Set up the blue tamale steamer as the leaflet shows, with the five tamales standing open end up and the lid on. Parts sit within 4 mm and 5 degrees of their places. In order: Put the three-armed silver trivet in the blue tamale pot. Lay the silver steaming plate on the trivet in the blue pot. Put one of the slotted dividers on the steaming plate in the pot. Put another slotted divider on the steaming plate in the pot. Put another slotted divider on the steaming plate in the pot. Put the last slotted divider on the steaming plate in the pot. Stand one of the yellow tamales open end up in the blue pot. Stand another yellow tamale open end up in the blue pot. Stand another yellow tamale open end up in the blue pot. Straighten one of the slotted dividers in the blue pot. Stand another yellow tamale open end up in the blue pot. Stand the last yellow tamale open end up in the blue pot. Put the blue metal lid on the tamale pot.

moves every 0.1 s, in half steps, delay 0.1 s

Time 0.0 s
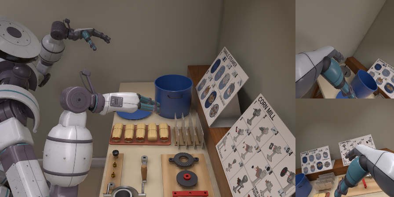C530 R489631464536564568593483467119t521487652i530630654m506630655e421700380 L428629647579552466456509411119t521513652i530370654m506370654e312696677

hold
R500494500e489484486 L500494500
R499480498e469454465 L499478498e497480500
R496460498e459428455 L496460498e496462501
R495444496500500497500e463414460 L494444499502500499500e496448501
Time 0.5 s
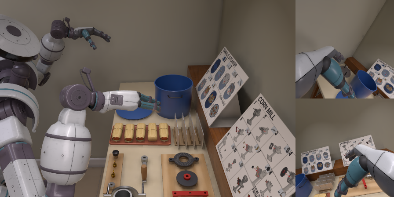C530 R489628464536564568593483467119t521487652i530630654m506630655e418695377 L428626647579552466456509411119t521513652i530370654m506370654e312694677

R497440500e469412465 L497440500e495438504
R500444500e475420474 L500442500e497440502
R500450500e480432483 L503452500500500500500e496450498
R500456500e479438486 L503458500e496458495
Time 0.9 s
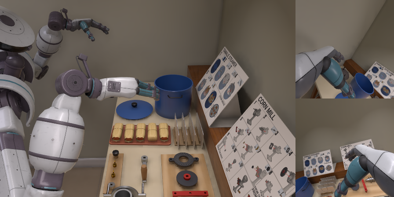C530 R489616464536564568593482467119t521487652i530630654m506630655e412677369 L428614647579551466456510411119t521513652i530370654m506370654e312682678

R503466500e478444487 L502466499e496464491
R503484500501500502500e476462491 L501482502498500501500e496480485
R503502500500500503500e484482495 L504502502e496496488
Le499500496
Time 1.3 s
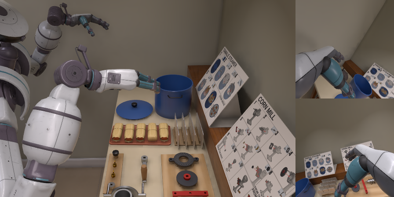C530 R489611464536564568593483467119t521487652i530630654m506630655e407666367 L428608647579551466455509411119t521513652i530370654m506370654e311675676

hold
hold
L497496500
B499499499
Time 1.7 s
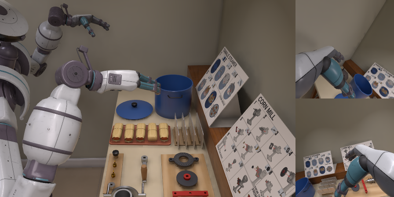C530 R489611464535564568593483467119t521487652i530630654m506630655e406666366 L429609647579552466456509411119t521513652i530370654m506370654e311675676

B498495497
B495489494
B492482491
B489477488
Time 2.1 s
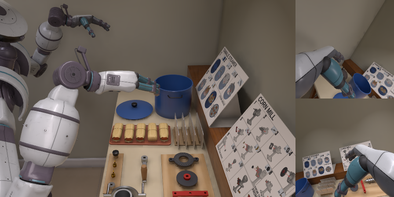C530 R488611461536565567593483466119t521487652i530630654m506630655e405666364 L430609644578551465454509411119t521513652i530370654m506370654e312675673

B487472485
B484468482
B483465481
B482464480
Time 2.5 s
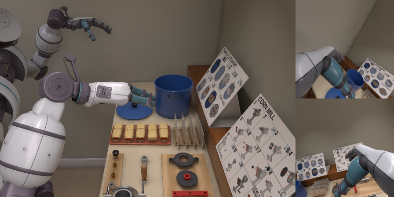C530 R484611439539564566591483462119t521487652i530630654m506630655e397666348 L434609625577551461451509414119t521513652i530370654m506370654e317675662

B483463480
B483464480
B483465481
B484468482
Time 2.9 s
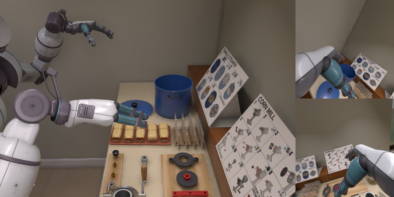C530 R478611413543564564589483457119t521487652i530630654m506630655e386666328 L438609602574551457446509417119t521513652i530370654m506370654e324675645

B487472485
B489478487
B492483490
B495489493
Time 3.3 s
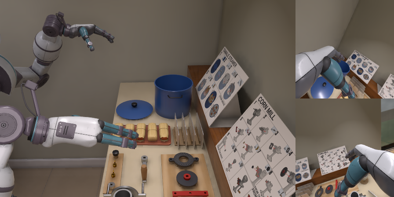C530 R472611394546564562587483453119t521487652i530630654m506630655e376666312 L440608584573551454442509419119t521514652i530370654m506370654e328675632

B498495498
hold
hold
hold
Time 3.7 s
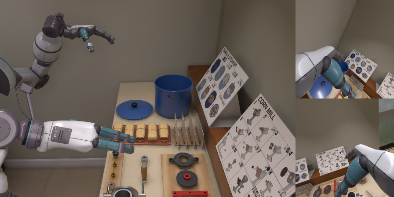C530 R471611392546564561586483453119t521487652i530630654m506630655e373666309 L441609582572551454442509419119t521513652i530370654m506370654e329675629

hold
hold
hold
hold
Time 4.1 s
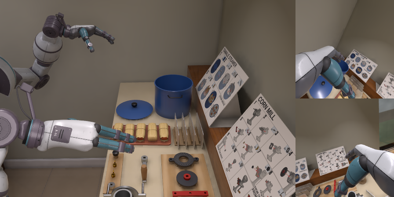C530 R471611392546564561586483452119t521487652i530630654m506630655e373666309 L441609582572551454442509419119t521513652i530370654m506370654e329675629

hold
hold
Ri499500500m500494500
Ri496500500m500465495
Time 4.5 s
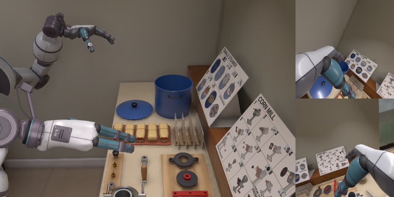C530 R471611392546564561586483452119t521487652i530630654m506630655e373666309 L441609582572551454442509419119t521513652i530370654m506370654e329675629

Ri493500499m501435470
Ri493500499m502436449
Rm503461446
Rm502487466
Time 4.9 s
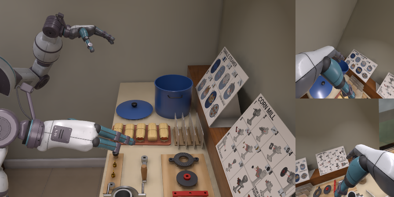C530 R471611392546564561586483452089t521486652i523629653m507561616e373666309 L441609582572551454442509419119t521513652i530370654m506370654e329675629

hold
Rm500499496
hold
Rt500501500i500493502
R503508488497498502500t500504501i500489502
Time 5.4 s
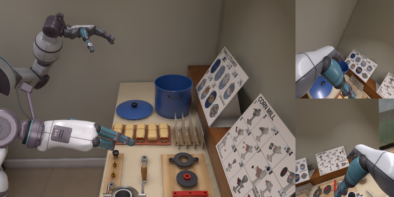C530 R471611392546564561586483452085t521486652i522629653m508555593e373666309 L441609582572551454442509419119t521513652i530370654m506370654e329675629

R509518471492494506500t500507501i500486501
R516534448483490510500t500510501i500488500
R520546430478488514500t500511501i500489500
R524554415473486517500t500511500i500490500
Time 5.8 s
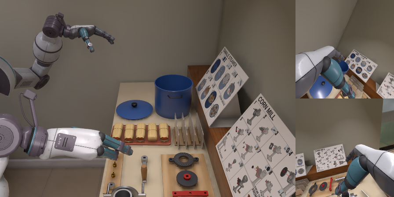C530 R473616384540571558589484458068t522495653i522613654m508555593e372667309 L441609582572551454442509419119t521513652i530370654m506370654e329675629

R526558411472484519500t500511500i500489500
R526564414472484519500t500511500i500489500
R525570419472484519500t500511500i500495500
R523580428470484517500t500511500i500496500
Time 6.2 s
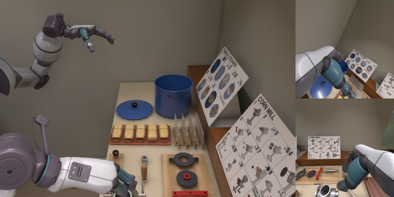C530 R477630366523585547595490472048t522508653i522600654m508555593e368668308 L441609582572551453442509419119t521513652i530370654m506370654e329675629

R519588436470486517500t500501500i500497500
R517596445473486517500t500507499i501488499m500500497
R513600458475488516500t499500500i499500500m500499500
R511606472477488512500t499504500i499502500m500500501e487510502
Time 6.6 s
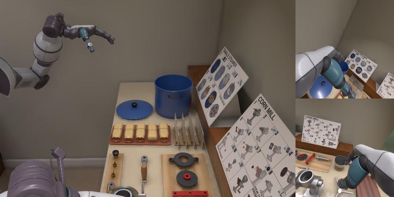C530 R481649353507595531599498484037t522516653i522592654m508555591e365667307 L441609582572551454442509419119t521513652i530370654m506370654e329675629

R508610481478488511500e485518504
R506614491481490512500t500502500e484518505
R502614499483492510500e482514503
R502614503483492510500e484512502
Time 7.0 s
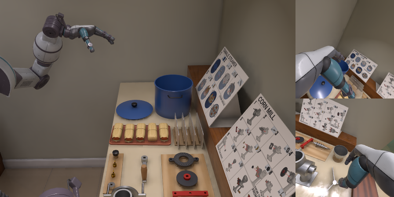C530 R482672349497598517600505492037t521518653i521597654m508554593e362669307 L441609582572551454442509419119t521513652i530370654m506370654e329675629

R501616504483490510500
R502608503484490509500
R502602503486492508500
R501580502489494506500e497508502
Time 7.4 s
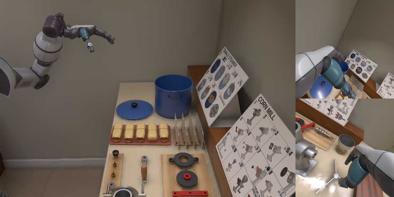C530 R482695349488599505599512498037t521519653i521597654m508555593e359670307 L441609582572551454442509419119t521513652i530370654m506370654e329675629

R500556503492496503500
R500530503
hold
hold
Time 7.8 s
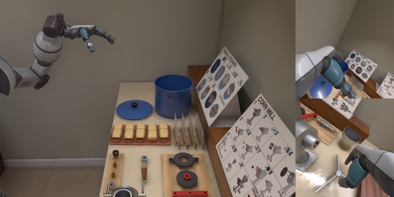C530 R482706349486599500599514499037t521519653i521597654m508555593e359671307 L441609582572551454442509419119t521513652i530370654m506370654e329675629

hold
R500516500
R502536499
R502550499
R502554499e492522509
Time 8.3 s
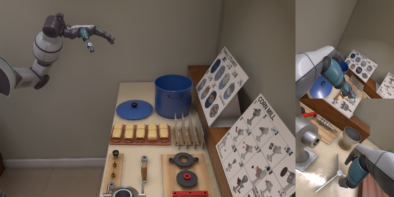C530 R482709349486599500599514499037t521519653i521597654m508555593e358672308 L441609582572551454442509419119t521513652i530370654m506370654e329675629

R500550500e493522510
R500542500e494520509
R500530500e495514506
R498528501
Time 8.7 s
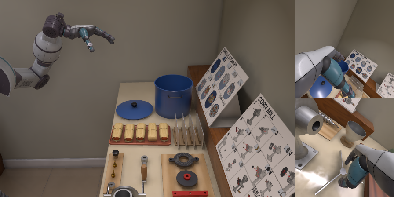C530 R482719349486599500599514499037t521519653i521597654m508555593e357676309 L441609582572551454442509419119t521513652i530370654m506370654e329675629

R498516501
hold
hold
hold
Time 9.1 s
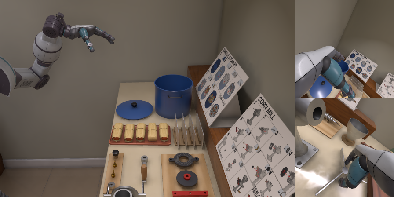C530 R482722349486599500599514499037t521519653i521597654m508555593e356678310 L441609582572551454442509419119t521513652i530370654m506370654e329675629

Rt500502500i500499500
Rt500505500i500495500
hold
Rt500504500i500495500
Rt500504500i500496500
Ri500496500
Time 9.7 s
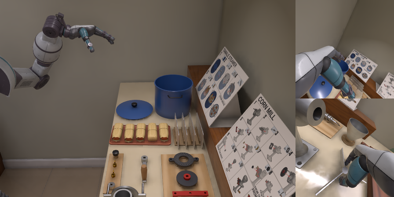C530 R482722349486599500599514499030t521523653i522593654m508555593e356678310 L441609582572551454442509419119t521513652i530370654m506370654e329675629

Rt500504500i500496500
Rt500504500i500496500
Rt500504500i500496500
Rt500504500i500496500
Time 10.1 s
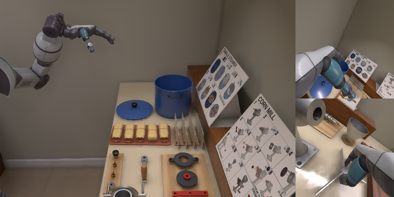C530 R482722349486599500599514499024t521527653i522588655m508555593e356678310 L441609582572551454442509419119t521513652i530370654m506370654e329675629

Rt500504500i500496500
Rt500504500i500496500
Rt500504500i500496500
Rt500505500i500496500
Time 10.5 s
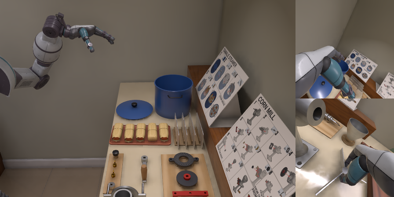C530 R482722349486599500599514499017t521532653i523584655m508555593e356678310 L441609582572551454442509419119t521513652i530370654m506370654e329675629

Ri500496500
Rt500505500i500495500
Rt500499500i501495500
Rt500501500i500499500
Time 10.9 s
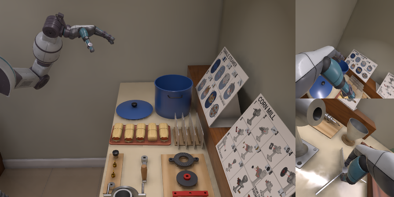C530 R482722349486599500599514499012t521535654i523580655m508555593e356678310 L441609582572551454442509419119t521513652i530370654m506370654e329675629

Rt501508498i501493498m500500498
Rt502517496i502487496m500499496
Rt502521494i503482494
R500498500t501513497i502489497m500500496
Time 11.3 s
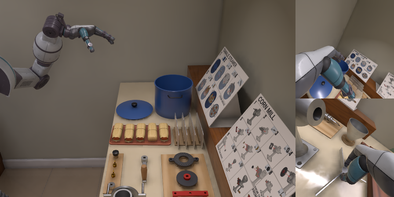C530 R482722349486599500599514499010t521536653i523578655m508555592e356678310 L441609582572551454442509419119t521513652i530370654m506370654e329675629

R502486499t501508498i501493498m500500496
R502470499m500500496
R503452500t501509498i501492498m500500496
R503438500t501508498i501492498m500500496e514478492
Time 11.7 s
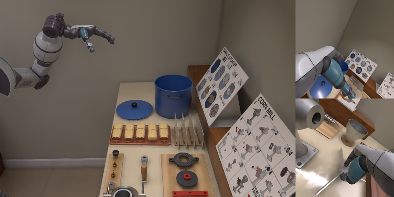C530 R482720349486599500599514499009t522537653i523579655m508554587e357676309 L441609582572551454442509419119t521513652i530370654m506370654e329675629

R506418501t501510497i502490497m500500496e520470490
R506404501t501512497i502488497m500500496e525458486
R507392500t501513496i502486496m500500497e530448483
R509390498t501515496i502484495m500501497e532442483
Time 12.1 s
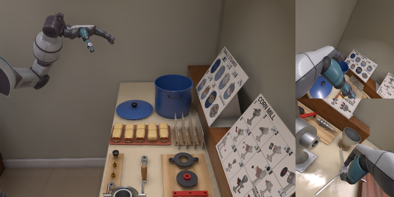C530 R483704349487599500599513499009t522537653i524579655m509554582e360670307 L441609582572551454442509419119t521513652i530370654m506370654e329675629

R517390500t502517495i502483494e540430483
R527396500t502517495i503482494m500501499e542418483
R529428499e535424487
R527454500e526436491
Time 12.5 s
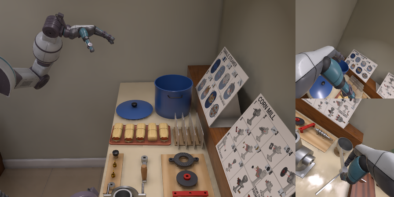C530 R486682349486599500599514500009t521538653i523578654m509555579e367657304 L441609582572551454442509419119t521513652i530370654m506370654e329675629

R526472501e520444493
R524472499500500500500e521440494
R526472501e519442496
R524472499e519450498
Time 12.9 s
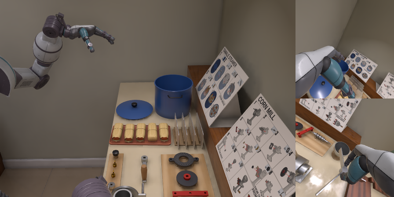C530 R492674349486599500599514500009t521538653i524578655m509555579e372643302 L441609582572551454442509419119t521513652i530370654m506370654e329675629

R524474499
R524476499
R527476503
R528476501
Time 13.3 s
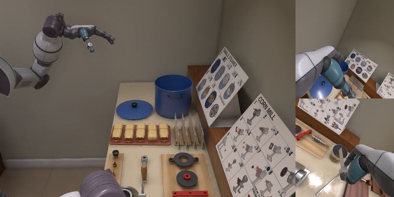C530 R497669349486599500599514500009t521538653i524578655m509555579e377639303 L441609582572551454442509419119t521513652i530370654m506370654e329675629

R526476501
R524476502
R529468509
R542456519
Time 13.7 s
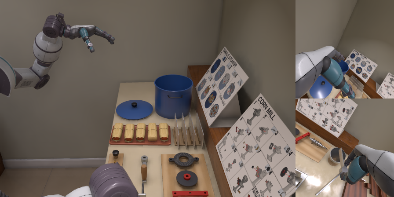C530 R502664349486599501599514499009t521538653i524578655m509555579e385647307 L441609582572551454442509419119t521513652i530370654m506370654e329675629

R550448527
R546444548
R538440571
R522444590e571486542
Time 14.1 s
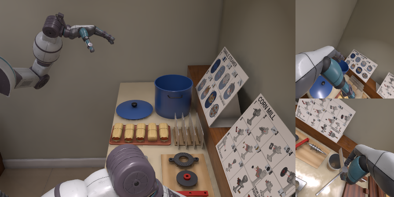C530 R511654355486599501599514499009t521538653i524578655m509555579e401652316 L441609582572552454442509419119t521513652i530370654m506370654e329675629

R508454601e554468529
R498462604e542470523
R495466604e545472527
R496466605e545474531
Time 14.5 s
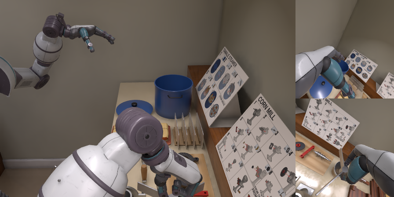C530 R514644375486599500599514499009t521538653i524578655m509555579e413647323 L441609582572552454442509419119t521514652i530370654m506370654e329675629

R496466605e548470534
R497466607t503517495e551468539
R496468605e549462539
R496466605e546452538
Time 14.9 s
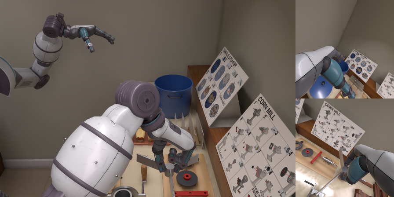C530 R513638396486599500599514499009t522538653i524578655m509555579e424641330 L441609582572552454442509419119t521513652i530370654m506370654e329675629

R495464604e548454544
R494470599e543454545
R496470592e538450541
R498474571e526450528
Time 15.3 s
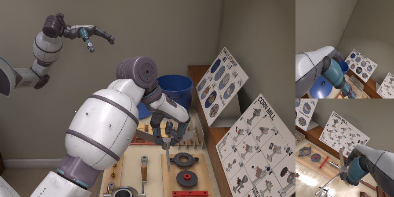C530 R512631418486599500599514499009t522538653i524578655m509555579e433632339 L441609582572552454442509419119t521513652i530370654m506370654e329675629

R497486550e518468521
R499490526e508484511
hold
hold
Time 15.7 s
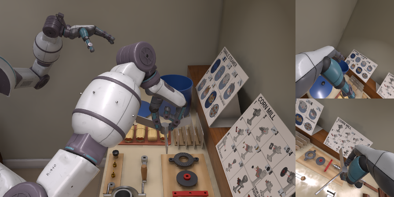C530 R512627429486599500599514499009t522538653i524578655m509555579e438624344 L441609582572551454442509419119t521513652i530370654m506370654e329675629

hold
hold
B502503502
B507509506
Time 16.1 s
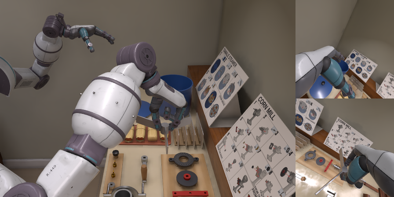C530 R512628429486599500599514499009t522538653i524578655m509555579e438624344 L441609582572551454442509419119t521513652i530370654m506370654e329675629

R500498503 B513516511
B519524515
B524530519
B527534522
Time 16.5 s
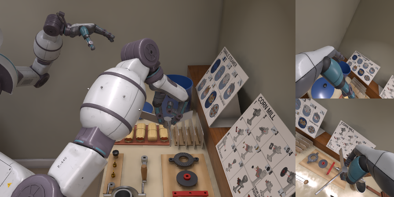C530 R515627440486599501599514502009t522538653i524578655m509555579e444624354 L441608591574551456444509418119t521514652i530370654m506370654e328675636

B528535524
B527535523
B526533522
B524530520
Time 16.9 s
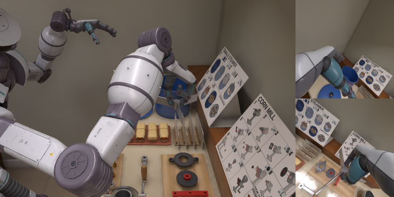C530 R526628470486599499599514509009t522538653i524578655m509555579e460624379 L441609616576551460449509414119t521514652i530370654m506370654e325675652

B520525517
B514518512
B508511507
hold
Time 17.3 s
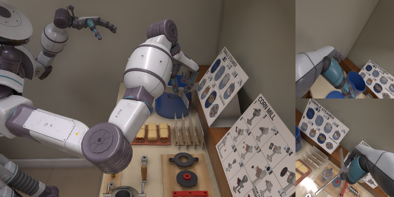C530 R532628494486599498598514513009t522538653i524578655m509555579e470624398 L440609635578551464454509412119t521514652i530370654m506370654e323675665

hold
hold
hold
hold
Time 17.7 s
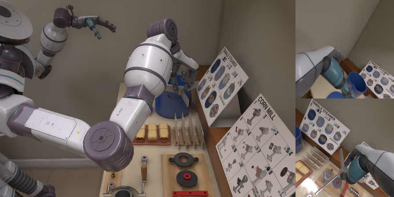C530 R531627494486599498598514514009t522538653i524578655m509555579e471624400 L439608635578551465454509412119t521514652i530370654m506370654e322675666

hold
hold
hold
hold
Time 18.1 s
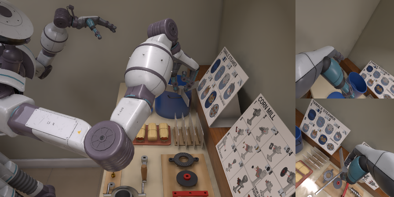C530 R532628495486599498598514514009t522538653i524578655m509555579e471624400 L440609636578551465454509412119t521514652i530370654m506370654e322675666

hold
R502500519
R502500543500502500500
R504498572e525480551
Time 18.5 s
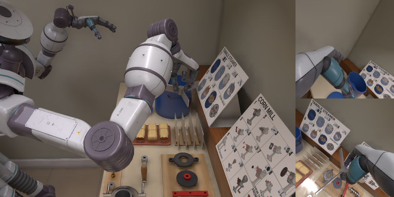C530 R532627495486599499598514514009t522538653i524578655m509555579e471624400 L440609635578551465454509412119t521514652i530370654m506370654e322675666

R505500594500504500500e528464561
R504498606499504498500
R504500612499504498500
R505500614500504500500
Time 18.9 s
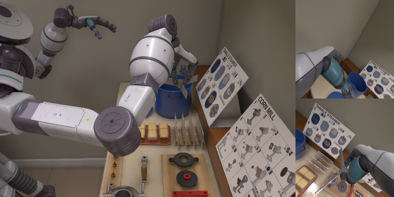C530 R533627513486599498598514511009t522538653i524578655m509555579e477619413 L440609636578552465454509412119t521514652i530370654m506370654e322675666

R506504615502504499500e526474595
R505506614502504499500e520464590
R504510612500504497500e516472592
R504518612500504497500e514486596
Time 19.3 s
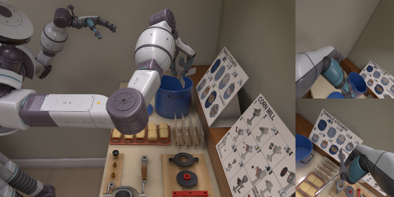C530 R534628536485599499599515509009t522538653i524578655m509555579e483614433 L440609636578552465454509412119t521514652i530370654m506370654e322675666

R505524611502504499500
R506530608502504499500
R506536608502504499500
R505544604500504497500
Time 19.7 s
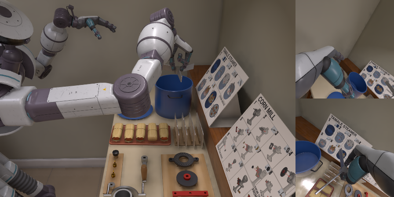C530 R535633559485599499599515506009t522538653i524578655m509555579e485612453 L440609636578552465454509412119t521514652i530370654m506370654e322675666

R504548602500504497500
R504554599500504497500
R504560596502504499500
R505566594502504499500
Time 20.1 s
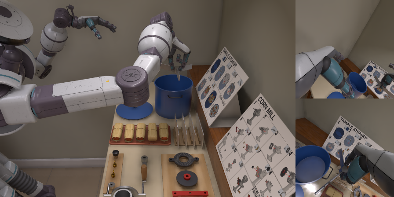C530 R536642581486599499599515503009t522538653i524578655m509555579e484614474 L440609636578552465454509412119t521514652i530370654m506370654e322675666

R505568591502504499500
R505568591500504497500
R504570589500504497500
R504566586e467536589
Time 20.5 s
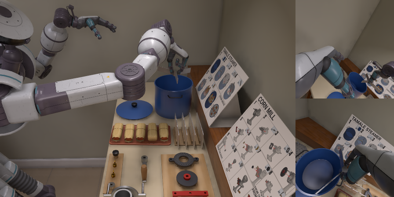C530 R537656600485599499599515500009t522538653i524578655m509555579e480619493 L440609636578552465454509412119t521514652i530370654m506370654e322675666

R505560576503502498500e469520583
R503548558e475500561
R503530538502502496500e481494539
R502514516
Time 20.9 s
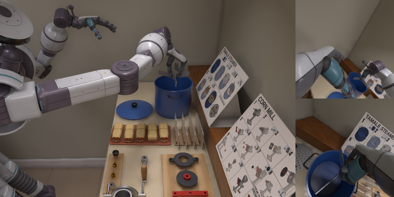C530 R537669616485599500599515498009t522538653i524578655m509555579e473622510 L440609636578552465454509412119t521514652i530370654m506370654e322675666

hold
hold
hold
R496506498499500496500
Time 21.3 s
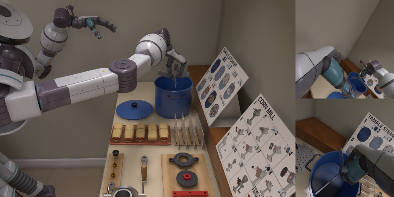C530 R538670618486599500599514498009t522538653i524578655m509555579e472622512 L440609636578551465454509412119t521514652i530370654m506370654e322675666

R490512500500500493500
R489526498500498490500
R490536497501498492500
R495558496
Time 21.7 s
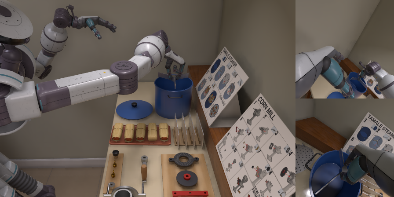C530 R537673618491600500600509498009t522538653i524578655m509555579e474623510 L439609636578551465454509412119t521514652i530370654m506370654e322675666

R499574498
R498586501
R500586503
R500586500
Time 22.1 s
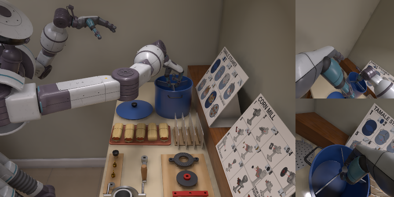C530 R536687617493600500600507498009t522538653i524578655m509555579e474631508 L440609636578551465454509412119t521514652i530370654m506370654e322675666

R500584500
R499584498
R500582500
R500570500
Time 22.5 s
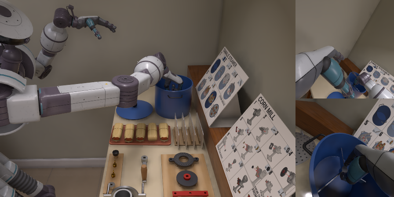C530 R536705618493600500600507498009t522538653i524578655m509555579e473639509 L440609636578551465454509412119t521514652i530370654m506370654e322675666

R498554501
R500536500
R499528498
R499524498
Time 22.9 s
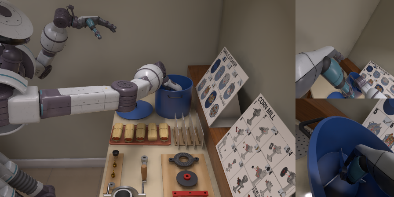C530 R536717618493600500600507498009t522538653i524578655m509555579e471645510 L440609636578551465454509412119t521514652i530370654m506370654e322675666

R498520501
hold
R500502500
hold
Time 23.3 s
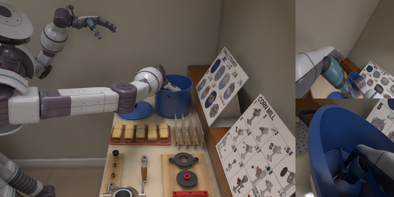C530 R536721618493600500600507498009t522538653i524578655m509555579e470647511 L440609636578551465454509412119t521514652i530370654m506370654e322675666

hold
Rt502509498i501491498
Rt501500500i500499500
Rt500499500i500501500
hold
Rt500500499i500501500
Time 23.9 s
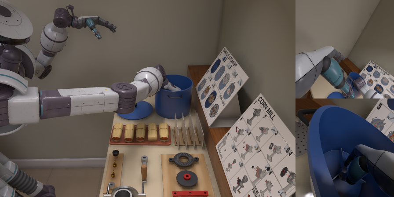C530 R536721618493600500600507498012t522536653i524580655m509555579e470647511 L440609636578551465454509412119t521514652i530370654m506370654e322675666

Rt500499500i500501500
Rt500495500i499505500m500500501
Rt500494500i499506499m500499506
Rt499495500i499505500m500500507
Ri499502500m500500507
Rm500500507
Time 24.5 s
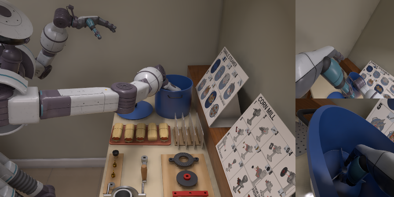C530 R536721618493600500600507498020t522530653i523586654m509555584e470647511 L440609636578551465454509412119t521514652i530370654m506370654e322675666

Rm500499506
hold
Rm500500503
hold
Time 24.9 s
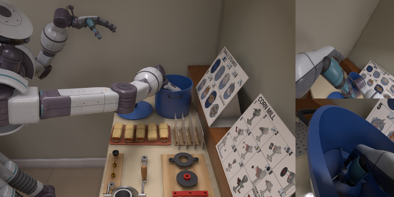C530 R536721618493600500600507498020t521529653i522586655m509554591e470647511 L440609636578551465454509412119t521514652i530370654m506370654e322675666

Lm500501500
Li497500500m500518500
Li494500500m500550485
Li493500499m502567457
Li494500499m503555442
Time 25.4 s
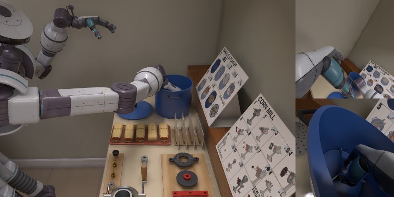C530 R536721618493600500600507498021t521529653i522586655m509554593e470647511 L440609636578551465454509412113t521514652i527371654m506391653e322675666

Lm503526455
Li499500500m501507478
Lm500501493
hold
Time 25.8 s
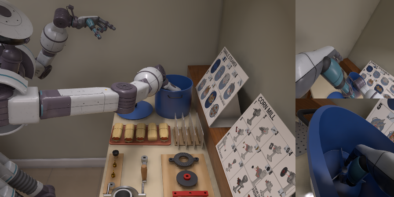C530 R536721618493600500600507498021t521529653i522586655m509554593e470647511 L440609636578551465454509412086t521514652i521371653m509445595e322675666

hold
R500482500 L512510506502500503500t500499500i500507502
R500460500e506486495 L528524514503502508500t500496501i500511502
R501428502e510470493 L548540521508504514500t500493501i500513501
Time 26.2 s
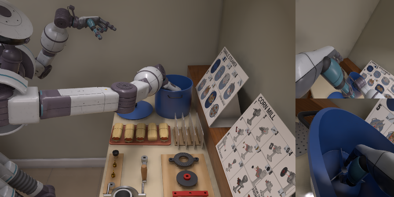C530 R536719618493600500600507498021t521529653i522586655m509554593e471647511 L441610636577553465454509412083t522513652i522374654m508445593e322675666

R500410500e512458493 L564552529510504517500t500490501i500512500
R502390499e515444494 L573560535513504520500t500489501i500510500
R500388500 L577566537511506522500t500489500i500506500
R500386500 L580568538511506522500t500489500i500506500
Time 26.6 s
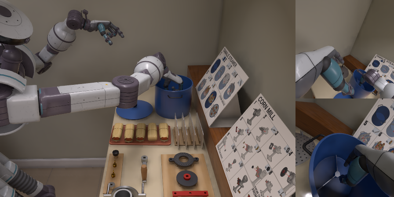C530 R536700617493600501600507498021t521529653i522586655m509554593e473639508 L454622643568565467450509414064t522502653i522390655m508445593e322668669

R502386499 L582568536513504520500t500496500i500501500
R502388489499500498500 L582568536514504522500t500494500i500510500m500500499
R499396471500500497500 L582568536514504522500t500499500i500501500m500501500
R496424438502496493500 L582566534514506522500t500496500
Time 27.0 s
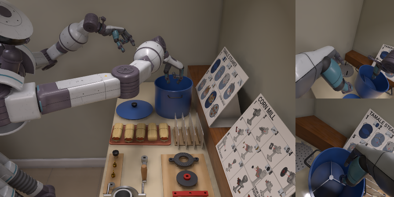C530 R536676616494600501600506498021t521529653i522586655m509554593e475626507 L470636651555578470445507417052t522493653i522397655m508445592e332663671

R497454405503494488500e542488379 L584566532516506521500t500497500m500500501
R497478385505494486500 L585566531516504521500
R496484381505494486500 L584568532516504521500
R494486382505494486500 L582568534516504521500
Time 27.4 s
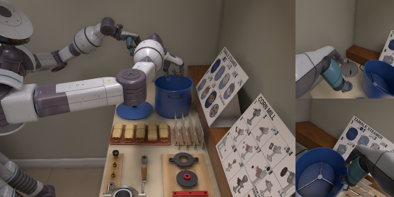C530 R535667597504600504600496502021t521529653i522586655m509554593e482622485 L486650659541588476440506420050t522490653i522394655m508446593e349666669

R494486385505494486500 L582568536516504521500
R494486385505494486500 L581568535516504521500
R494488382505494486500 L582568534517504520500
R494488382505494486500 L584570532517504520500
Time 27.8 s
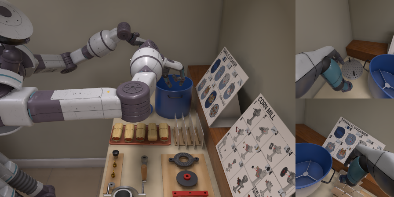C530 R535663574515599508599484506021t521529653i522586655m509554593e486621456 L502665667526595483437503423050t522490653i522394655m508446593e366667664

R494488382505494486500 L584570532517504520500
R496486384503496488500 L582568534519506518500e582488466
R496486384502496489500 L583568535519506518500e584484462
R495486386500494490500 L583568535519504518500e589482456
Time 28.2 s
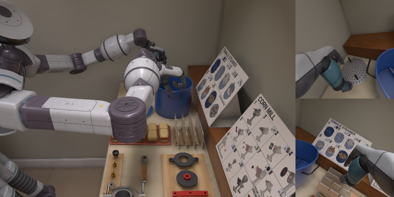C530 R534660550525596512596474509021t521529653i522586655m509554593e482621429 L518679675511599493433502426050t522490653i522394655m508446593e384666658

R497486385498494491500 L582570534519504518500e593480448
R497486385497494492500 L580566530518504517500
R497484385496494495500 L573558528516504515500
R495486386495496496500 L553546521513504510500
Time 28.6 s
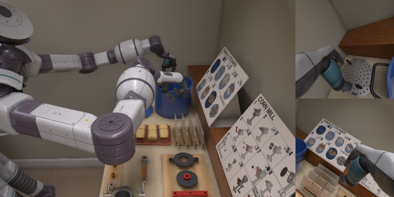C530 R534656527532594512593467513021t521529653i522586655m509554593e474621405 L534693682496600503431500428050t522490653i522394655m508446593e403661647

R498482387493496498500 L535528514510504507500
R495482389492496496500 L518514507
R496482388492496496500
R496486388492496499500
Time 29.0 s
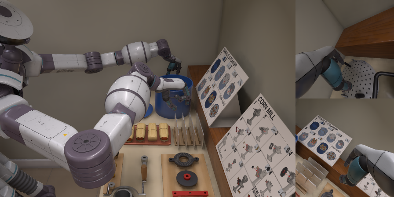C530 R533653503534594508592465518021t521529653i522586655m509554593e461621384 L540699685491599508429499429050t522490653i522394655m508446593e414657639

R496484388492496499500 L500500500
R498484387493496498500
R499484388493494498500
R498484394493494498500
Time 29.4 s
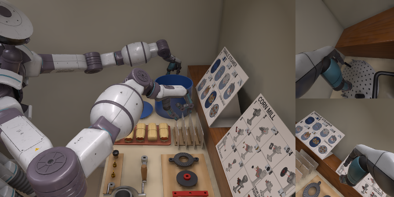C530 R533650479536593504591464522021t521529653i522586655m509554593e445621367 L540699685491599509429500429050t522490653i522394655m508446593e413658639

R497484402493496498500
R498490427494498499500
R499494451
R500498477497500500500
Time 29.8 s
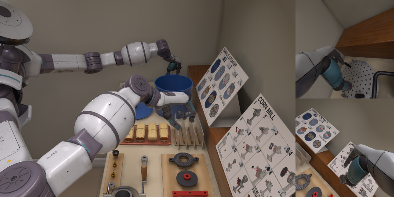C530 R532647461537593501589464527021t521529653i522586655m509554593e430622356 L540699685492599509429500429050t522490653i522394655m508446593e413658639

hold
hold
R500500500
hold
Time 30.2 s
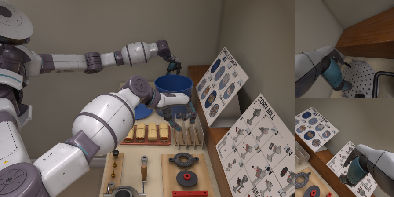C530 R532647459537593500589464527021t521529653i522586655m509554593e427622354 L540699685491599509429500429050t522490653i522394655m508446593e413658639

Le497482510
Le494468519
Le494460522
Le494462519
Le496460518
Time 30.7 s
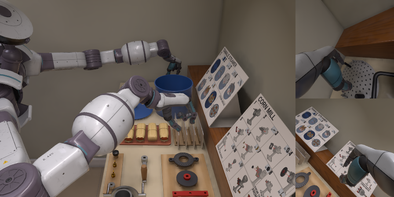C530 R532647459537593500589464527021t521529653i522586655m509554593e427622354 L540699685491599509429500429050t522490653i522394655m508446593e412653642

L500500500e496460515
Le498460514
Le498458511
Le500458510
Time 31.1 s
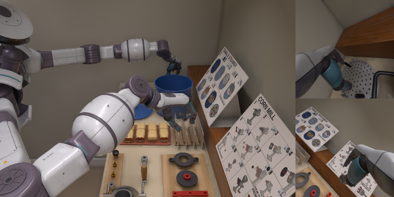C530 R532647459537593500589464527021t521529653i522586655m509554593e427622354 L540699685491599509429500429050t522490653i522394655m508446593e412644645

L498500501e500458510
Le500458507
Le502458503
Le506458501
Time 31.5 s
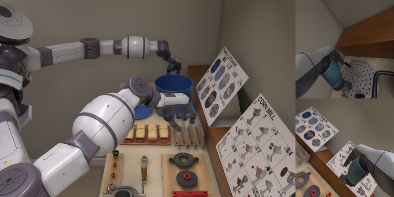C530 R532647459537593500589464527021t521529653i522586655m509554593e427622354 L540699685492599509429500429050t522490653i522394655m508446593e411636647

Le509458498
Le508460497
Le509460496
L498500501e511462494
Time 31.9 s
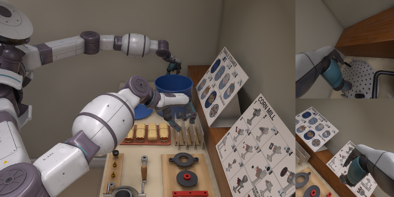C530 R532647459537593500589464527021t521529653i522586655m509554593e427622354 L540699685492599509429500429050t522490653i522394655m508446593e413627646

Le511458492
Le512458489
L500498500e515462486
L498500501e515466486
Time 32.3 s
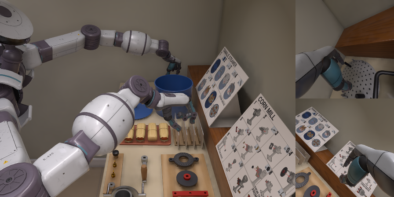C530 R532647459537593500589464527021t521529653i522586655m509554593e427622354 L540699685492599509429500429050t522490653i522394655m508446593e414619645

Le508478491
hold
hold
hold
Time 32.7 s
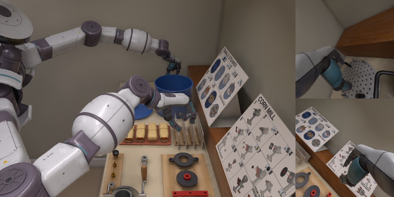C530 R532647459537593500589464527021t521529653i522586655m509554593e427621354 L540699685492599509429500430050t522490653i522394655m508446593e416614643

L498516504500498500500
L497530510e499532506
Re500496500 L496542511e499540506
L497540510
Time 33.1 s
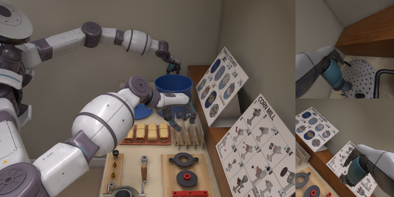C530 R532647459537593500589464527021t521529653i522586655m509554593e427622354 L540702686492599509430500429050t522490653i522394655m508446593e416617643

L500534503500500500500
L499538498
L500536497
L500526500
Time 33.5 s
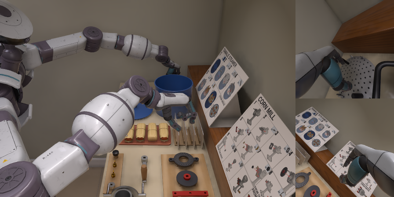C530 R532647459537593500589464527021t521529653i522586655m509554593e427621354 L539710687491599508430500429050t522490653i522394655m508446593e417623643

L498518501
hold
hold
hold
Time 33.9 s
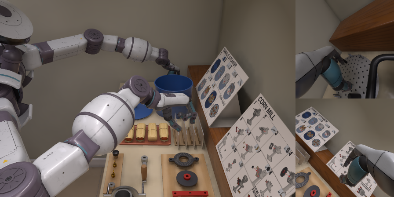C530 R532647459537593500589464527021t521529653i522586655m509554593e427621354 L539714687491599508430500429050t522490653i522394655m508446593e417625642

Lt500502500i500499500
L500502500t500505500i500495500
Lt500509500i500492500
Lt500511500i500489500
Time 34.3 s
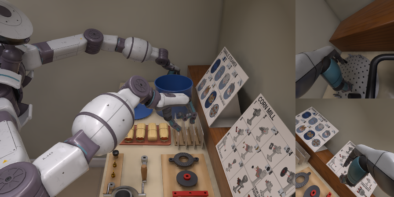C530 R532647459537593500589464527021t521529653i522586655m509554593e427621354 L539714687491599508430500429054t522492653i522391655m508446593e417625642

Lt500512500i500489500
Lt500511500i500493501
Lt500511499i500485497
Lt500518495i500483495
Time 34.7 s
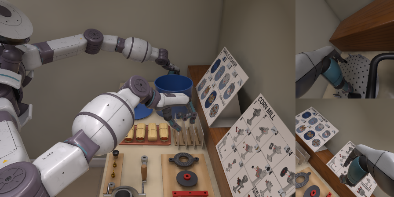C530 R532647459537593500589464527021t521529653i522586655m509554593e427621354 L539714687491599509430500429066t522500655i522384656m508446593e417625642

Lt500520494i500480493
Lt500523493i500478492
Lt500525492i500475491
Lt500527491i500473490
Lt500528490i500470488
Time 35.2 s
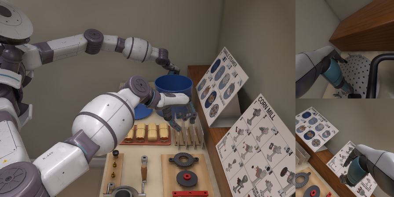C530 R532647459537593500589464527021t521529653i522586655m509554593e427621354 L539714687491599508430500429066t522501654i522385657m508446593e417625642

Li500466487
Lt501529490i500464485
Lt503529490i500461483
L500490500t500529491i500458482
L501476502t502529491i501456480
L501460502t497530490i501455478
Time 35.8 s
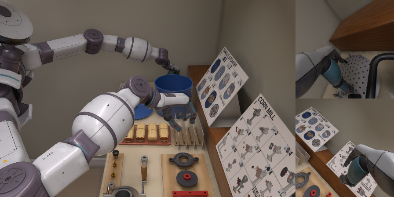C530 R532647459537593500589464527021t521529653i522586655m509554593e427621354 L539714687491599508430499429066t524501654i522384657m508446593e417625642

L500450500t502533490i502457478e496466505
L499450498t503536489i502458477
L499456498t503538488i502459477
L500472500t501540487
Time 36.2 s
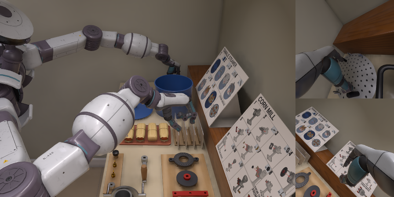C530 R532647459537593500589464527021t521529653i522586655m509554593e427621354 L539705687491599509430500429064t524495655i522377655m508446593e416620644

L501486502t500542486
L500498500t501544485
Lt500546483
Lt499547482
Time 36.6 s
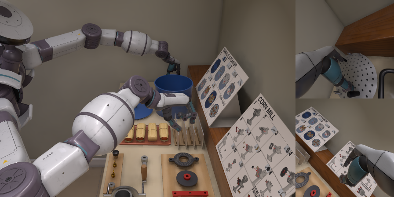C530 R532647459537593500589464527021t521529653i522586655m509554593e427621354 L539702687491599508430500429064t525495656i522377655m508446593e415618644

Lt499548481
Lt497548480
Lt498548480
hold
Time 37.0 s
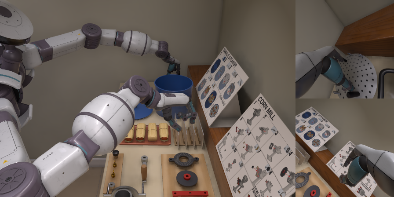C530 R532647459537593500589464527021t521529653i522586655m509554593e427621354 L539702687491599508430500429064t523496656i522378655m508446593e415618644

hold
hold
Lt500549479
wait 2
Li502458477
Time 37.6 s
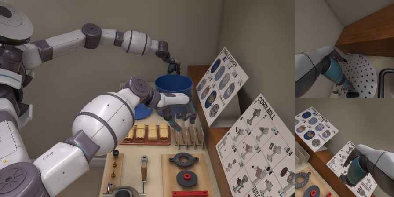C530 R532647459537593500589464527021t521529653i522586655m509554593e427621354 L539702687491599508430500429065t523497656i522379655m508446593e415618644

Lt500549479
hold
Lt500550478
Lt500550478
Li503458477
Lt500551477
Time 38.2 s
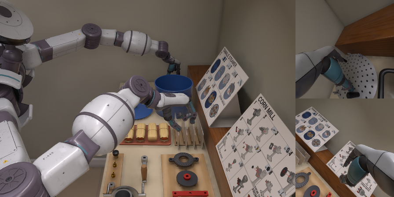C530 R532647459537593500589464527021t521529653i522586655m509554593e427621354 L539702687491599508430500429065t523497656i522379655m508446593e415618644

hold
Lt500552476
Lt500553476
hold
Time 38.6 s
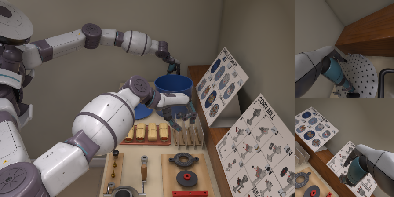C530 R532647459537593500589464527021t521529653i522586655m509554593e427621354 L539702687491599508430500429066t523499656i523381656m508446593e415618644

hold
Lt500551475i501455476
hold
Li501455476
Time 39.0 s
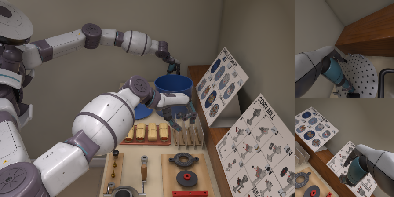C530 R532647459537593500589464527021t521529653i522586655m509554593e427621354 L539702687491599508430500429066t523499656i522381656m508446593e415618644

hold
hold
Lt500551476
hold
Lt500551476
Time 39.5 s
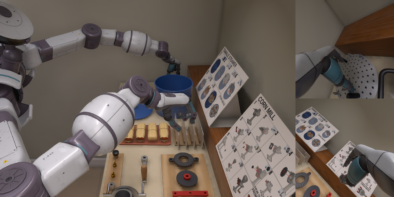C530 R532647459537593500589464527021t521529653i522586655m509554593e427621354 L539702687491599508430500429066t523499656i522381656m508446593e415618644

Li502455476
hold
hold
hold
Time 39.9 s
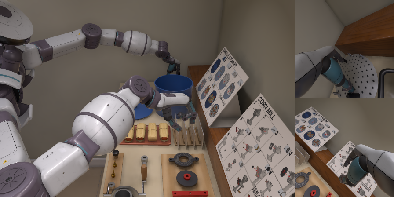C530 R532647459537593500589464527021t521529653i522586655m509554593e427621354 L539702687491599508430500429066t523499656i522381656m508446593e415618644

hold
Li502455476
Lt500550476
Lt500550476
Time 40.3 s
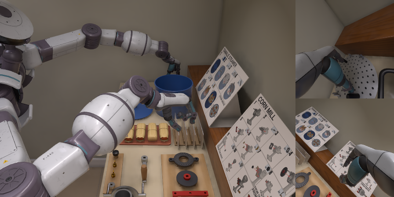C530 R532647459537593500589464527021t521529653i522586655m509554593e427621354 L539702687491599508430500429066t523500656i522381656m508446593e415618644

hold
hold
hold
hold
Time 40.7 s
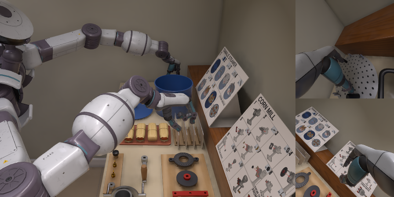C530 R532647459537593500589464527021t521529653i522586655m509554593e427621354 L539702687491599508430500429067t523500655i522382656m508446593e415618644

hold
hold
hold
Lt501549476
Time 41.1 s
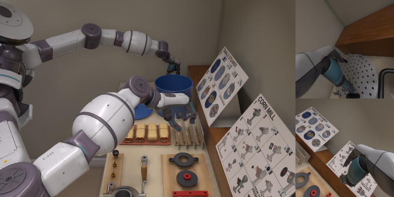C530 R532647459537593500589464527021t521529653i522586655m509554593e427621354 L539702687491599508430500429067t523500655i522382656m508446593e415618644

hold
Lt501550476
hold
hold
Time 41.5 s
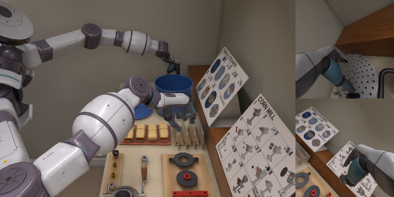C530 R532647459537593500589464527021t521529653i522586655m509554593e427621354 L539702687491599508430500429066t524500656i522381656m508446593e415618644

hold
hold
hold
hold
Lt500549476
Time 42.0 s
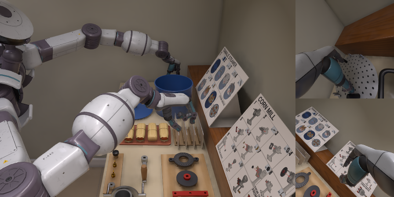C530 R532647459537593500589464527021t521529653i522586655m509554593e427621354 L539702687491599508430500429067t524501655i522382656m508446593e415618644

hold
hold
hold
Lt500550476
Lt499549476
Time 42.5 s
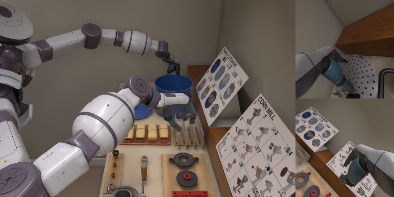C530 R532647459537593500589464527021t521529653i522586655m509554593e427621354 L539702687491599508430500429067t523501655i522382656m508446593e415618644

hold
hold
hold
hold
hold
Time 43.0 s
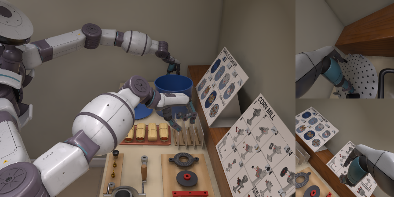C530 R532647459537593500589464527021t521529653i522586655m509554593e427621354 L539702687491599508430500429066t523500655i522382656m508446593e415618644

hold
hold
hold
L500510500t499511494i501487492
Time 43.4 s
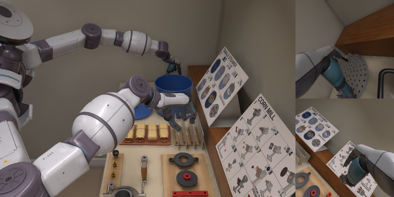C530 R532647459537593500589464527021t521529653i522586655m509554593e427621354 L539702687491599508430500429119t523538640i523348642m508446593e415618644

L500528500t499479511i499520511
L500542500t498476513i498526514
L500542500t499478510i499519509
L499540498i499507503
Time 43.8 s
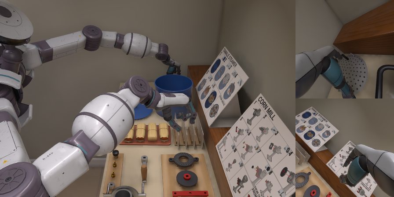C530 R532647459537593500589464527021t521529653i522586655m509554593e427621354 L539707687491599508430500429096t522522649i522366651m508446593e416621644

L502530499i500503501
L502518499
L500516500
hold
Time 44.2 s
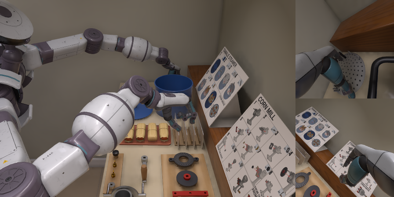C530 R532647459537593500589464527021t521529653i522586655m509554593e427621354 L539713687491599508430500429085t522514651i522373654m508446593e417625643

hold
hold
hold
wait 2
L500500500
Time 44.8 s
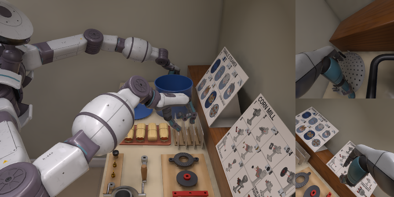C530 R532647459537593500589464527021t521529653i522586655m509554593e427621354 L539714687491599508430500429085t522514651i522373654m508446593e417625643

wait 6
Lt500493502i500503501
Lt500490502i500507501
Lt500487502i500510501
Lt499489501i499510500
Li499510499
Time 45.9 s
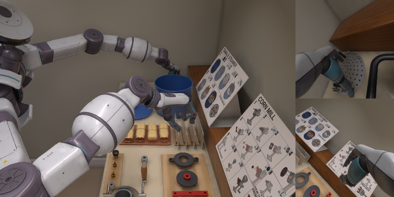C530 R532647459537593500589464527021t521529653i522586655m509554593e427621354 L539714687491599508430500429072t522506653i522381655m508446593e417625643

Li500510500
Lt500507498i500502500m500500499
Lt500494500i501511500m500500497
Lt500501499i500502500m500500499
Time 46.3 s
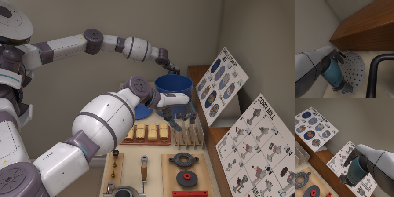C530 R532647459537593500589464527021t521529653i522586655m509554593e427621354 L539714687491599508430500429060t521499654i521392655m508445593e417625643

Lt500496500i500502500m500500501
Lt500496499
Lt500497500m500500501
Lt500497500
Lt500496500
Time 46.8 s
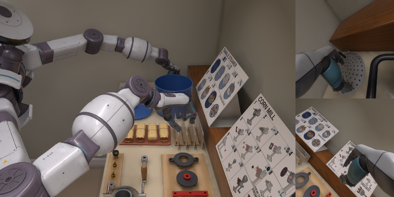C530 R532647459537593500589464527021t521529653i522586655m509554593e427621354 L539714687491599508430500429054t521494653i521395655m508445593e417625643

Lt501490500i501509500m500500498
Lt500501500i500499500m500501500
Lt500500499i500498500m500500501
Lt499502500m500500501
Lt500499500
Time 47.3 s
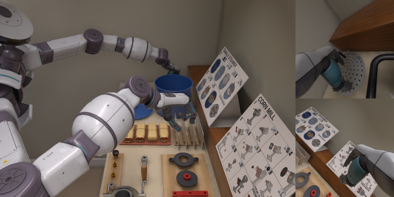C530 R532647459537593500589464527021t521529653i522586655m509554593e427621354 L539714687491599508430500429050t522491653i522396655m508446593e417625643

hold
hold
L500484500
L501466502501502502500e496476501
L504452512505510504500e497472500
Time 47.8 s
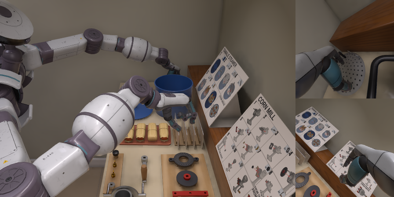C530 R532647459537593500589464527021t521529653i522586655m509554593e427621354 L539712687491599509430500429050t521490653i522394655m508446593e417625643

L506454518509520506500e500480500
L506472525510524507500
L509490528510526507500
L509506528510526507500
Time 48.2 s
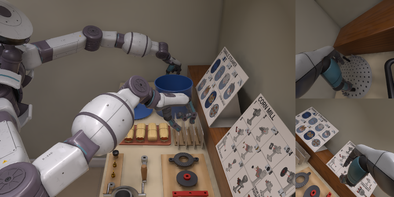C530 R532647459537593500589464527021t521529653i522586655m509554593e427621354 L540704691489598516421501439050t521490653i522394655m508446593e416621643

L510504527510526507500
L509504526510524507500
L507510522509522506500
L505518514505514504500
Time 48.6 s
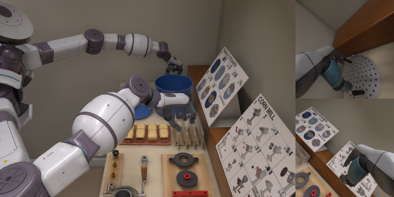C530 R532647459537593500589464527021t521529653i522586655m509554593e427621354 L542705697487596525411500454050t521490653i522394655m508446593e418625641

L503528508504508502500
L502536503
L501534502
L500530500
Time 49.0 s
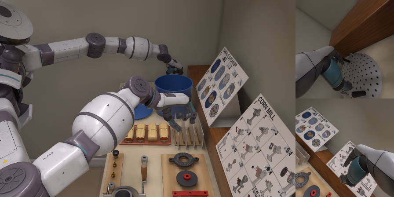C530 R532647459537593500589464527021t521529653i522586655m509554593e427621354 L542711699487595528409499460050t521490653i522394655m508446593e420630639

L500524500
L500514500
hold
hold
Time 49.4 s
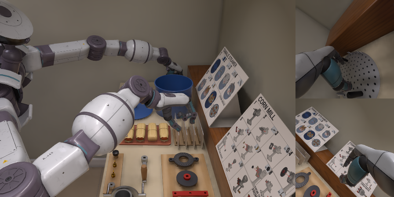C530 R532647459537593500589464527021t521529653i522586655m509554593e427621354 L542715699487595528409500459050t521490653i522394655m508446593e421634638

hold
Lt500504500i500496500
Lt500508500i500492500
Lt500511500i500490500
Lt500512500i500489500
Lt500513500i500490500
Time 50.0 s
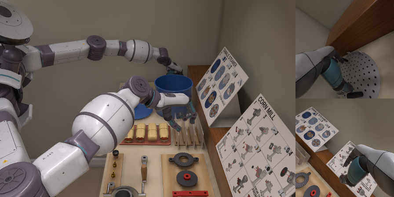C530 R532647459537593500589464527021t521529653i522586655m509554593e427621354 L542715699487595528409500459062t521498654i522385655m508446593e421634638

Lt500516498i500491499
Lt500520495i500484496
Lt500522493i500481494
Lt500524492i500478493
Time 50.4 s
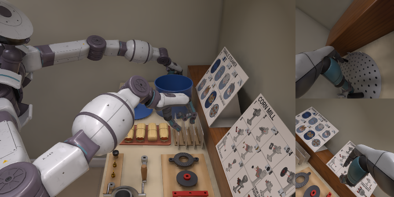C530 R532647459537593500589464527021t521529653i522586655m509554593e427621354 L542715699488595528409500459066t522501655i522385657m508446593e421634638

Lt502527491i501475491
Lt501528491i500473490
Lt501529490i500470488
Lt501530490i500468487
Li500465486
Lt501531490i499463484
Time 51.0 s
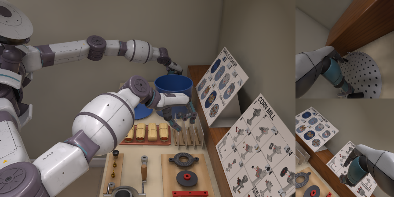C530 R532647459537593500589464527021t521529653i522586655m509554593e427621354 L542715699487595528409499459066t522501654i522385657m508446593e421634637

L500502500t501532489i499460482
L500502500i499458481
Lt501534488i499457479
Lt502536487i500456477
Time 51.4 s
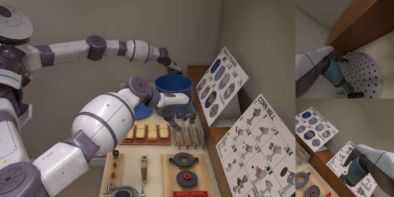C530 R532647459537593500589464527021t521529653i522586655m509554593e427621354 L542715699487595528409499459065t522499654i522383656m508446593e421634637

Lt504538487i500455477
Lt502539486i500454476
Lt502540485
Lt503542483i500455476
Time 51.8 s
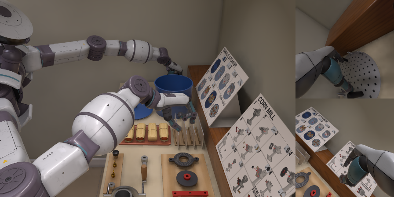C530 R532647459537593500589464527021t521529653i522586655m509554593e427621354 L542715699486595528409499459064t522498655i522382656m508446593e421634637

Lt504545482i500455476
Lt500547480i500455476
Li500455476
hold
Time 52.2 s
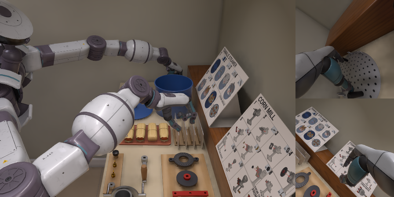C530 R532647459537593500589464527021t521529653i522586655m509554593e427621354 L542715699487595528409499459064t523498656i522382656m508446593e421634637

hold
Lt500548479
Lt500548478
Lt501548478
Lt501549478
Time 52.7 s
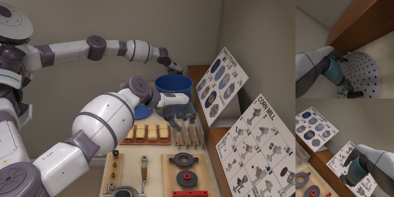C530 R532647459537593500589464527021t521529653i522586655m509554593e427621354 L542715699487595528409499459065t521498656i522381656m508446593e421634638

Lt501549477
hold
Lt501550477
Lt501550477
hold
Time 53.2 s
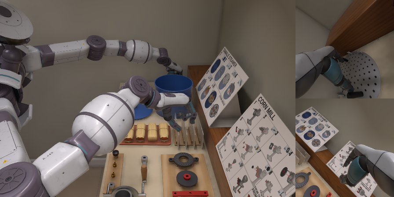C530 R532647459537593500589464527021t521529653i522586655m509554593e427621354 L542715699487595528409500459065t522499656i522382656m508446593e421634638

Lt501550477
hold
hold
hold
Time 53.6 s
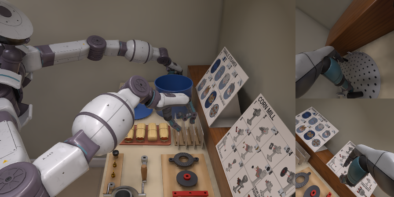C530 R532647459537593500589464527021t521529653i522586655m509554593e427621354 L542715699487595528409499459065t521498656i522382656m508446593e421634637

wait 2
Lt502549477
Lt502549478i501455476
hold
Lt502548479i501454476
Lt502548479
hold
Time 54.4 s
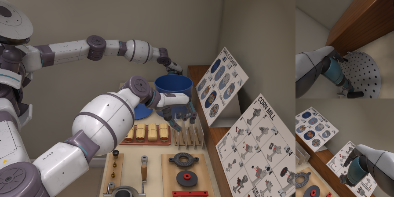C530 R532647459537593500589464527021t521529653i522586655m509554593e427621354 L542715699487595528409500459065t522499656i522382656m508446593e421634638

Lt501547480
Lt502548480i500455476
hold
Lt503548480
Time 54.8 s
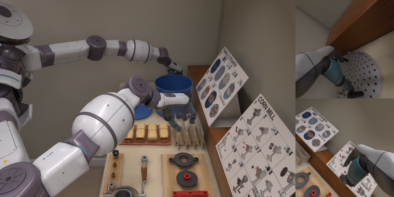C530 R532647459537593500589464527021t521529653i522586655m509554593e427621354 L542715699487595528409499459064t522498656i523382656m508446593e421634637

Li499455476
hold
Lt503549480i499455476
Lt502549479
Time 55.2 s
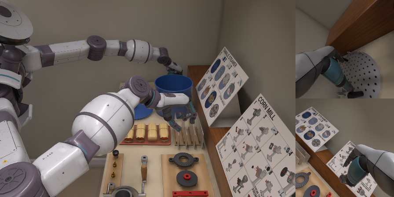C530 R532647459537593500589464527021t521529653i522586655m509554593e427621354 L542715699486595528409499459065t522498655i522382656m508446593e421634637

Lt502550478
Lt503551477
Li500454476
hold
Lt503551476
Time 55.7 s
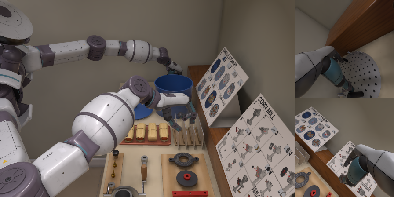C530 R532647459537593500589464527021t521529653i522586655m509554593e427621354 L542715699487595528409499459065t522499656i522383656m508446593e421634637

hold
hold
Lt503551476
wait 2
Lt500520494i499485495
Lt498508497i499498498
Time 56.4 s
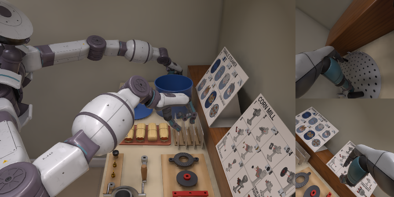C530 R532647459537593500589464527021t521529653i522586655m509554593e427621354 L542715699487595528409499459065t523499656i522383656m508446593e421634638

Lt498501497i499503498
Lt499497498i500503498
Lt499493499
Lt500491500i500503499
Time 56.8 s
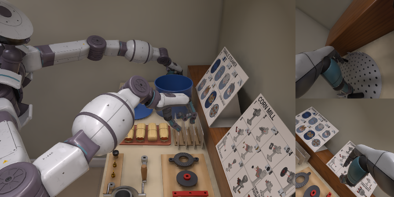C530 R532647459537593500589464527021t521529653i522586655m509554593e427621354 L542715699487595528409500459062t521499653i521389655m508446593e421634638

Lt500496500
Lt500496500i499504500
Lt500494500i500507500m500500499
Lt501483500i502517500m500500496
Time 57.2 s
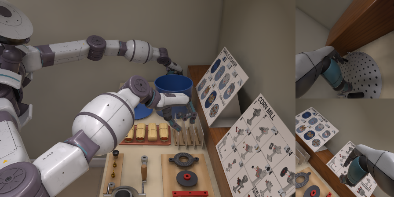C530 R532647459537593500589464527021t521529653i522586655m509554593e427621354 L542715699487595528409500459054t521492653i521392655m508446593e421634638

Lt500501500i500499500m501500500
L502502496500498500500t500504500i500495500m500500501
L502502496500496500500
hold
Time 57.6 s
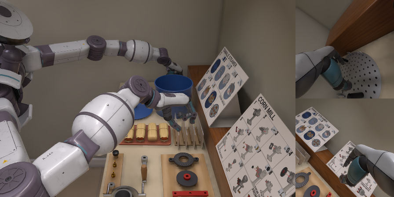C530 R532647459537593500589464527021t521529653i522586655m509554593e427621354 L542715699487595528409500459049t522489654i521394655m509446592e421634637

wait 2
Lt500503500i500498500
Lt500506500i500494500
Lt500509500i500491500
Lt500511500i500489500
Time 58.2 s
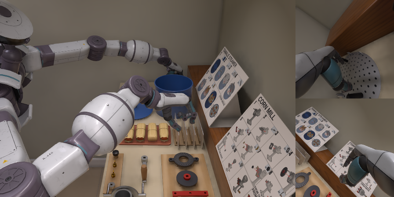C530 R532647459537593500589464527021t521529653i522586655m509554593e427621354 L542715699487595528409500458055t521493654i521391655m508446593e421634637

Lt500512499i500488499
Lt500507500i500490499
Lt500514498i500484496
Lt500518496i500480494
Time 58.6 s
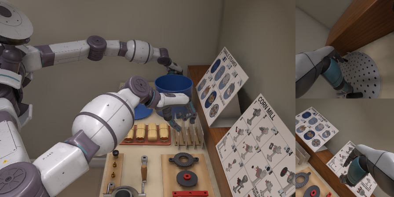C530 R532647459537593500589464527021t521529653i522586655m509554593e427621354 L542715699487595528409500458065t522500654i522383656m508446593e421634637

Lt500522494i500478492
Lt500525492i500477491
Lt500527491i500474490
Lt501530490i500472489
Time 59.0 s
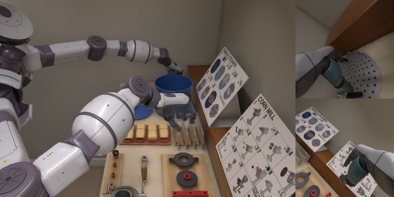C530 R532647459537593500589464527021t521529653i522586655m509554593e427621354 L542715698486595528409499458065t522499655i522382656m508446593e422634637

Lt501530490i500469487
Lt501530490i500467486
Lt502531490i499464484
Lt503531490i499462483
Lt501531490i499460481
Lt504533490i499459480
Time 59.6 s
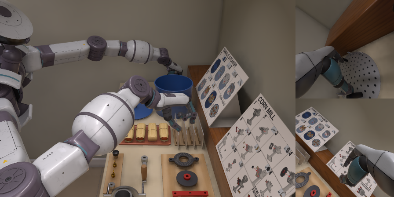C530 R532647459537593500589464527021t521529653i522586655m509554593e427621354 L542715698486595528409499458065t523499654i522382656m508446593e422634637

Lt502533489i500457478
Lt504535489i499456477
Li500455476
Lt501538487
Lt504540486
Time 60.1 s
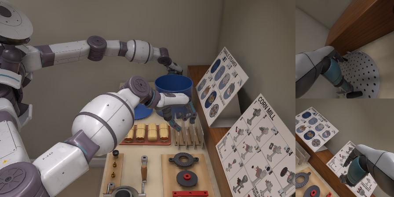C530 R532647459537593500589464527021t521529653i522586655m509554593e427621354 L542715698485595527409498458064t523497655i522380656m508446593e422634636

L503502500502500496500t503542485
Lt503543484i499457476
Lt502545482
Lt501547480
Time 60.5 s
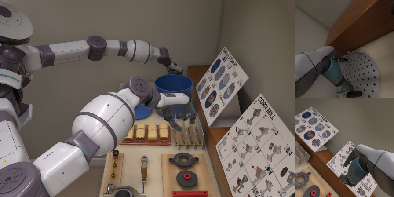C530 R532647459537593500589464527021t521529653i522586655m509554593e427621354 L542715698486595528409499458064t523497656i522380656m508446593e422634637

Lt500547479
L501500502t500547479
Li500455476
Li500455476
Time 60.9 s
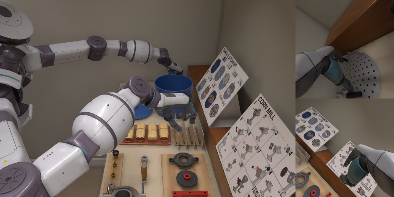C530 R532647459537593500589464527021t521529653i522586655m509554593e427621354 L542716698486595528409499458065t522498656i522381656m508446593e422634637

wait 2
Li500455476
Lt501548479
Lt502548479
Li500455476
hold
Lt502549478
Lt502550477
Lt503551477
Lt503551476i500455476
Lt503552476i500455476
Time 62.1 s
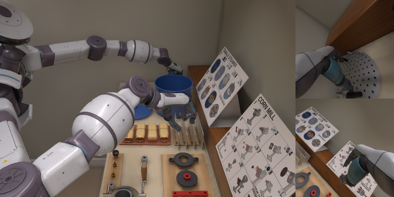C530 R532647459537593500589464527021t521529653i522586655m509554593e427621354 L542715698486595528409499458065t522498656i522381656m508446593e421634637

hold
hold
hold
hold
hold
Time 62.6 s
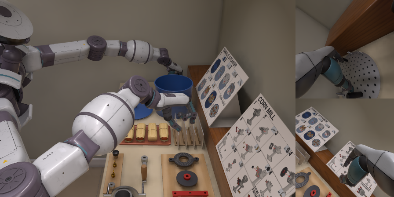C530 R532647459537593500589464527021t521529653i522586655m509554593e427621354 L542715698486595528409499458065t523499656i522382656m508446593e421634637

hold
Lt502551476
Lt501551476
hold
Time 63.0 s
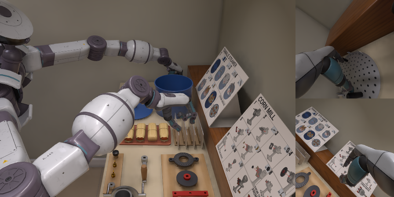C530 R532647459537593500589464527021t521529653i522586655m509554593e427621354 L542715698486595528409499458066t523500656i522383656m508446593e422634637

hold
hold
Lt500551476
hold
Lt501550476
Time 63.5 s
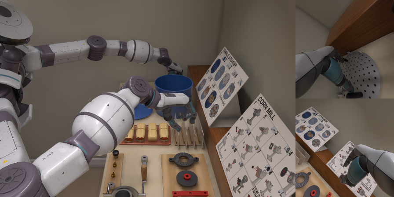C530 R532647459537593500589464527021t521529653i522586655m509554593e427621354 L542715698486595528409499458066t523500656i522383656m508446593e421634637

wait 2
Lt502550476
hold
Li500454476
hold
Lt502550476
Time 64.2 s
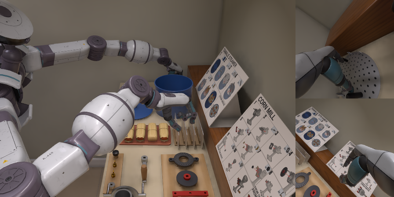C530 R532647459537593500589464527021t521529653i522586655m509554593e427621354 L542715698487595528409500458066t523500656i522383656m508446593e421634637

Li500454476
hold
L498492497e494482509
L492482489i500454476e484466522
L485462484500504497500e469450538
L481440482499506498500e461440541
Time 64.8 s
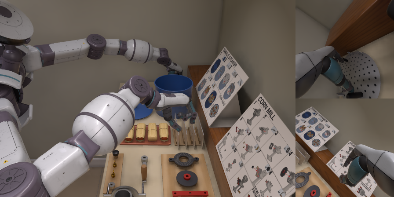C530 R532647459537593500589464527021t521529653i522586655m509554593e427621354 L542715697487595528409500458066t523500656i522383656m508446593e420631639

L478418481499510498500i500454476
L475406476498514497500
L479390478498518494500t501550476
L483388478496522495500i500454476e443436537
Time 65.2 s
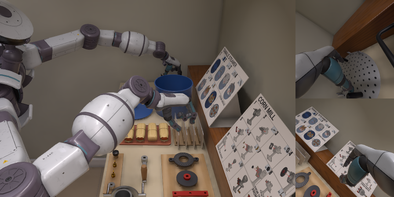C530 R532647459537593500589464527021t521529653i522586655m509554593e427621354 L538700693491595529407502464066t524500656i522383656m508446593e410618649

L487388480498526497500e451444529
L493386480496528495500t500550476e456454525
L493388480496530495500t498550476
L496386481497530492500t500551476
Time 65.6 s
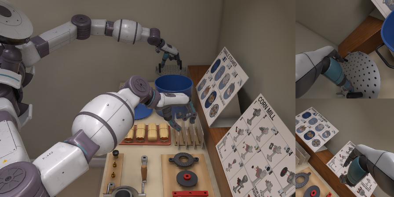C530 R532647459537593500589464527021t521529653i522586655m509554593e427621354 L536678689499596530402505481065t524500655i523382656m508446593e399606656

L494394472497532492500t500551476i499454476
L494410455497536492500e463484517
L493440430497538492500e468490517
L496466411497538492500e474498515
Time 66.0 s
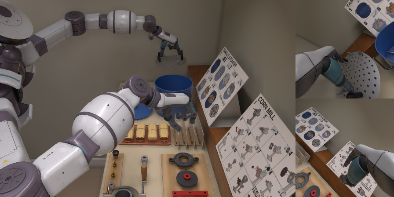C530 R532647459537593500589464527021t521529653i522586655m509554593e427621354 L535657682511596527401510504066t523500655i522383656m508446593e391602660

L495492396497538492500e476512515
L496500394497536492500e482518513
L496504391497536492500i501453476e490522510
L496506391495538494500e495526506
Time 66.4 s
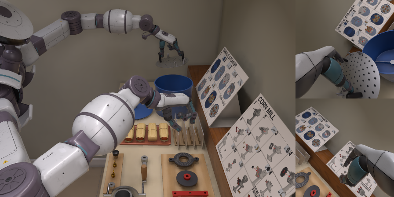C530 R532647459537593500589464527021t521529653i522586655m509554593e427621354 L534653663523595522406516530066t522500655i522383656m508446593e385603663

L495508389494538492500e499528506
L496504391496538491500e502526503
L496510394497536492500e510530500
L498506400497534492500e513532498
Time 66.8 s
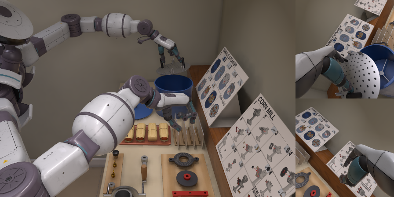C530 R532647459537593500589464527021t521529653i522586655m509554593e427621354 L534655640533593514418521553066t523500655i522383656m508446593e385608664

L499502418495528494500e516526495
L499502441496520495500e512518496
R500500500 L499500468498512497500
hold
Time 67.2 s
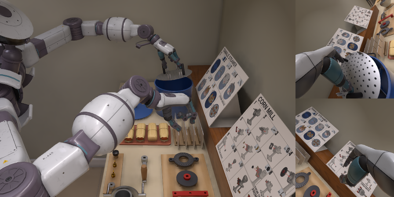C530 R532647459537593500589464527021t521529653i522586655m509554593e427621354 L534656623539592506430525567066t523500655i522383656m508446593e387612664

hold
L500498500
hold
hold
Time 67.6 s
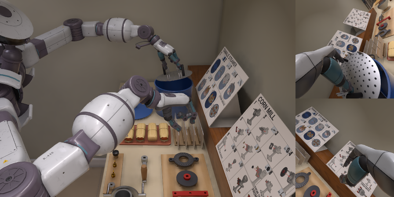C530 R532647459537593500589464527021t521529653i522586655m509554593e427621354 L534656621540592504432526569066t523501655i522384656m508446593e387613663

hold
hold
Lt501549476
Lt498549476
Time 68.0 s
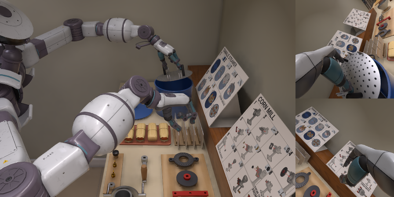C530 R532647459537593500589464527021t521529653i522586655m509554593e427621354 L534657621540592504432526569066t522501655i522383656m508446593e388613663

Lt498549476
L500506500t500549476
L501520502501498502500
L501536504501496502500
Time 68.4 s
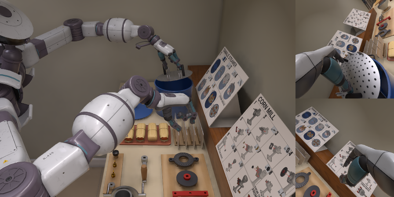C530 R532647459537593500589464527021t521529653i522586655m509554593e427621354 L534657621540592504432526569066t521500655i522383656m508446593e388613663

L499542506502496499500
L496546505e495514504
L495548504e495516504
L497548502500500500500e503516500
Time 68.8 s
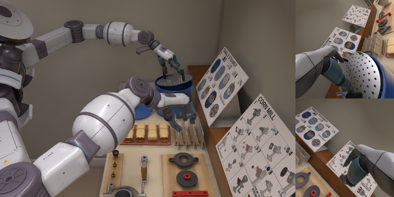C530 R532647459537593500589464527021t521529653i522586655m509554593e427621354 L534666622539592506431525567066t522500655i522383656m508446593e387616664

L497554500501500502500
L503546498506500505500
L505546494511500512500i499453476
L509538488516500515500
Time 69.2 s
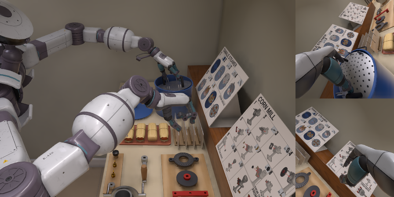C530 R532647459537593500589464527021t521529653i522586655m509554593e427621354 L534676623538592508430523568066t522500655i523383656m508446593e389620663

L512534486518500517500
L510538487518500517500t500549476e547480470
L509544488516500515500e543482471
L507554492513498510500
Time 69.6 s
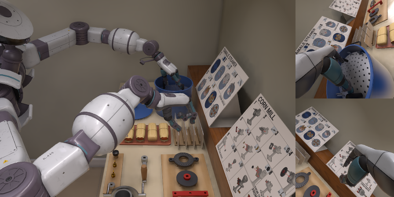C530 R532647459537593500589464527021t521529653i522586655m509554593e427621354 L536685621527595518428507570066t522501655i522384656m508446593e397617658

L502564496506500505500
L497564500501500502500
L497556500t501548477e503522498
L499542498
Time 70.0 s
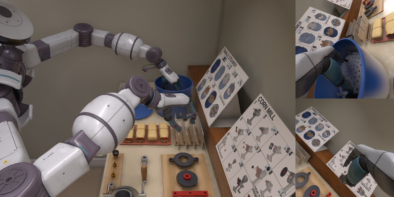C530 R532647459537593500589464527021t521529653i522586655m509554593e427621354 L536698620521595523428499569066t521501655i522384656m508446593e402620655

L500530497t502548478
L499524498t502547478
L499518498i500453476
L498512501t499547479i500453476
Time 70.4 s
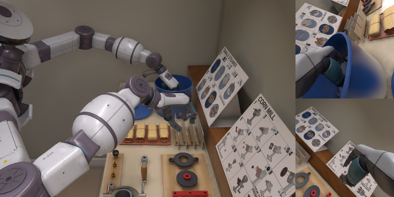C530 R532647459537593500589464527021t521529653i522586655m509554593e427621354 L536706620522595523428499570066t522500655i522383656m508446593e403623654

Lt500547479
Lt500547479
Lt499547479
Lt498547479i501454476
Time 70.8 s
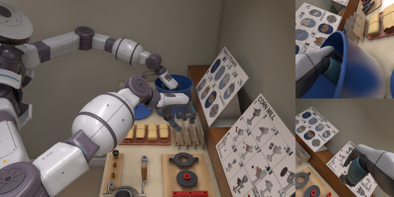C530 R532647459537593500589464527021t521529653i522586655m509554593e427621354 L536707620522595523428500569065t521499655i521382656m508446593e403624654

Lt499547479
Lt500517495i500488496
L500502500t501506497i500499498
Lt501501498i500505499
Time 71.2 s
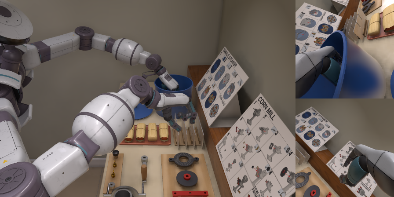C530 R532647459537593500589464527021t521529653i522586655m509554593e427621354 L536707620522595523428500569065t520499655i521382656m508446593e403624655

Lt501497498i500505498
Lt501492499i500506499
Lt500496500i500503500
Lt501483500i501516500m500500497
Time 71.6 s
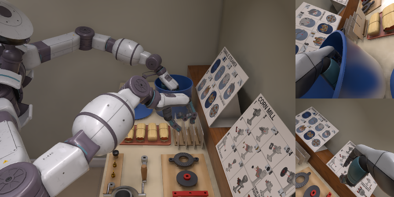C530 R532647459537593500589464527021t521529653i522586655m509554593e427621354 L536707620522595523428499569059t521497653i521389655m508446593e403624654

Lt500498500i500502500m500500501
L502490499t500496500i500503500m500500501
L502474499t500499500i499500500
L500446500t500493500i500507500e495470504
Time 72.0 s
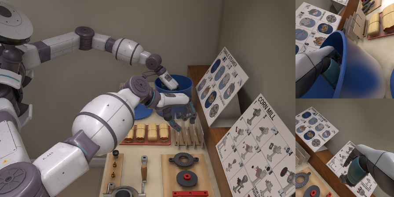C530 R532647459537593500589464527021t521529653i522586655m509554593e427621354 L536707620522595523428499569048t521489653i522395655m508446593e403624654

L500420500t500490500i500510500e491456504
L500400500t500489500i501511500e492452503
L500392500t500489500i501511500e490452503
L501392494498498501500t500490500i501511500e488452501
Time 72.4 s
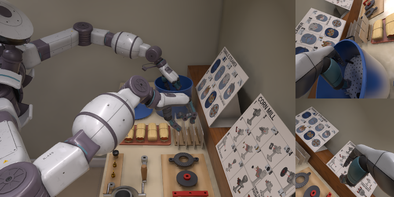C530 R532647459537593500589464527021t521529653i522586655m509554593e427621354 L536692620522595523428500570035t521480653i522405655m508446593e401616655

L500392483494494499500t500491500i501511500e490450500
L499414461489488496500t500491500i501511500
L496450438481480492500t500490500i501511500
L496482421476474491500t500490500i501506500
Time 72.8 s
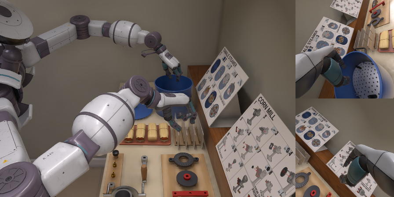C530 R532647459537593500589464527021t521529653i522586655m509554593e427621354 L536670616523595520425504566016t521468653i523418655m508446593e399606656

L497498412476472491500t500498499i500504499e499476496
L498508407477470492500t501492497i502511497m500500497e507488492
L496518404479468496500t500499500i500501500m500500499e520518490
L497528402483466498500m500500501e528526484
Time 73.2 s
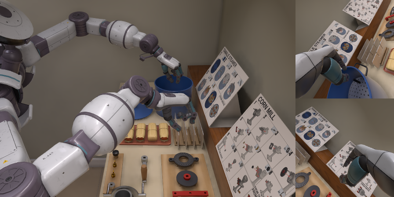C530 R532647459537593500589464527021t521529653i522586655m509554593e427621354 L536669598526596509414518549004t522460652i524427654m508446593e399603655

L498540404486464501500t499501502m500500502e543528473
L501544404488464504500t500498499i500503499m500500501e551528465
L498556404489464508500t501490497i502511497m500500496e561534455
L500548403490464507500t500499500i500499500m500500499e563532448
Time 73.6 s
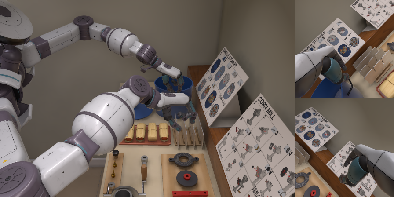C530 R532647459537593500589464527021t521529653i522586655m509554593e427621354 L535676578523597505405521524003t521459653i524427655m508446593e408609650

L498550404490462507500m500500501e566532441
L498552407490464507500m500500502e565534437
L498548414490466507500e561530435
L499540428492472506500
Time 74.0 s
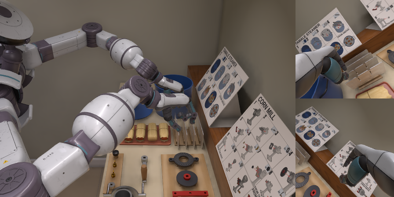C530 R532647459537593500589464527021t521529653i522586655m509554593e427621354 L535687558517599502401517497001t521457653i524427654m509446593e421615638

L499530448496480505500
L500516470500488503500
hold
hold
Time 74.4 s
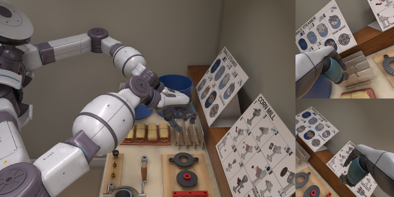C530 R532647459537593500589464527021t521529653i522586655m509554593e427621354 L535693547513599500403513481002t521458653i524426655m509446593e429620629

hold
hold
L502516503
L504532505
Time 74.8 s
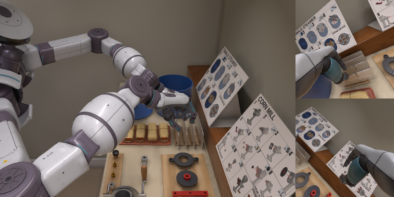C530 R532647459537593500589464527021t521529653i522586655m509554593e427621354 L535693547513599500403513481002t521458653i524426655m509446593e429620628

L504544505500498500500e502520499
L504540505e502518496
L502534503e502518496
L500528500e500516500
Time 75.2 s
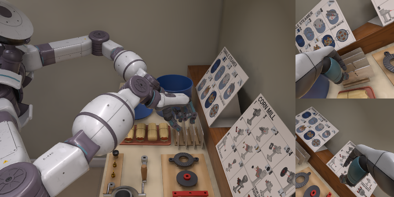C530 R532647459537593500589464527021t521529653i522586655m509554593e427621354 L535701548513599501403513480002t521458653i524426655m509446593e429624628

L497520500e500512500
L500506500e498504501
Le498498501
hold
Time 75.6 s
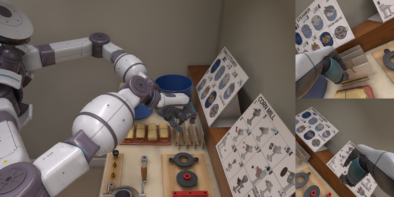C530 R532647459538593500589464527021t521529653i522586655m509554593e427621354 L536704548513599501403513480002t521458653i524426655m509446593e429626628

hold
hold
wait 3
Lt500496500i500502500
Lt500495500i500503500
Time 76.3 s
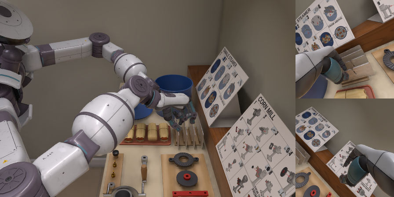C530 R532647459537593500589464527021t521529653i522586655m509554593e427621354 L535704548513599501403513480002t521458653i524426655m509446593e429626628

Lt500495500
Lt500495500i501504500
Lt500496500
Lt500496500i501504501
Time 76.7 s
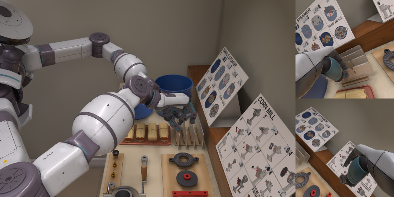C530 R532647459537593500589464527021t521529653i522586655m509554593e427621354 L535704548513599501403513480000t522452653i525430655m509446593e429626628

Lt500498499i500501499
Lt501493497i501506497m500500498
L501500502t501489496i501511495m500501496
Lt501487495i502513495
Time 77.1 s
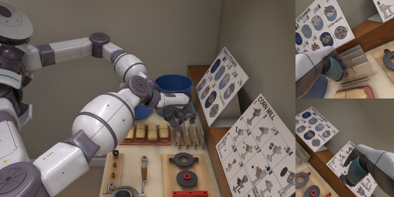C530 R532647459537593500589464527021t521529653i522586655m509554593e427621354 L535704548513599501403513480000t522450653i525431654m509445592e429626628

Lm500500496
Lm500500496
Lm500500496
Lm500500496
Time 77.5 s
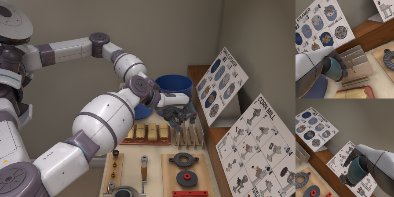C530 R532647459537593500589464527021t521529653i522586655m509554593e427621354 L536704548513599501403513480000t521449652i525431654m509446587e429626628

hold
L500490500m500500496
L500476500
L500456500m500500496
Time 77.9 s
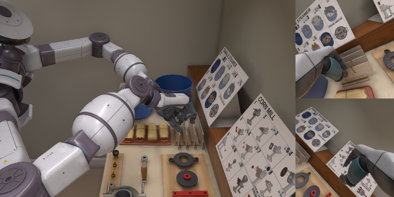C530 R532647459537593500589464527021t521529653i522586655m509554593e427621354 L536703548513599501403513480000t521449652i525431654m509446582e429626628

L500440500e496464505
L502420499m500499498e495450504
L502400499e492442506
L499386498e491438504
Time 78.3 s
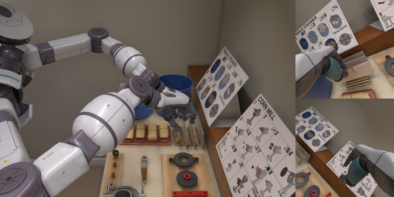C530 R532647459537593500589464527021t521529653i522586655m509554593e427621354 L536690548513599500403513480000t521449652i525431654m509445579e429619629

L497386500e491436502
L501380502e490436500
L502382506e487440502
L504392525e482446509
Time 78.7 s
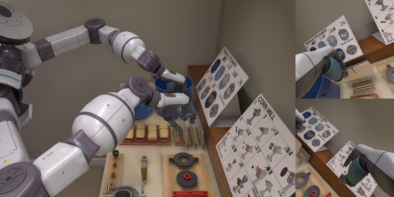C530 R532647459537593500589464527021t521529653i522586655m509554593e427621354 L536666548513599500403513480000t521449652i525431654m509445579e427606629

L505410554
L508438584
L506472605e455498551
L507498617e453512555
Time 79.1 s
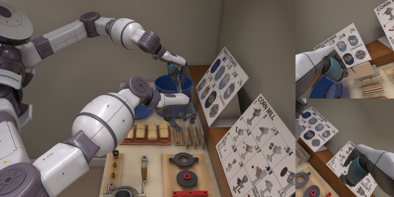C530 R532647459537593501589464527021t521529653i522586655m509554593e427621354 L536649560513599501403513480000t521449652i525431654m509445579e421598634

L508506618e452514553
L509510616e454518549
L509506616e456518545
L509510616e460518540
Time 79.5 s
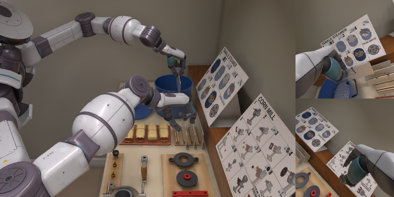C530 R532647459537593500589464527021t521529653i522586655m509554593e427621354 L538650585513599500403513480000t521449652i525431654m509445579e412601644

L507510617e460518537
L508506614t503489496m500499500e464516532
L507506610e466512528
L507508590e477512520
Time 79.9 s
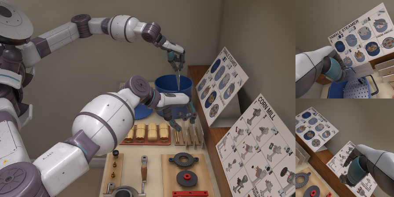C530 R532647459537593500589464527021t521529653i522586655m509554593e427621354 L539652608513599500403513480000t522449652i525432654m509444579e404605652

L505506564e485512514
L503500535e490504507
L501498514e497498502
hold
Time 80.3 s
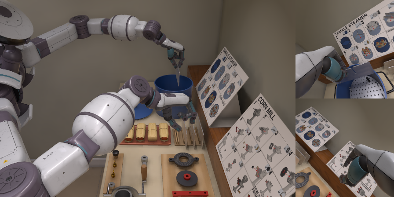C530 R532647459537593500589464527021t521529653i522586655m509554593e427621354 L540654620513599500403513480000t522449652i525432654m509444579e400607655

hold
hold
hold
hold
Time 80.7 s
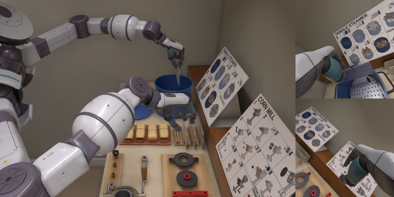C530 R532647459537593500589464527021t521529653i522586655m509554593e427621354 L540653620513599501403513480000t522449652i525432654m509444579e400606655

L498502501
hold
hold
hold
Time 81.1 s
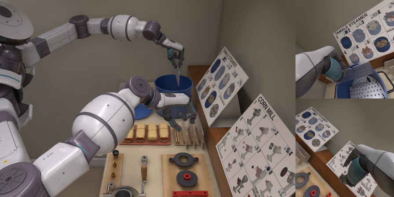C530 R532647459537593500589464527021t521529653i522586655m509554593e427621354 L540654620513599501403513480000t522449652i525432654m509444579e399607655

L499516498501502502500
L496536498502502503500
L499562498
L504576499501500502500e509530498
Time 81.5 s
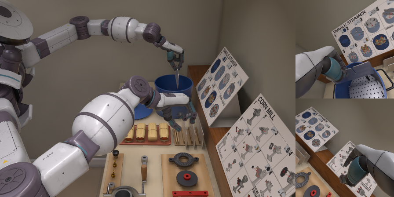C530 R532647459537593500589464527021t521529653i522586655m509554593e427621354 L539659620512599501403512481000t522449652i525432654m509444579e400608655

L510590500e514534495
L514586499e517536492
L514582499e512536493
L513574498e514532492
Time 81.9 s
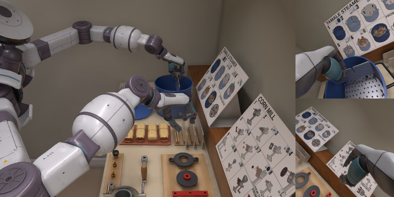C530 R532647459537593500589464527021t521529653i522586655m509554593e427621354 L542676620511599502402511481000t522449652i525432654m509444579e402615655

L509554498
L503538500
L500524500
L500522500
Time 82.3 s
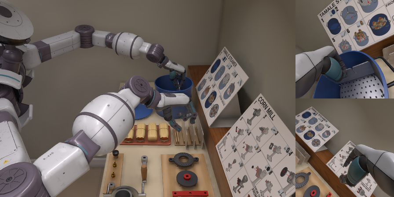C530 R532647459537593500589464527021t521529653i522586655m509554593e427621354 L543687620511599502402511481000t522449652i525432654m509444579e404621653

L500522500
L500522500
L500524500
L499524498
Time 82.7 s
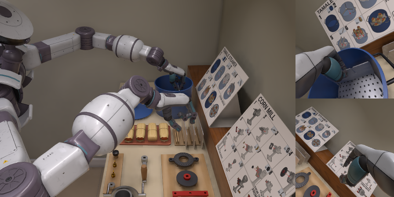C530 R532647459537593500589464527021t521529653i522586655m509554593e427621354 L543692620511599502402511481000t522449652i525432654m509444579e405623653

L499522498e502506499
L500518500e503502498
L500510500
hold
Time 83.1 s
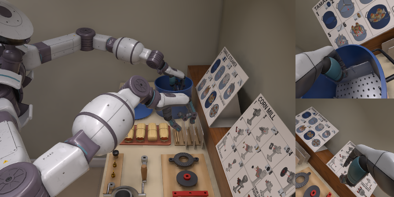C530 R532647459537593500589464527021t521529653i522586655m509554593e427621354 L543696620511599502402511481000t522449652i525432654m509444579e405625653

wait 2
L500500500t501494498i501506498
Lt501500500i500501500
Lt500501500i500499500
hold
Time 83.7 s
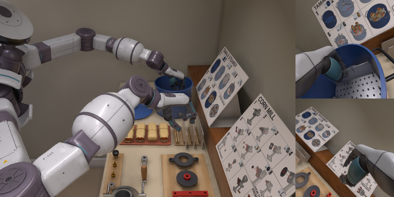C530 R532647459537593500589464527021t521529653i522586655m509554593e427621354 L543697620511599502402511481000t522451653i525431654m509444579e405625653

Lt500501500i500499500
Li500499500
Lt500502500i499498500
hold
Lt500502500m500500501
Lt500503500i500499500m500502505
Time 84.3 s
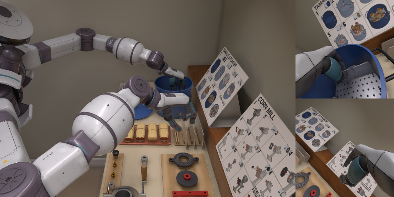C530 R532647459537593500589464527021t521529653i522586655m509554593e427621354 L543697620511599502403511481000t521453653i524428654m509444579e405625653

Lt500504500i500499500m500504507
Li500499500m500500507
Lm500500504
Li500499500m500500503
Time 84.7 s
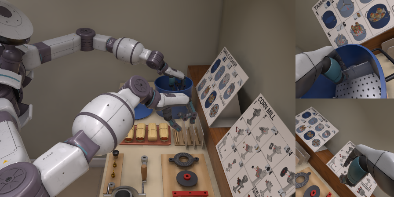C530 R532647459537593500589464527021t521529653i522586655m509554593e427621354 L543697620511599502403511481000t521457653i524427654m509446586e405625653

Lm500500503
hold
L500490500m500500503
L500472500m500500503
L500442500
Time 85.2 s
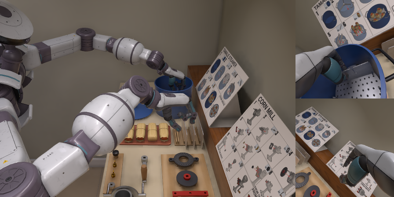C530 R532647459537593500589464527021t521529653i522586655m509554593e427621354 L543696620511599502402511481001t521457653i524426654m509446590e405625653

L500416500m500499502e491460504
L500398493e496450501
L500392480500500497500e493450500
L499414451501500492500e500466497
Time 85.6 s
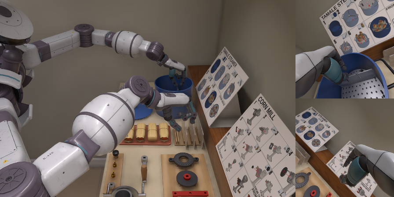C530 R532647459537593500589464527021t521529653i522586655m509554593e427621354 L543681620512599502403512481001t521457653i524426654m509446593e404618653

L499446418502500483500e504478495
L498486394504500482500
L501502384502500483500
L503520383503500490500e539512469
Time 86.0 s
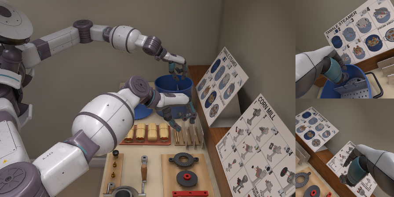C530 R532647459537593500589464527021t521529653i522586655m509554593e427621354 L544668605521598503404522481001t521457653i524426654m509445593e405613652

L502536386500500497500e547510460
L503544390498500504500
L502554396496500508500
L504552398497500510500e557520443
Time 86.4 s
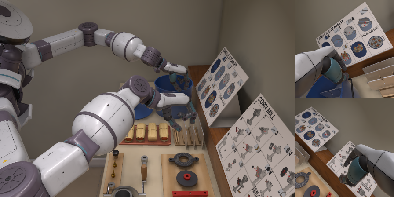C530 R532647459537593500589464527021t521529653i522586655m509554593e427621354 L544674582524597504405524481001t521457653i524426654m509445593e414616645

L504554398497500510500e556518441
L503550400497500510500e553518438
L502552406497500510500e549524439
L503538420498500507500e539518449
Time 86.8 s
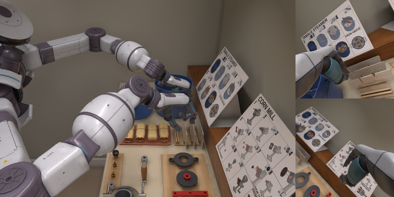C530 R532647459537593500589464527021t521529653i522586655m509554593e427621355 L545686561517599501404517480001t521457653i524426654m509445593e426621633

L501532442499500506500e529516461
L502518469500500503500
L500502487
L499502498
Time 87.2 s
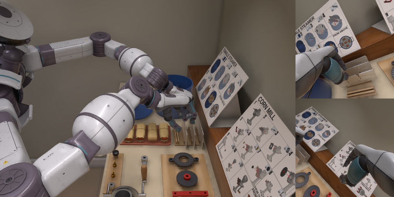C530 R532647459537593500589464527021t521529653i522586655m509554593e427621354 L546692548513599500403513480001t521457653i524426654m509445593e432624624

hold
hold
L500518500
L498536501
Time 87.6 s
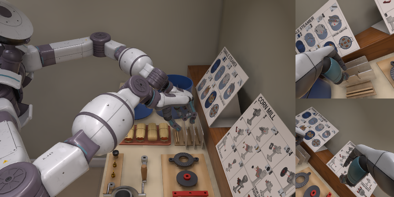C530 R532647459537593500589464527021t521529653i522586655m509554593e427621354 L545692548513599500403513480001t521457653i524426654m509445593e432624624

L498548501
L501544502e500520497
L500538500e502516496
L500530500e500514497
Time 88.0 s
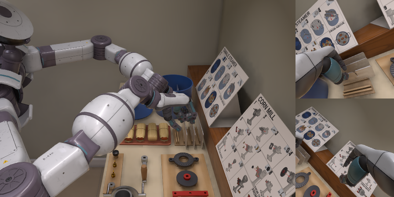C530 R532647459537593500589464527021t521529653i522586655m509554593e427621354 L545700548513599500403513480001t521457653i524426654m509445593e432629623

L497520500
L500506500
hold
hold
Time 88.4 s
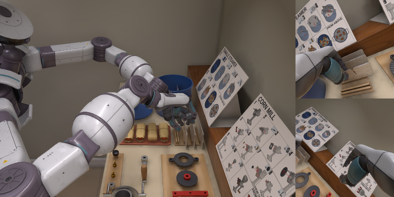C530 R532647459537593500589464527021t521529653i522586655m509554593e427621354 L545704548513599500403513480001t521457653i524426654m509445593e432631623

hold
Lt500497501i500503501
hold
Lt500496500i500504500
Lt500494500i501506500
Lt500494500i501506500
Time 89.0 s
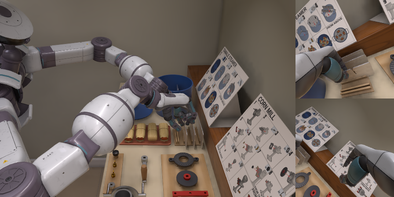C530 R532647459537593500589464527021t521529653i522586655m509554593e427621354 L545704548513599500403513480000t521455654i524429655m509445593e432631623

hold
Lt501497499i501505498
Lt501492496i501510496m500500497
Lt501487494i502514494m500501496
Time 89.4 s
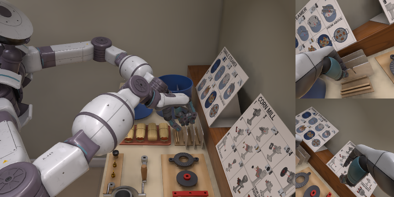C530 R532647459537593500589464527021t521529653i522586655m509554593e427621354 L545704548513599500403513480000t521452654i525432656m509445593e432631623

Lt501486495i502514495
Lm500500496
Lm500500496
Lm500500496
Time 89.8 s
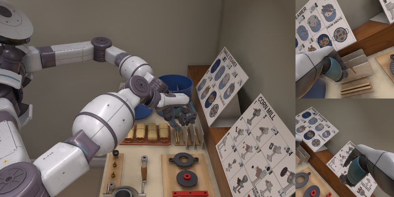C530 R532647459537593500589464527021t521529653i522586655m509554593e427621354 L545705548513599500403513480000t521451653i525433655m509446588e432631623

L500496500t502486495m500500496
hold
Lm500500496
hold
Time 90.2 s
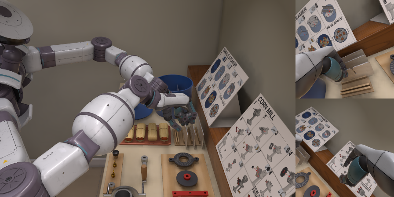C530 R532647459537593500589464527021t521529653i522586655m509554593e427621354 L545704548513599500403513480000t521451653i525433655m509446583e432631623

Lm500499497
L500492500
L500478500
L500460500m500499499
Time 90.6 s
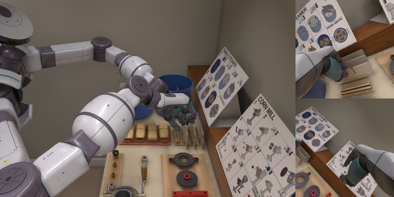C530 R532647459537593500589464527021t521529653i522586655m509554593e427621354 L545704548513599500403513480000t521451653i525433655m509445580e432631623

L499448498e498468504
L500430500e498458504
L500412500e498450504
L500398500e495448506
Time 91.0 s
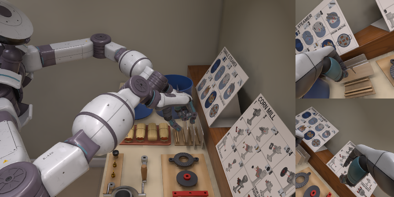C530 R532647459537593500589464527021t521529653i522586655m509554593e427621354 L545694548513599500403513480000t521451653i525433655m509444579e432625624

L500392500e495444504
L500388500e496438498
L500390500e496438495
L499394508
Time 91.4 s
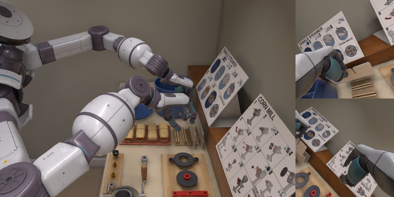C530 R532647459537593500589464527021t521529653i522586655m509554593e427621354 L545672548513599500403513480000t521451653i525433655m509444579e431614625

L496400525
L492418553e471466531
L486448582e459474548
L481480602e449496563
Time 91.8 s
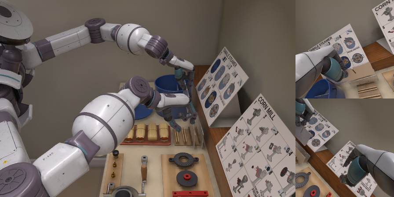C530 R532647459537593501589464527021t521529653i522586655m509554593e427621354 L544652553514599500403513480000t521451653i525433655m509444579e427604628

L481496609e446506565
L481506609e445514563
L482508606e444512559
L482508606e443510555
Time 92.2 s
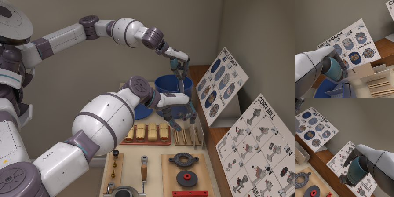C530 R532647460537593500589464527021t521529653i522586655m509554593e427621354 L540650574513599500403513480000t521451653i525433655m509444579e417604641

L482508606500502500500e444512552
L482508606e446514548
L480510607e446514545
L483504605e450512540
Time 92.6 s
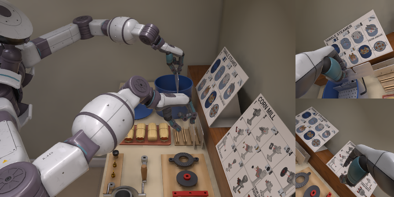C530 R532647459537593500589464527021t521529653i522586655m509554593e427621354 L536652596513599500403513481000t521451653i525433655m509444579e405607651

L483506598e453512535
L485508581e460508527
L490500557500500500500e475504516
L493502530
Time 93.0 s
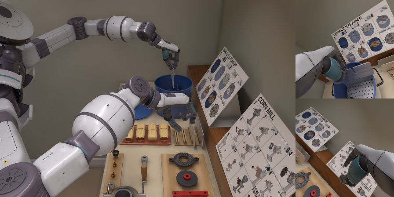C530 R532647459538593500589464527021t521529653i522586655m509554593e427621354 L533653616514599500403513481000t521451653i525433655m509444579e395609659

L498502511
hold
hold
hold
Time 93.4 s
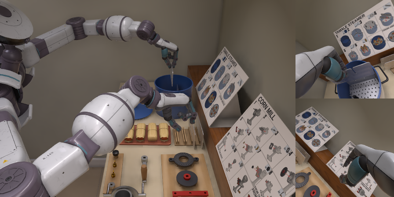C530 R532647459537593500589464527021t521529653i522586655m509554593e427621354 L532654620513599500403513481000t521451653i525433655m509444579e393610660

L497514500502498499500
L494534499
L494560499502498499500
L496576498e495530506
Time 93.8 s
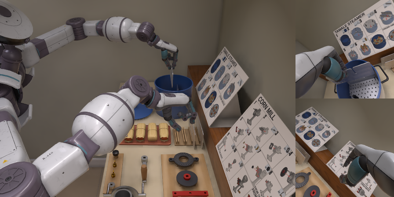C530 R532647459537593500589464527021t521529653i522586655m509554593e427621354 L532657620514599501403513480000t521451653i525433655m509444579e393612660

L492588499e495534506
L487588500499500498500t503487496e487534510
L483584500e489536508
L482578499e490534507
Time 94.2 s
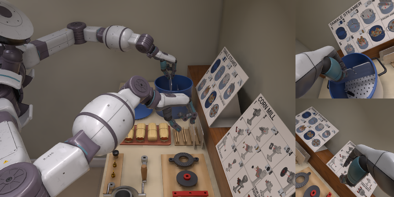C530 R532647459537593500589464527021t521529653i522586655m509554593e427621354 L530674620514599501403514480000t521451653i525433655m509444579e392618662

L487560500
L494542499
L499528498
L499524498
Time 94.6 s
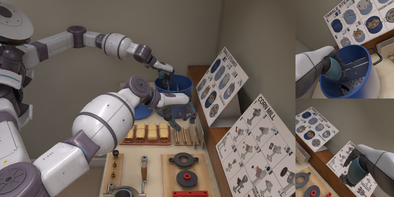C530 R532647459537593500589464527021t521529653i522586655m509554593e427621354 L528687620515599501403515480000t521451653i525433655m509444579e390624663

L499522498
L500522500
L500524500
L500524500
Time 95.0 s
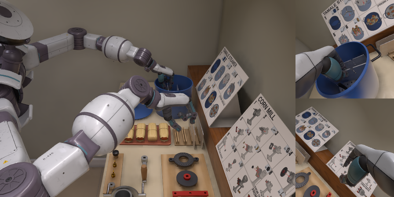C530 R532647459537593500589464527021t521529653i522586655m509554593e427621354 L528692620515599501403514480000t521451653i525433655m509444579e390627662

L498524501e502504499
L498520501
L500510500
hold
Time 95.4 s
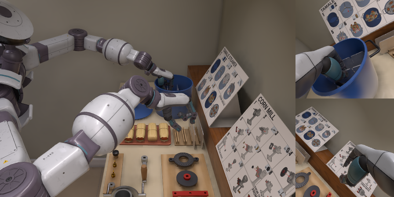C530 R532647459537593500589464527021t521529653i522586655m509554593e427621354 L528697620514599501403514480000t521451653i525433655m509444579e391628662

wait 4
L500500500
hold
hold
L500502500t502493498i501507498
Lt501500500i500501500
Lt500501500i500499500
Lt500501500
Lt500501500i500499500
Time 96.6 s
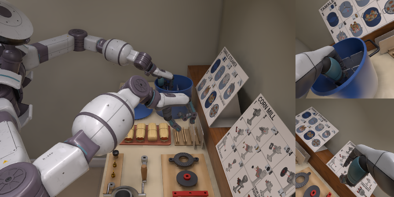C530 R532647459537593500589464527021t521529653i522586655m509554593e427621354 L528697620515599501403515480000t521452653i524432656m509444579e391629662

Lt500501500i500499500
Lt500505499i499495499m500500501
Lt500506500i499494499m500501506
Lt500505500i499495500m500502509
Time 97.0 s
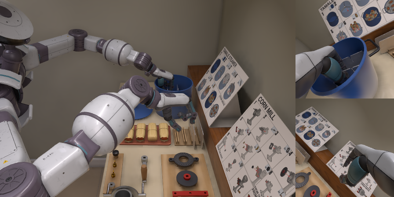C530 R532647459537593500589464527021t521529653i522586655m509554593e427621354 L528698620515599501403514480000t521454653i524430655m509444579e391629662

Lt501502500i500498500m500501505
Lm500502505
Lm500501504
Lm500501504
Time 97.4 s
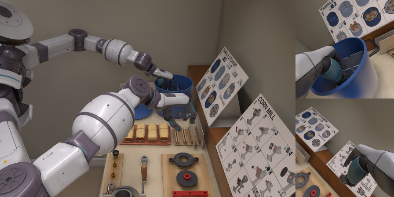C530 R532647459537593500589464527021t521529653i522586655m509554593e427621354 L528698620515599501403514480002t521458653i524426655m509446587e391629662

Lm500500503
Lm500499502
L500490500m500499502
L501474502
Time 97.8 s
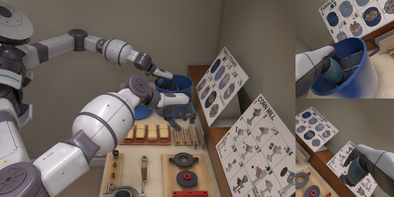C530 R532647459537593500589464527021t521529653i522586655m509554593e427621354 L528698620515599501403514480001t522458653i524426655m509447592e391629662

L501448502
L500422500e497462502
L499404496e498454501
L503396490e499450498
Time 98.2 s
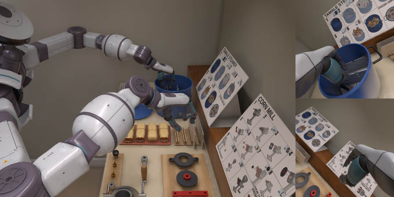C530 R532647459537593500589464527021t521529653i522586655m509554593e427621354 L528685620515599501403515480002t522458653i524426655m509446592e390625663

L510410470502500496500
L523434438503500488500
L530472410504500485500
L535492397505500484500e555504467
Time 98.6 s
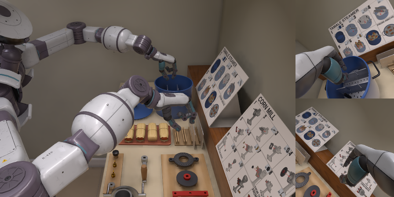C530 R532647459537593500589464527021t521529653i522586655m509554593e427621354 L531669612520598502404520480002t522458653i524426655m509446592e392617661

L538506394505500486500e562504459
L537516395e567510453
L536528401500500500500e569516446
L536540404498500504500e571518442
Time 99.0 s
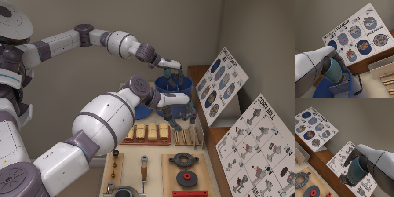C530 R532647459537593500589464527021t521529653i522586655m509554593e427621354 L539670590527596505406527480002t522458653i524426655m509446592e405619653

L538546407498500507500e571516437
L536552408499502508500e567520435
L538544407497502510500e565518429
L536546408497500510500e562520426
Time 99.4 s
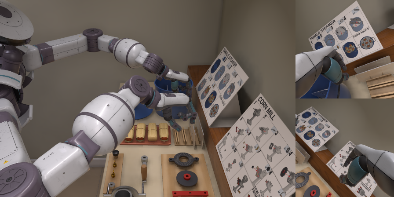C530 R532647459537593500589464527021t521529653i522586655m509554593e427622354 L547680571522598503404522481002t522458653i524426655m509446592e419622640

L533548411497500510500e558522424
L532546416499500508500e552522426
L529532431499500506500e541516437
L519528451498500504500e528514454
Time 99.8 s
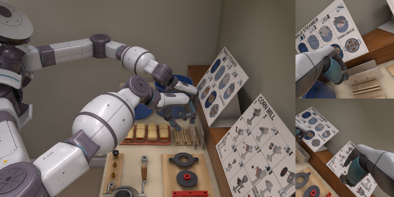C530 R532647459537593500589464527021t521529653i522586655m509554593e427621354 L554689553514599501403514480002t522458653i524426655m509446592e431626625

L511514472
hold
hold
L498500501500500500500
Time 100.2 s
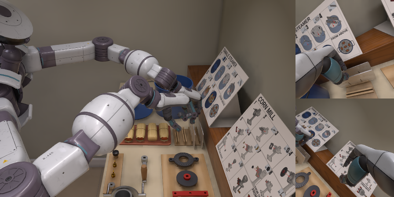C530 R532647459537593500589464527021t521529653i522586655m509554593e427621354 L555692548513599500403513480002t522458653i524426655m509446592e436628618

hold
L500510500
L500526500
L498542501
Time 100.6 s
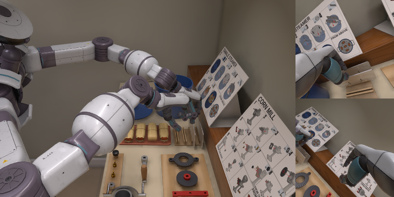C530 R532647459537593500589464527021t521529653i522586655m509554593e427621354 L555693548513599500403513480002t522458653i524426655m509446592e436629618

L498546501
L500542503
L500534500e500514497
L500526500e500508497
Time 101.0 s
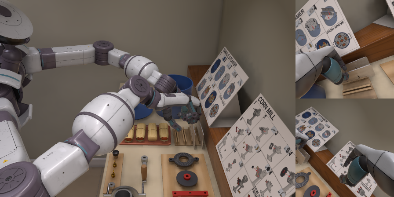C530 R532647459537593500589464527021t521529653i522586655m509554593e427621354 L555702548513599500403513480002t522458653i524426655m509446592e435634618

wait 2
L500500500
hold
Lt500498500i500502500
Lt499497500i500504500
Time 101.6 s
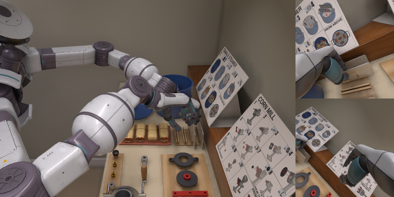C530 R532647459537593500589464527021t521529653i522586655m509554593e427621354 L555704548513599500403513480002t522458653i524426655m509446592e436635617

hold
Lt500497500i501504500
Lt500497500i500504500
Lt500497500i500504500
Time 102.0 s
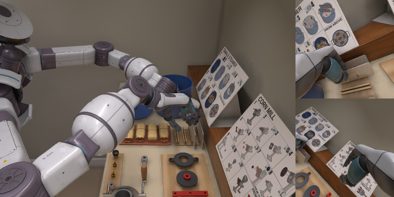C530 R532647459537593500589464527021t521529653i522586655m509554593e427621354 L555704548513599500403513480000t521455653i525431655m509446592e436635617

Lt500497500i500504500
Lt500499500i500502500
Lt501494498i501507497m500500498
Lt501489496i502512495m500501496
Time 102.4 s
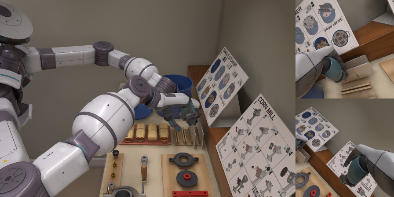C530 R532647459537593500589464527021t521529653i522586655m509554593e427621354 L555704548513599500403513480000t521453653i525433655m509446592e436635617

Lt501487496i502513495
Lm500500496
Lm500500496
Lt502488496m500500496
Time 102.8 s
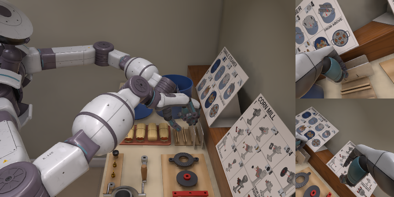C530 R532647459537593500589464527021t521529653i522586655m509554593e427621354 L555704548513599500403513480000t521452653i525434655m509447588e436635617

Lm500500496
L496500501
L487500500m500500496
L480500500
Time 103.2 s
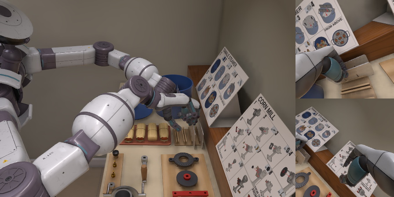C530 R532647459537593500589464527021t521529653i522586655m509554593e427621354 L555704548513599500403513480000t521452653i525434655m509446583e435635617

L477500500
L484498499m500499498
L497496500
L508490501
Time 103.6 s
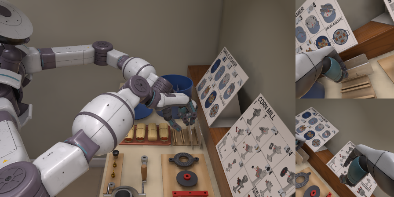C530 R532647459537593500589464527021t521529653i522586655m509554593e427621354 L551704548513599500403513480000t521452653i525434655m509446580e434635620

L510478500m500498499
L507460500e504474499
L504444499e503466500
L502426499500498500500e501460502
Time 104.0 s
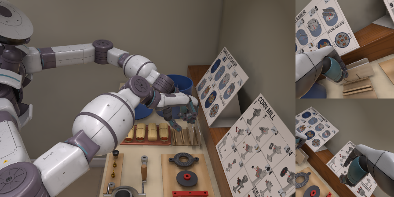C530 R532647459537593500589464527021t521529653i522586655m509554593e427621354 L553699548513599500403513480000t521452653i525434655m509444579e435633619

L500406500500496500500e501450502
L500398500500488500500e505444494
L502394499500476500500e511442482
L500394497500466500500e516442468
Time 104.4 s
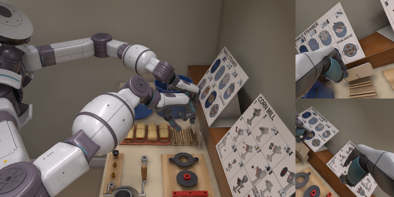C530 R532647459537593500589464527021t521529653i522586655m509554593e427621354 L553680548513599501404513474000t521452653i525434655m509444579e435624620

L500400497501462502500e517446462
L501402502503462500500e518442457
L499414508501462502500e516448458
L498424521501460502500e511454464
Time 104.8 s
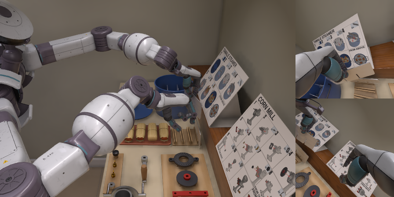C530 R532647459537593500589464527021t521529653i522586655m509554593e427621354 L553660548513599504414513450000t521452653i525434655m509444579e438612613

L495442536503460500500e505466476
L489466556503460500500e500480493
L485482574503460500500e493486508
L482496586501460502500e490494517
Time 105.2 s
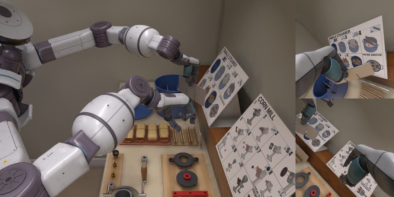C530 R532647459537593500589464527021t521529653i522586655m509554593e427621354 L551649557511599507431513429000t521452653i525434655m509444579e439605609

L482504593501460502500e488498521
L482508596501460502500e486506525
L480508594503462500500e488506524
L480508594503462500500e490504520
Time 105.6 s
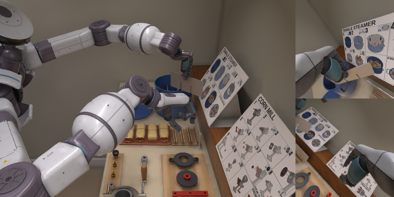C530 R532647459537593500589464527021t521529653i522586655m509554593e427621354 L547650576508599509453512413000t521452653i525434655m509444579e437605613

L482508596501460502500e489502518
L482506596500460500500
L480510597501460502500
L480508594503462500500e492494513
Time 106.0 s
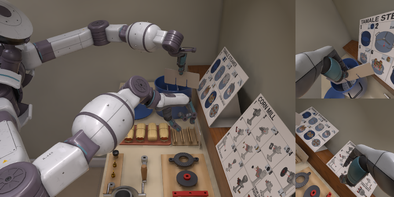C530 R532647459537593500589464527021t521529653i522586655m509554593e427621354 L542652595506599511479512403000t521452653i525434655m509444579e434606618

L480508594503462500500e490466507
L482504593501462502500e490462503
L482502586500464500500e493468500
L484504572500470500500e498474497
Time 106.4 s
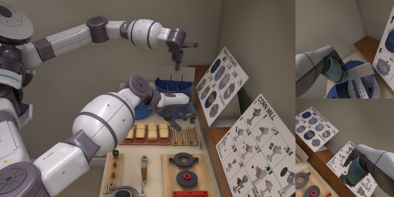C530 R532647459537593500589464527021t521529653i522586655m509554593e427621354 L538653615502599512506512401000t521452653i525434655m509444579e432602620

L489502553503478500500
L494500529501488502500
L498500511
hold
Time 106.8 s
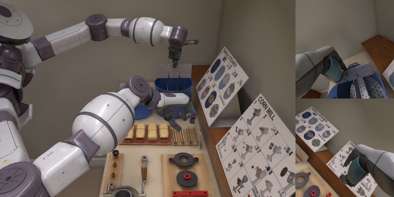C530 R532647459537593500589464527021t521529653i522586655m509554593e427621354 L536654624500599513519512403000t521452653i525434655m509444579e431599620

L499498498502500499500
hold
L500500500
L500508500500498500500
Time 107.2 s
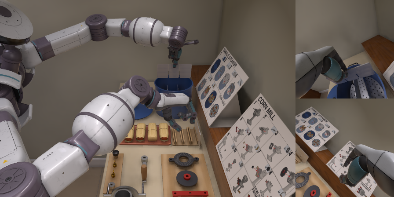C530 R532647459537593500589464527021t521529653i522586655m509554593e427621354 L536654624500599513519513403000t521452653i525434655m509444579e431599621

L498522494498494501500e506494488
L498540497500492503500e506498485
L498550504e505510494
L498562511
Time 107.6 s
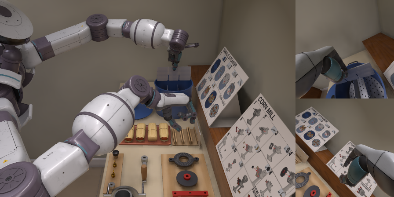C530 R532647459537593500589464527021t521529653i522586655m509554593e427621354 L536659624499599513523513403000t521452653i525434655m509444579e432599619

L499562516
L499554516
L500540510
L501524504
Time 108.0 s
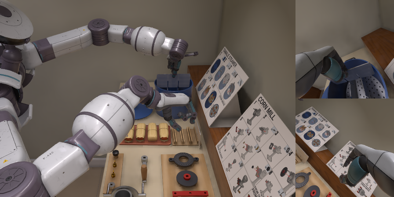C530 R532647460537593500589464527021t521529653i522586655m509554593e427621354 L536672627498599513523513403000t521452653i525434655m509444579e433605620

L500518500
L500518500
L498518501499500498500
L498520501
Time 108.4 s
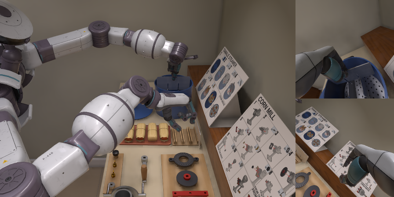C530 R532647459537593500589464527021t521529653i522586655m509554593e427621354 L536676627498599513523513403000t521452653i525434655m509444579e433608620

L500524500e502506499
L500530497
L500534497
L500534500
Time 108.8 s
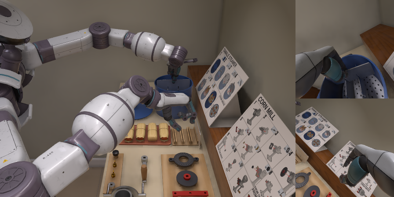C530 R532647459537593500589464527021t521529653i522586655m509554593e427621354 L536681627499599513523512403000t521452653i525434655m509444579e433610620

L500528500
L500520500
L500520500
L498524501t503488496
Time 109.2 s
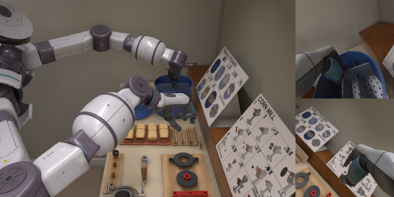C530 R532647459537593500589464527021t521529653i522586655m509554593e427621354 L536687627499599513523512403000t521452653i525434655m509444579e434614620

L499532498
L500534500e505514496
L500530500e505512496
L500522500e503510498
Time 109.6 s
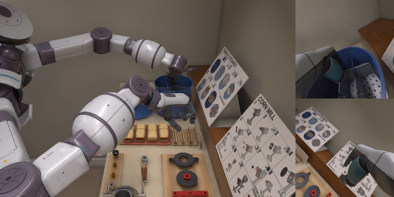C530 R532647459537593500589464527021t521529653i522586655m509554593e427621354 L536694627499599513523513403000t521452653i525434655m509444579e434617620

L499518498e502508499
L499514498
hold
hold
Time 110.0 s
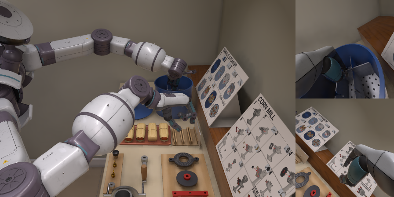C530 R532647459537593500589464527021t521529653i522586655m509554593e427621354 L536697627499599513523513403000t521451653i525434655m509444579e435619620

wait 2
Lt502494498i501506498
Lt499500500i500501500
Lt500501500i500499500
hold
Lt501501500i500499500
hold
Lt500504500i499496500
Li499496499
hold
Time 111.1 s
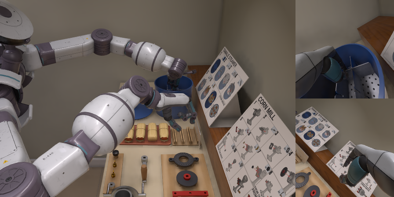C530 R532647459537593500589464527021t521529653i522586655m509554593e427621354 L536697627499599513523512403000t521454653i524431655m509444579e435619620

Li499497500m500502504
Lm500501504
Lm500500507
Lm500500505
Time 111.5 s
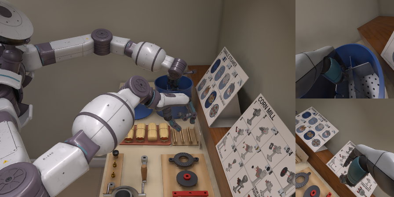C530 R532647459537593500589464527021t521529653i522586655m509554593e427621354 L536697627499599513523512403000t521457653i524427655m509445582e435619620

Lm500503506
Lm500502505
L500490500t500501500m500500506
L500472500
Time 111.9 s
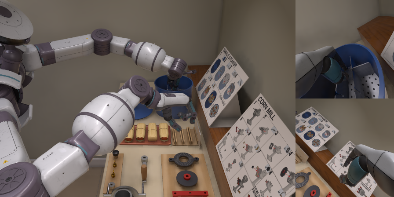C530 R532647459537593500589464527021t521529653i522586655m509554593e427621354 L536697627499599513523512403000t521457653i524426655m509447589e435619620

L501444502
L500416500
L502398496500502500500e490442503
L503392488500508497500e488434504
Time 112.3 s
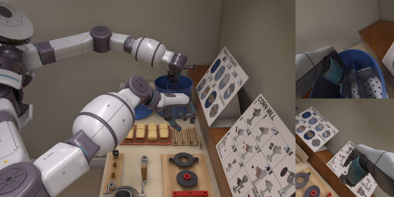C530 R532647459537593500589464527021t521529653i522586655m509554593e427621354 L536687627499599513523512403002t521458653i524426655m509446593e434614621

L507412472501516492500
L511448454500526487500
L514482442501532484500
L517494440501534482500e482486523
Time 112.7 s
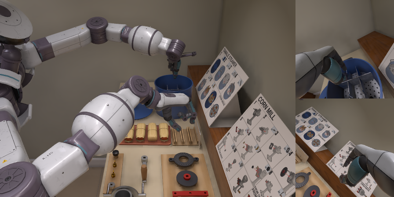C530 R532647459537593500589464527021t521529653i522586655m509554593e427621354 L537669621506599513513512402002t521458653i524426655m509446593e430603623

L518498437501536482500e483484520
L517500435500536483500e484490519
L517502435501538484500e488496517
L518510437503538488500e493502510
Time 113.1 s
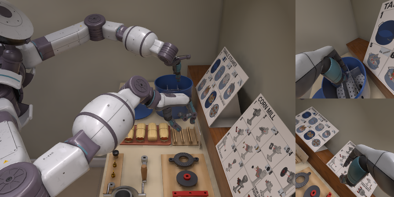C530 R532647459537593500589464527021t521529653i522586655m509554593e427621354 L542668608521597511489514402002t521458653i524426655m509446593e427600627

L521516434503538490500e496504505
L523518433502540493500e502502499
L521526432505540496500
L521526432506540498500
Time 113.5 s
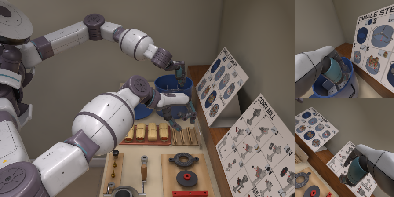C530 R532647459537593500589464527021t521529653i522586655m509554593e427621354 L546670595530595507464518408002t521458653i524426655m509446593e427601628

L521532432507540500500e510512490
L523532433508540501500e514510485
L524532435508538501500e516510481
L525532434508538501500e516514481
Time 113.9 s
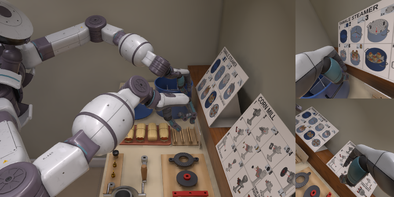C530 R532647459537593500589464527021t521529653i522586655m509554593e427621354 L551676581531595504440523423002t521458653i524426655m509446593e429603625

L524532432508540501500e516516481
L523536433510540503500e516514478
L523534433510540503500
L524532435510538503500
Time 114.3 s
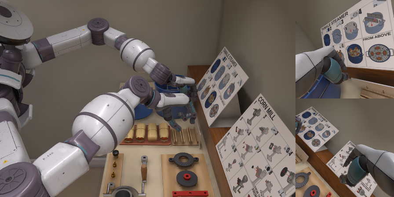C530 R532647459537593500589464527021t521529653i522586655m509554593e427621354 L556683567530595502421526444002t521458653i524426655m509446593e433605620

L522532436508538501500e518516474
L522530439507536502500
L519526448506530501500
L513520463503522500500
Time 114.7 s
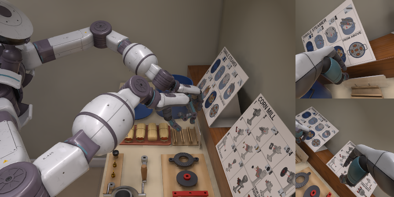C530 R532647459537593500589464527021t521529653i522586655m509554593e427621354 L561689553529596501409528469002t521458653i524426655m509446593e436608614

L508512481503514500500
L505504494
hold
hold
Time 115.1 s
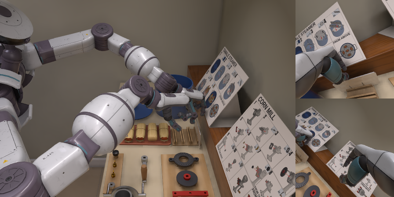C530 R532647459537593500589464527021t521529653i522586655m509554593e427621354 L563692548528596501406528480002t521458653i524426655m509446593e438610612

L499512498500500503500
L498526497499500506500e504504492
L496538498499500506500
L497538500499500506500
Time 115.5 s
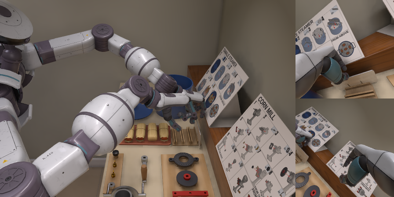C530 R532647459537593500589464527021t521529653i522586655m509554593e427621354 L562695548526597500405525480002t521458653i524426655m509446593e439611611

L499536498501502504500
L499530498
L500526500
L500522500
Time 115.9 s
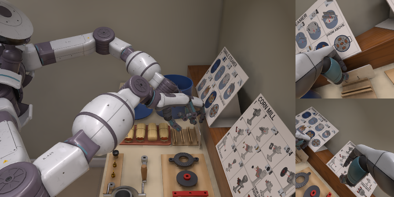C530 R532647459537593500589464527021t521529653i522586655m509554593e427621354 L562702548523597500405523481002t521458653i524426655m509446593e440615610

L500514500e504502495
Le502496496
hold
Lm499500501
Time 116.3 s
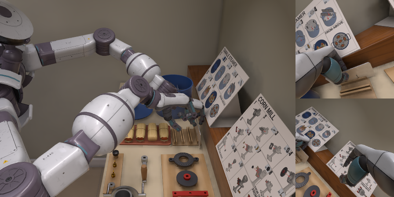C530 R532647459537593500589464527021t521529653i522586655m509554593e427621354 L562704548524597500405523481002t521458653i524426655m509446593e440616610

Li500502500
Lt500496500i500505500
hold
Li500505500
Lt500497500i501505500
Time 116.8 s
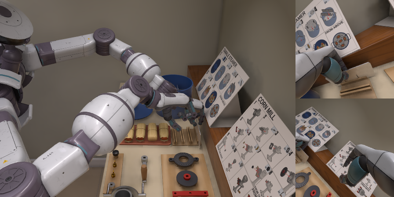C530 R532647459537593500589464527021t521529653i522586655m509554593e427621354 L562705548524597500405523481000t521455653i524430655m508446593e440616610

Lt500497501
hold
Lt501497499i501506498m501500499
Lt501492496i501511496m501500496
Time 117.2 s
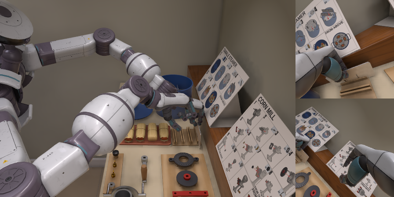C530 R532647459537593500589464527021t521529653i522586655m509554593e427621354 L562704548524597500405523481000t521453654i525433656m508446593e440616610

Lt502487494i502515494
Li502513495m500500496
L500496500t502486496m500500496
L500484500t502486496m500500496
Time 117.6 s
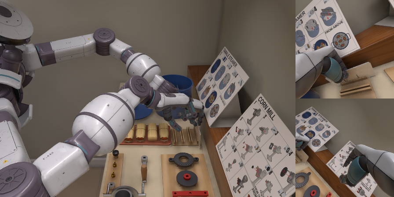C530 R532647459537593500589464527021t521529653i522586655m509554593e427621354 L562705548523597500405523481000t521453653i525436655m509446589e440616610

L500468500m500500496
L500450500
L500436500498498501500m500500496e496458501
L500416503498496501500e492448503
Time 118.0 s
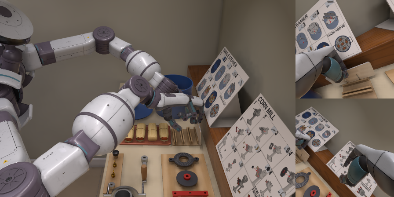C530 R532647459537593500589464527021t521529653i522586655m509554593e427621354 L562699548524597500405523481000t521453653i525436655m509446585e439613611

L498400507501492502500m500500496e488440504
L493396518501482502500e488440501
L491394524500472503500m500499498e488434494
L488400531500464503500e492438486
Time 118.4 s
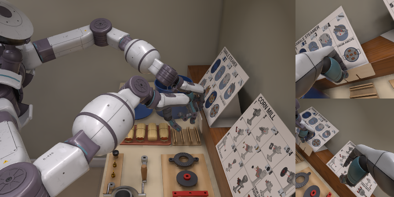C530 R532647459537593500589464527021t521529653i522586655m509554593e427621354 L561680549523597502406523475000t521453653i525436655m509446580e437602611

L488402531500462503500e492442483
L488406531500460503500e494446479
L489404533500460503500e495450476
L488406534501460504500e496450471
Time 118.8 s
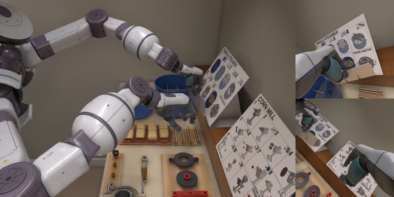C530 R532647459537593500589464527021t521529653i522586655m509554593e427621354 L559660556521598506415521451000t521453653i525436655m509445579e435590609

L489408536501460504500e496452468
L486420538502460503500e499464471
L485430544502460503500e496468475
L483452550500460503500e500478480
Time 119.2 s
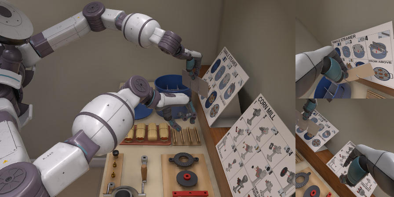C530 R532646459538593500589464527021t521529653i522586655m509554593e427621354 L556642563517598510432519429000t521453653i525436655m509445579e434580604

L483466555500462503500e499484486
L479484563500462503500e501494494
L477498570500460503500e500502503
L473516575500460503500e502510509
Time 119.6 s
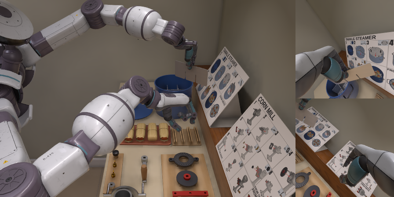C530 R532647459537593500589464527021t521529653i522586655m509554593e427621354 L551634574512599512453517413000t521453653i525436655m509445579e433577602

L471528579500460503500e502516513
L471546581500460503500e501528522
L472544586500460500500e501526524
L470548587498460501500e499528526
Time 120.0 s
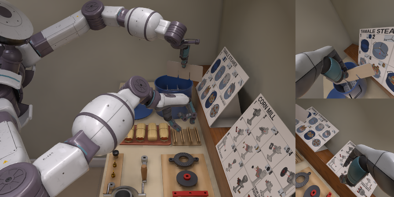C530 R532647459537593500589464527021t521529653i522586655m509554593e427621354 L545640590507599513479515403000t521453653i525436655m509445579e433580606

L468546584500462503500e500528523
L470546580500464503500e503530520
L475538571498466501500
L481526554498474501500t503486495i502512496m500499499
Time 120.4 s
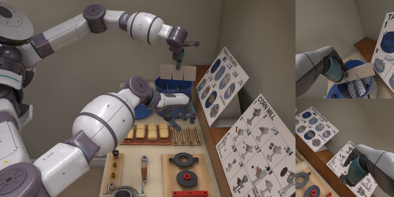C530 R532647459537593500589464527021t521529653i522586655m509554593e427622354 L539650607502599514505514401000t521453653i525436655m509445579e432586612

L486524535500484503500
L493508518501492502500
hold
hold
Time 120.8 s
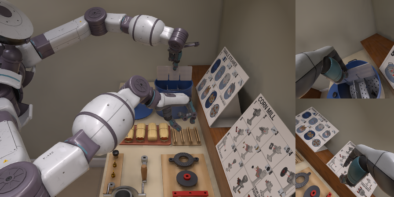C530 R532647460537593500589464527021t521529653i522586655m509554593e427621354 L536654616500599513519512403000t521453653i525435655m509444579e432590614

hold
L500512497502496499500
L502528496504490499500
L503548490
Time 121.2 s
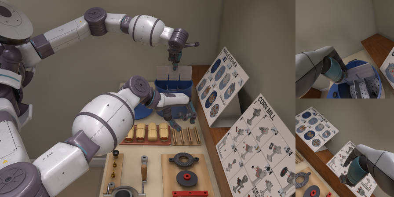C530 R532647459537593500589464527021t521529653i522586655m509554593e427621354 L536655616500599513520513403000t521453653i525435655m509444579e432590614

L503556488503496500500e513524488
L500562483e511526492
L498558481e513526490
L498546484
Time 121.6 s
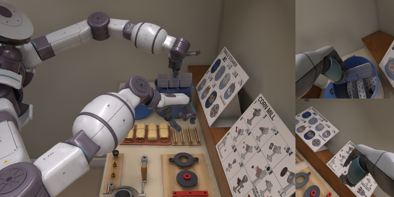C530 R532647459537593500589464527021t521529653i522586655m509554593e427621354 L536666613499599515524515404000t521453653i525435655m509444579e436596611

L499538488
L501524494499500498500
L502520499
L498518501
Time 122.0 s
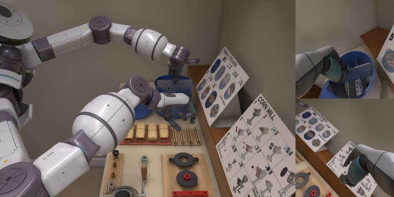C530 R532647459537593500589464527021t521529653i522586655m509554593e427621354 L536674611499599515524515404000t521453653i525435655m509444579e437600611

L498518501
L500522500
L500528500
L500532500
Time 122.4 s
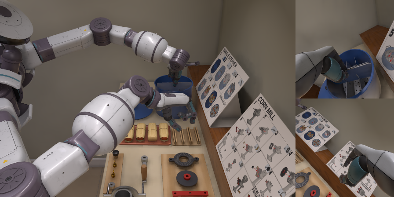C530 R532647459537593500589464527021t521529653i522586655m509554593e427621354 L536679611500599515524515404000t521453653i525435655m509444579e437603611

L500534500e505514496
L500530500e506514495
L499524498e505510496
L499522498
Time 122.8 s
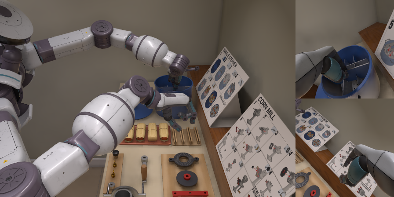C530 R532647459537593500589464527021t521529653i522586655m509554593e427621354 L536685611499599515524515404000t521453653i525435655m509444579e438606610

L500522500
L500528500
L500534500
L500534500t504486495i502512496
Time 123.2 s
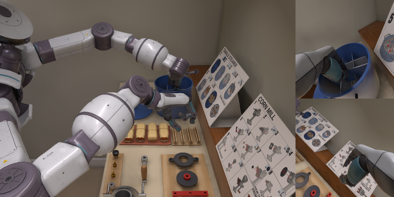C530 R532647459537593500589464527021t521529653i522586655m509554593e427621354 L536690611500599515524515404000t521453653i525435655m509444579e439609610

L500526500
L499522498
L499518498
hold
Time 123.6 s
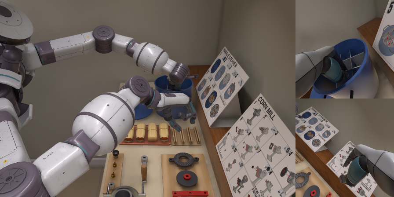C530 R532647459537593500589464527021t521529653i522586655m509554593e427621354 L536697611499599515524515404000t521453653i525435655m509444579e439613610

hold
L500502500t503490497i502509497
Lt501497499i501503499
Lt500501500i499500500
Li499500500
Lt500501500i500499500
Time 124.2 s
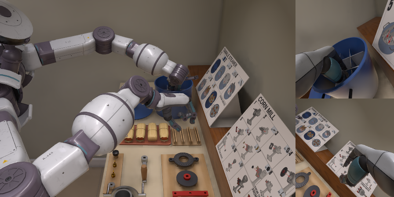C530 R532647459537593500589464527021t521529653i522586655m509554593e427621354 L536698611500599515524515404000t521453653i525433656m509444579e439614610

Lt500501500
Lt500503500i499496500
Lt500506500i498490499m500501504
Lt501507500i498486499m500502508
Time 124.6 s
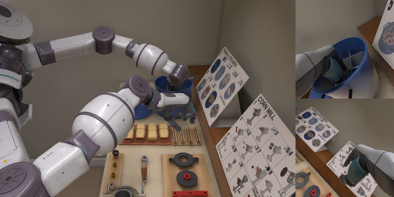C530 R532647459537593500589464527021t521529653i522586655m509554593e427621354 L536698611500599515524515404000t521456653i525434655m509444579e439614610

Lt500504500i498487499m500502509
Lt500500501i499497500m500502506
Lt500498500i500503500m500501505
Lt500497500m500500503
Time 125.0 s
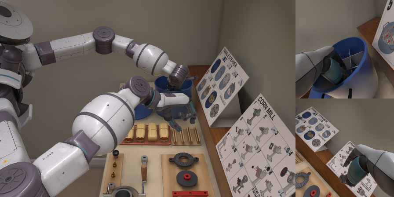C530 R532647459537593500589464527021t521529653i522586655m509554593e427621354 L536698611500599515524515404006t521460653i523422655m509447588e440614610

Lm500500503
Li500501500m500499502
Lm500499502
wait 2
L500482500t500503500i500497500e500484497
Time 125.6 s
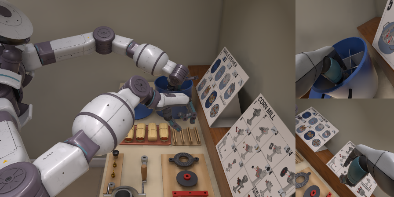C530 R532647459537593500589464527021t521529653i522586655m509554593e427621354 L536698611500599515524515404002t521458653i524426655m509446592e440614610

L500460500t500506500i499494500
L502428499t500509500i499491500
L499412498t500511500i498489500
L496396498500502500500t500512500i498489500e484440509
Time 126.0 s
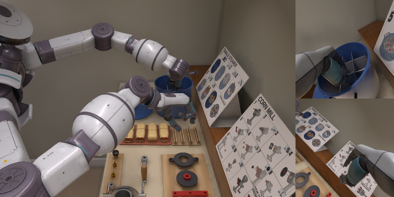C530 R532647459537593500589464527021t521529653i522586655m509554593e427621354 L536688611500599515524515404012t521465653i523419655m509446592e439609610

L487398492500506497500t500512500i498489500e478430517
L472424479500518493500t500510500i499490500e464434539
L453458463499528488500e448442561
L442482459499534486500
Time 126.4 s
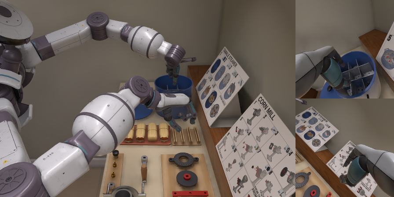C530 R532647459537593501589464527021t521529653i522586655m509554593e427621354 L532670607505599515516514402032t521478653i521406655m509446592e434596615

L438494457501536484500
L441500454499536486500
L443502453498536487500e451478551
L444504455500536490500e453478545
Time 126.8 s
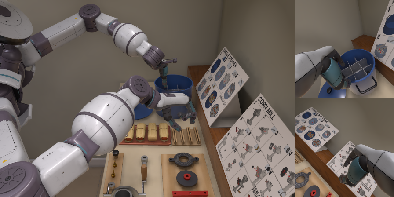C530 R532647459537593501589464527021t521529653i522586655m509554593e427621354 L521668598520597513492515401035t521480653i521404655m509446592e422588628

L441508454501536492500e459484538
L441514454502538496500e463490535
L444516455504538499500e470492527
L447522455506538505500e479494518
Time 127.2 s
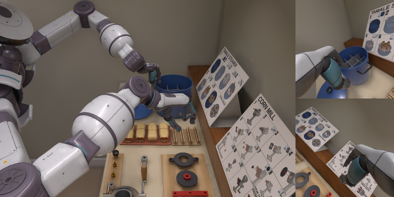C530 R532647459537593501589464527021t521529653i522586655m509554593e427622354 L509670588528596509467518407035t521480653i521404655m509446592e414585636

L447532455508536511500e487496512
L452530456510534513500e496494501
L453532457511534514500e499494498
L452540459512534516500e504498495
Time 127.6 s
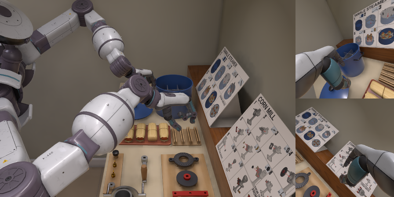C530 R532647459537593500589464527021t521529653i522586655m509554593e427621354 L499676579524597509444521420035t521480653i521404655m509446592e411583638

L453536457512534516500e507496490
L455536459512532516500e510498487
L455534459512532516500e510496487
L455538459512534516500e512498486
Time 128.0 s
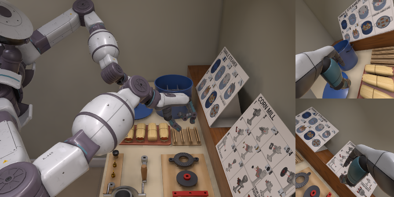C530 R532647459537593500589464527021t521529653i522586655m509554593e427621354 L489683570516598513424521438035t521480653i521404655m509446592e412582636

L453536457512534516500e514496482
L453538457512532516500e517498482
L455536459512532516500e519502478
L455536459512534516500e519500476
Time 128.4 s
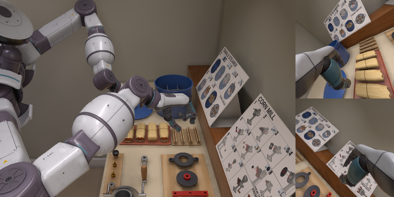C530 R532647459537593500589464527021t521529653i522586655m509554593e427621354 L479691562509598520410516459035t521480653i521404655m509446592e416582633

L453538457512534516500e523500470
L452538456512532516500e526500468
L453536457511532514500e525502469
L456534461511532514500e523502470
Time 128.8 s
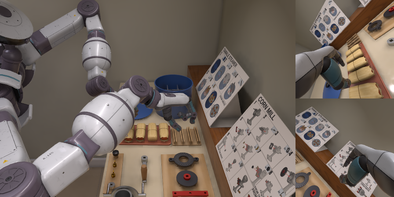C530 R532647459537593500589464527021t521529653i522586655m509554593e427621354 L469699553504596527402509483035t521480653i521404655m509446592e421582627

L461532464511528514500e525506466
L470524473508522511500e518502474
Re499498498 L478518481505514506500e514504482
L488508491502506503500
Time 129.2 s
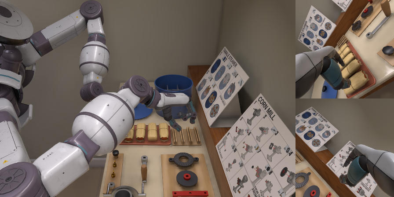C530 R532647459537593500589464527021t521529653i522586655m509554593e427621354 L462705547502594534400501502035t521480653i521404655m509446592e426582620

hold
hold
hold
hold
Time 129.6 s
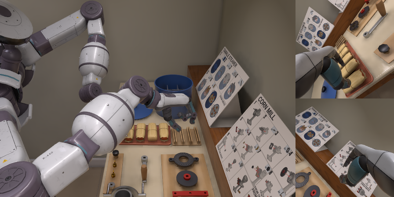C530 R532647459537593500589464527021t521529653i522586655m509554593e427621354 L461705546501594535400500504035t521480653i521404655m509446592e427583619

hold
L487512500498506501500
L474526499498512501500e500538523
L469536498500512500500e503564530
L473540500500510500500e504566529
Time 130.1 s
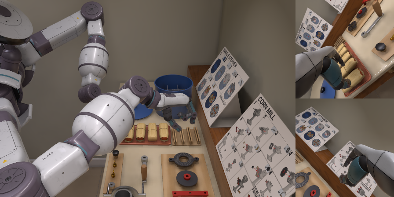C530 R532647459537593500589464527021t521529653i522586655m509554593e427621354 L459708546502594534400500508035t521480653i521404655m509446592e427586621

L486542501e505566524
L497540500e504570522
L513522498e500546520
L515512496e502520506
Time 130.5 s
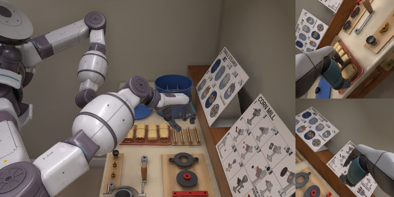C530 R532647459538593500589464527021t521529653i522586655m509554593e427621354 L455716546504594534401500512035t521480653i521404655m509446592e427599626

L502502496
L485502496
L485508496
L493514498
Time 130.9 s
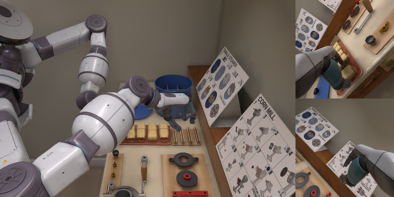C530 R532647459537593500589464527021t521529653i522586655m509554593e427621354 L456717545504594534401500512035t521480653i521404655m509446592e428603627

L500520500
L500520500
L500514500
hold
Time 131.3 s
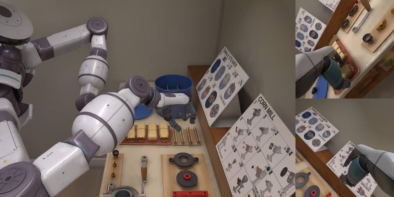C530 R532647459537593500589464527021t521529653i522586655m509554593e427621354 L455721545504594534401500512035t521480653i521403655m509446592e429606626

hold
hold
L500500500t500497500i500502500
Lt500494500i500505500
hold
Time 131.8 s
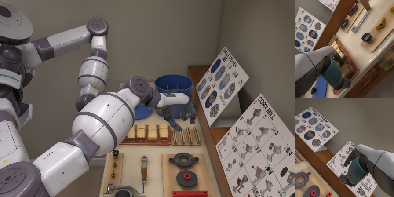C530 R532647459537593500589464527021t521529653i522586655m509554593e427621354 L455721545504594534401500512035t521480653i521404655m509446592e429607626

Lt500496500i500499500
Lt500499500i500503500
Lt501496499i501507499m500500498
Lt501495499i501509499m500501496
Lt501494499i501508499
Lm500500496
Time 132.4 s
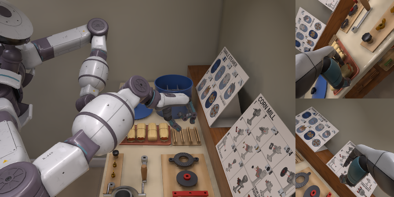C530 R532647459537593500589464527021t521529653i522586655m509554593e427621354 L455721545504594534401500512029t521476653i522407655m509446591e429607626

Lm500500496
Lm500500496
L500498500m500500496e500494497
L500486500502500499500e501484494
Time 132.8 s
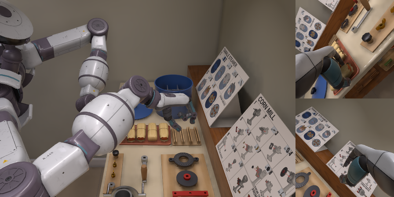C530 R532647459537593500589464527021t521529653i522586655m509554593e427621354 L455721545504594534401500512029t521476653i522408655m509446585e429607626

L500474500506500498500m500500496e503474490
L501464502509500498500e504466485
L502456503512500499500e502460483
L501458504512500499500m500498499e502458483
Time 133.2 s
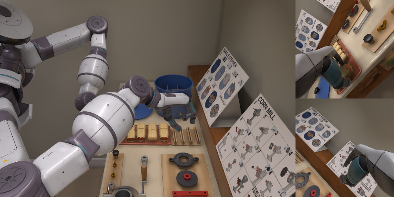C530 R532647459537593500589464527021t521529653i522586655m509554593e427621354 L455717545505593537401500512029t522476653i522408655m509446581e429602624

L502458506512500499500
L500464510514500499500
L503462510514500499500
L502470509512500499500
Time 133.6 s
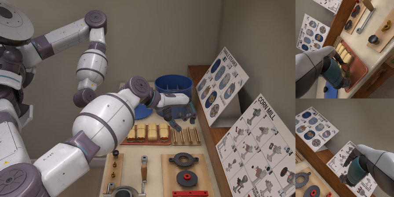C530 R532647459538593500589464527021t521529653i522586655m509554593e427622354 L455708547506589545401500512030t522476653i522408655m509444580e429594621

L500476507512500499500
L501486504
L501494502
hold
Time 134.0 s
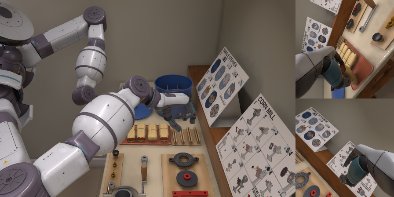C530 R532647459537593500589464527021t521529653i522586655m509554593e427622354 L456703549506586551401500512030t522476653i522408655m509444580e429590619

hold
Lt499492499i501508499
L500498500t500487498i502512498
L500486503493500500500m500500499
L502468506486500501500t500486498i502513498e462476543
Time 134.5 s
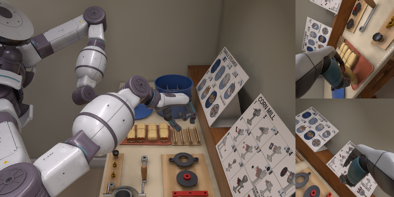C530 R532647459537593500589464527021t521529653i522586655m509554593e427622354 L456703549506586551401500512030t521476653i522408655m509444580e429590619

L505444514477498502500e434462569
L510426520472494503500e414462589
L525424531473482500500e416474582
L545428544479472498500e430476560
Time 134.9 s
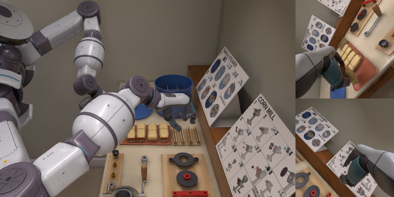C530 R532647459537593500589464527021t521529653i522586655m509554593e427621354 L457693551504592539401500511029t521475653i522408655m509444579e418584631

L560438550486466498500e449476538
L564448552490462497500e467484522
L565452551492462496500e478488511
L564450552494462495500e483488508
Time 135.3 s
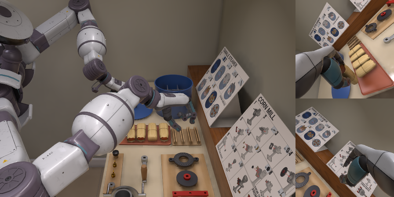C530 R532647459537593500589464527021t521529653i522586655m509554593e427621354 L467681560498596528401502488029t521475653i522408655m509444579e406580641

L562450553495462496500e488488504
L562450553495462496500e492484499
L561450552495462496500
L561450552496462495500
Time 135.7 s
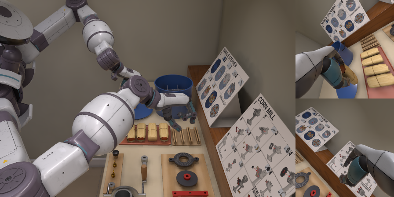C530 R532647459537593500589464527021t521529653i522586655m509554593e427621354 L479671571494598521408502461029t521475653i522408655m509444579e403577642

L561452552496462495500
L562452553495462496500e504488489
L562452553494462495500e508490487
L562454553495462494500e511490484
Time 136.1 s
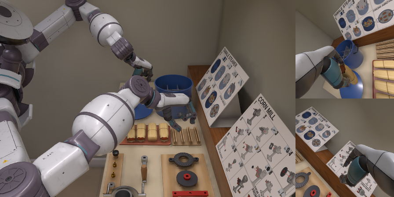C530 R532647459537593500589464527021t521529653i522586655m509554593e427621354 L492661582491599514422502437029t521475653i522408655m509444579e403576641

L562460553496462495500t502487498i501513498m500500499e517496482
L563466555496462495500e523502480
L565474554496462495500e526504478
L567478557497462492500e528502474
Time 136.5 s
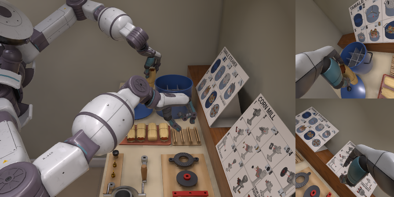C530 R532647459537593500589464527021t521529653i522586655m509554593e427621354 L505652593491599507442501418029t522475653i522408655m509444578e406575638

L566484558498462491500
L566490558500462493500
L569496559500462493500
L569500559501462492500e543522463
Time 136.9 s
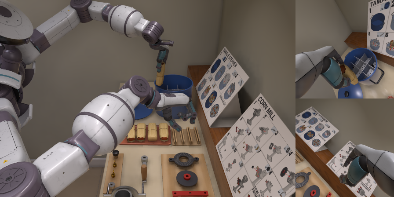C530 R532647459537593500589464527021t521529653i522586655m509554593e427621354 L518649605493600502467500406029t522475653i522408655m509444578e413577633

L566504555501466492500e541522462
L560504550501468492500e543524461
L546502538500476493500e533522471
L529500526501484494500e525512476
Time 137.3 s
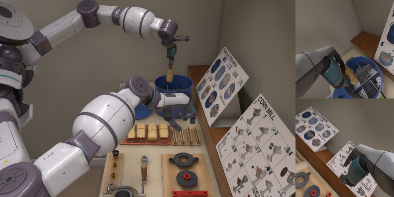C530 R532647459537593500589464527021t521529653i522586655m509554593e427621354 L532650616498600500492500400029t522475653i522408655m509444578e422583625

L514500512502492496500
L505498504
hold
hold
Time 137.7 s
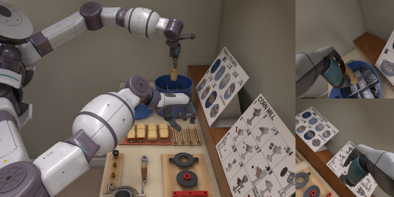C530 R532647459537593500589464527021t521529653i522586655m509554593e427621354 L536650620500600500500500400029t522475653i522408655m509444578e425584622

L498508497504498495500
L496522495507496492500
L496548495507496492500
L498568497504498495500
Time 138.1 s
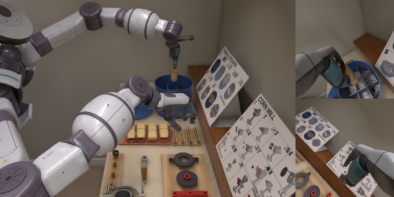C530 R532647459537593500589464527021t521529653i522586655m509554593e427621354 L536652619503600502501502400029t522475653i522408655m509444578e425585623

L499580498e509532506
L500578500e508532504
L502566499e510528500
L499560498
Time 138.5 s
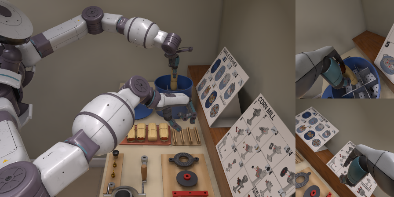C530 R532647459537593500589464527021t521529653i522586655m509554593e427621354 L536667619505600504502504400029t522475653i522408655m509444578e426591624

L499562498
L499566498
L498568501e510534500
L500562500e509530498
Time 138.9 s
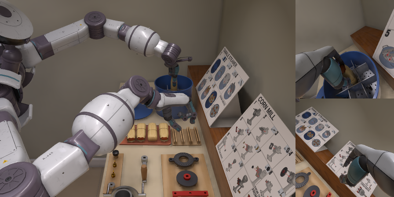C530 R532647459537593500589464527021t521529653i522586655m509554593e427621354 L536680619505600504502504400029t522475653i522408655m509444578e428598624

L500544500e506520498
L499528498e504516499
L497518500e502506499
L497518500
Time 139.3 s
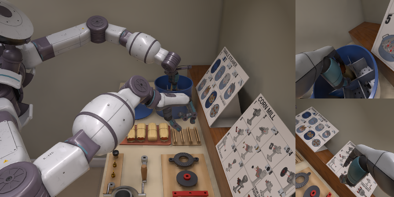C530 R532647459537593500589464527021t521529653i522586655m509554593e427621354 L536690619505600504502504400029t522475653i522408655m509444578e430603624

hold
hold
hold
L500502500t500490499i501510499
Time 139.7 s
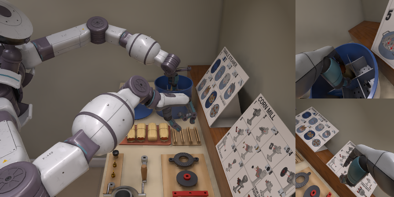C530 R532647459537593500589464527021t521529653i522586655m509554593e427621354 L536692619505600504502504400029t522475653i522408655m509444578e430604624

Lt500497500i500503500
Lt500501500i500499500
hold
Lt500501500
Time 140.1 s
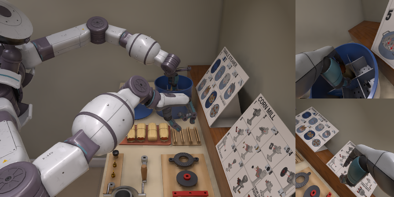C530 R532647459537593500589464527021t521529653i522586655m509554593e427621354 L536693619505600504502504400030t522476653i521407655m509444578e430604624

Lt500502500i500500499
Lt500504500i500498500
Lt500505500i500497500
Lt500506500
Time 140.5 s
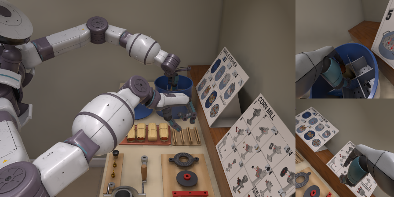C530 R532647459537593500589464527021t521529653i522586655m509554593e427621354 L536693619505600504502504400033t522477653i521405654m509444578e430604624

Li500499500
Lt500503500i500501500
Lt500501500
Lt500499500m500500501
Lt500498500m500501507
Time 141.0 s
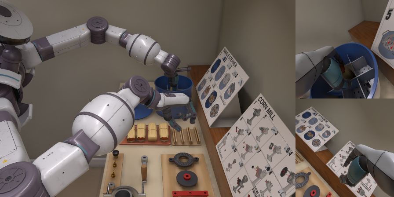C530 R532647459537593500589464527021t521529653i522586655m509554593e427621354 L536693619505600504502504400038t522482653i521404655m509444578e430604624

Lm500502509
L500496500m500502509
L500482500m500500506
L501460502m500499504
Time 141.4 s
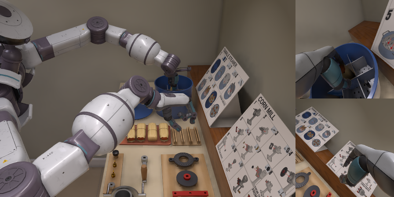C530 R532647459537593500589464527021t521529653i522586655m509554593e427621354 L536692619505600504502504400035t522481653i521404655m509447588e430604624

L501432502m500499503
L498412497500502500500m500500503e487452502
L486408481502508496500e474440512
L474418465506518491500e464436525
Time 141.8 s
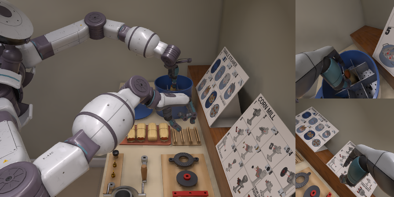C530 R532647459537593500589464527021t521529653i522586655m509554593e427621354 L535678619506600504501504400036t522481653i521404655m509446592e428598625

L460446450506526485500e453448537
L449480441506530485500e451462541
L447494435505532484500e454470539
L445504433506534485500e461476531
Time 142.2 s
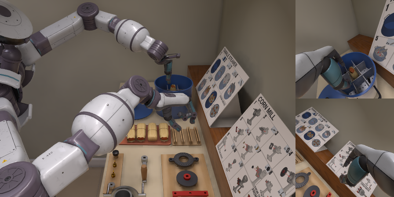C530 R532646459538593501589464527021t521529653i522586655m509554593e427621354 L527668608517598507483510402036t522481653i521404655m509446593e419587631

L446508431509536488500e467484527
L446510431508536491500e474486519
L446520431509536498500e482490513
L450524433508536504500e491490504
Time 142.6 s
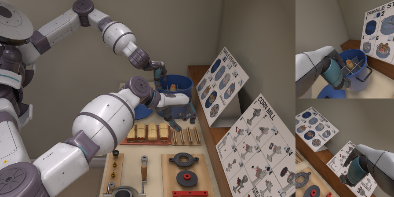C530 R532647459537593500589464527021t521529653i522586655m509554593e427621354 L517670594528596508460519410036t522481653i521404655m509446593e413583636

L454534435510536510500e502492493
L457540439512534516500
L459540441513532518500
L460542440512532519500
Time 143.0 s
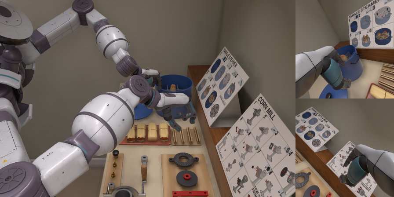C530 R532647459537593500589464527021t521529653i522586655m509554593e427621354 L507676580522597510438522425036t522481653i521404655m509446593e413581635

L459542441512532519500e521498474
L460542443513532520500e523494470
L460540443514532519500e525494466
L459542441513532520500e527498465
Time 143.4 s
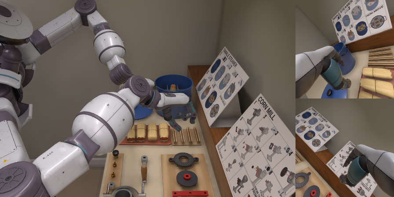C530 R532647459537593500589464527021t521529653i522586655m509554593e427621354 L498685568512598516420519443036t522481653i521404655m509446593e417581630

L459542441512530519500e529500461
L461540441512530519500
L459546441513532520500
L461542441514532519500
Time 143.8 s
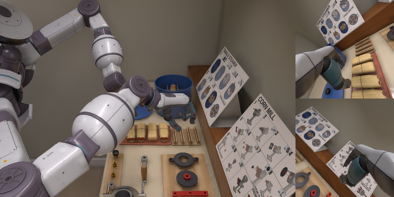C530 R532647459537593500589464527021t521529653i522586655m509554593e427621354 L490694556503597524407512464036t522481653i521404655m509446593e423580623

L461540444513530518500e531504455
L465538449510526517500e528504457
L473528460507520512500e519510476
L481520474504514509500e512520493
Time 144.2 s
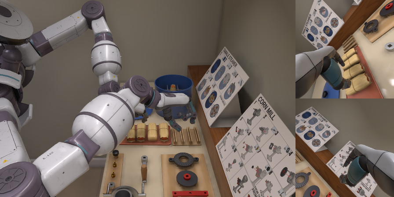C530 R532647459537593500589464527021t521529653i522586655m509554593e427621354 L482702545497595533401502485036t522481653i521404655m509446593e430582613

L492506489e505518504
L498502497e501506504
hold
hold
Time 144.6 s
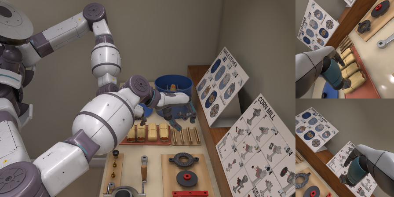C530 R532647460537593500589464527021t521529653i522586655m509554593e427621354 L480704543496594534401500489036t522481653i521404655m509446593e431584612

hold
hold
L496504501500506500500
L491506504500514500500
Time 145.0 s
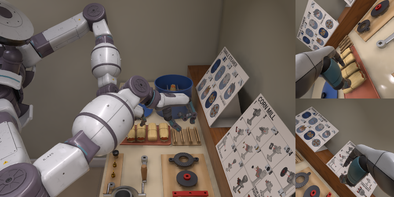C530 R532647459537593500589464527021t521529653i522586655m509554593e427622354 L480704543496594534401500489036t522481653i521404655m509446593e431585612

L485510506500522500500
L482512509500526500500
L480514510500528500500
L479514508498530501500e477518547
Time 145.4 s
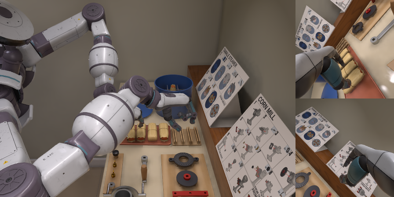C530 R532647459537593500589464527021t521529653i522586655m509554593e427622354 L477706544502594535400500505036t522481653i521404655m509446593e429585616

L480514507498530501500e476532558
L482514509497528500500e476534558
L485524506498522501500e480548550
L492528503500514500500e488558541
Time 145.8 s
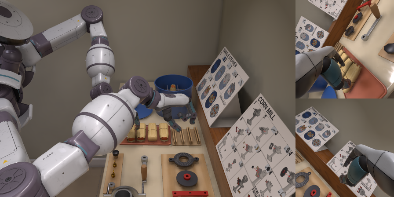C530 R532647459537593500589464527021t521529653i522586655m509554593e427621354 L474709546509594533403500526036t522481653i521404655m509446593e424590626

L496532501e497554527
L492536499e506542508
L487516492e506518498
L476508488e506508495
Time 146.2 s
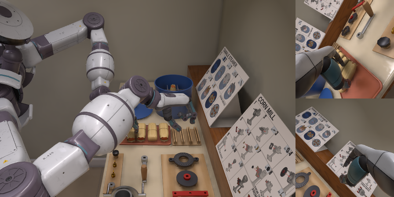C530 R532647459537593500589464527021t521529653i522586655m509554593e427621354 L472715546510594533404500529035t522481653i521405655m509446593e423600631

L470504487i500499500e506504495
L472504489
L488508494
L503514498i501502500
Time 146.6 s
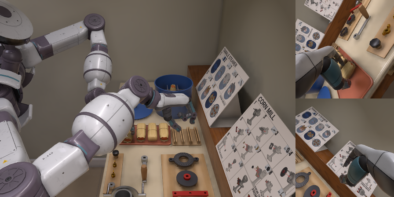C530 R532647459537593500589464527021t521529653i522586655m509554593e427621354 L467716544510594533404500529037t522481653i521402655m509446593e425602630

L510520500
L508526501i501503500
L504528502i501504500
L501524502e506512495
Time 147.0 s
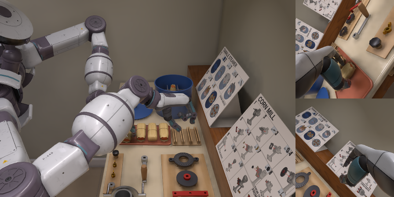C530 R532647459537593500589464527021t521529653i522586655m509554593e427621354 L469719543510594533404500529036t522481653i521403654m509446593e426604630

L501510502
hold
Li499500500
hold
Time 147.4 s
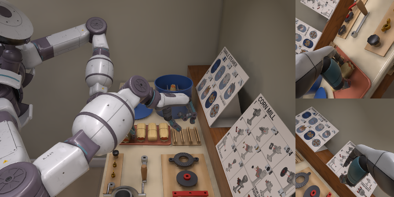C530 R532647459537593500589464527021t521529653i522586655m509554593e427621354 L469721544510594533404500529035t522481653i522405654m509446593e427606629

Lt500499500
Lt500495500
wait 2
Lt499496500
Lt499501500
Lt500498500i501504500m500500499
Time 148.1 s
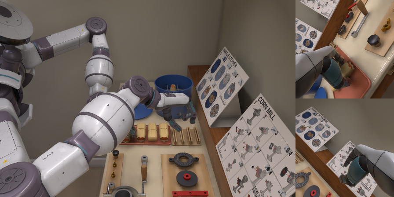C530 R532647459537593500589464527021t521529653i522586655m509554593e427621354 L469721544510594533404500529031t521476653i521405655m509446592e427606629

Lt500495499i501507499m500501496
hold
Lt500494499i500506499m500500496
Lm500500496
Lm500500496
Lm500500496
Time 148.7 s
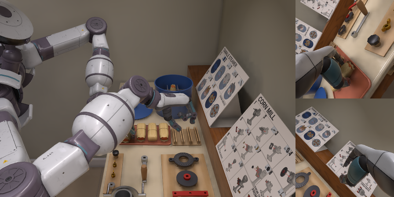C530 R532647459537593500589464527021t521529653i522586655m509554593e427621354 L469721544510594533404500529029t521475653i522407654m509446587e427606629

L500498500m500500496
L500486500502500499500
L500474500506500498500m500499497
L501462502508500497500e502464483
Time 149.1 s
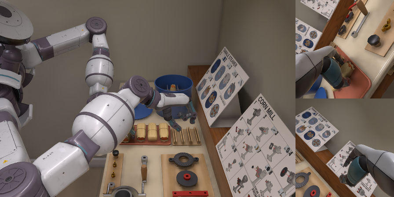C530 R532647459537593500589464527021t521529653i522586655m509554593e427621354 L469721544510594533404500529029t521476653i522407654m509446582e426605629

L501458502510500497500
L501456504512500496500m500499499
L502462506512500496500
L503464510512500496500
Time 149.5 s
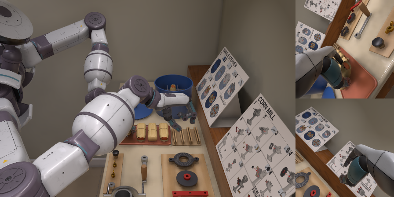C530 R532647459537593500589464527021t521529653i522586655m509554593e427621354 L469712544512591539404500529029t521475653i522407654m509445581e427598626

L503466510513500498500e501462484
L503468508513500498500e503462480
L504474505510500497500e502472483
L501486504e501484492
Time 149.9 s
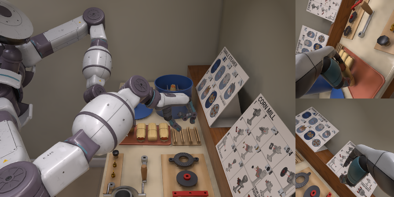C530 R532647460537593500589464527021t521529653i522586655m509554593e427621354 L470705547514587547404500529030t521475653i522407654m509445580e427591624

Le500492497
hold
hold
Lt501493499i501507499
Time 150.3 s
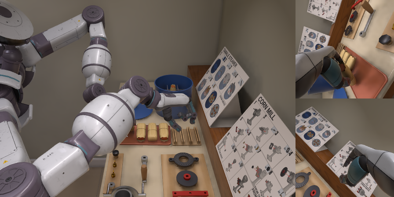C530 R532647459537593500589464527021t521529653i522586655m509554593e427621354 L470703548515586549404500529030t521475653i522407654m509444580e427589623

L500498500t501488498i501511499
L501484502496500501500t501487498i502512499m500500499
L502466503488500504500
L506440511478498507500i501512498
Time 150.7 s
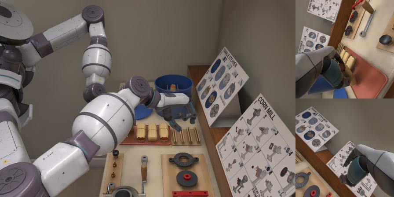C530 R532647459537593500589464527021t521529653i522586655m509554593e427621354 L470702547515586548404500529029t522475653i522407654m509444580e426589624

L510418517472492509500i501512498e422462576
L522404526474482505500e424450559
L534402532480472503500e439450535
L541408532486464501500e458456517
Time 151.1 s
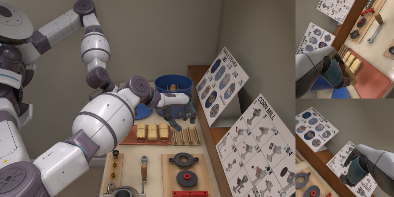C530 R532646460538593500589464527021t521529653i522586655m509554593e427621354 L472688550509594533403501524029t522475653i522408654m509445579e412582636

L545410534490460500500e469460505
L545414534494460499500e479460496
L543414538494460499500e481460492
L542414536494462499500e486462485
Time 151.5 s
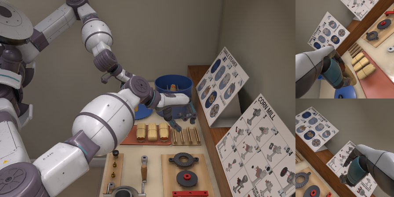C530 R532647459537593500589464527021t521529653i522586655m509554593e427621354 L480669557500597526400501497029t522475653i522408654m509445579e405573638

L543414538496462498500e488464487
L547422537496460498500e497472482
L549430539496460498500e500476483
L552442543496460498500e504482482
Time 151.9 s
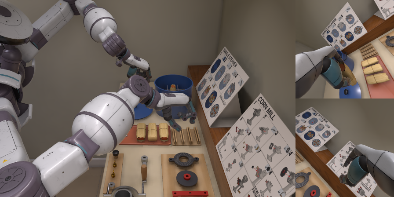C530 R532647459537593500589464527021t521529653i522586655m509554593e427621354 L489652565495598521405501469029t522475653i522408654m509445579e402566636

L557450547496462495500e508486481
L560466550496462495500e517498482
L563476555496462495500e520500480
L567492560496460495500e527508480
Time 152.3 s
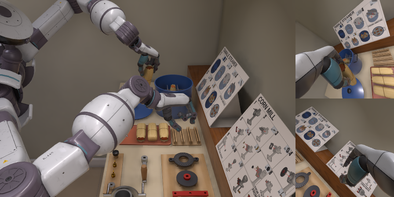C530 R532647459537593500589464527021t521529653i522586655m509554593e427621354 L500642574492599514417501444029t522475653i522408654m509445579e404564633

L573500561498460494500e533514478
L574510562500462493500e539522476
L575516564500462493500e539526476
L573516565498462491500e541528475
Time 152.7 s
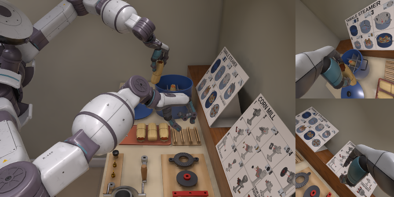C530 R532647459537593500589464527021t521529653i522586655m509554593e427621354 L514641587491599509436501423029t522475653i522408654m509445579e410567629

L575514567498462491500e542526469
L575518567500462493500
L575516564500462493500
L577514563498460491500
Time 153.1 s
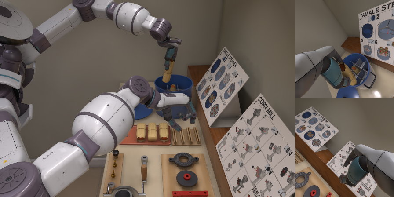C530 R532647459537593500589464527021t521529653i522586655m509554593e427621354 L529645600493600504460501408029t522475653i522408654m509445579e419574623

L575516564498462491500e555544449
L573516561500464493500e555546439
L566512555501466492500
L550512540502474493500
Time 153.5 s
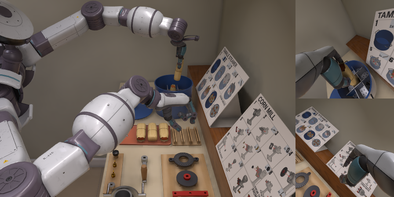C530 R532647459537593500589464527021t521529653i522586655m509554593e427621354 L545648614497600500487500401029t522475653i522408654m509445579e431583612

L533506528502484496500
L517500512502492496500
L504500505
hold
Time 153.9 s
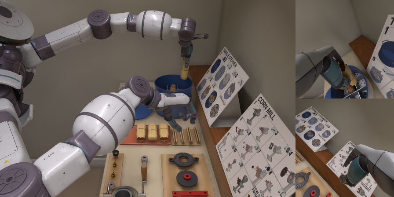C530 R533647459537593500589464527021t521529653i522586655m509554593e427621354 L552650620499600499501499400029t522475653i522408654m509445579e438591604

Lt499487498
L502500499
L502506499504500495500
L499512496508498491500
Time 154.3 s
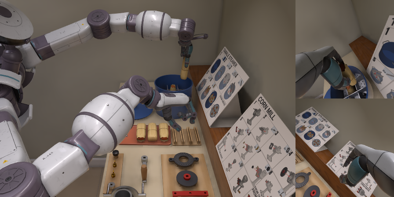C530 R532647459537593500589464527021t521529653i522586655m509554593e427621354 L552650620500600500501500400029t521475653i522408654m509445579e438591604

L495516494510496487500
L494524492511496484500
L495544496509496488500e494520525
L498566497505498494500
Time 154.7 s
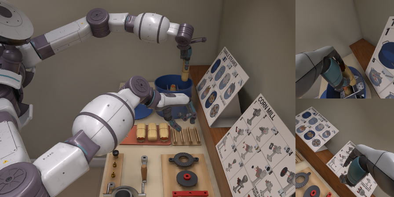C530 R532647459537593500589464527021t521529653i522586655m509554593e427621354 L552653619509599507503507400029t520475653i522408654m509445579e436590608

L502580499
L503576500
L500566500t502487498
L497558500
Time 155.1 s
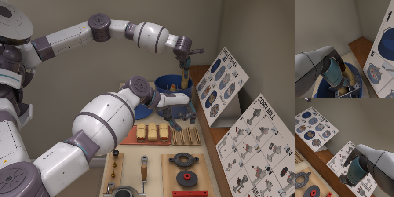C530 R532647459537593500589464527021t521529653i522586655m509554593e427621354 L553668619511599510504509401029t520475653i522408654m509445579e437598611

L497558500
L497564500e505544506
L499564498e505548506
L500558500e505540504
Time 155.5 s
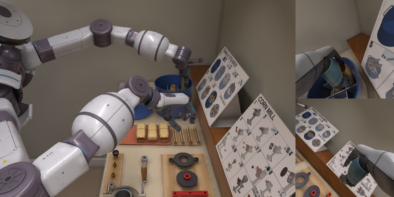C530 R532647459537593500589464527021t521529653i522586655m509554593e427621354 L552681619511599510504509401029t521475653i522408654m509445579e438606612

L500542500e504524499
L499528498
L500514500
L499516498
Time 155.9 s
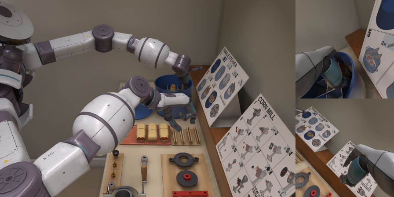C530 R533647459537593500589464527021t521529653i522586655m509554593e427621354 L552690619511599510505509401029t521475653i522408654m509445579e438612612

L500510500
hold
hold
hold
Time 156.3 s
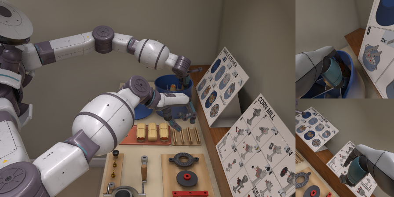C530 R532647459537593500589464527021t521529653i522586655m509554593e427621354 L552692619511599509504509401029t521475653i522408654m509445579e439613612

L500502500t501494499i501506499
Lt499500500i500501500
Lt500501500i500499500
L500502500500500500500t500501500
Lt500501500i500499500
Lt500502500
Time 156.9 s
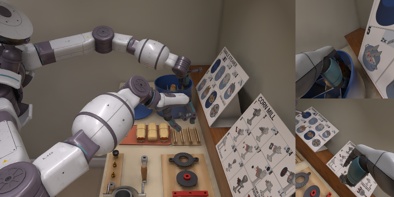C530 R532647459537593500589464527021t521529653i522586655m509554593e427621354 L552692619511599509505509400031t521476653i521405655m509445579e439613612

Lt500504500i500498500
Li500498500
Lt500504500
Lt500503500
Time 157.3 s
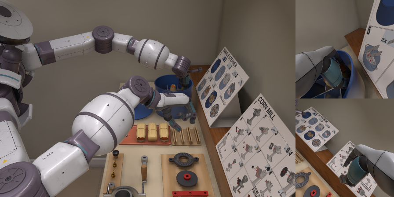C530 R532647459537593500589464527021t521529653i522586655m509554593e427621354 L552692619511599509505509400034t521478653i521403655m509445579e439614612

hold
Lt500500501
Lt500499500
Lt500498500i500501500
hold
L500490500
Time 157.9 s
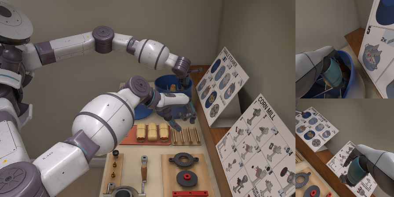C530 R532647459537593500589464527021t521529653i522586655m509554593e427621354 L552693619511599509504509401036t521480653i521403655m509445579e439614612

L500472500
L501446502
L500420500t500501500m500500502e494456502
L492410489500504500500i500501500m500501507e483440510
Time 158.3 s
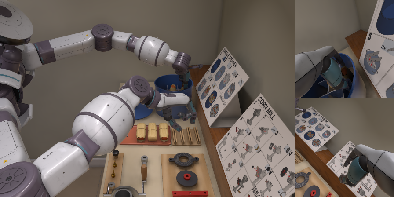C530 R532647459537593500589464527021t521529653i522586655m509554593e427621354 L552685619511599509505509401035t521479653i521403655m509445579e438611612

L477412472503514498500m500500507
L463434457504524495500m500500507
L451468444504532495500m499500507
L445492436505536494500e453462555
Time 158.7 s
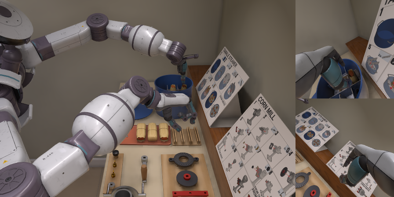C530 R532647459537593501589464527021t521529653i522586655m509554593e427621354 L547669613516598510493511401036t521480653i521404655m509445587e433598618

L441500431504536492500m500501504e457464547
L443498430504536492500m500500502e458464541
L443500430504538495500
L443502433504538495500
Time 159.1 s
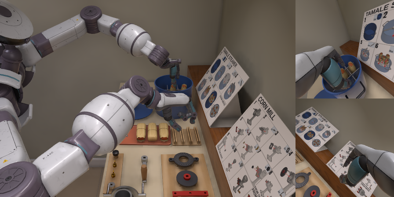C530 R532647459537593500589464527021t521529653i522586655m509554593e427621354 L536668598524597510469517407035t521480653i521404655m508446592e423590628

L444500435504538495500e465484533
L445508433506538498500e472482523
L447514435507538502500e479484516
L452518436508536504500e487490510
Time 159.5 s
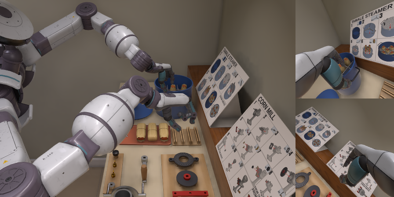C530 R532647460537593500589464527021t521529653i522586655m509554593e427622354 L525669584529595507445523420035t521480653i521404655m508446593e417587634

L453526440510536507500e494496505
L455534443511536512500e498498501
L461538447511534514500e506496491
L466540451514532515500
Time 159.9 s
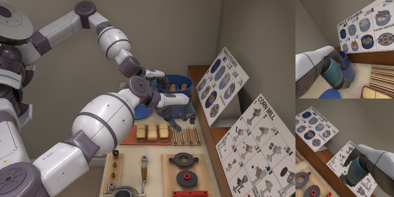C530 R532647459537593500589464527021t521529653i522586655m509554593e427621354 L515675572526596508425525438035t521480653i521404655m508446593e415585635

L464550452516530518500
L467546452516528518500
L467548452516528521500e525498469
L468550454516530521500e525496466
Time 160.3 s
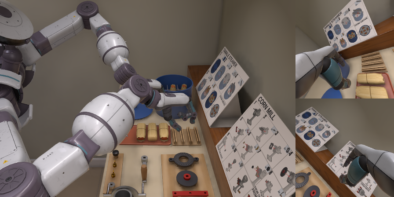C530 R532647459537593500589464527021t521529653i522586655m509554593e427621354 L508684562516598515412521458035t521480653i521404655m508446593e419585631

L468546454516530518500e525498466
L465550453516530518500e527502465
L465550453516530518500e529502459
L468546454514528519500
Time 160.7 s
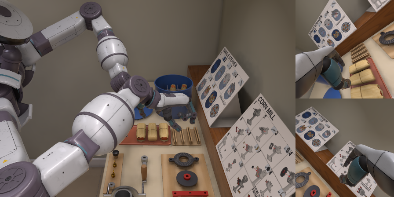C530 R532647459537593500589464527021t521529653i522586655m509554593e427621354 L501694553507597524403512481035t521480653i521404655m508446593e424585623

L469546455514526519500
L474536465514522515500
L481526474507516510500
L489514486504508505500
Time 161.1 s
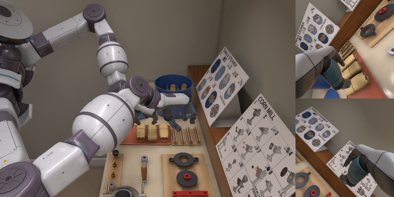C530 R532647459537593500589464527021t521529653i522586655m509554593e427621354 L495703545501594534400502499035t521480653i521404655m508446593e430586615

hold
hold
L500500500498500501500
hold
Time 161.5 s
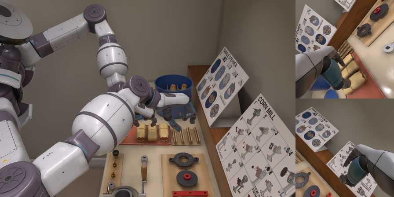C530 R532647459537593500589464527021t521529653i522586655m509554593e427621354 L494704544501594534400500501035t521480653i521404655m508446593e431586613

hold
L494504502500506500500
L486510505500514500500e493500510
L477518510500522500500e486502525
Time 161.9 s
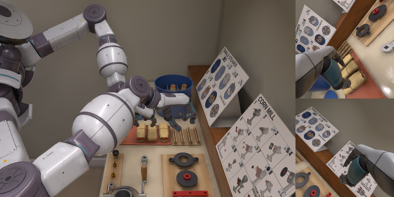C530 R532647459537593500589464527021t521529653i522586655m509554593e427621354 L493705544501594534400500504035t521480653i521404655m508446593e431587614

L474522509500528500500e482522546
L473526510500528500500e479546558
L474530509498524501500e481544552
L488530507499516498500e490532530
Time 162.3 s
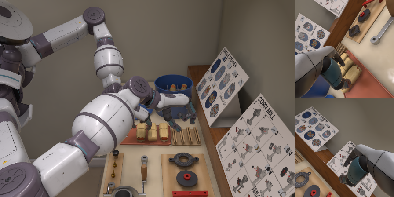C530 R532647459537593500589464527021t521529653i522586655m509554593e427621354 L488710546507594534402500522035t521480653i521404655m508446593e428591622

L491538502e498548524
L489532496500502500500e502554516
L484522492e501544514
L480510490e500526510
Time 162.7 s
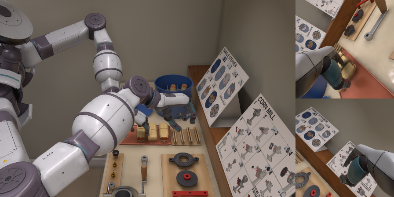C530 R532647459537593500589464527021t521529653i522586655m509554593e427621354 L486716546509594533404500527035t521480653i521404655m508446593e427600627

L478508491e503514500
L488514494
L502524496
L504530499
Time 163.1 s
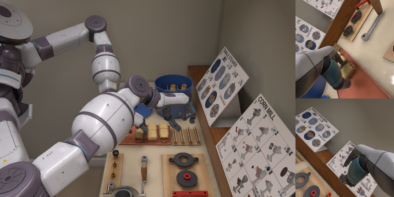C530 R532646459538593500589464527021t521529653i522586655m509554593e427621354 L484717544511594533404501527037t521480653i521401654m508446593e427604628

L501530502i501504500
L502514503
hold
hold
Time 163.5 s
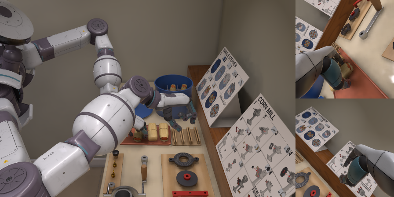C530 R532647459537593500589464527021t521529653i522586655m509554593e427621354 L484722544510594533404500527035t521480653i522404654m508446593e428607627

hold
hold
Lt501499500i500502500
Lt500496500i500505500
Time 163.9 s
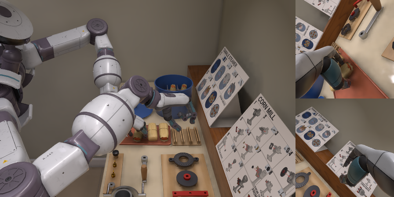C530 R532647459537593500589464527021t521529653i522586655m509554593e427621354 L484722544510594533404500527035t521480653i522404654m508446593e428607627

hold
Lt500496500i500499500
Lt500501500i500501500
Lt500497500i500504500m500500499
Lt501495499i501508499m500501496
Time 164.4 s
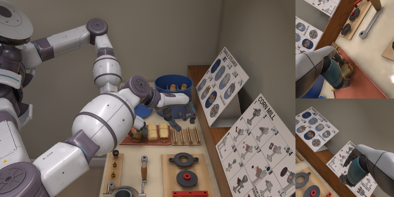C530 R532647459537593500589464527021t521529653i522586655m509554593e427621354 L484721544510594533404500527032t521478653i522407655m508446592e428607627

hold
Lt501493499i501507499m500500496
Lm500500496
Lm500500496
L500498500m500500496
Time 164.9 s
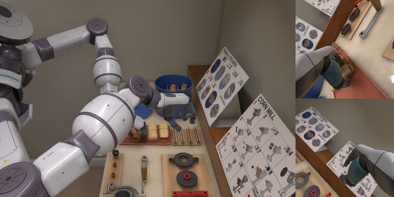C530 R532647459537593500589464527021t521529653i522586655m509554593e427621354 L484722544510594533404500527030t522477653i522409654m508446587e428607627

L500488500503500500500
L500474500506500498500m500500496
L501462502509500498500e502464486
L501458502510500497500e502458486
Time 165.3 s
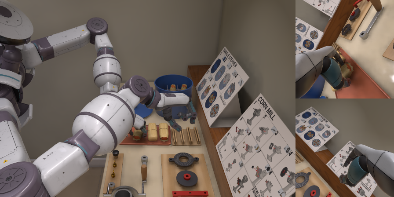C530 R532647459537593500589464527021t521529653i522586655m509554593e427621354 L484719545510593535404500527030t522477653i522409654m508446583e428605627

L504456505512500496500t500493499m500499498e503458480
L500462507512500496500e500464487
L504460509512500496500e499462486
L503466510513500498500
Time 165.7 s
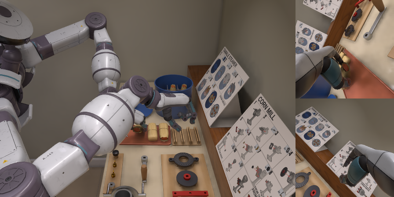C530 R532647459537593500589464527021t521529653i522586655m509554593e427621354 L485710546512590542404501527030t522477653i522409654m508445580e428597624

L504468509513500498500
L500478507510500497500
L501486504
L501494502
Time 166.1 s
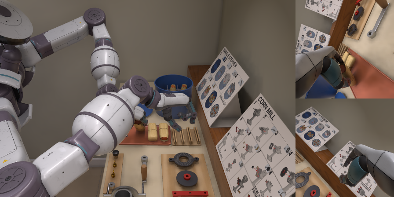C530 R532647459537593500589464527021t521529653i522586655m509554593e427621354 L485704548514586549404500528030t522477653i522408654m508445580e428592622

L500498500501498502500
hold
hold
Lt500492499i501508499
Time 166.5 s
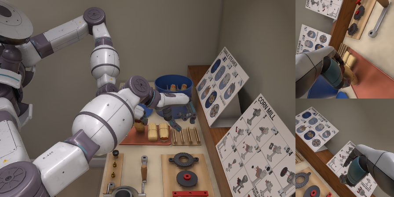C530 R532647459537593500589464527021t521529653i522586655m509554593e427621354 L485703548514586550404500527030t522477653i522408654m508445580e428591621

L500498500t500488498i501512498
L501486502494500502500t500487498i501513498m500499500
L501470504487500502500m500499499e474482529
L503444510479500506500t500487498e451470554
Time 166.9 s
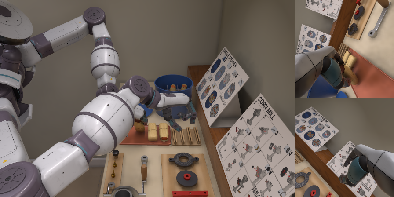C530 R532647459537593500589464527021t521529653i522586655m509554593e427621354 L485703548513586549404500527029t522476653i522409654m508445580e428591622

Re502494499 L506424518473500507500e433464567
L514406529473498507500e421456571
Re500508500 L517406537478496507500e425464561
L529394543485494504500e430456547
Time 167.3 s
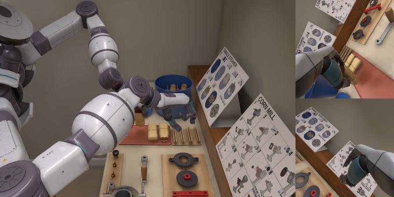C530 R532647459537593500589464527021t521529653i522586655m509554593e427620354 L486690551509594534404500526030t522476653i522409654m508444579e416584634

L529402546490492503500e437458537
L530402547491492502500e443460527
L530402547491492502500e447462522
L531406552492492503500e451470521
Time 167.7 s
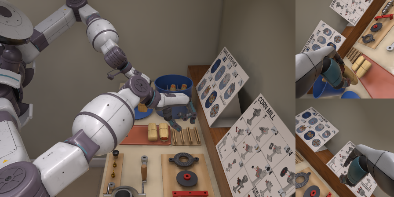C530 R532647459537593501589464527021t521529653i522586655m509554593e427621354 L492669560506596526402500522030t521476653i522409654m508444579e402576642

L532410556494492502500e456478521
L539418563493492500500e460488523
L544428572491492502500e464494522
L548446581491492502500e472508523
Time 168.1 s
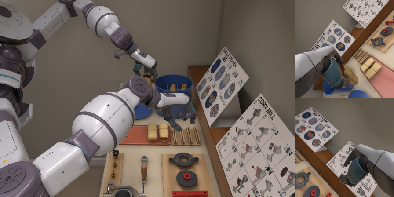C530 R532647459538593500589464527021t521529653i522586655m509554593e427621354 L498650571504598520401500517030t521476653i522409654m508444579e393571646

L553460588491492502500e478512521
L555482591493492500500e490524520
L558492594492492499500e493530520
L555508594492492499500e500534517
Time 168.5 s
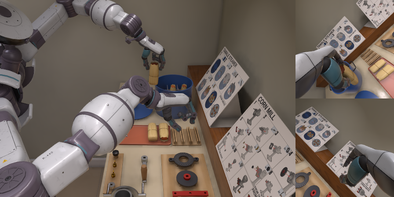C530 R532647459537593500589464527021t521529653i522586655m509554593e427621354 L508642589501599514401500511030t521476653i522409654m508444579e389574651

L555516594493492500500e504530512
L555516594494494499500e510534510
L555516594494494499500e512536509
L555518594492492499500e518534504
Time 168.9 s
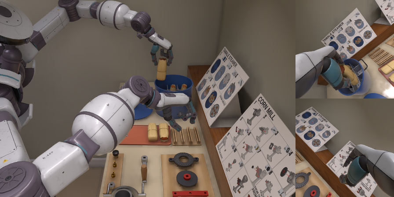C530 R532647459537593500589464527021t521529653i522586655m509554593e427621354 L520644608500600508400500506030t521476653i522409654m508444579e390581653

L554518592492492499500e518532501
L553518588494494499500e523534498
L547514580494494499500e526532495
L536508558
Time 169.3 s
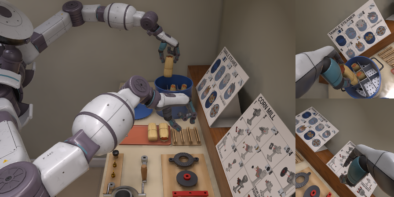C530 R532647459537593500589464527021t521529653i522586655m509554593e427621354 L531648627499600502400499501030t521476653i522409654m508444579e394588654

L523506538499496498500
L510502517
hold
hold
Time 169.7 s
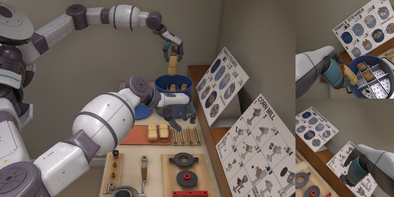C530 R532647459537593500589464527021t521529653i522586655m509554593e427621354 L536650637499600500400499499030t521476653i522409654m508444579e398592653

hold
L500512500496500495500
L500530500492502493500
L498556501494502495500
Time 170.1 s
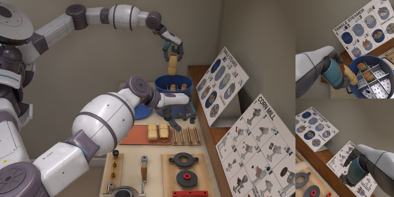C530 R532647459537593500589464527021t521529653i522586655m509554593e427621354 L536650636501600500400501499030t521476653i522409654m508444579e397593653

L498572501498500497500e497526510
L498578501e502526506
L499572498e505524504
L500564500e505528504
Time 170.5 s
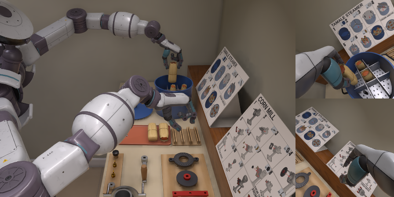C530 R532647460537593500589464527021t521529653i522586655m509554593e427621354 L536664637504600497400503499030t521476653i522409654m508444579e396599656

L500560500e507528502
L500558500499500498500e504522502
L497566500e506522501
L497566500
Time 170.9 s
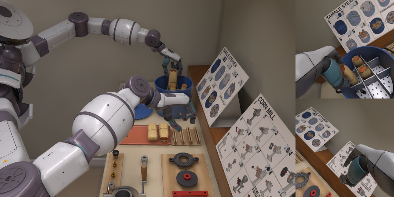C530 R532647459537593500589464527021t521529653i522586655m509554593e427621354 L536677636504600497400504499030t521476653i522409654m508444579e397604656

L500554500
L500542500
L500528500
L499518498
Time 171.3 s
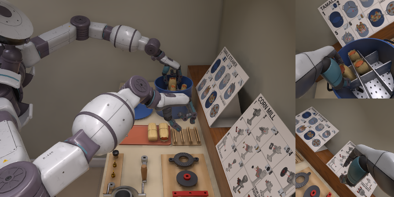C530 R532647459537593500589464527021t521529653i522586655m509554593e427621354 L536689637504600497400504499030t521476653i522409654m508444579e399609656

L499514498
hold
hold
hold
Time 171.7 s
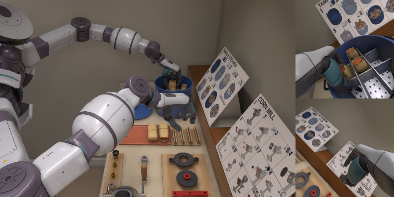C530 R532647459537593500589464527021t521529653i522586655m509554593e427621354 L536692636504600497400504499030t521476653i522409654m508444579e399611656

hold
L500500500t501490499i501509499
Lt500497500i500503500
Lt500501500i500499500
hold
Lt500501500
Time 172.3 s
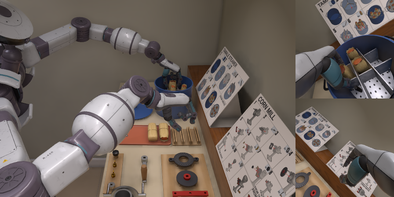C530 R532647459537593500589464527021t521529653i522586655m509554593e427621354 L536692636504600497400504499032t521478653i522408655m508444579e399611656

Lt500501500i500499500
Lt500503500i500497500
hold
Li500498500
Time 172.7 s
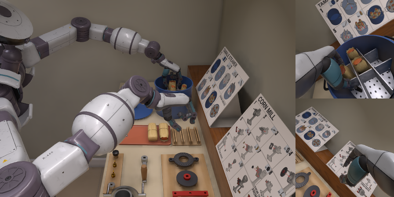C530 R532647459537593500589464527021t521529653i522586655m509554593e427621354 L536692636504600497400504499035t521480653i522406655m508444579e399611656

Lt501500500m500501503
Lm500502508
Li500499500m500502509
Lm500501509
Lm500500506
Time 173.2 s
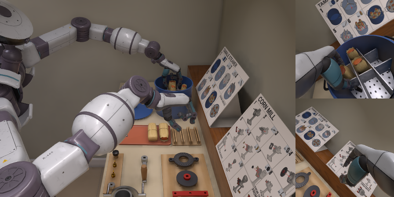C530 R532647459537593500589464527021t521529653i522586655m509554593e427621354 L536692636504600497400504499035t521481653i522405655m508446586e399611656

Lm500499504
L500496500t500502500i500498500m500499503
L500482500t500505500i500495500
L500460500t500508500i500491500e497478500
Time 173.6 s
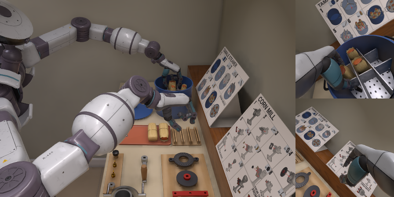C530 R532647459537593500589464527021t521529653i522586655m509554593e427621354 L536692636504600497400504499036t522481653i522404655m508446592e399611656

L501432494t500510500i500490500e498462497
L500418480501500502500
L500436443507500502500
L501470407511500504500e527452470
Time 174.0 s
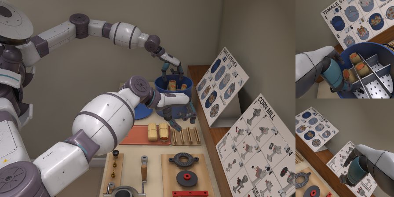C530 R532647459537593500589464527021t521529653i522586655m509554593e427621354 L536680635504600497400504499051t521490653i522393655m508445593e398605656

L504492388514500505500e537452460
L505500389514500505500e544460455
L501520414511500504500
L500536443508500504500
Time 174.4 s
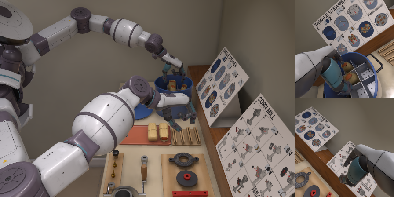C530 R532647459537593500589464527021t521529653i522586655m509554593e427621354 L537676615501600505400501499053t521492653i522392655m508445593e405596649

L498558474
L500564493e514524495
L500562503e510522497
L500552500
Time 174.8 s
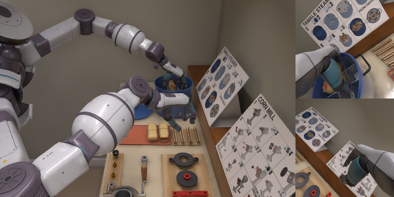C530 R532647459537593500589464527021t521529653i522586655m509554593e427621354 L536686607499600509400499499053t521492653i522392655m508445593e410598645

L499542498
L500532497
L500520500502500499500
L500510503504500499500
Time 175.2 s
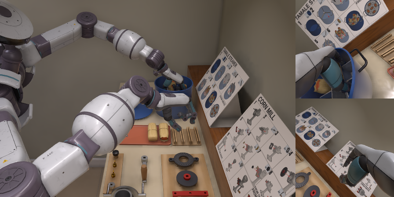C530 R532647459537593500589464527021t521529653i522586655m509554593e427621354 L537696607499600509400499499053t521492653i522392655m508445593e411602645

L501500504
L501498504504500499500
L499500506504500499500
L498500504504500499500
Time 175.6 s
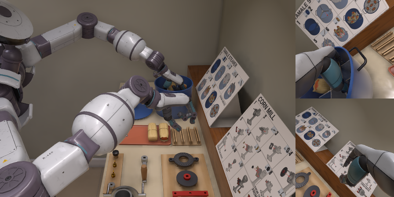C530 R532647459537593500589464527021t521529653i522586655m509554593e427621354 L537697608500599511400500499053t522492653i522392655m508445593e412602645

L499500506503500500500
L501500504503500500500
L501500504504500499500t499500500
L500500503504500499500
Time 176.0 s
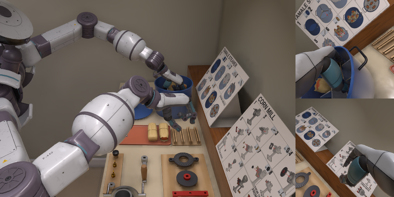C530 R532647459537593500589464527021t521529653i522586655m509554593e427621354 L537697609500599514400500499053t522492653i522392655m508445593e412602644

hold
Li499500500
Lt499500500
hold
L500498500
L500486497496500501500
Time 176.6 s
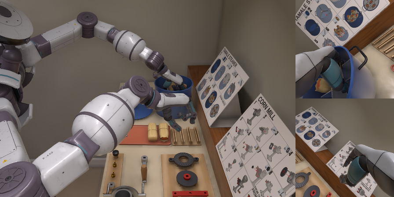C530 R532647459537593500589464527021t521529653i522586655m509554593e427621354 L537697609500599516400500499053t522492653i521392655m508445593e412602644

L500466493494500502500e494486502
L501442494496500501500e487470502
L501422494e484462502
L498402494499500498500e480452503
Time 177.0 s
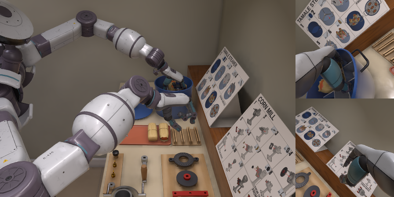C530 R532647459537593500589464527021t521529653i522586655m509554593e427621354 L537691608500599513400500499053t521492653i521392655m508445593e411599644

L489400486496502495500e475454506
L471416464494502485500
L450446440490502477500
L435488423486502475500
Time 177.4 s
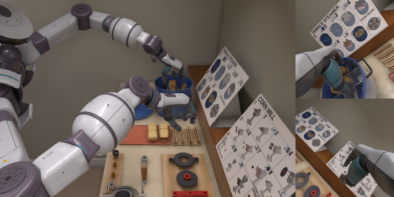C530 R532647459537593501589464527021t521529653i522586655m509554593e427620354 L535671604505599510400505500053t521492653i521392655m508445593e405590647

L435514416482502479500e462522536
L442546421478502491500e479532526
L449566428476502505500
L454580435475504514500
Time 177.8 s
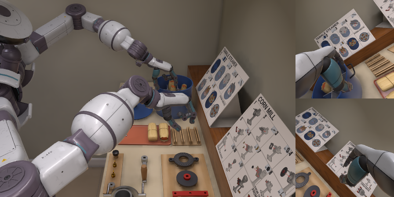C530 R532646459538593501589464527021t521529653i522586655m509554593e427620354 L522672588520598500402520499053t521492653i521392655m508445593e397592654

L458578437475504514500
L457580439474504515500e509546506
L456580441475502516500e513542500
L458574444476502515500e511546502
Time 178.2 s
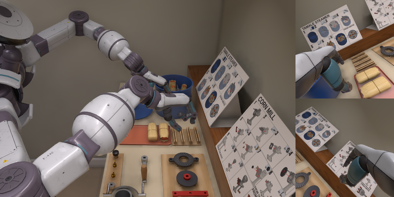C530 R532647459537593500589464527021t521529653i522586655m509554593e427621354 L513688574510598482401510499053t521492653i521392655m508445593e398603655

L462566446480502513500e510544500
L470556460484502509500e509536498
L483530473489502506500e504520499
L489520488
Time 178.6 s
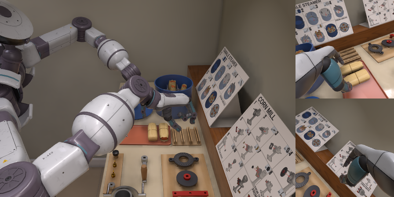C530 R532646459538593500589464527021t521529653i522586655m509554593e427620354 L505701563502595469400502500053t521492653i521392655m508445593e401611655

L495510496
hold
hold
Lt500498500i500502500
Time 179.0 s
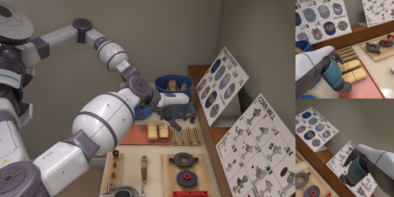C530 R532647459537593500589464527021t521529653i522586655m509554593e427621354 L504704561500594466400500500053t521492653i521392655m508445593e401613655

Lt500494500i500505500
Lt500491500i500508500
Lt500499500i500504500
Lt501496500i501504500m500500499
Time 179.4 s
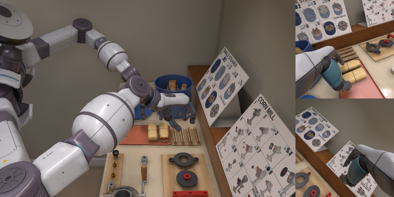C530 R532647459537593500589464527021t521529653i522586655m509554593e427621354 L504704561500594466400500500044t521486653i521398655m508445593e401613655

Lt501500500i500501500m500501500
Lt500496500i500505500m500501500
Lt500496500i500504500m500500501
Lt500498500i501502500m500499500
Lt500493500i501507500m500500497
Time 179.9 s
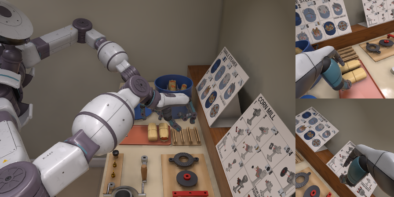C530 R532647459537593500589464527021t521529653i522586655m509554593e427621354 L504704561500594466400500500039t522483653i521403655m508446593e401613655

Lt500499500i500501500m500500499
Lt500497500i500504500
L500502500t500501500i500497500m500500502
L499512498500494500500i500498500
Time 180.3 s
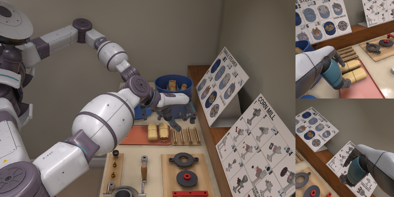C530 R532647459537593500589464527021t521529653i522586655m509554593e427621354 L504704561500594466400500500034t522480653i522406655m508446592e401613655

L497526500500486500500
L494540502500482500500
L494546502499482498500
L496548501e501540502
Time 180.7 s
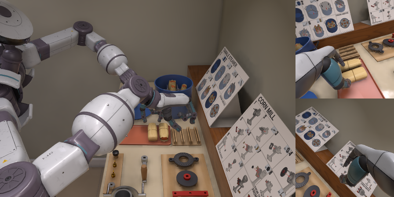C530 R532647459537593500589464527021t521529653i522586655m509554593e427621354 L504708561502594466400500492035t522480653i522404655m508446593e401618656

L497542500500496500500e505528496
L495532504e500518500
L492524506i499498500e495514504
L494528505e497516502
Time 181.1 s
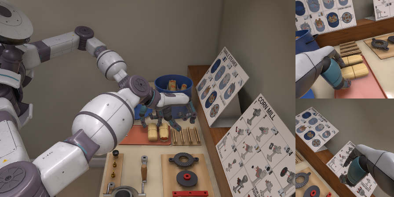C530 R532646459538593500589464527021t521529653i522586655m509554593e427621354 L503716562505594466401500487034t522480653i522407654m508446593e401624656

L501522502i499498500e502514499
L503514500i500499500e502508499
Le500504500
hold
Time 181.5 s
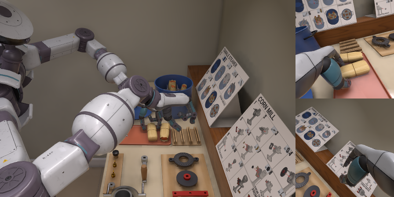C530 R532647459537593500589464527021t521529653i522586655m509554593e427621354 L502721562504594466401500487035t522480653i521405654m508446593e401627656

hold
Lt500498500i500501500
Lt500495500i500504500
Li500504500
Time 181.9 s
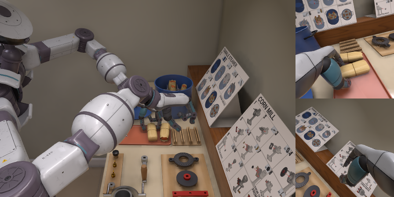C530 R532647459537593500589464527021t521529653i522586655m509554593e427621354 L502721562505594466401501487035t522480653i522405654m508446593e401627656

Lt500496500i500499500
Lt500499500i500501500
Lt500496500i500504500m500500498
Lt500495499i500507499m500501496
Li501507499
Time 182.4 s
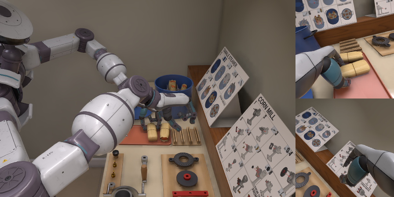C530 R532647459537593500589464527021t521529653i522586655m509554593e427621354 L502721562504594466401500487030t522477653i522407655m508446593e401627656

Lt500493499i501507499m500500496
Lm500500496
Lm500500496
L500498500m500500496
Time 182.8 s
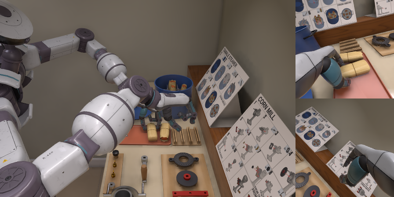C530 R532647459537593500589464527021t521529653i522586655m509554593e427621354 L502721562504594466401500487029t522476653i522408654m509446587e401627656

L500486500497500500500
L500474497494500499500m500500496
L500462497492500499500
L500458497489500498500e486480511
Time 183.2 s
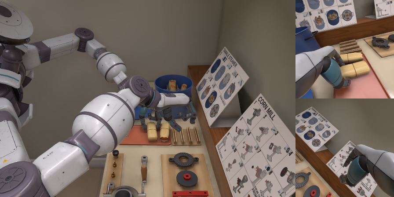C530 R532647459537593500589464527021t521529653i522586655m509554593e427621354 L502719562505593465401500487029t521476653i522408654m509446583e400627656

L499458496487500500500t501493499m500499498
L500460493487500500500
L501462492487500500500
L503466490486500498500
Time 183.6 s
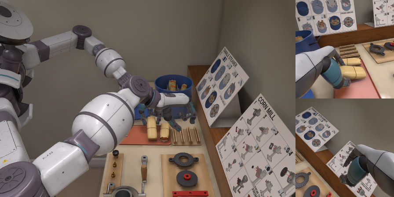C530 R532647459537593500589464527021t521529653i522586655m509554593e427621354 L502710561505590457401500487029t521476653i522408654m509446580e397623658

L503470490486500498500
L501476492489500498500
L499486496
hold
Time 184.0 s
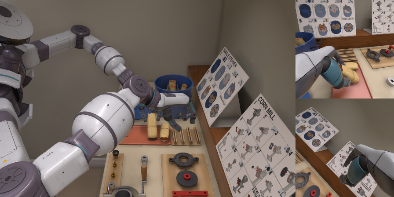C530 R532647459537593500589464527021t521529653i522586655m509554593e427621354 L503704558507586450401500487029t521476653i522408654m509445580e395623660

hold
hold
Lt501490499i501510499m500499500
L500496500t502487498i502513498e503490498
L500484497506500501500m500499499
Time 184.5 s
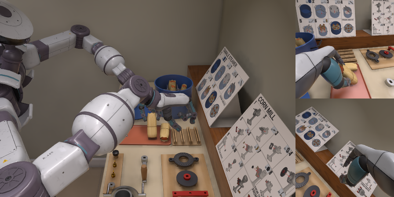C530 R532647459537593500589464527021t521529653i522586655m509554593e427621354 L503703558507586449401500487029t521476653i522408655m509445580e395623660

L501466494514500502500t502486498i502513498
L501438492525498504500
L501416492531494505500e529414471
L502400496529482506500e526406468
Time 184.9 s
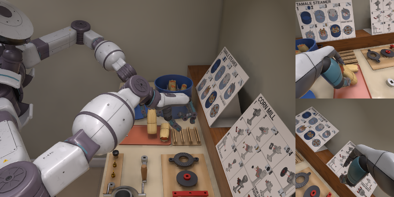C530 R532647460537593500589464527021t521529653i522586655m509554593e427621354 L503695558506591459401500486029t522475653i522408655m509444579e397616658

L502396503522472506500e521410467
L504396509516464505500e514420472
L504400512512462506500e515428469
L504406515509460506500e514430465
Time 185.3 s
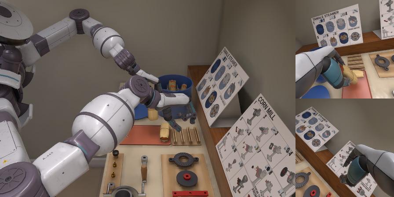C530 R532647459537593500589464527021t521529653i522586655m509554593e427621354 L503674559509596473406499466029t522475653i522408655m509444579e401598652

L507406520511460504500e513428463
L506426528510460507500e511440467
L511432534509460506500e509446468
L515444546509460506500
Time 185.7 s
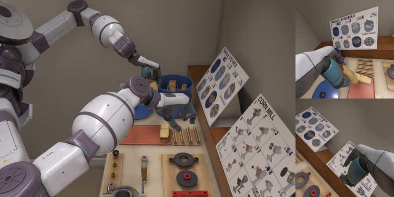C530 R532647459537593500589464527021t521529653i522586655m509554593e427621354 L505657564512598481419498441029t522475653i522408655m509444579e403585646

L518454554508460507500
L520468567507460510500
L523478575506460508500e508480481
L525490584506460508500
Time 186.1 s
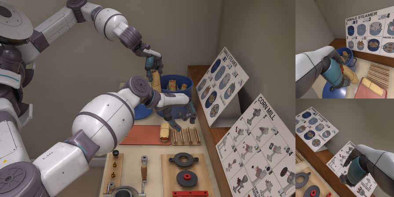C530 R532647459537593500589464527021t521529653i522586655m509554593e427621354 L508649576511599489439498421029t522475653i522408655m509444579e405579642

L526498588506460508500
L528502591506460508500
L528502591506460508500e518500484
L526502593506460508500e523502480
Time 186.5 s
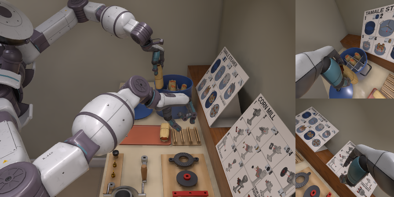C530 R532647459537593500589464527021t521529653i522586655m509554593e427621354 L513648594507600494463497407029t522475653i522408655m509444579e407578640

L527500590506462508500e523504480
L526504588506462508500e526510481
L525500581506466508500e524508479
L519500563505474506500
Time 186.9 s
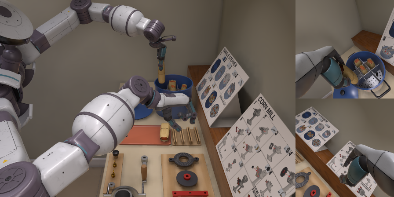C530 R532647459538593500589464527021t521529653i522586655m509554593e427621354 L518649613502600498490498401029t522475653i522408655m509444579e411579636

L511506542504482505500
L507498520503490500500
L500496507
L498500501502500499500
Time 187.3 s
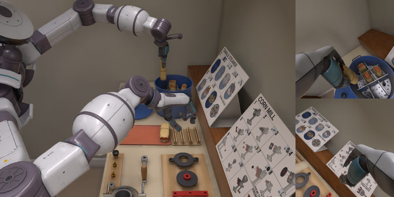C530 R532647459537593500589464527021t521529653i522586655m509554593e427621354 L520650620499600499501499400029t522475653i522408655m509444579e414581634

hold
L500502500
L500516497504500502500
L501532494506500505500
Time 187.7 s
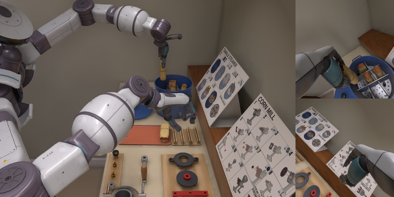C530 R532647459537593500589464527021t521529653i522586655m509554593e427621354 L520650620500600500501500400029t522475653i522408655m509444579e414581634

L500556493e520520490
L499572496502498503500e515526496
L499580498e514536502
L500572500e511534504
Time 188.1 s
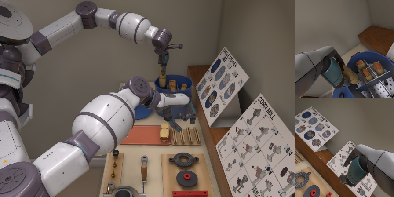C530 R532647459537593500589464527021t521529653i522586655m509554593e427621354 L520662619497600503501503400029t522475653i522408655m509444579e417585633

L498566501e508530504
L500556500e508526501
L500558500e507528502
L499564498e508530501
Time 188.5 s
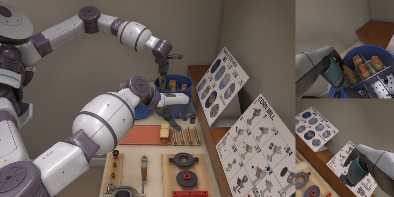C530 R532647459537593500589464527021t521529653i522586655m509554593e427621354 L520676620497600503502503400029t522475653i522408655m509444579e420592633

L497566500e508530501
L500558500
L501538502
L500524500
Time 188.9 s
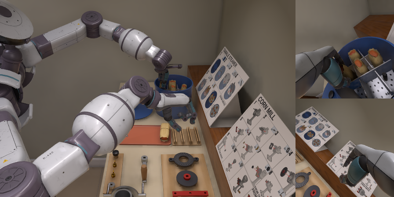C530 R532647459537593500589464527021t521529653i522586655m509554593e427621354 L520688619497600503502503400029t522475653i522408655m509444579e422598633

L497518500
L497516500
L500508500
hold
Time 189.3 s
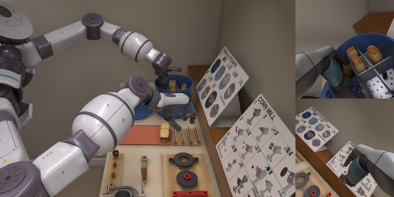C530 R532647459537593500589464527021t521529653i522586655m509554593e427621354 L519692619497600503502503400029t522475653i522408655m509444579e423601633

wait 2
Lt501490499i501510499
Lt500497500i500503500
L500500500t500501500i500499500
hold
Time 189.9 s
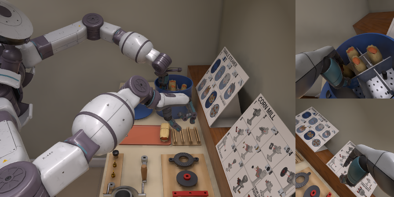C530 R532647459537593500589464527021t521529653i522586655m509554593e427621354 L520692619497600503502503400030t522476654i522408655m509444579e423601633

Lt500501500i500499500
hold
Lt500503500i500497500
hold
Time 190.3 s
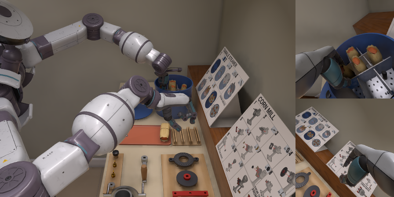C530 R532647459537593500589464527021t521529653i522586655m509554593e427621354 L520692619497600503502503400032t522478654i522406655m509444579e423601633

hold
Lm500501506
Lm500502509
Lm500502509
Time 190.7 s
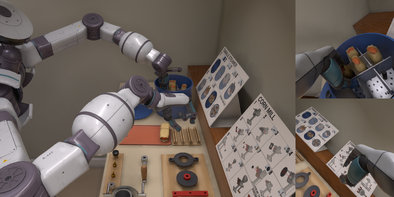C530 R532647459537593500589464527021t521529653i522586655m509554593e427621354 L520692619497600503502503400036t522480654i522404655m509445580e423601633

Lm500500507
Lt499500500m500499505
Lm500499504
L500496500
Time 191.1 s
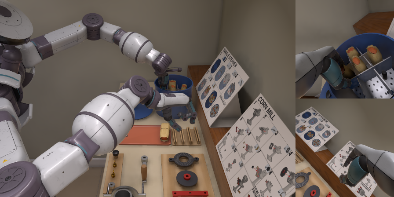C530 R532647459537593500589464527021t521529653i522586655m509554593e427621354 L520692619497600503502503400035t522480654i522404655m509446590e423601633

L500482500
L500460500e491476502
L500432500e487458500
L500410497500502497500
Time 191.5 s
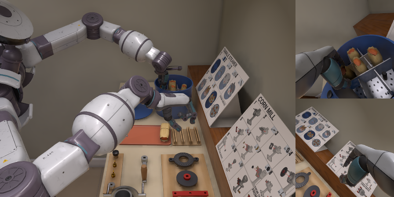C530 R532647459537593500589464527021t521529653i522586655m509554593e427621354 L520689619497600503502503400036t521480654i522403655m508445593e422599633

L501408482502510496500
L500420463502520493500
L501452444504528489500e486464501
L502480436505532486500e488474501
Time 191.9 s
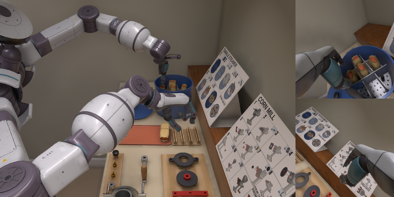C530 R532647459537593500589464527021t521529653i522586655m509554593e427620354 L520671616500600504495504400036t521480654i522403655m508445593e418590634

L503498430505534484500e490482503
L503496430505536484500e488486507
L501498432505536484500e491488504
L501500432504536485500e492490503
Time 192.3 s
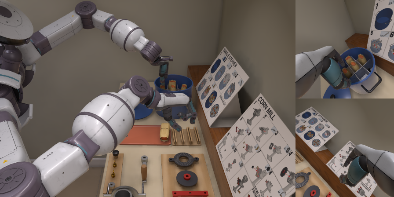C530 R532647459537593500589464527021t521529653i522586655m509554593e427621354 L521668602513599507472511405036t521480654i522403655m508445593e416585634

L501502432504536485500
L501506432505536486500
L504510432506536491500
L505518434508536497500e508500491
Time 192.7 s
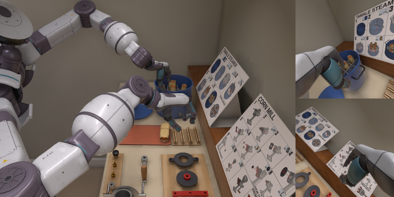C530 R532647459537593500589464527021t521529653i522586655m509554593e427621354 L522668588525597507450519415036t521480654i522403655m508445593e415584634

L506524438510538500500e514500485
L506530441511538504500e515502484
L505538444512534509500e522504476
L505548449514532515500
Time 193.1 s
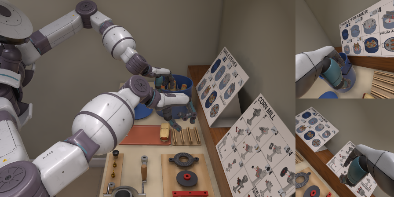C530 R532646459538593500589464527021t521529653i522586655m509554593e427620354 L524672575527596507430525433036t521480654i522403655m508445593e418584631

L507546452515532516500
L507546455515532516500
L505548454516530518500e531510462
L507548455516530518500e532506456
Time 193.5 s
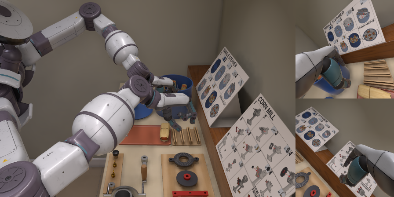C530 R532647459537593500589464527021t521529653i522586655m509554593e427621354 L524682565518598513414522454036t521480654i522403655m508445593e424586625

L505548454516530518500e531506457
L505546454515532516500e531510457
L505546454515530516500
L504552455516530518500e531536467
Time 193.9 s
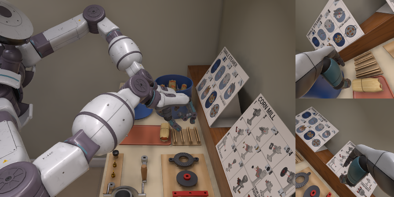C530 R532646459538593500589464527021t521529653i522586655m509554593e427621354 L526692556509597522404514476036t521480654i522403655m508445593e430587616

L505546456515530516500e526548481
L505542459514526515500e523558488
L505530469510520510500e517546490
L500524480506514508500e510538497
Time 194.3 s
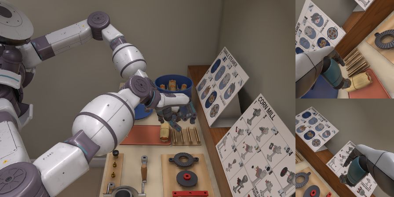C530 R532647459538593500589464527021t521529653i522586655m509554593e427621354 L526701547502595532400504497036t521480654i522403655m508445593e436596610

L500510490
hold
hold
hold
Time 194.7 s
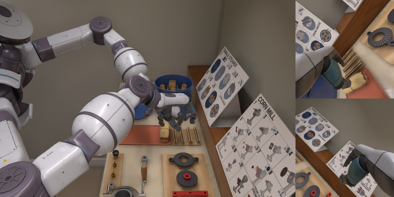C530 R532647459537593500589464527021t521529653i522586655m509554593e427621354 L526704544501594534400500503036t521480654i522403655m508445593e438601610

L493506500500506500500
L482512503500512500500
L471520504500520500500
L465524506500524500500
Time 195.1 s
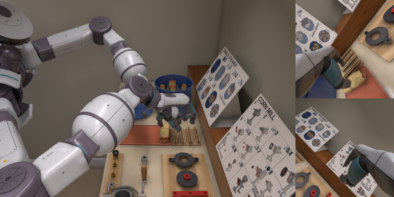C530 R532647459537593500589464527021t521529653i522586655m509554593e427621354 L524706545503594534400500509036t521480654i522403655m508445593e437601611

L466530505500522500500
L476532505498516501500e490512523
L488536501498510501500e499516508
L494534499e503516500
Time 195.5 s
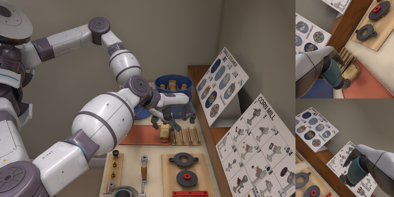C530 R532647460537593500589464527021t521529653i522586655m509554593e427621354 L519712546508594533403500523036t521480654i522403655m508445593e434603617

L492528496e503516500
L488514494
L491516494
L502518496
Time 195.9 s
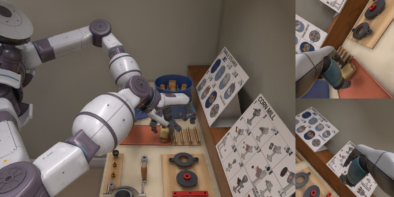C530 R532647459537593500589464527021t521529653i522586655m509554593e427621354 L517717545508594533403500524036t521480654i522403655m508445593e435606617

L507520500
L504520499
L500514500
hold
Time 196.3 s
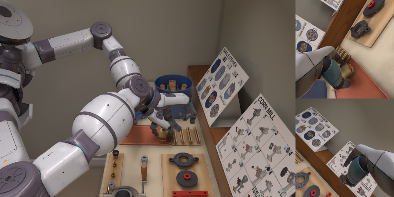C530 R532647459537593500589464527021t521529653i522586655m509554593e427621354 L518721544508594533403500524035t521480654i521404655m508445593e435610617

hold
Li500501500
Lt500498500i500502500
Lt500495500i500505500
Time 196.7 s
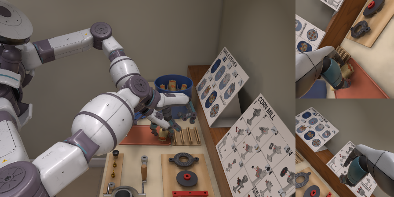C530 R532647459537593500589464527021t521529653i522586655m509554593e427621354 L517721544509594533403501524036t521480654i521403655m509445593e435610617

Lt500495500
Lt500495500i501505500
Lt500501500i501505500
Li501505500
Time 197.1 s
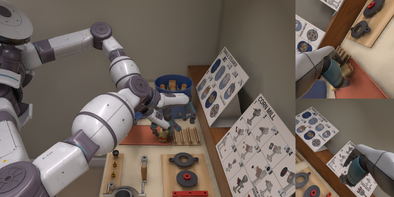C530 R532647459537593500589464527021t521529653i522586655m509554593e427621354 L518721544509594533403501524032t521477654i521405655m509445593e435610617

hold
Li501506500
hold
Lt500499500i500501500
Lt500495499i500504499m500500499
Lt501492499i501507499m500501496
L500502500501500502500
L501492502504500502500t500495499m500500496
L500478503507500500500i501508499m500500496e503476488
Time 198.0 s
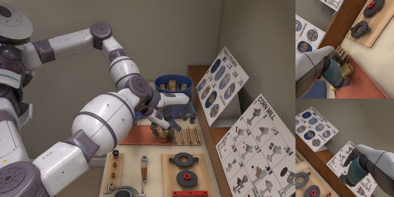C530 R532647459537593500589464527021t521529653i522586655m509554593e427621354 L518721544509594533403501524029t522475653i521406655m509446589e435610617

L500462503509500498500t500495499m500500496e502464486
L500456503510500497500m500500496
L501456504512500499500m500500496
L503460508512500499500
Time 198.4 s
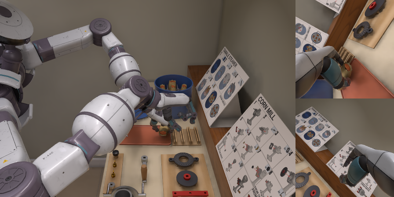C530 R532647459537593500589464527021t521529653i522586655m509554593e427621354 L518714545510591539403500524029t522476653i522407654m509446584e435604615

L504462509513500498500m500500497
L503468510513500498500
L502470509512500496500m500499498
L500476507510500497500e499488496
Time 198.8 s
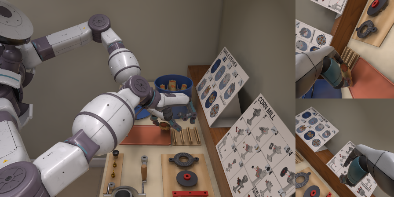C530 R532647459537593500589464527021t521529653i522586655m509554593e427621354 L519706548512588547403500524029t522476653i522407654m509446581e435599613

L501486504e500496497
L501494502e500500500
Le500500500
hold
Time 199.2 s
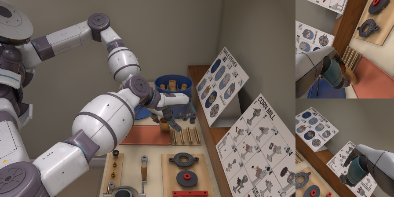C530 R532647459537593500589464527021t521529653i522586655m509554593e427621354 L519703549512586550403500524029t522476653i522407654m509445580e435597613

Lt500492499i501507499
Lt500488498i501511498
L500498500t501487498i502512498m500499499
L501484502494500502500
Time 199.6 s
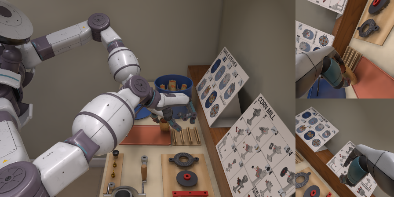C530 R532647459537593500589464527021t521529653i522586655m509554593e427621354 L519703548512586550403500524029t522475653i522408654m509445580e435597613

L502466506487500502500
L502438513476498505500
L504416522470498507500e451466561
L512398536470494507500e445462563
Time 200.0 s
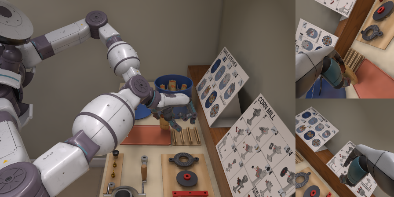C530 R532647459537593501589464527021t521529653i522586655m509554593e427621354 L519695550510591540403500523029t522475653i522408654m509444579e431595619

L517394547475492506500e447462557
L521398554481490504500e449466548
L521396559485490504500e453466540
L522402563485490504500e455470536
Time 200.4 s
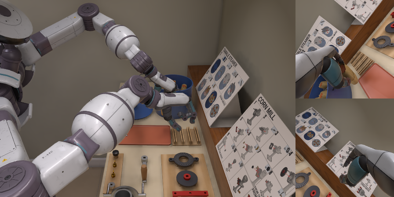C530 R532647459537593500589464527021t521529653i522586655m509554593e427620354 L522674559505597525402501518029t522475653i522408654m509444579e420587630

L524406569485490504500e456476535
L527416580486488501500e459488535
L530428590486488501500e465498533
L534448599484488502500e469512535
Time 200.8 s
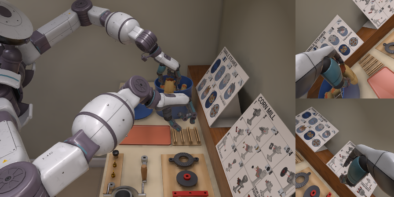C530 R532647459537593500589464527021t521529653i522586655m509554593e427621354 L527656573502599515401500510029t522475653i522408654m509444579e411583638

L538460604484488502500e475516531
L536482605486488501500e477522530
L533496598488490501500e484528525
L526500575492494499500e490522517
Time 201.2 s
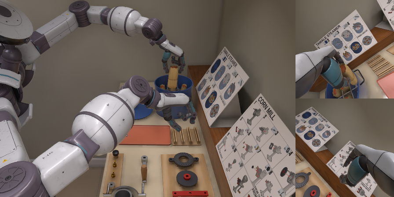C530 R532647459537593500589464527021t521529653i522586655m509554593e427621354 L533650594500600504400500502029t522475653i522408654m509444579e406586644

L517496550494496499500e496516511
L507498522e495508506
hold
hold
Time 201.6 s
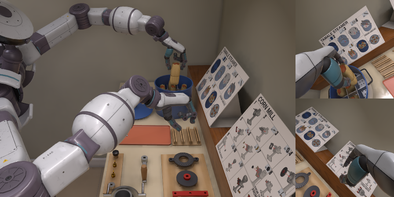C530 R532647459537593500589464527021t521529653i522586655m509554593e427621354 L536649603500600500400500500029t522475653i522408654m509444579e404590647

hold
hold
hold
L497508502495498496500
L494518502490498493500
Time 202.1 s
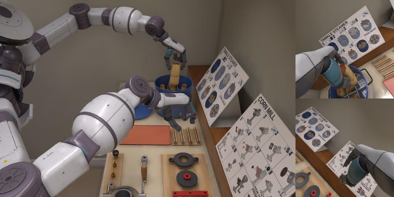C530 R532647459537593500589464527021t521529653i522586655m509554593e427621354 L536649603500600500400500500029t522475653i522408654m509444579e404590647

L494540505488500494500
L494560502490500497500e490532517
L497578502494500499500e497534512
L499580498e505534506
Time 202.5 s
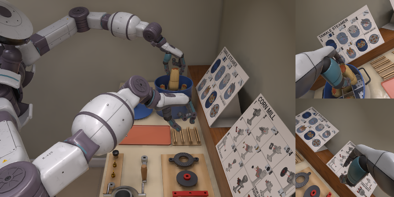C530 R532646459538593500589464527021t521529653i522586655m509554593e427621354 L535659604503600493400503499029t522475653i522408654m509444579e402595651

L499578498e505530504
L500560500
L498560501
L497572500
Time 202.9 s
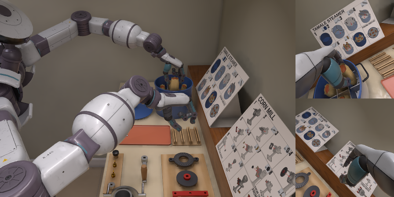C530 R532647459537593500589464527021t521529653i522586655m509554593e427620354 L536674604504600493400503499029t522475653i522408654m509444579e403601652

L500568500e510530500
L500564500e507524500
L499548498e504516499
L499528498
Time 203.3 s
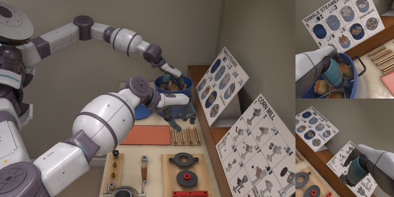C530 R532647459537593500589464527021t521529653i522586655m509554593e427621354 L535688604503600493400503499029t522475653i522408654m509444579e405608652

L497520500
L498520501
L501508502
hold
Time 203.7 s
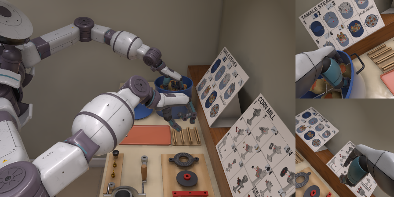C530 R532647459537593500589464527021t521529653i522586655m509554593e427621354 L535692604504600493400504499029t522475653i522408654m509444579e405610651

hold
Lt502487498i501512499m500500499
L500500500t501490499i500509499
Lt500497500i500503500m501500500
Lt500501500i501500500m500500501
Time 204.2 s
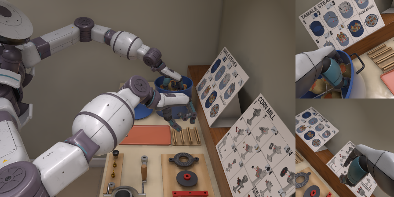C530 R532647459537593500589464527021t521529653i522586655m509554593e427621354 L535692604504600493400504499029t522475653i522408655m509444578e405610651

Li501499500
Lt500501500
Li500499500
Lt500502500i500498500
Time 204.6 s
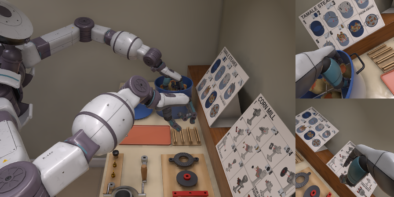C530 R532647459537593500589464527021t521529653i522586655m509554593e427621354 L535692604504600493400504499032t522477653i523406655m509444579e405610652

hold
hold
Li500500499
Lt500501500i499500500m500501506
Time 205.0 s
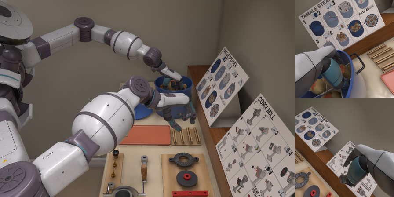C530 R532647459537593500589464527021t521529653i522586655m509554593e427621354 L535692604504600493400504499035t522479653i522405655m509444579e405610651

Lm500502509
Lm500502509
Lm500500507
Li500499500m500500505
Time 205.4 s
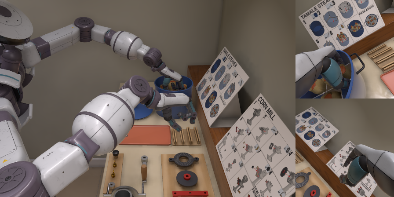C530 R532647459537593500589464527021t521529653i522586655m509554593e427621354 L535692604504600493400504499034t522480653i522404655m509446588e405610651

L500498500i500501500
L500482500m500500502
L500460500i500501500
L500430500e490470503
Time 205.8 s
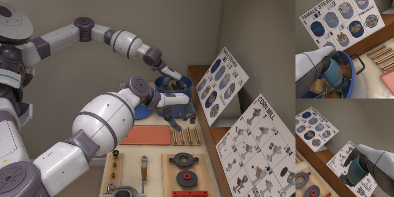C530 R532647459537593500589464527021t521529653i522586655m509554593e427621354 L535690604504600493400504499034t522480653i522405655m509446593e405610652

L496410501500500497500e485456504
L475406506504498495500e465452516
L447420512506496491500e441456531
L416450520508494487500e416470548
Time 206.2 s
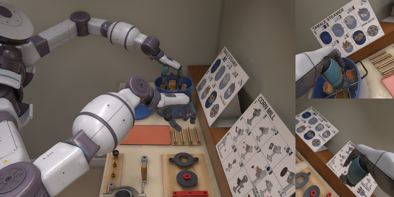C530 R532647459537593500589464527021t521529653i522586655m509554593e427621354 L532673604507600494400507498034t522480653i522405655m509446593e401602653

L397474526510492483500
L387498529511490482500
L387504529511490482500
L390516527509490486500e397530546
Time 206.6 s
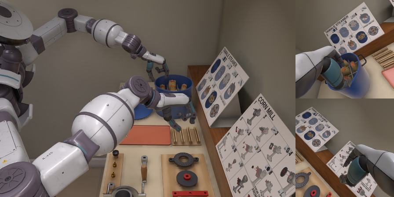C530 R532647459537593501589464527021t521529653i522586655m509554593e427621354 L512668610520598503402520493034t522480653i522405655m509446593e381599664

L395532526506490491500e406534538
L405552523503490498500e418532531
L415570523500490503500
L430584520497492510500
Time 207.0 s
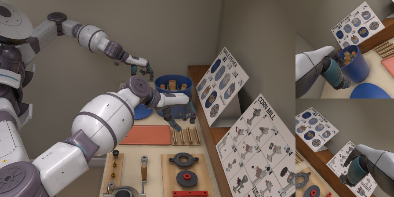C530 R532647459538593501589464527021t521529653i522586655m509554593e427621354 L491675615526596508405527487034t522480653i522405655m509446593e361606673

L443596517495492514500e474534509
L457594512494492515500e491526504
L464588512492492516500e497522502
L474566509494494512500
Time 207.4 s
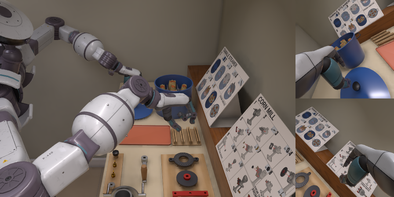C530 R532647459537593500589464527021t521529653i522586655m509554593e427621354 L480694618517598505404518480034t522480653i522405655m509446593e355613675

L483542508496496508500
L490524503
hold
hold
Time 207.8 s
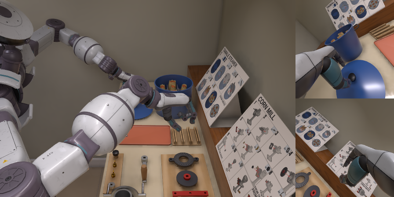C530 R532647459537593500589464527021t521529653i522586655m509554593e427621354 L476702620512599503403513477034t522480653i522405655m509446593e354617675

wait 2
L504486499500500497500i500499500
L512466496502502496500
L521442492504504492500e503480498
L529424489506504488500e503474498
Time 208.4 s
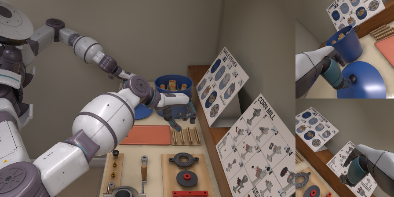C530 R532647459537593500589464527021t521529653i522586655m509554593e427621354 L477699619513599504403514478034t522480653i522404655m509446593e354616675

L536410488508504487500e509470496
L540410487506504488500e514468495
L554414485506506491500e532466489
L567418483505506494500e544458485
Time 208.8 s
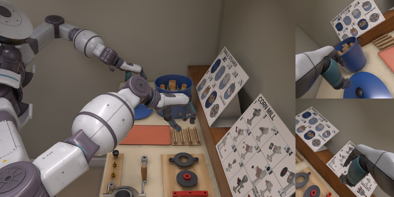C530 R532647459537593500589464527021t521529653i522586655m509554593e427621354 L484682617522597507404523482035t522480653i522404655m509446593e356610674

L578436477503506500500
L588448474501506504500
Re502502499 L597468473498506511500e593462461
L603478474495506514500e599460452
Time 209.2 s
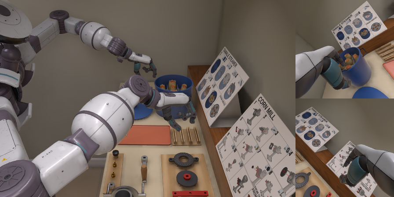C530 R532647459537593500589464527021t521529653i522586655m509554593e427620354 L500668613523597508404524486035t522480653i522404655m509446593e369602670

L605490474493504518500
L605494474494504519500
L599502476494504519500
L589504479495504516500e590498440
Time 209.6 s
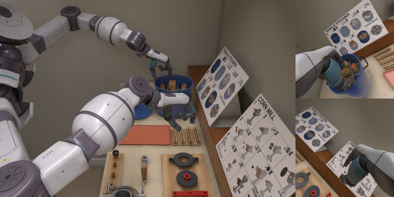C530 R532647459537593500589464527021t521529653i522586655m509554593e427620354 L521665607510599504401511489035t522480653i522404655m509446593e390595659

L567502483496504511500e569500451
Re500506500 L543502488498502507500
L519502496
L504502499500500500500
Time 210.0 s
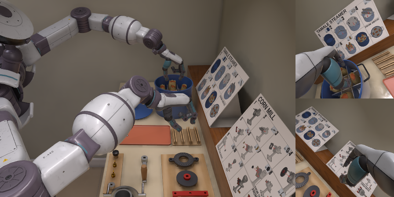C530 R533647459537593500589464527021t521529653i522586655m509554593e427620354 L535665603500600500400500492035t522480653i522404655m509446593e405596649

hold
hold
hold
hold
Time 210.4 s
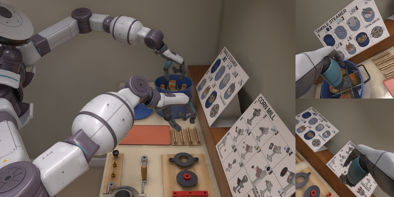C530 R532647459537593500589464527021t521529653i522586655m509554593e427621354 L536666603500600500400500492035t522480653i522404655m509446593e406596648

L500520500
L498540501
L500564503e504522502
L500574503e506524501
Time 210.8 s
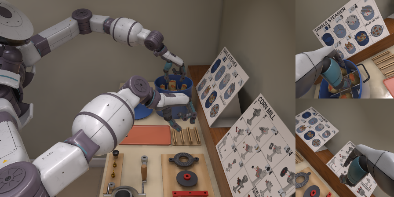C530 R532647459537593500589464527021t521529653i522586655m509554593e427621354 L536670603500600500400500492035t522480653i522404655m509446593e406598648

Re500504500 L500578500e512532499
L499574498e508534501
L500558500e507526500
L500536500
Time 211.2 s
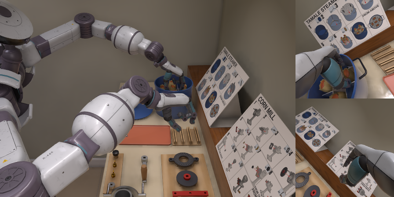C530 R532647459537593500589464527021t521529653i522586655m509554593e427621354 L536685603500600500400500492035t522480653i522404655m509446593e408604648

L498528501
L497524500
L500514500
hold
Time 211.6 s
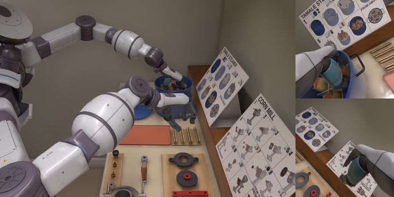C530 R532647459537593500589464527021t521529653i522586655m509554593e427621354 L535692603500600500400500492035t522480653i522404655m509446593e409607648

hold
hold
Lt500498500i500502500
Lt499495500i500505500
hold
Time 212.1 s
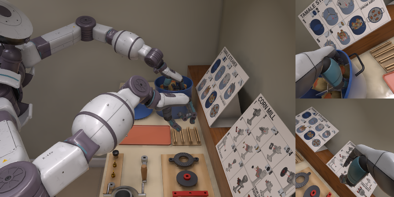C530 R532647459537593500589464527021t521529653i522586655m509554593e427621354 L536692603500600500400500492034t522479653i522405655m509446593e409608648

Lt499500500i501505500
Lt500498500i500503500
Lt501492499i501507499m500500497
Lt502486498i501511498m500501496
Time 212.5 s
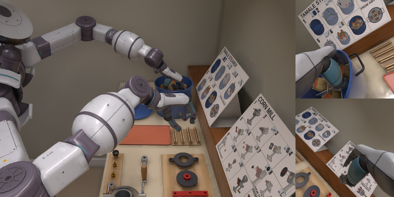C530 R532647459537593500589464527021t521529653i522586655m509554593e427621354 L536692603500600500400500492031t521478654i522408655m509446593e409608648

Li502512498
Lt501486498i501514498m500500496
Lm500500496
Lm500500496
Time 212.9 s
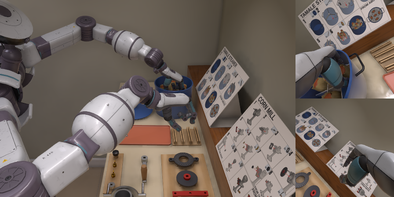C530 R532647459537593500589464527021t521529653i522586655m509554593e427621354 L536692603500600500400500492028t522476653i522409655m509446588e409608648

Li502513498m500500496
hold
Lm500500496
L500496500500502500500
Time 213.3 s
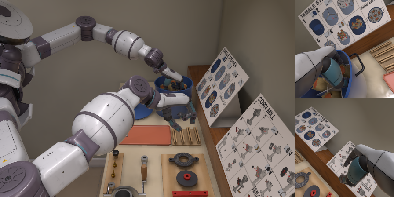C530 R532647459537593500589464527021t521529653i522586655m509554593e427621354 L536692603500600500400500492028t521476653i522409655m509446583e409608648

L502492499m500499497
L502492499500504500500
L502496499500506500500
L501500502500506500500m500499499
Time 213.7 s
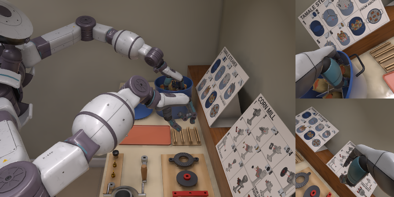C530 R532647459537593500589464527021t521529653i522586655m509554593e427621354 L536691603500600500400500494029t521476653i522409655m509445580e409607648

L501500502500506500500
L503498500500506500500
L502500499498506501500
L502504499
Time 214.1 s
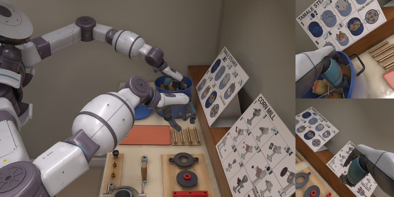C530 R532647459537593500589464527021t521529653i522586655m509554593e427621354 L536691603500600500400500499029t521476653i522409655m509444579e409608649

L500506500500502500500
L500504500
hold
hold
Lt501493499i501507499
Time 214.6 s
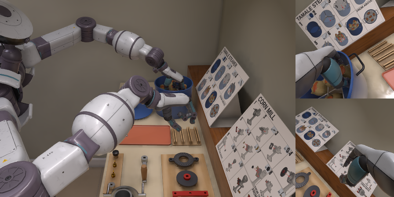C530 R532647459537593500589464527021t521529653i522586655m509554593e427621354 L536692603500600500400500500029t521476653i522409655m509444579e409609649

Lt501500500i500501500
Lt500501500i500499500
hold
Lt500501500i500499500
Li500499500
Lt500504500i500496500
Lt500504500
Lt500502500m500500501
Lm500501507
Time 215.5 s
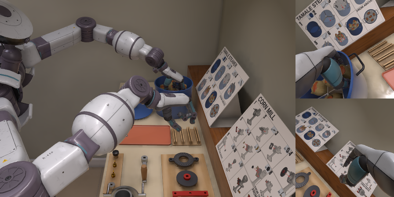C530 R532647459537593500589464527021t521529653i522586655m509554593e427621354 L536692603500600500400500500036t521481654i522404655m509444579e409609649

Lm500502509
Lt500499500m500502509
Lm500500507
Lm500499505
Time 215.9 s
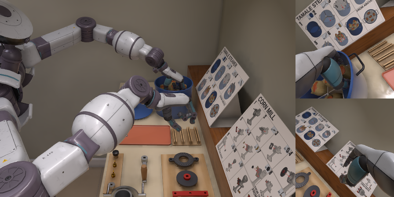C530 R532647459537593500589464527021t521529653i522586655m509554593e427621354 L536692603500600500400500500036t522481654i522403655m509446588e409609649

hold
L500490500t500498500i500502500
L500474500t500494499i500506499m500500499e497482500
L500446500t500498500i500502500m500500501e493470500
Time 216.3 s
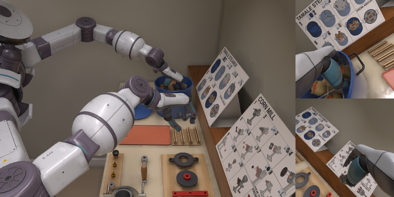C530 R532647459537593500589464527021t521529653i522586655m509554593e427621354 L536692603500600500400500500036t522480654i522404655m509446592e409609649

L500418500t500501500e488460501
L485404504500498497500m500500501e474458512
L460410510502496493500i500499500e449454528
L430434520505494486500e423464547
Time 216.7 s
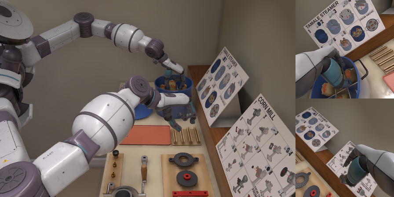C530 R532647459537593500589464527021t521529653i522586655m509554593e427621354 L536677603501600500400501499033t522479653i522406655m509446593e406602650

L405466526506494481500e399482562
L387492529504492479500e387504569
L384498529506492478500e385516566
L387508526506492481500e389528558
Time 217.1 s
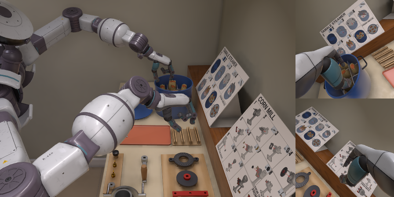C530 R532647459537593501589464527021t521529653i522586655m509554593e427621354 L518668608514599504401514495034t522480653i522405655m509446593e387597661

L390524527504492485500e394538549
L399542525501490492500e406544538
L408560524499490498500e423544530
Re500500500 L421576521496490505500e438540521
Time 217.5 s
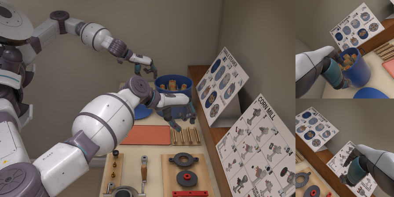C530 R532647459537593501589464527021t521529653i522586655m509554593e427621354 L496672614525596509404526489034t522480653i522405655m509446593e364605672

L433594520494490512500e461538514
Re497490500 L450588517492492513500e476528508
L457604512490492517500e489534506
L471576511492494513500e492520503
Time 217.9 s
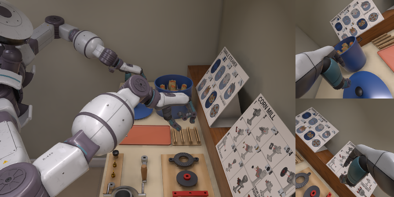C530 R532647459537593500589464527021t521529653i522586655m509554593e427622354 L482689618519598507404520482034t522480653i522405655m509446593e355613675

L476560508496494511500
L486532505498496507500
L493514500
hold
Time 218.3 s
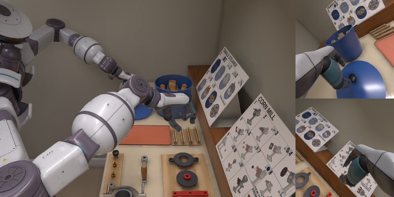C530 R532647459537593500589464527021t521529653i522586655m509554593e427620354 L476702619512599503403513477034t522480653i522405655m509446593e354616675

hold
hold
L502512499
L502526499
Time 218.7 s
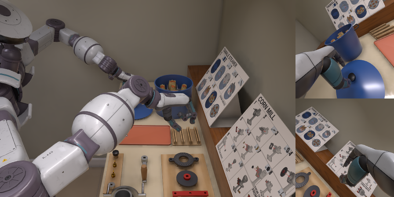C530 R532647459537593500589464527021t521529653i522586655m509554593e427620354 L476702619512599503403512477034t522480653i522405655m509446593e354617675

L502540499500502500500
L503546498e516514498
L502542499
L500534497
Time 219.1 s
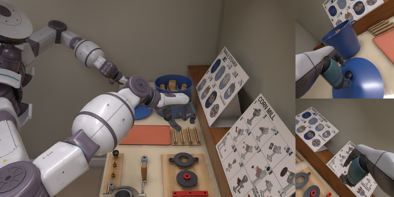C530 R532647459537593500589464527021t521529653i522586655m509554593e427621354 L477711619512599503403512478034t522480653i522405655m509446593e356619675

L502522499
L499524498
L498514501
hold
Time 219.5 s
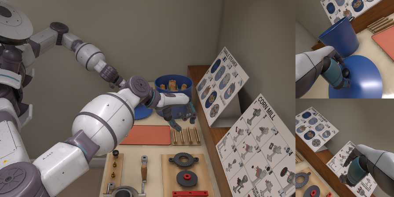C530 R532647459537593500589464527021t521529653i522586655m509554593e427621354 L477716619512599503403512478034t522480653i522405655m509446593e358622675

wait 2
Lt500496500i500503500
Lt500494500i500505500
Li500505500
Lt499495500i500505500
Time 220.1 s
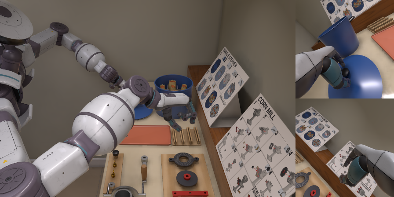C530 R532647459537593500589464527021t521529653i522586655m509554593e427621354 L477716619512599503403512478030t522477653i522407655m509446593e358622675

Lt500496500i501505500
Lt500496500i501505500
Lt500496500i500505500
Lt500500499i500505500
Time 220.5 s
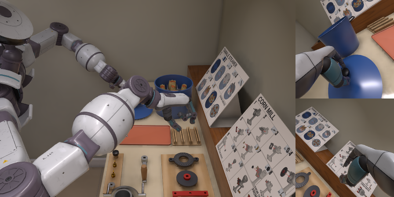C530 R532647459537593500589464527021t521529653i522586655m509554593e427621354 L477716619512599503403512478022t521472654i523413655m509446593e358622675

Li500505500
Lt500501500i501505500
Lt500499500i500501500
Lt501490499i501509498m500500498
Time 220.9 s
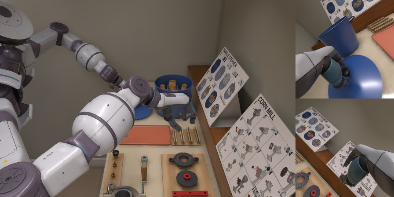C530 R532647459537593500589464527021t521529653i522586655m509554593e427621354 L477716619512599503403512478020t521472653i523418655m509446593e358622675

Lt502481496i503517495m500501496
Lt502476494i504523492
Lm500500496
Lt502476494i504523492m500500496
Lm500500496
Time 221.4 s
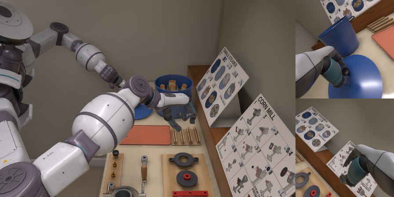C530 R532647459537593500589464527021t521529653i522586655m509554593e427621354 L477716619512599503403512478016t522470653i524420655m509446589e358622675

Lm500500496
Lm500500496
L502492499
L502478499m500500496
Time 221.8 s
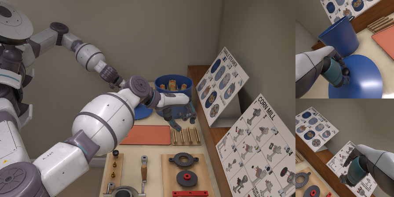C530 R532647459537593500589464527021t521529653i522586655m509554593e427621354 L477716619512599503403512478016t522469653i525420655m509446584e358622675

L500460500
L498446501e488472501
L497426500m500498498
L499406498
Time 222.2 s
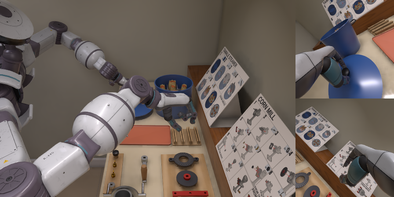C530 R532647459537593500589464527021t521529653i522586655m509554593e427621354 L477710619512599503403512478016t521470653i525420655m509446580e356619675

L497392500e476460501
Re499496498 L494390499e473458500
L493388498e477460500
L493386498e476460498
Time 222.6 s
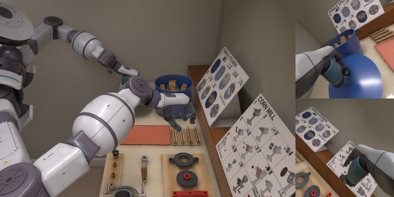C530 R532647459537593500589464527021t521529653i522586655m509554593e427622354 L476690619512599503403512478017t521470653i525420655m509444579e351612676

L494396499e485468496
L507386502t504476494i502522493e491462494
L528406507e516464491
L562430513e540464487
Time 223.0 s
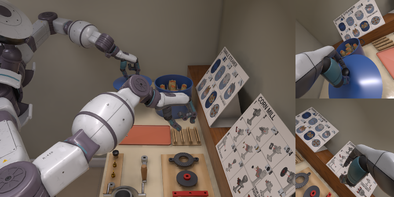C530 R532646459537593500589464527021t521529653i522586655m509554593e427621354 L475667619512599503403512478017t521470653i525420655m509444579e347605675

L589462519e566466481
L604492522e577480480
L608506524e580488478
L605514524e584496475
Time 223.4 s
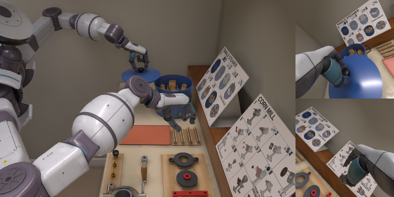C530 R532647459537593500589464527021t521529653i522586655m509554593e427621354 L491658622511599502403512478017t522470653i524420655m509444579e359598672

L600514523500498497500e580498473
L596510521e574498472
L579512519e562504476
L557506513e542504483
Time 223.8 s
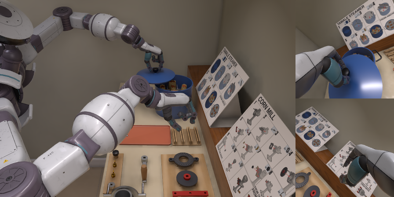C530 R532647459537593500589464527021t521529653i522586655m509554593e427621355 L512661627511599502403511477017t522470653i524420655m509444579e375597666

L530502507
L511498504
hold
hold
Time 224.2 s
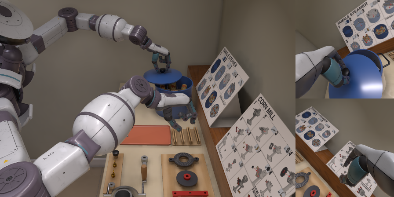C530 R533647459537593500589464527021t521529653i522586655m509554593e427621354 L520663629511599502403511477017t522469653i524420655m509444579e382598664

hold
hold
L513500490
L528502484501500502500
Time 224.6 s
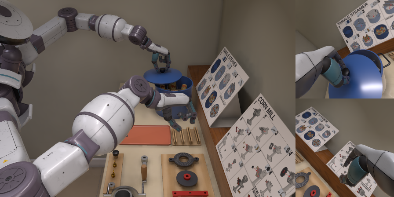C530 R532647459537593500589464527021t521529653i522586655m509554593e427621354 L520663629512599503403512477017t522469653i524420655m509444579e382598664

L544502475502500503500
L551502472
L555504467501500502500e557494465
L551506472501500502500e557492463
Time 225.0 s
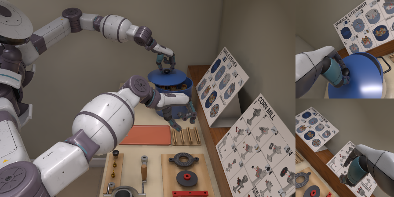C530 R532647459537593500589464527021t521529653i522586655m509554593e427621354 L528663625510599503403511477017t522469653i524420655m509444579e390598659

L539504479501500502500e541496472
L523506488
L508512494
L503510498
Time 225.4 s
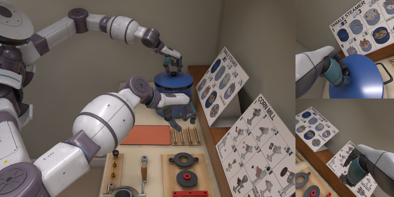C530 R532647459537593500589464527021t521529653i522586655m509554593e427621354 L536666620508600504403509477017t522469653i524420655m509444579e399598653

L500512500
L498516501
L498512501
L499508498
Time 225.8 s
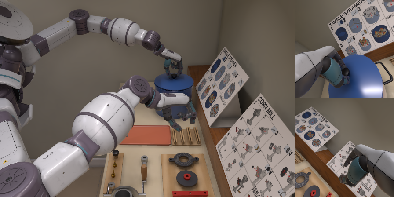C530 R532647459537593500589464527021t521529653i522586655m509554593e427621354 L537669620509600504403510477017t522469653i524420655m509444579e400599653

L499504498
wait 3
L500500500t502482496i502517495
Lt501494499i501506499
Lt500501500i500499500
hold
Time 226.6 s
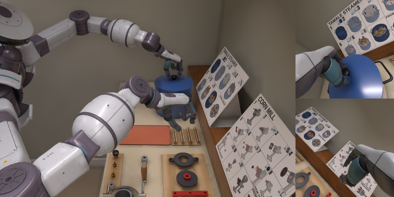C530 R532647459537593500589464527021t521529653i522586655m509554593e427621354 L537670620509600504403510477019t522471653i524419655m509444579e400600653

Lt500501500i500499500
hold
Lt501503500i500498500
Lt500506499i499492499m500501504
Lt500508499i498489499m500502508
Lt499504500i498492500m500502509
Lt500500501m500501509
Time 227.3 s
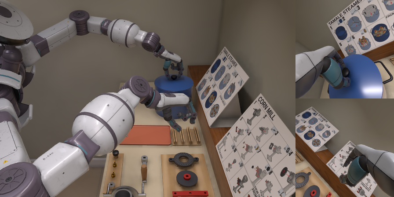C530 R532647459537593500589464527021t521529653i522586655m509554593e427621354 L537670620509600504403510477028t522477653i523411654m509445582e400600653

Lm500500506
Lt500498500m500499504
Lm500499502
hold
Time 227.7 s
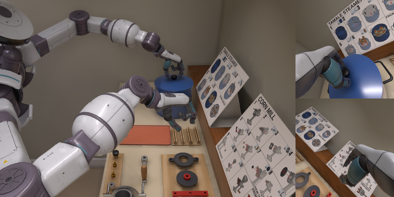C530 R532647459537593500589464527021t521529653i522586655m509554593e427621354 L537670620509600504403510477030t522477653i522407655m509446591e400600653

Lm500500501
hold
L500496500
L500484500
L497466500
L488442497e482468503
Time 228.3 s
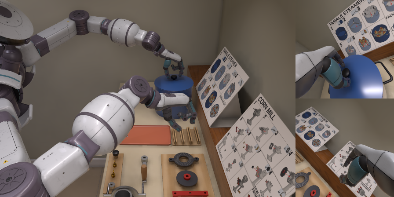C530 R532647459537593500589464527021t521529653i522586655m509554593e427621354 L537668620509600504403510477030t522476653i522407655m509446593e400600653

L474426492502500496500e472462509
L449424485503500488500e450464523
L424438479504500485500e427474537
L409448475504500482500
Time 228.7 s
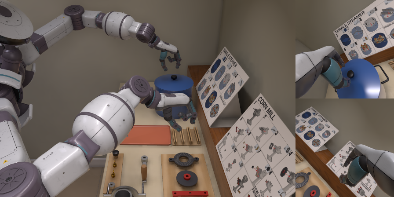C530 R533647459537593501589464527021t521529653i522586655m509554593e427621354 L530654618515599506404516477030t522476653i522407655m509446593e394593656

L408448474503500480500
L414456474504500482500e425496533
L425460476504502485500e433496527
L443470480504502489500
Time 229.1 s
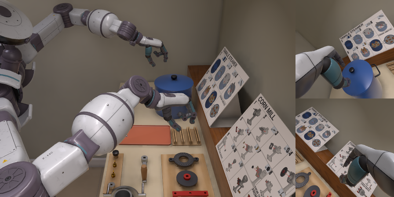C530 R532647460537593500589464527021t521529653i522586655m509554593e427621354 L512644613528595509407530478030t522476653i522407655m509446593e377592664

L463482487502500493500
L482494493
hold
L500500500
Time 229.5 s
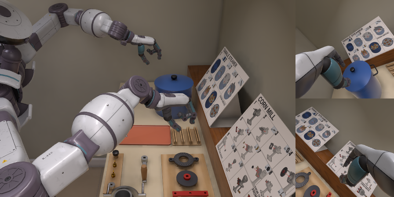C530 R532647459537593500589464527021t521529653i522586655m509554593e427621354 L505640610533594510409535479030t522476653i522407655m509446593e370592667

hold
hold
hold
hold
hold
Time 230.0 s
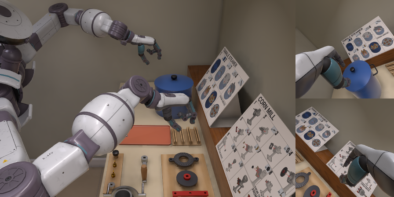C530 R532647459537593500589464527021t521529653i522586655m509554593e427621354 L505640611533594510408534479030t522476653i522407655m509446593e369592667

hold
hold
hold
hold
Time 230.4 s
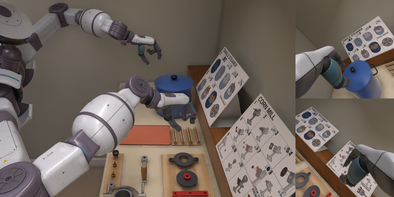C530 R532647459537593500589464527021t521529653i522586655m509554593e427621354 L505640611532594510408534479030t522476653i522407655m509446593e369592667

hold
hold
hold
hold
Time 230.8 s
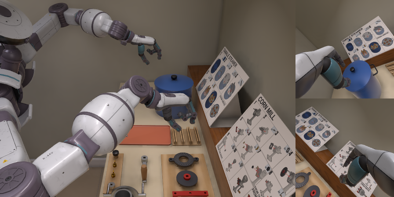C530 R532647459537593500589464527021t521529653i522586655m509554593e427621354 L505640611532594510408534479030t522476653i522407655m509446593e369592667

done
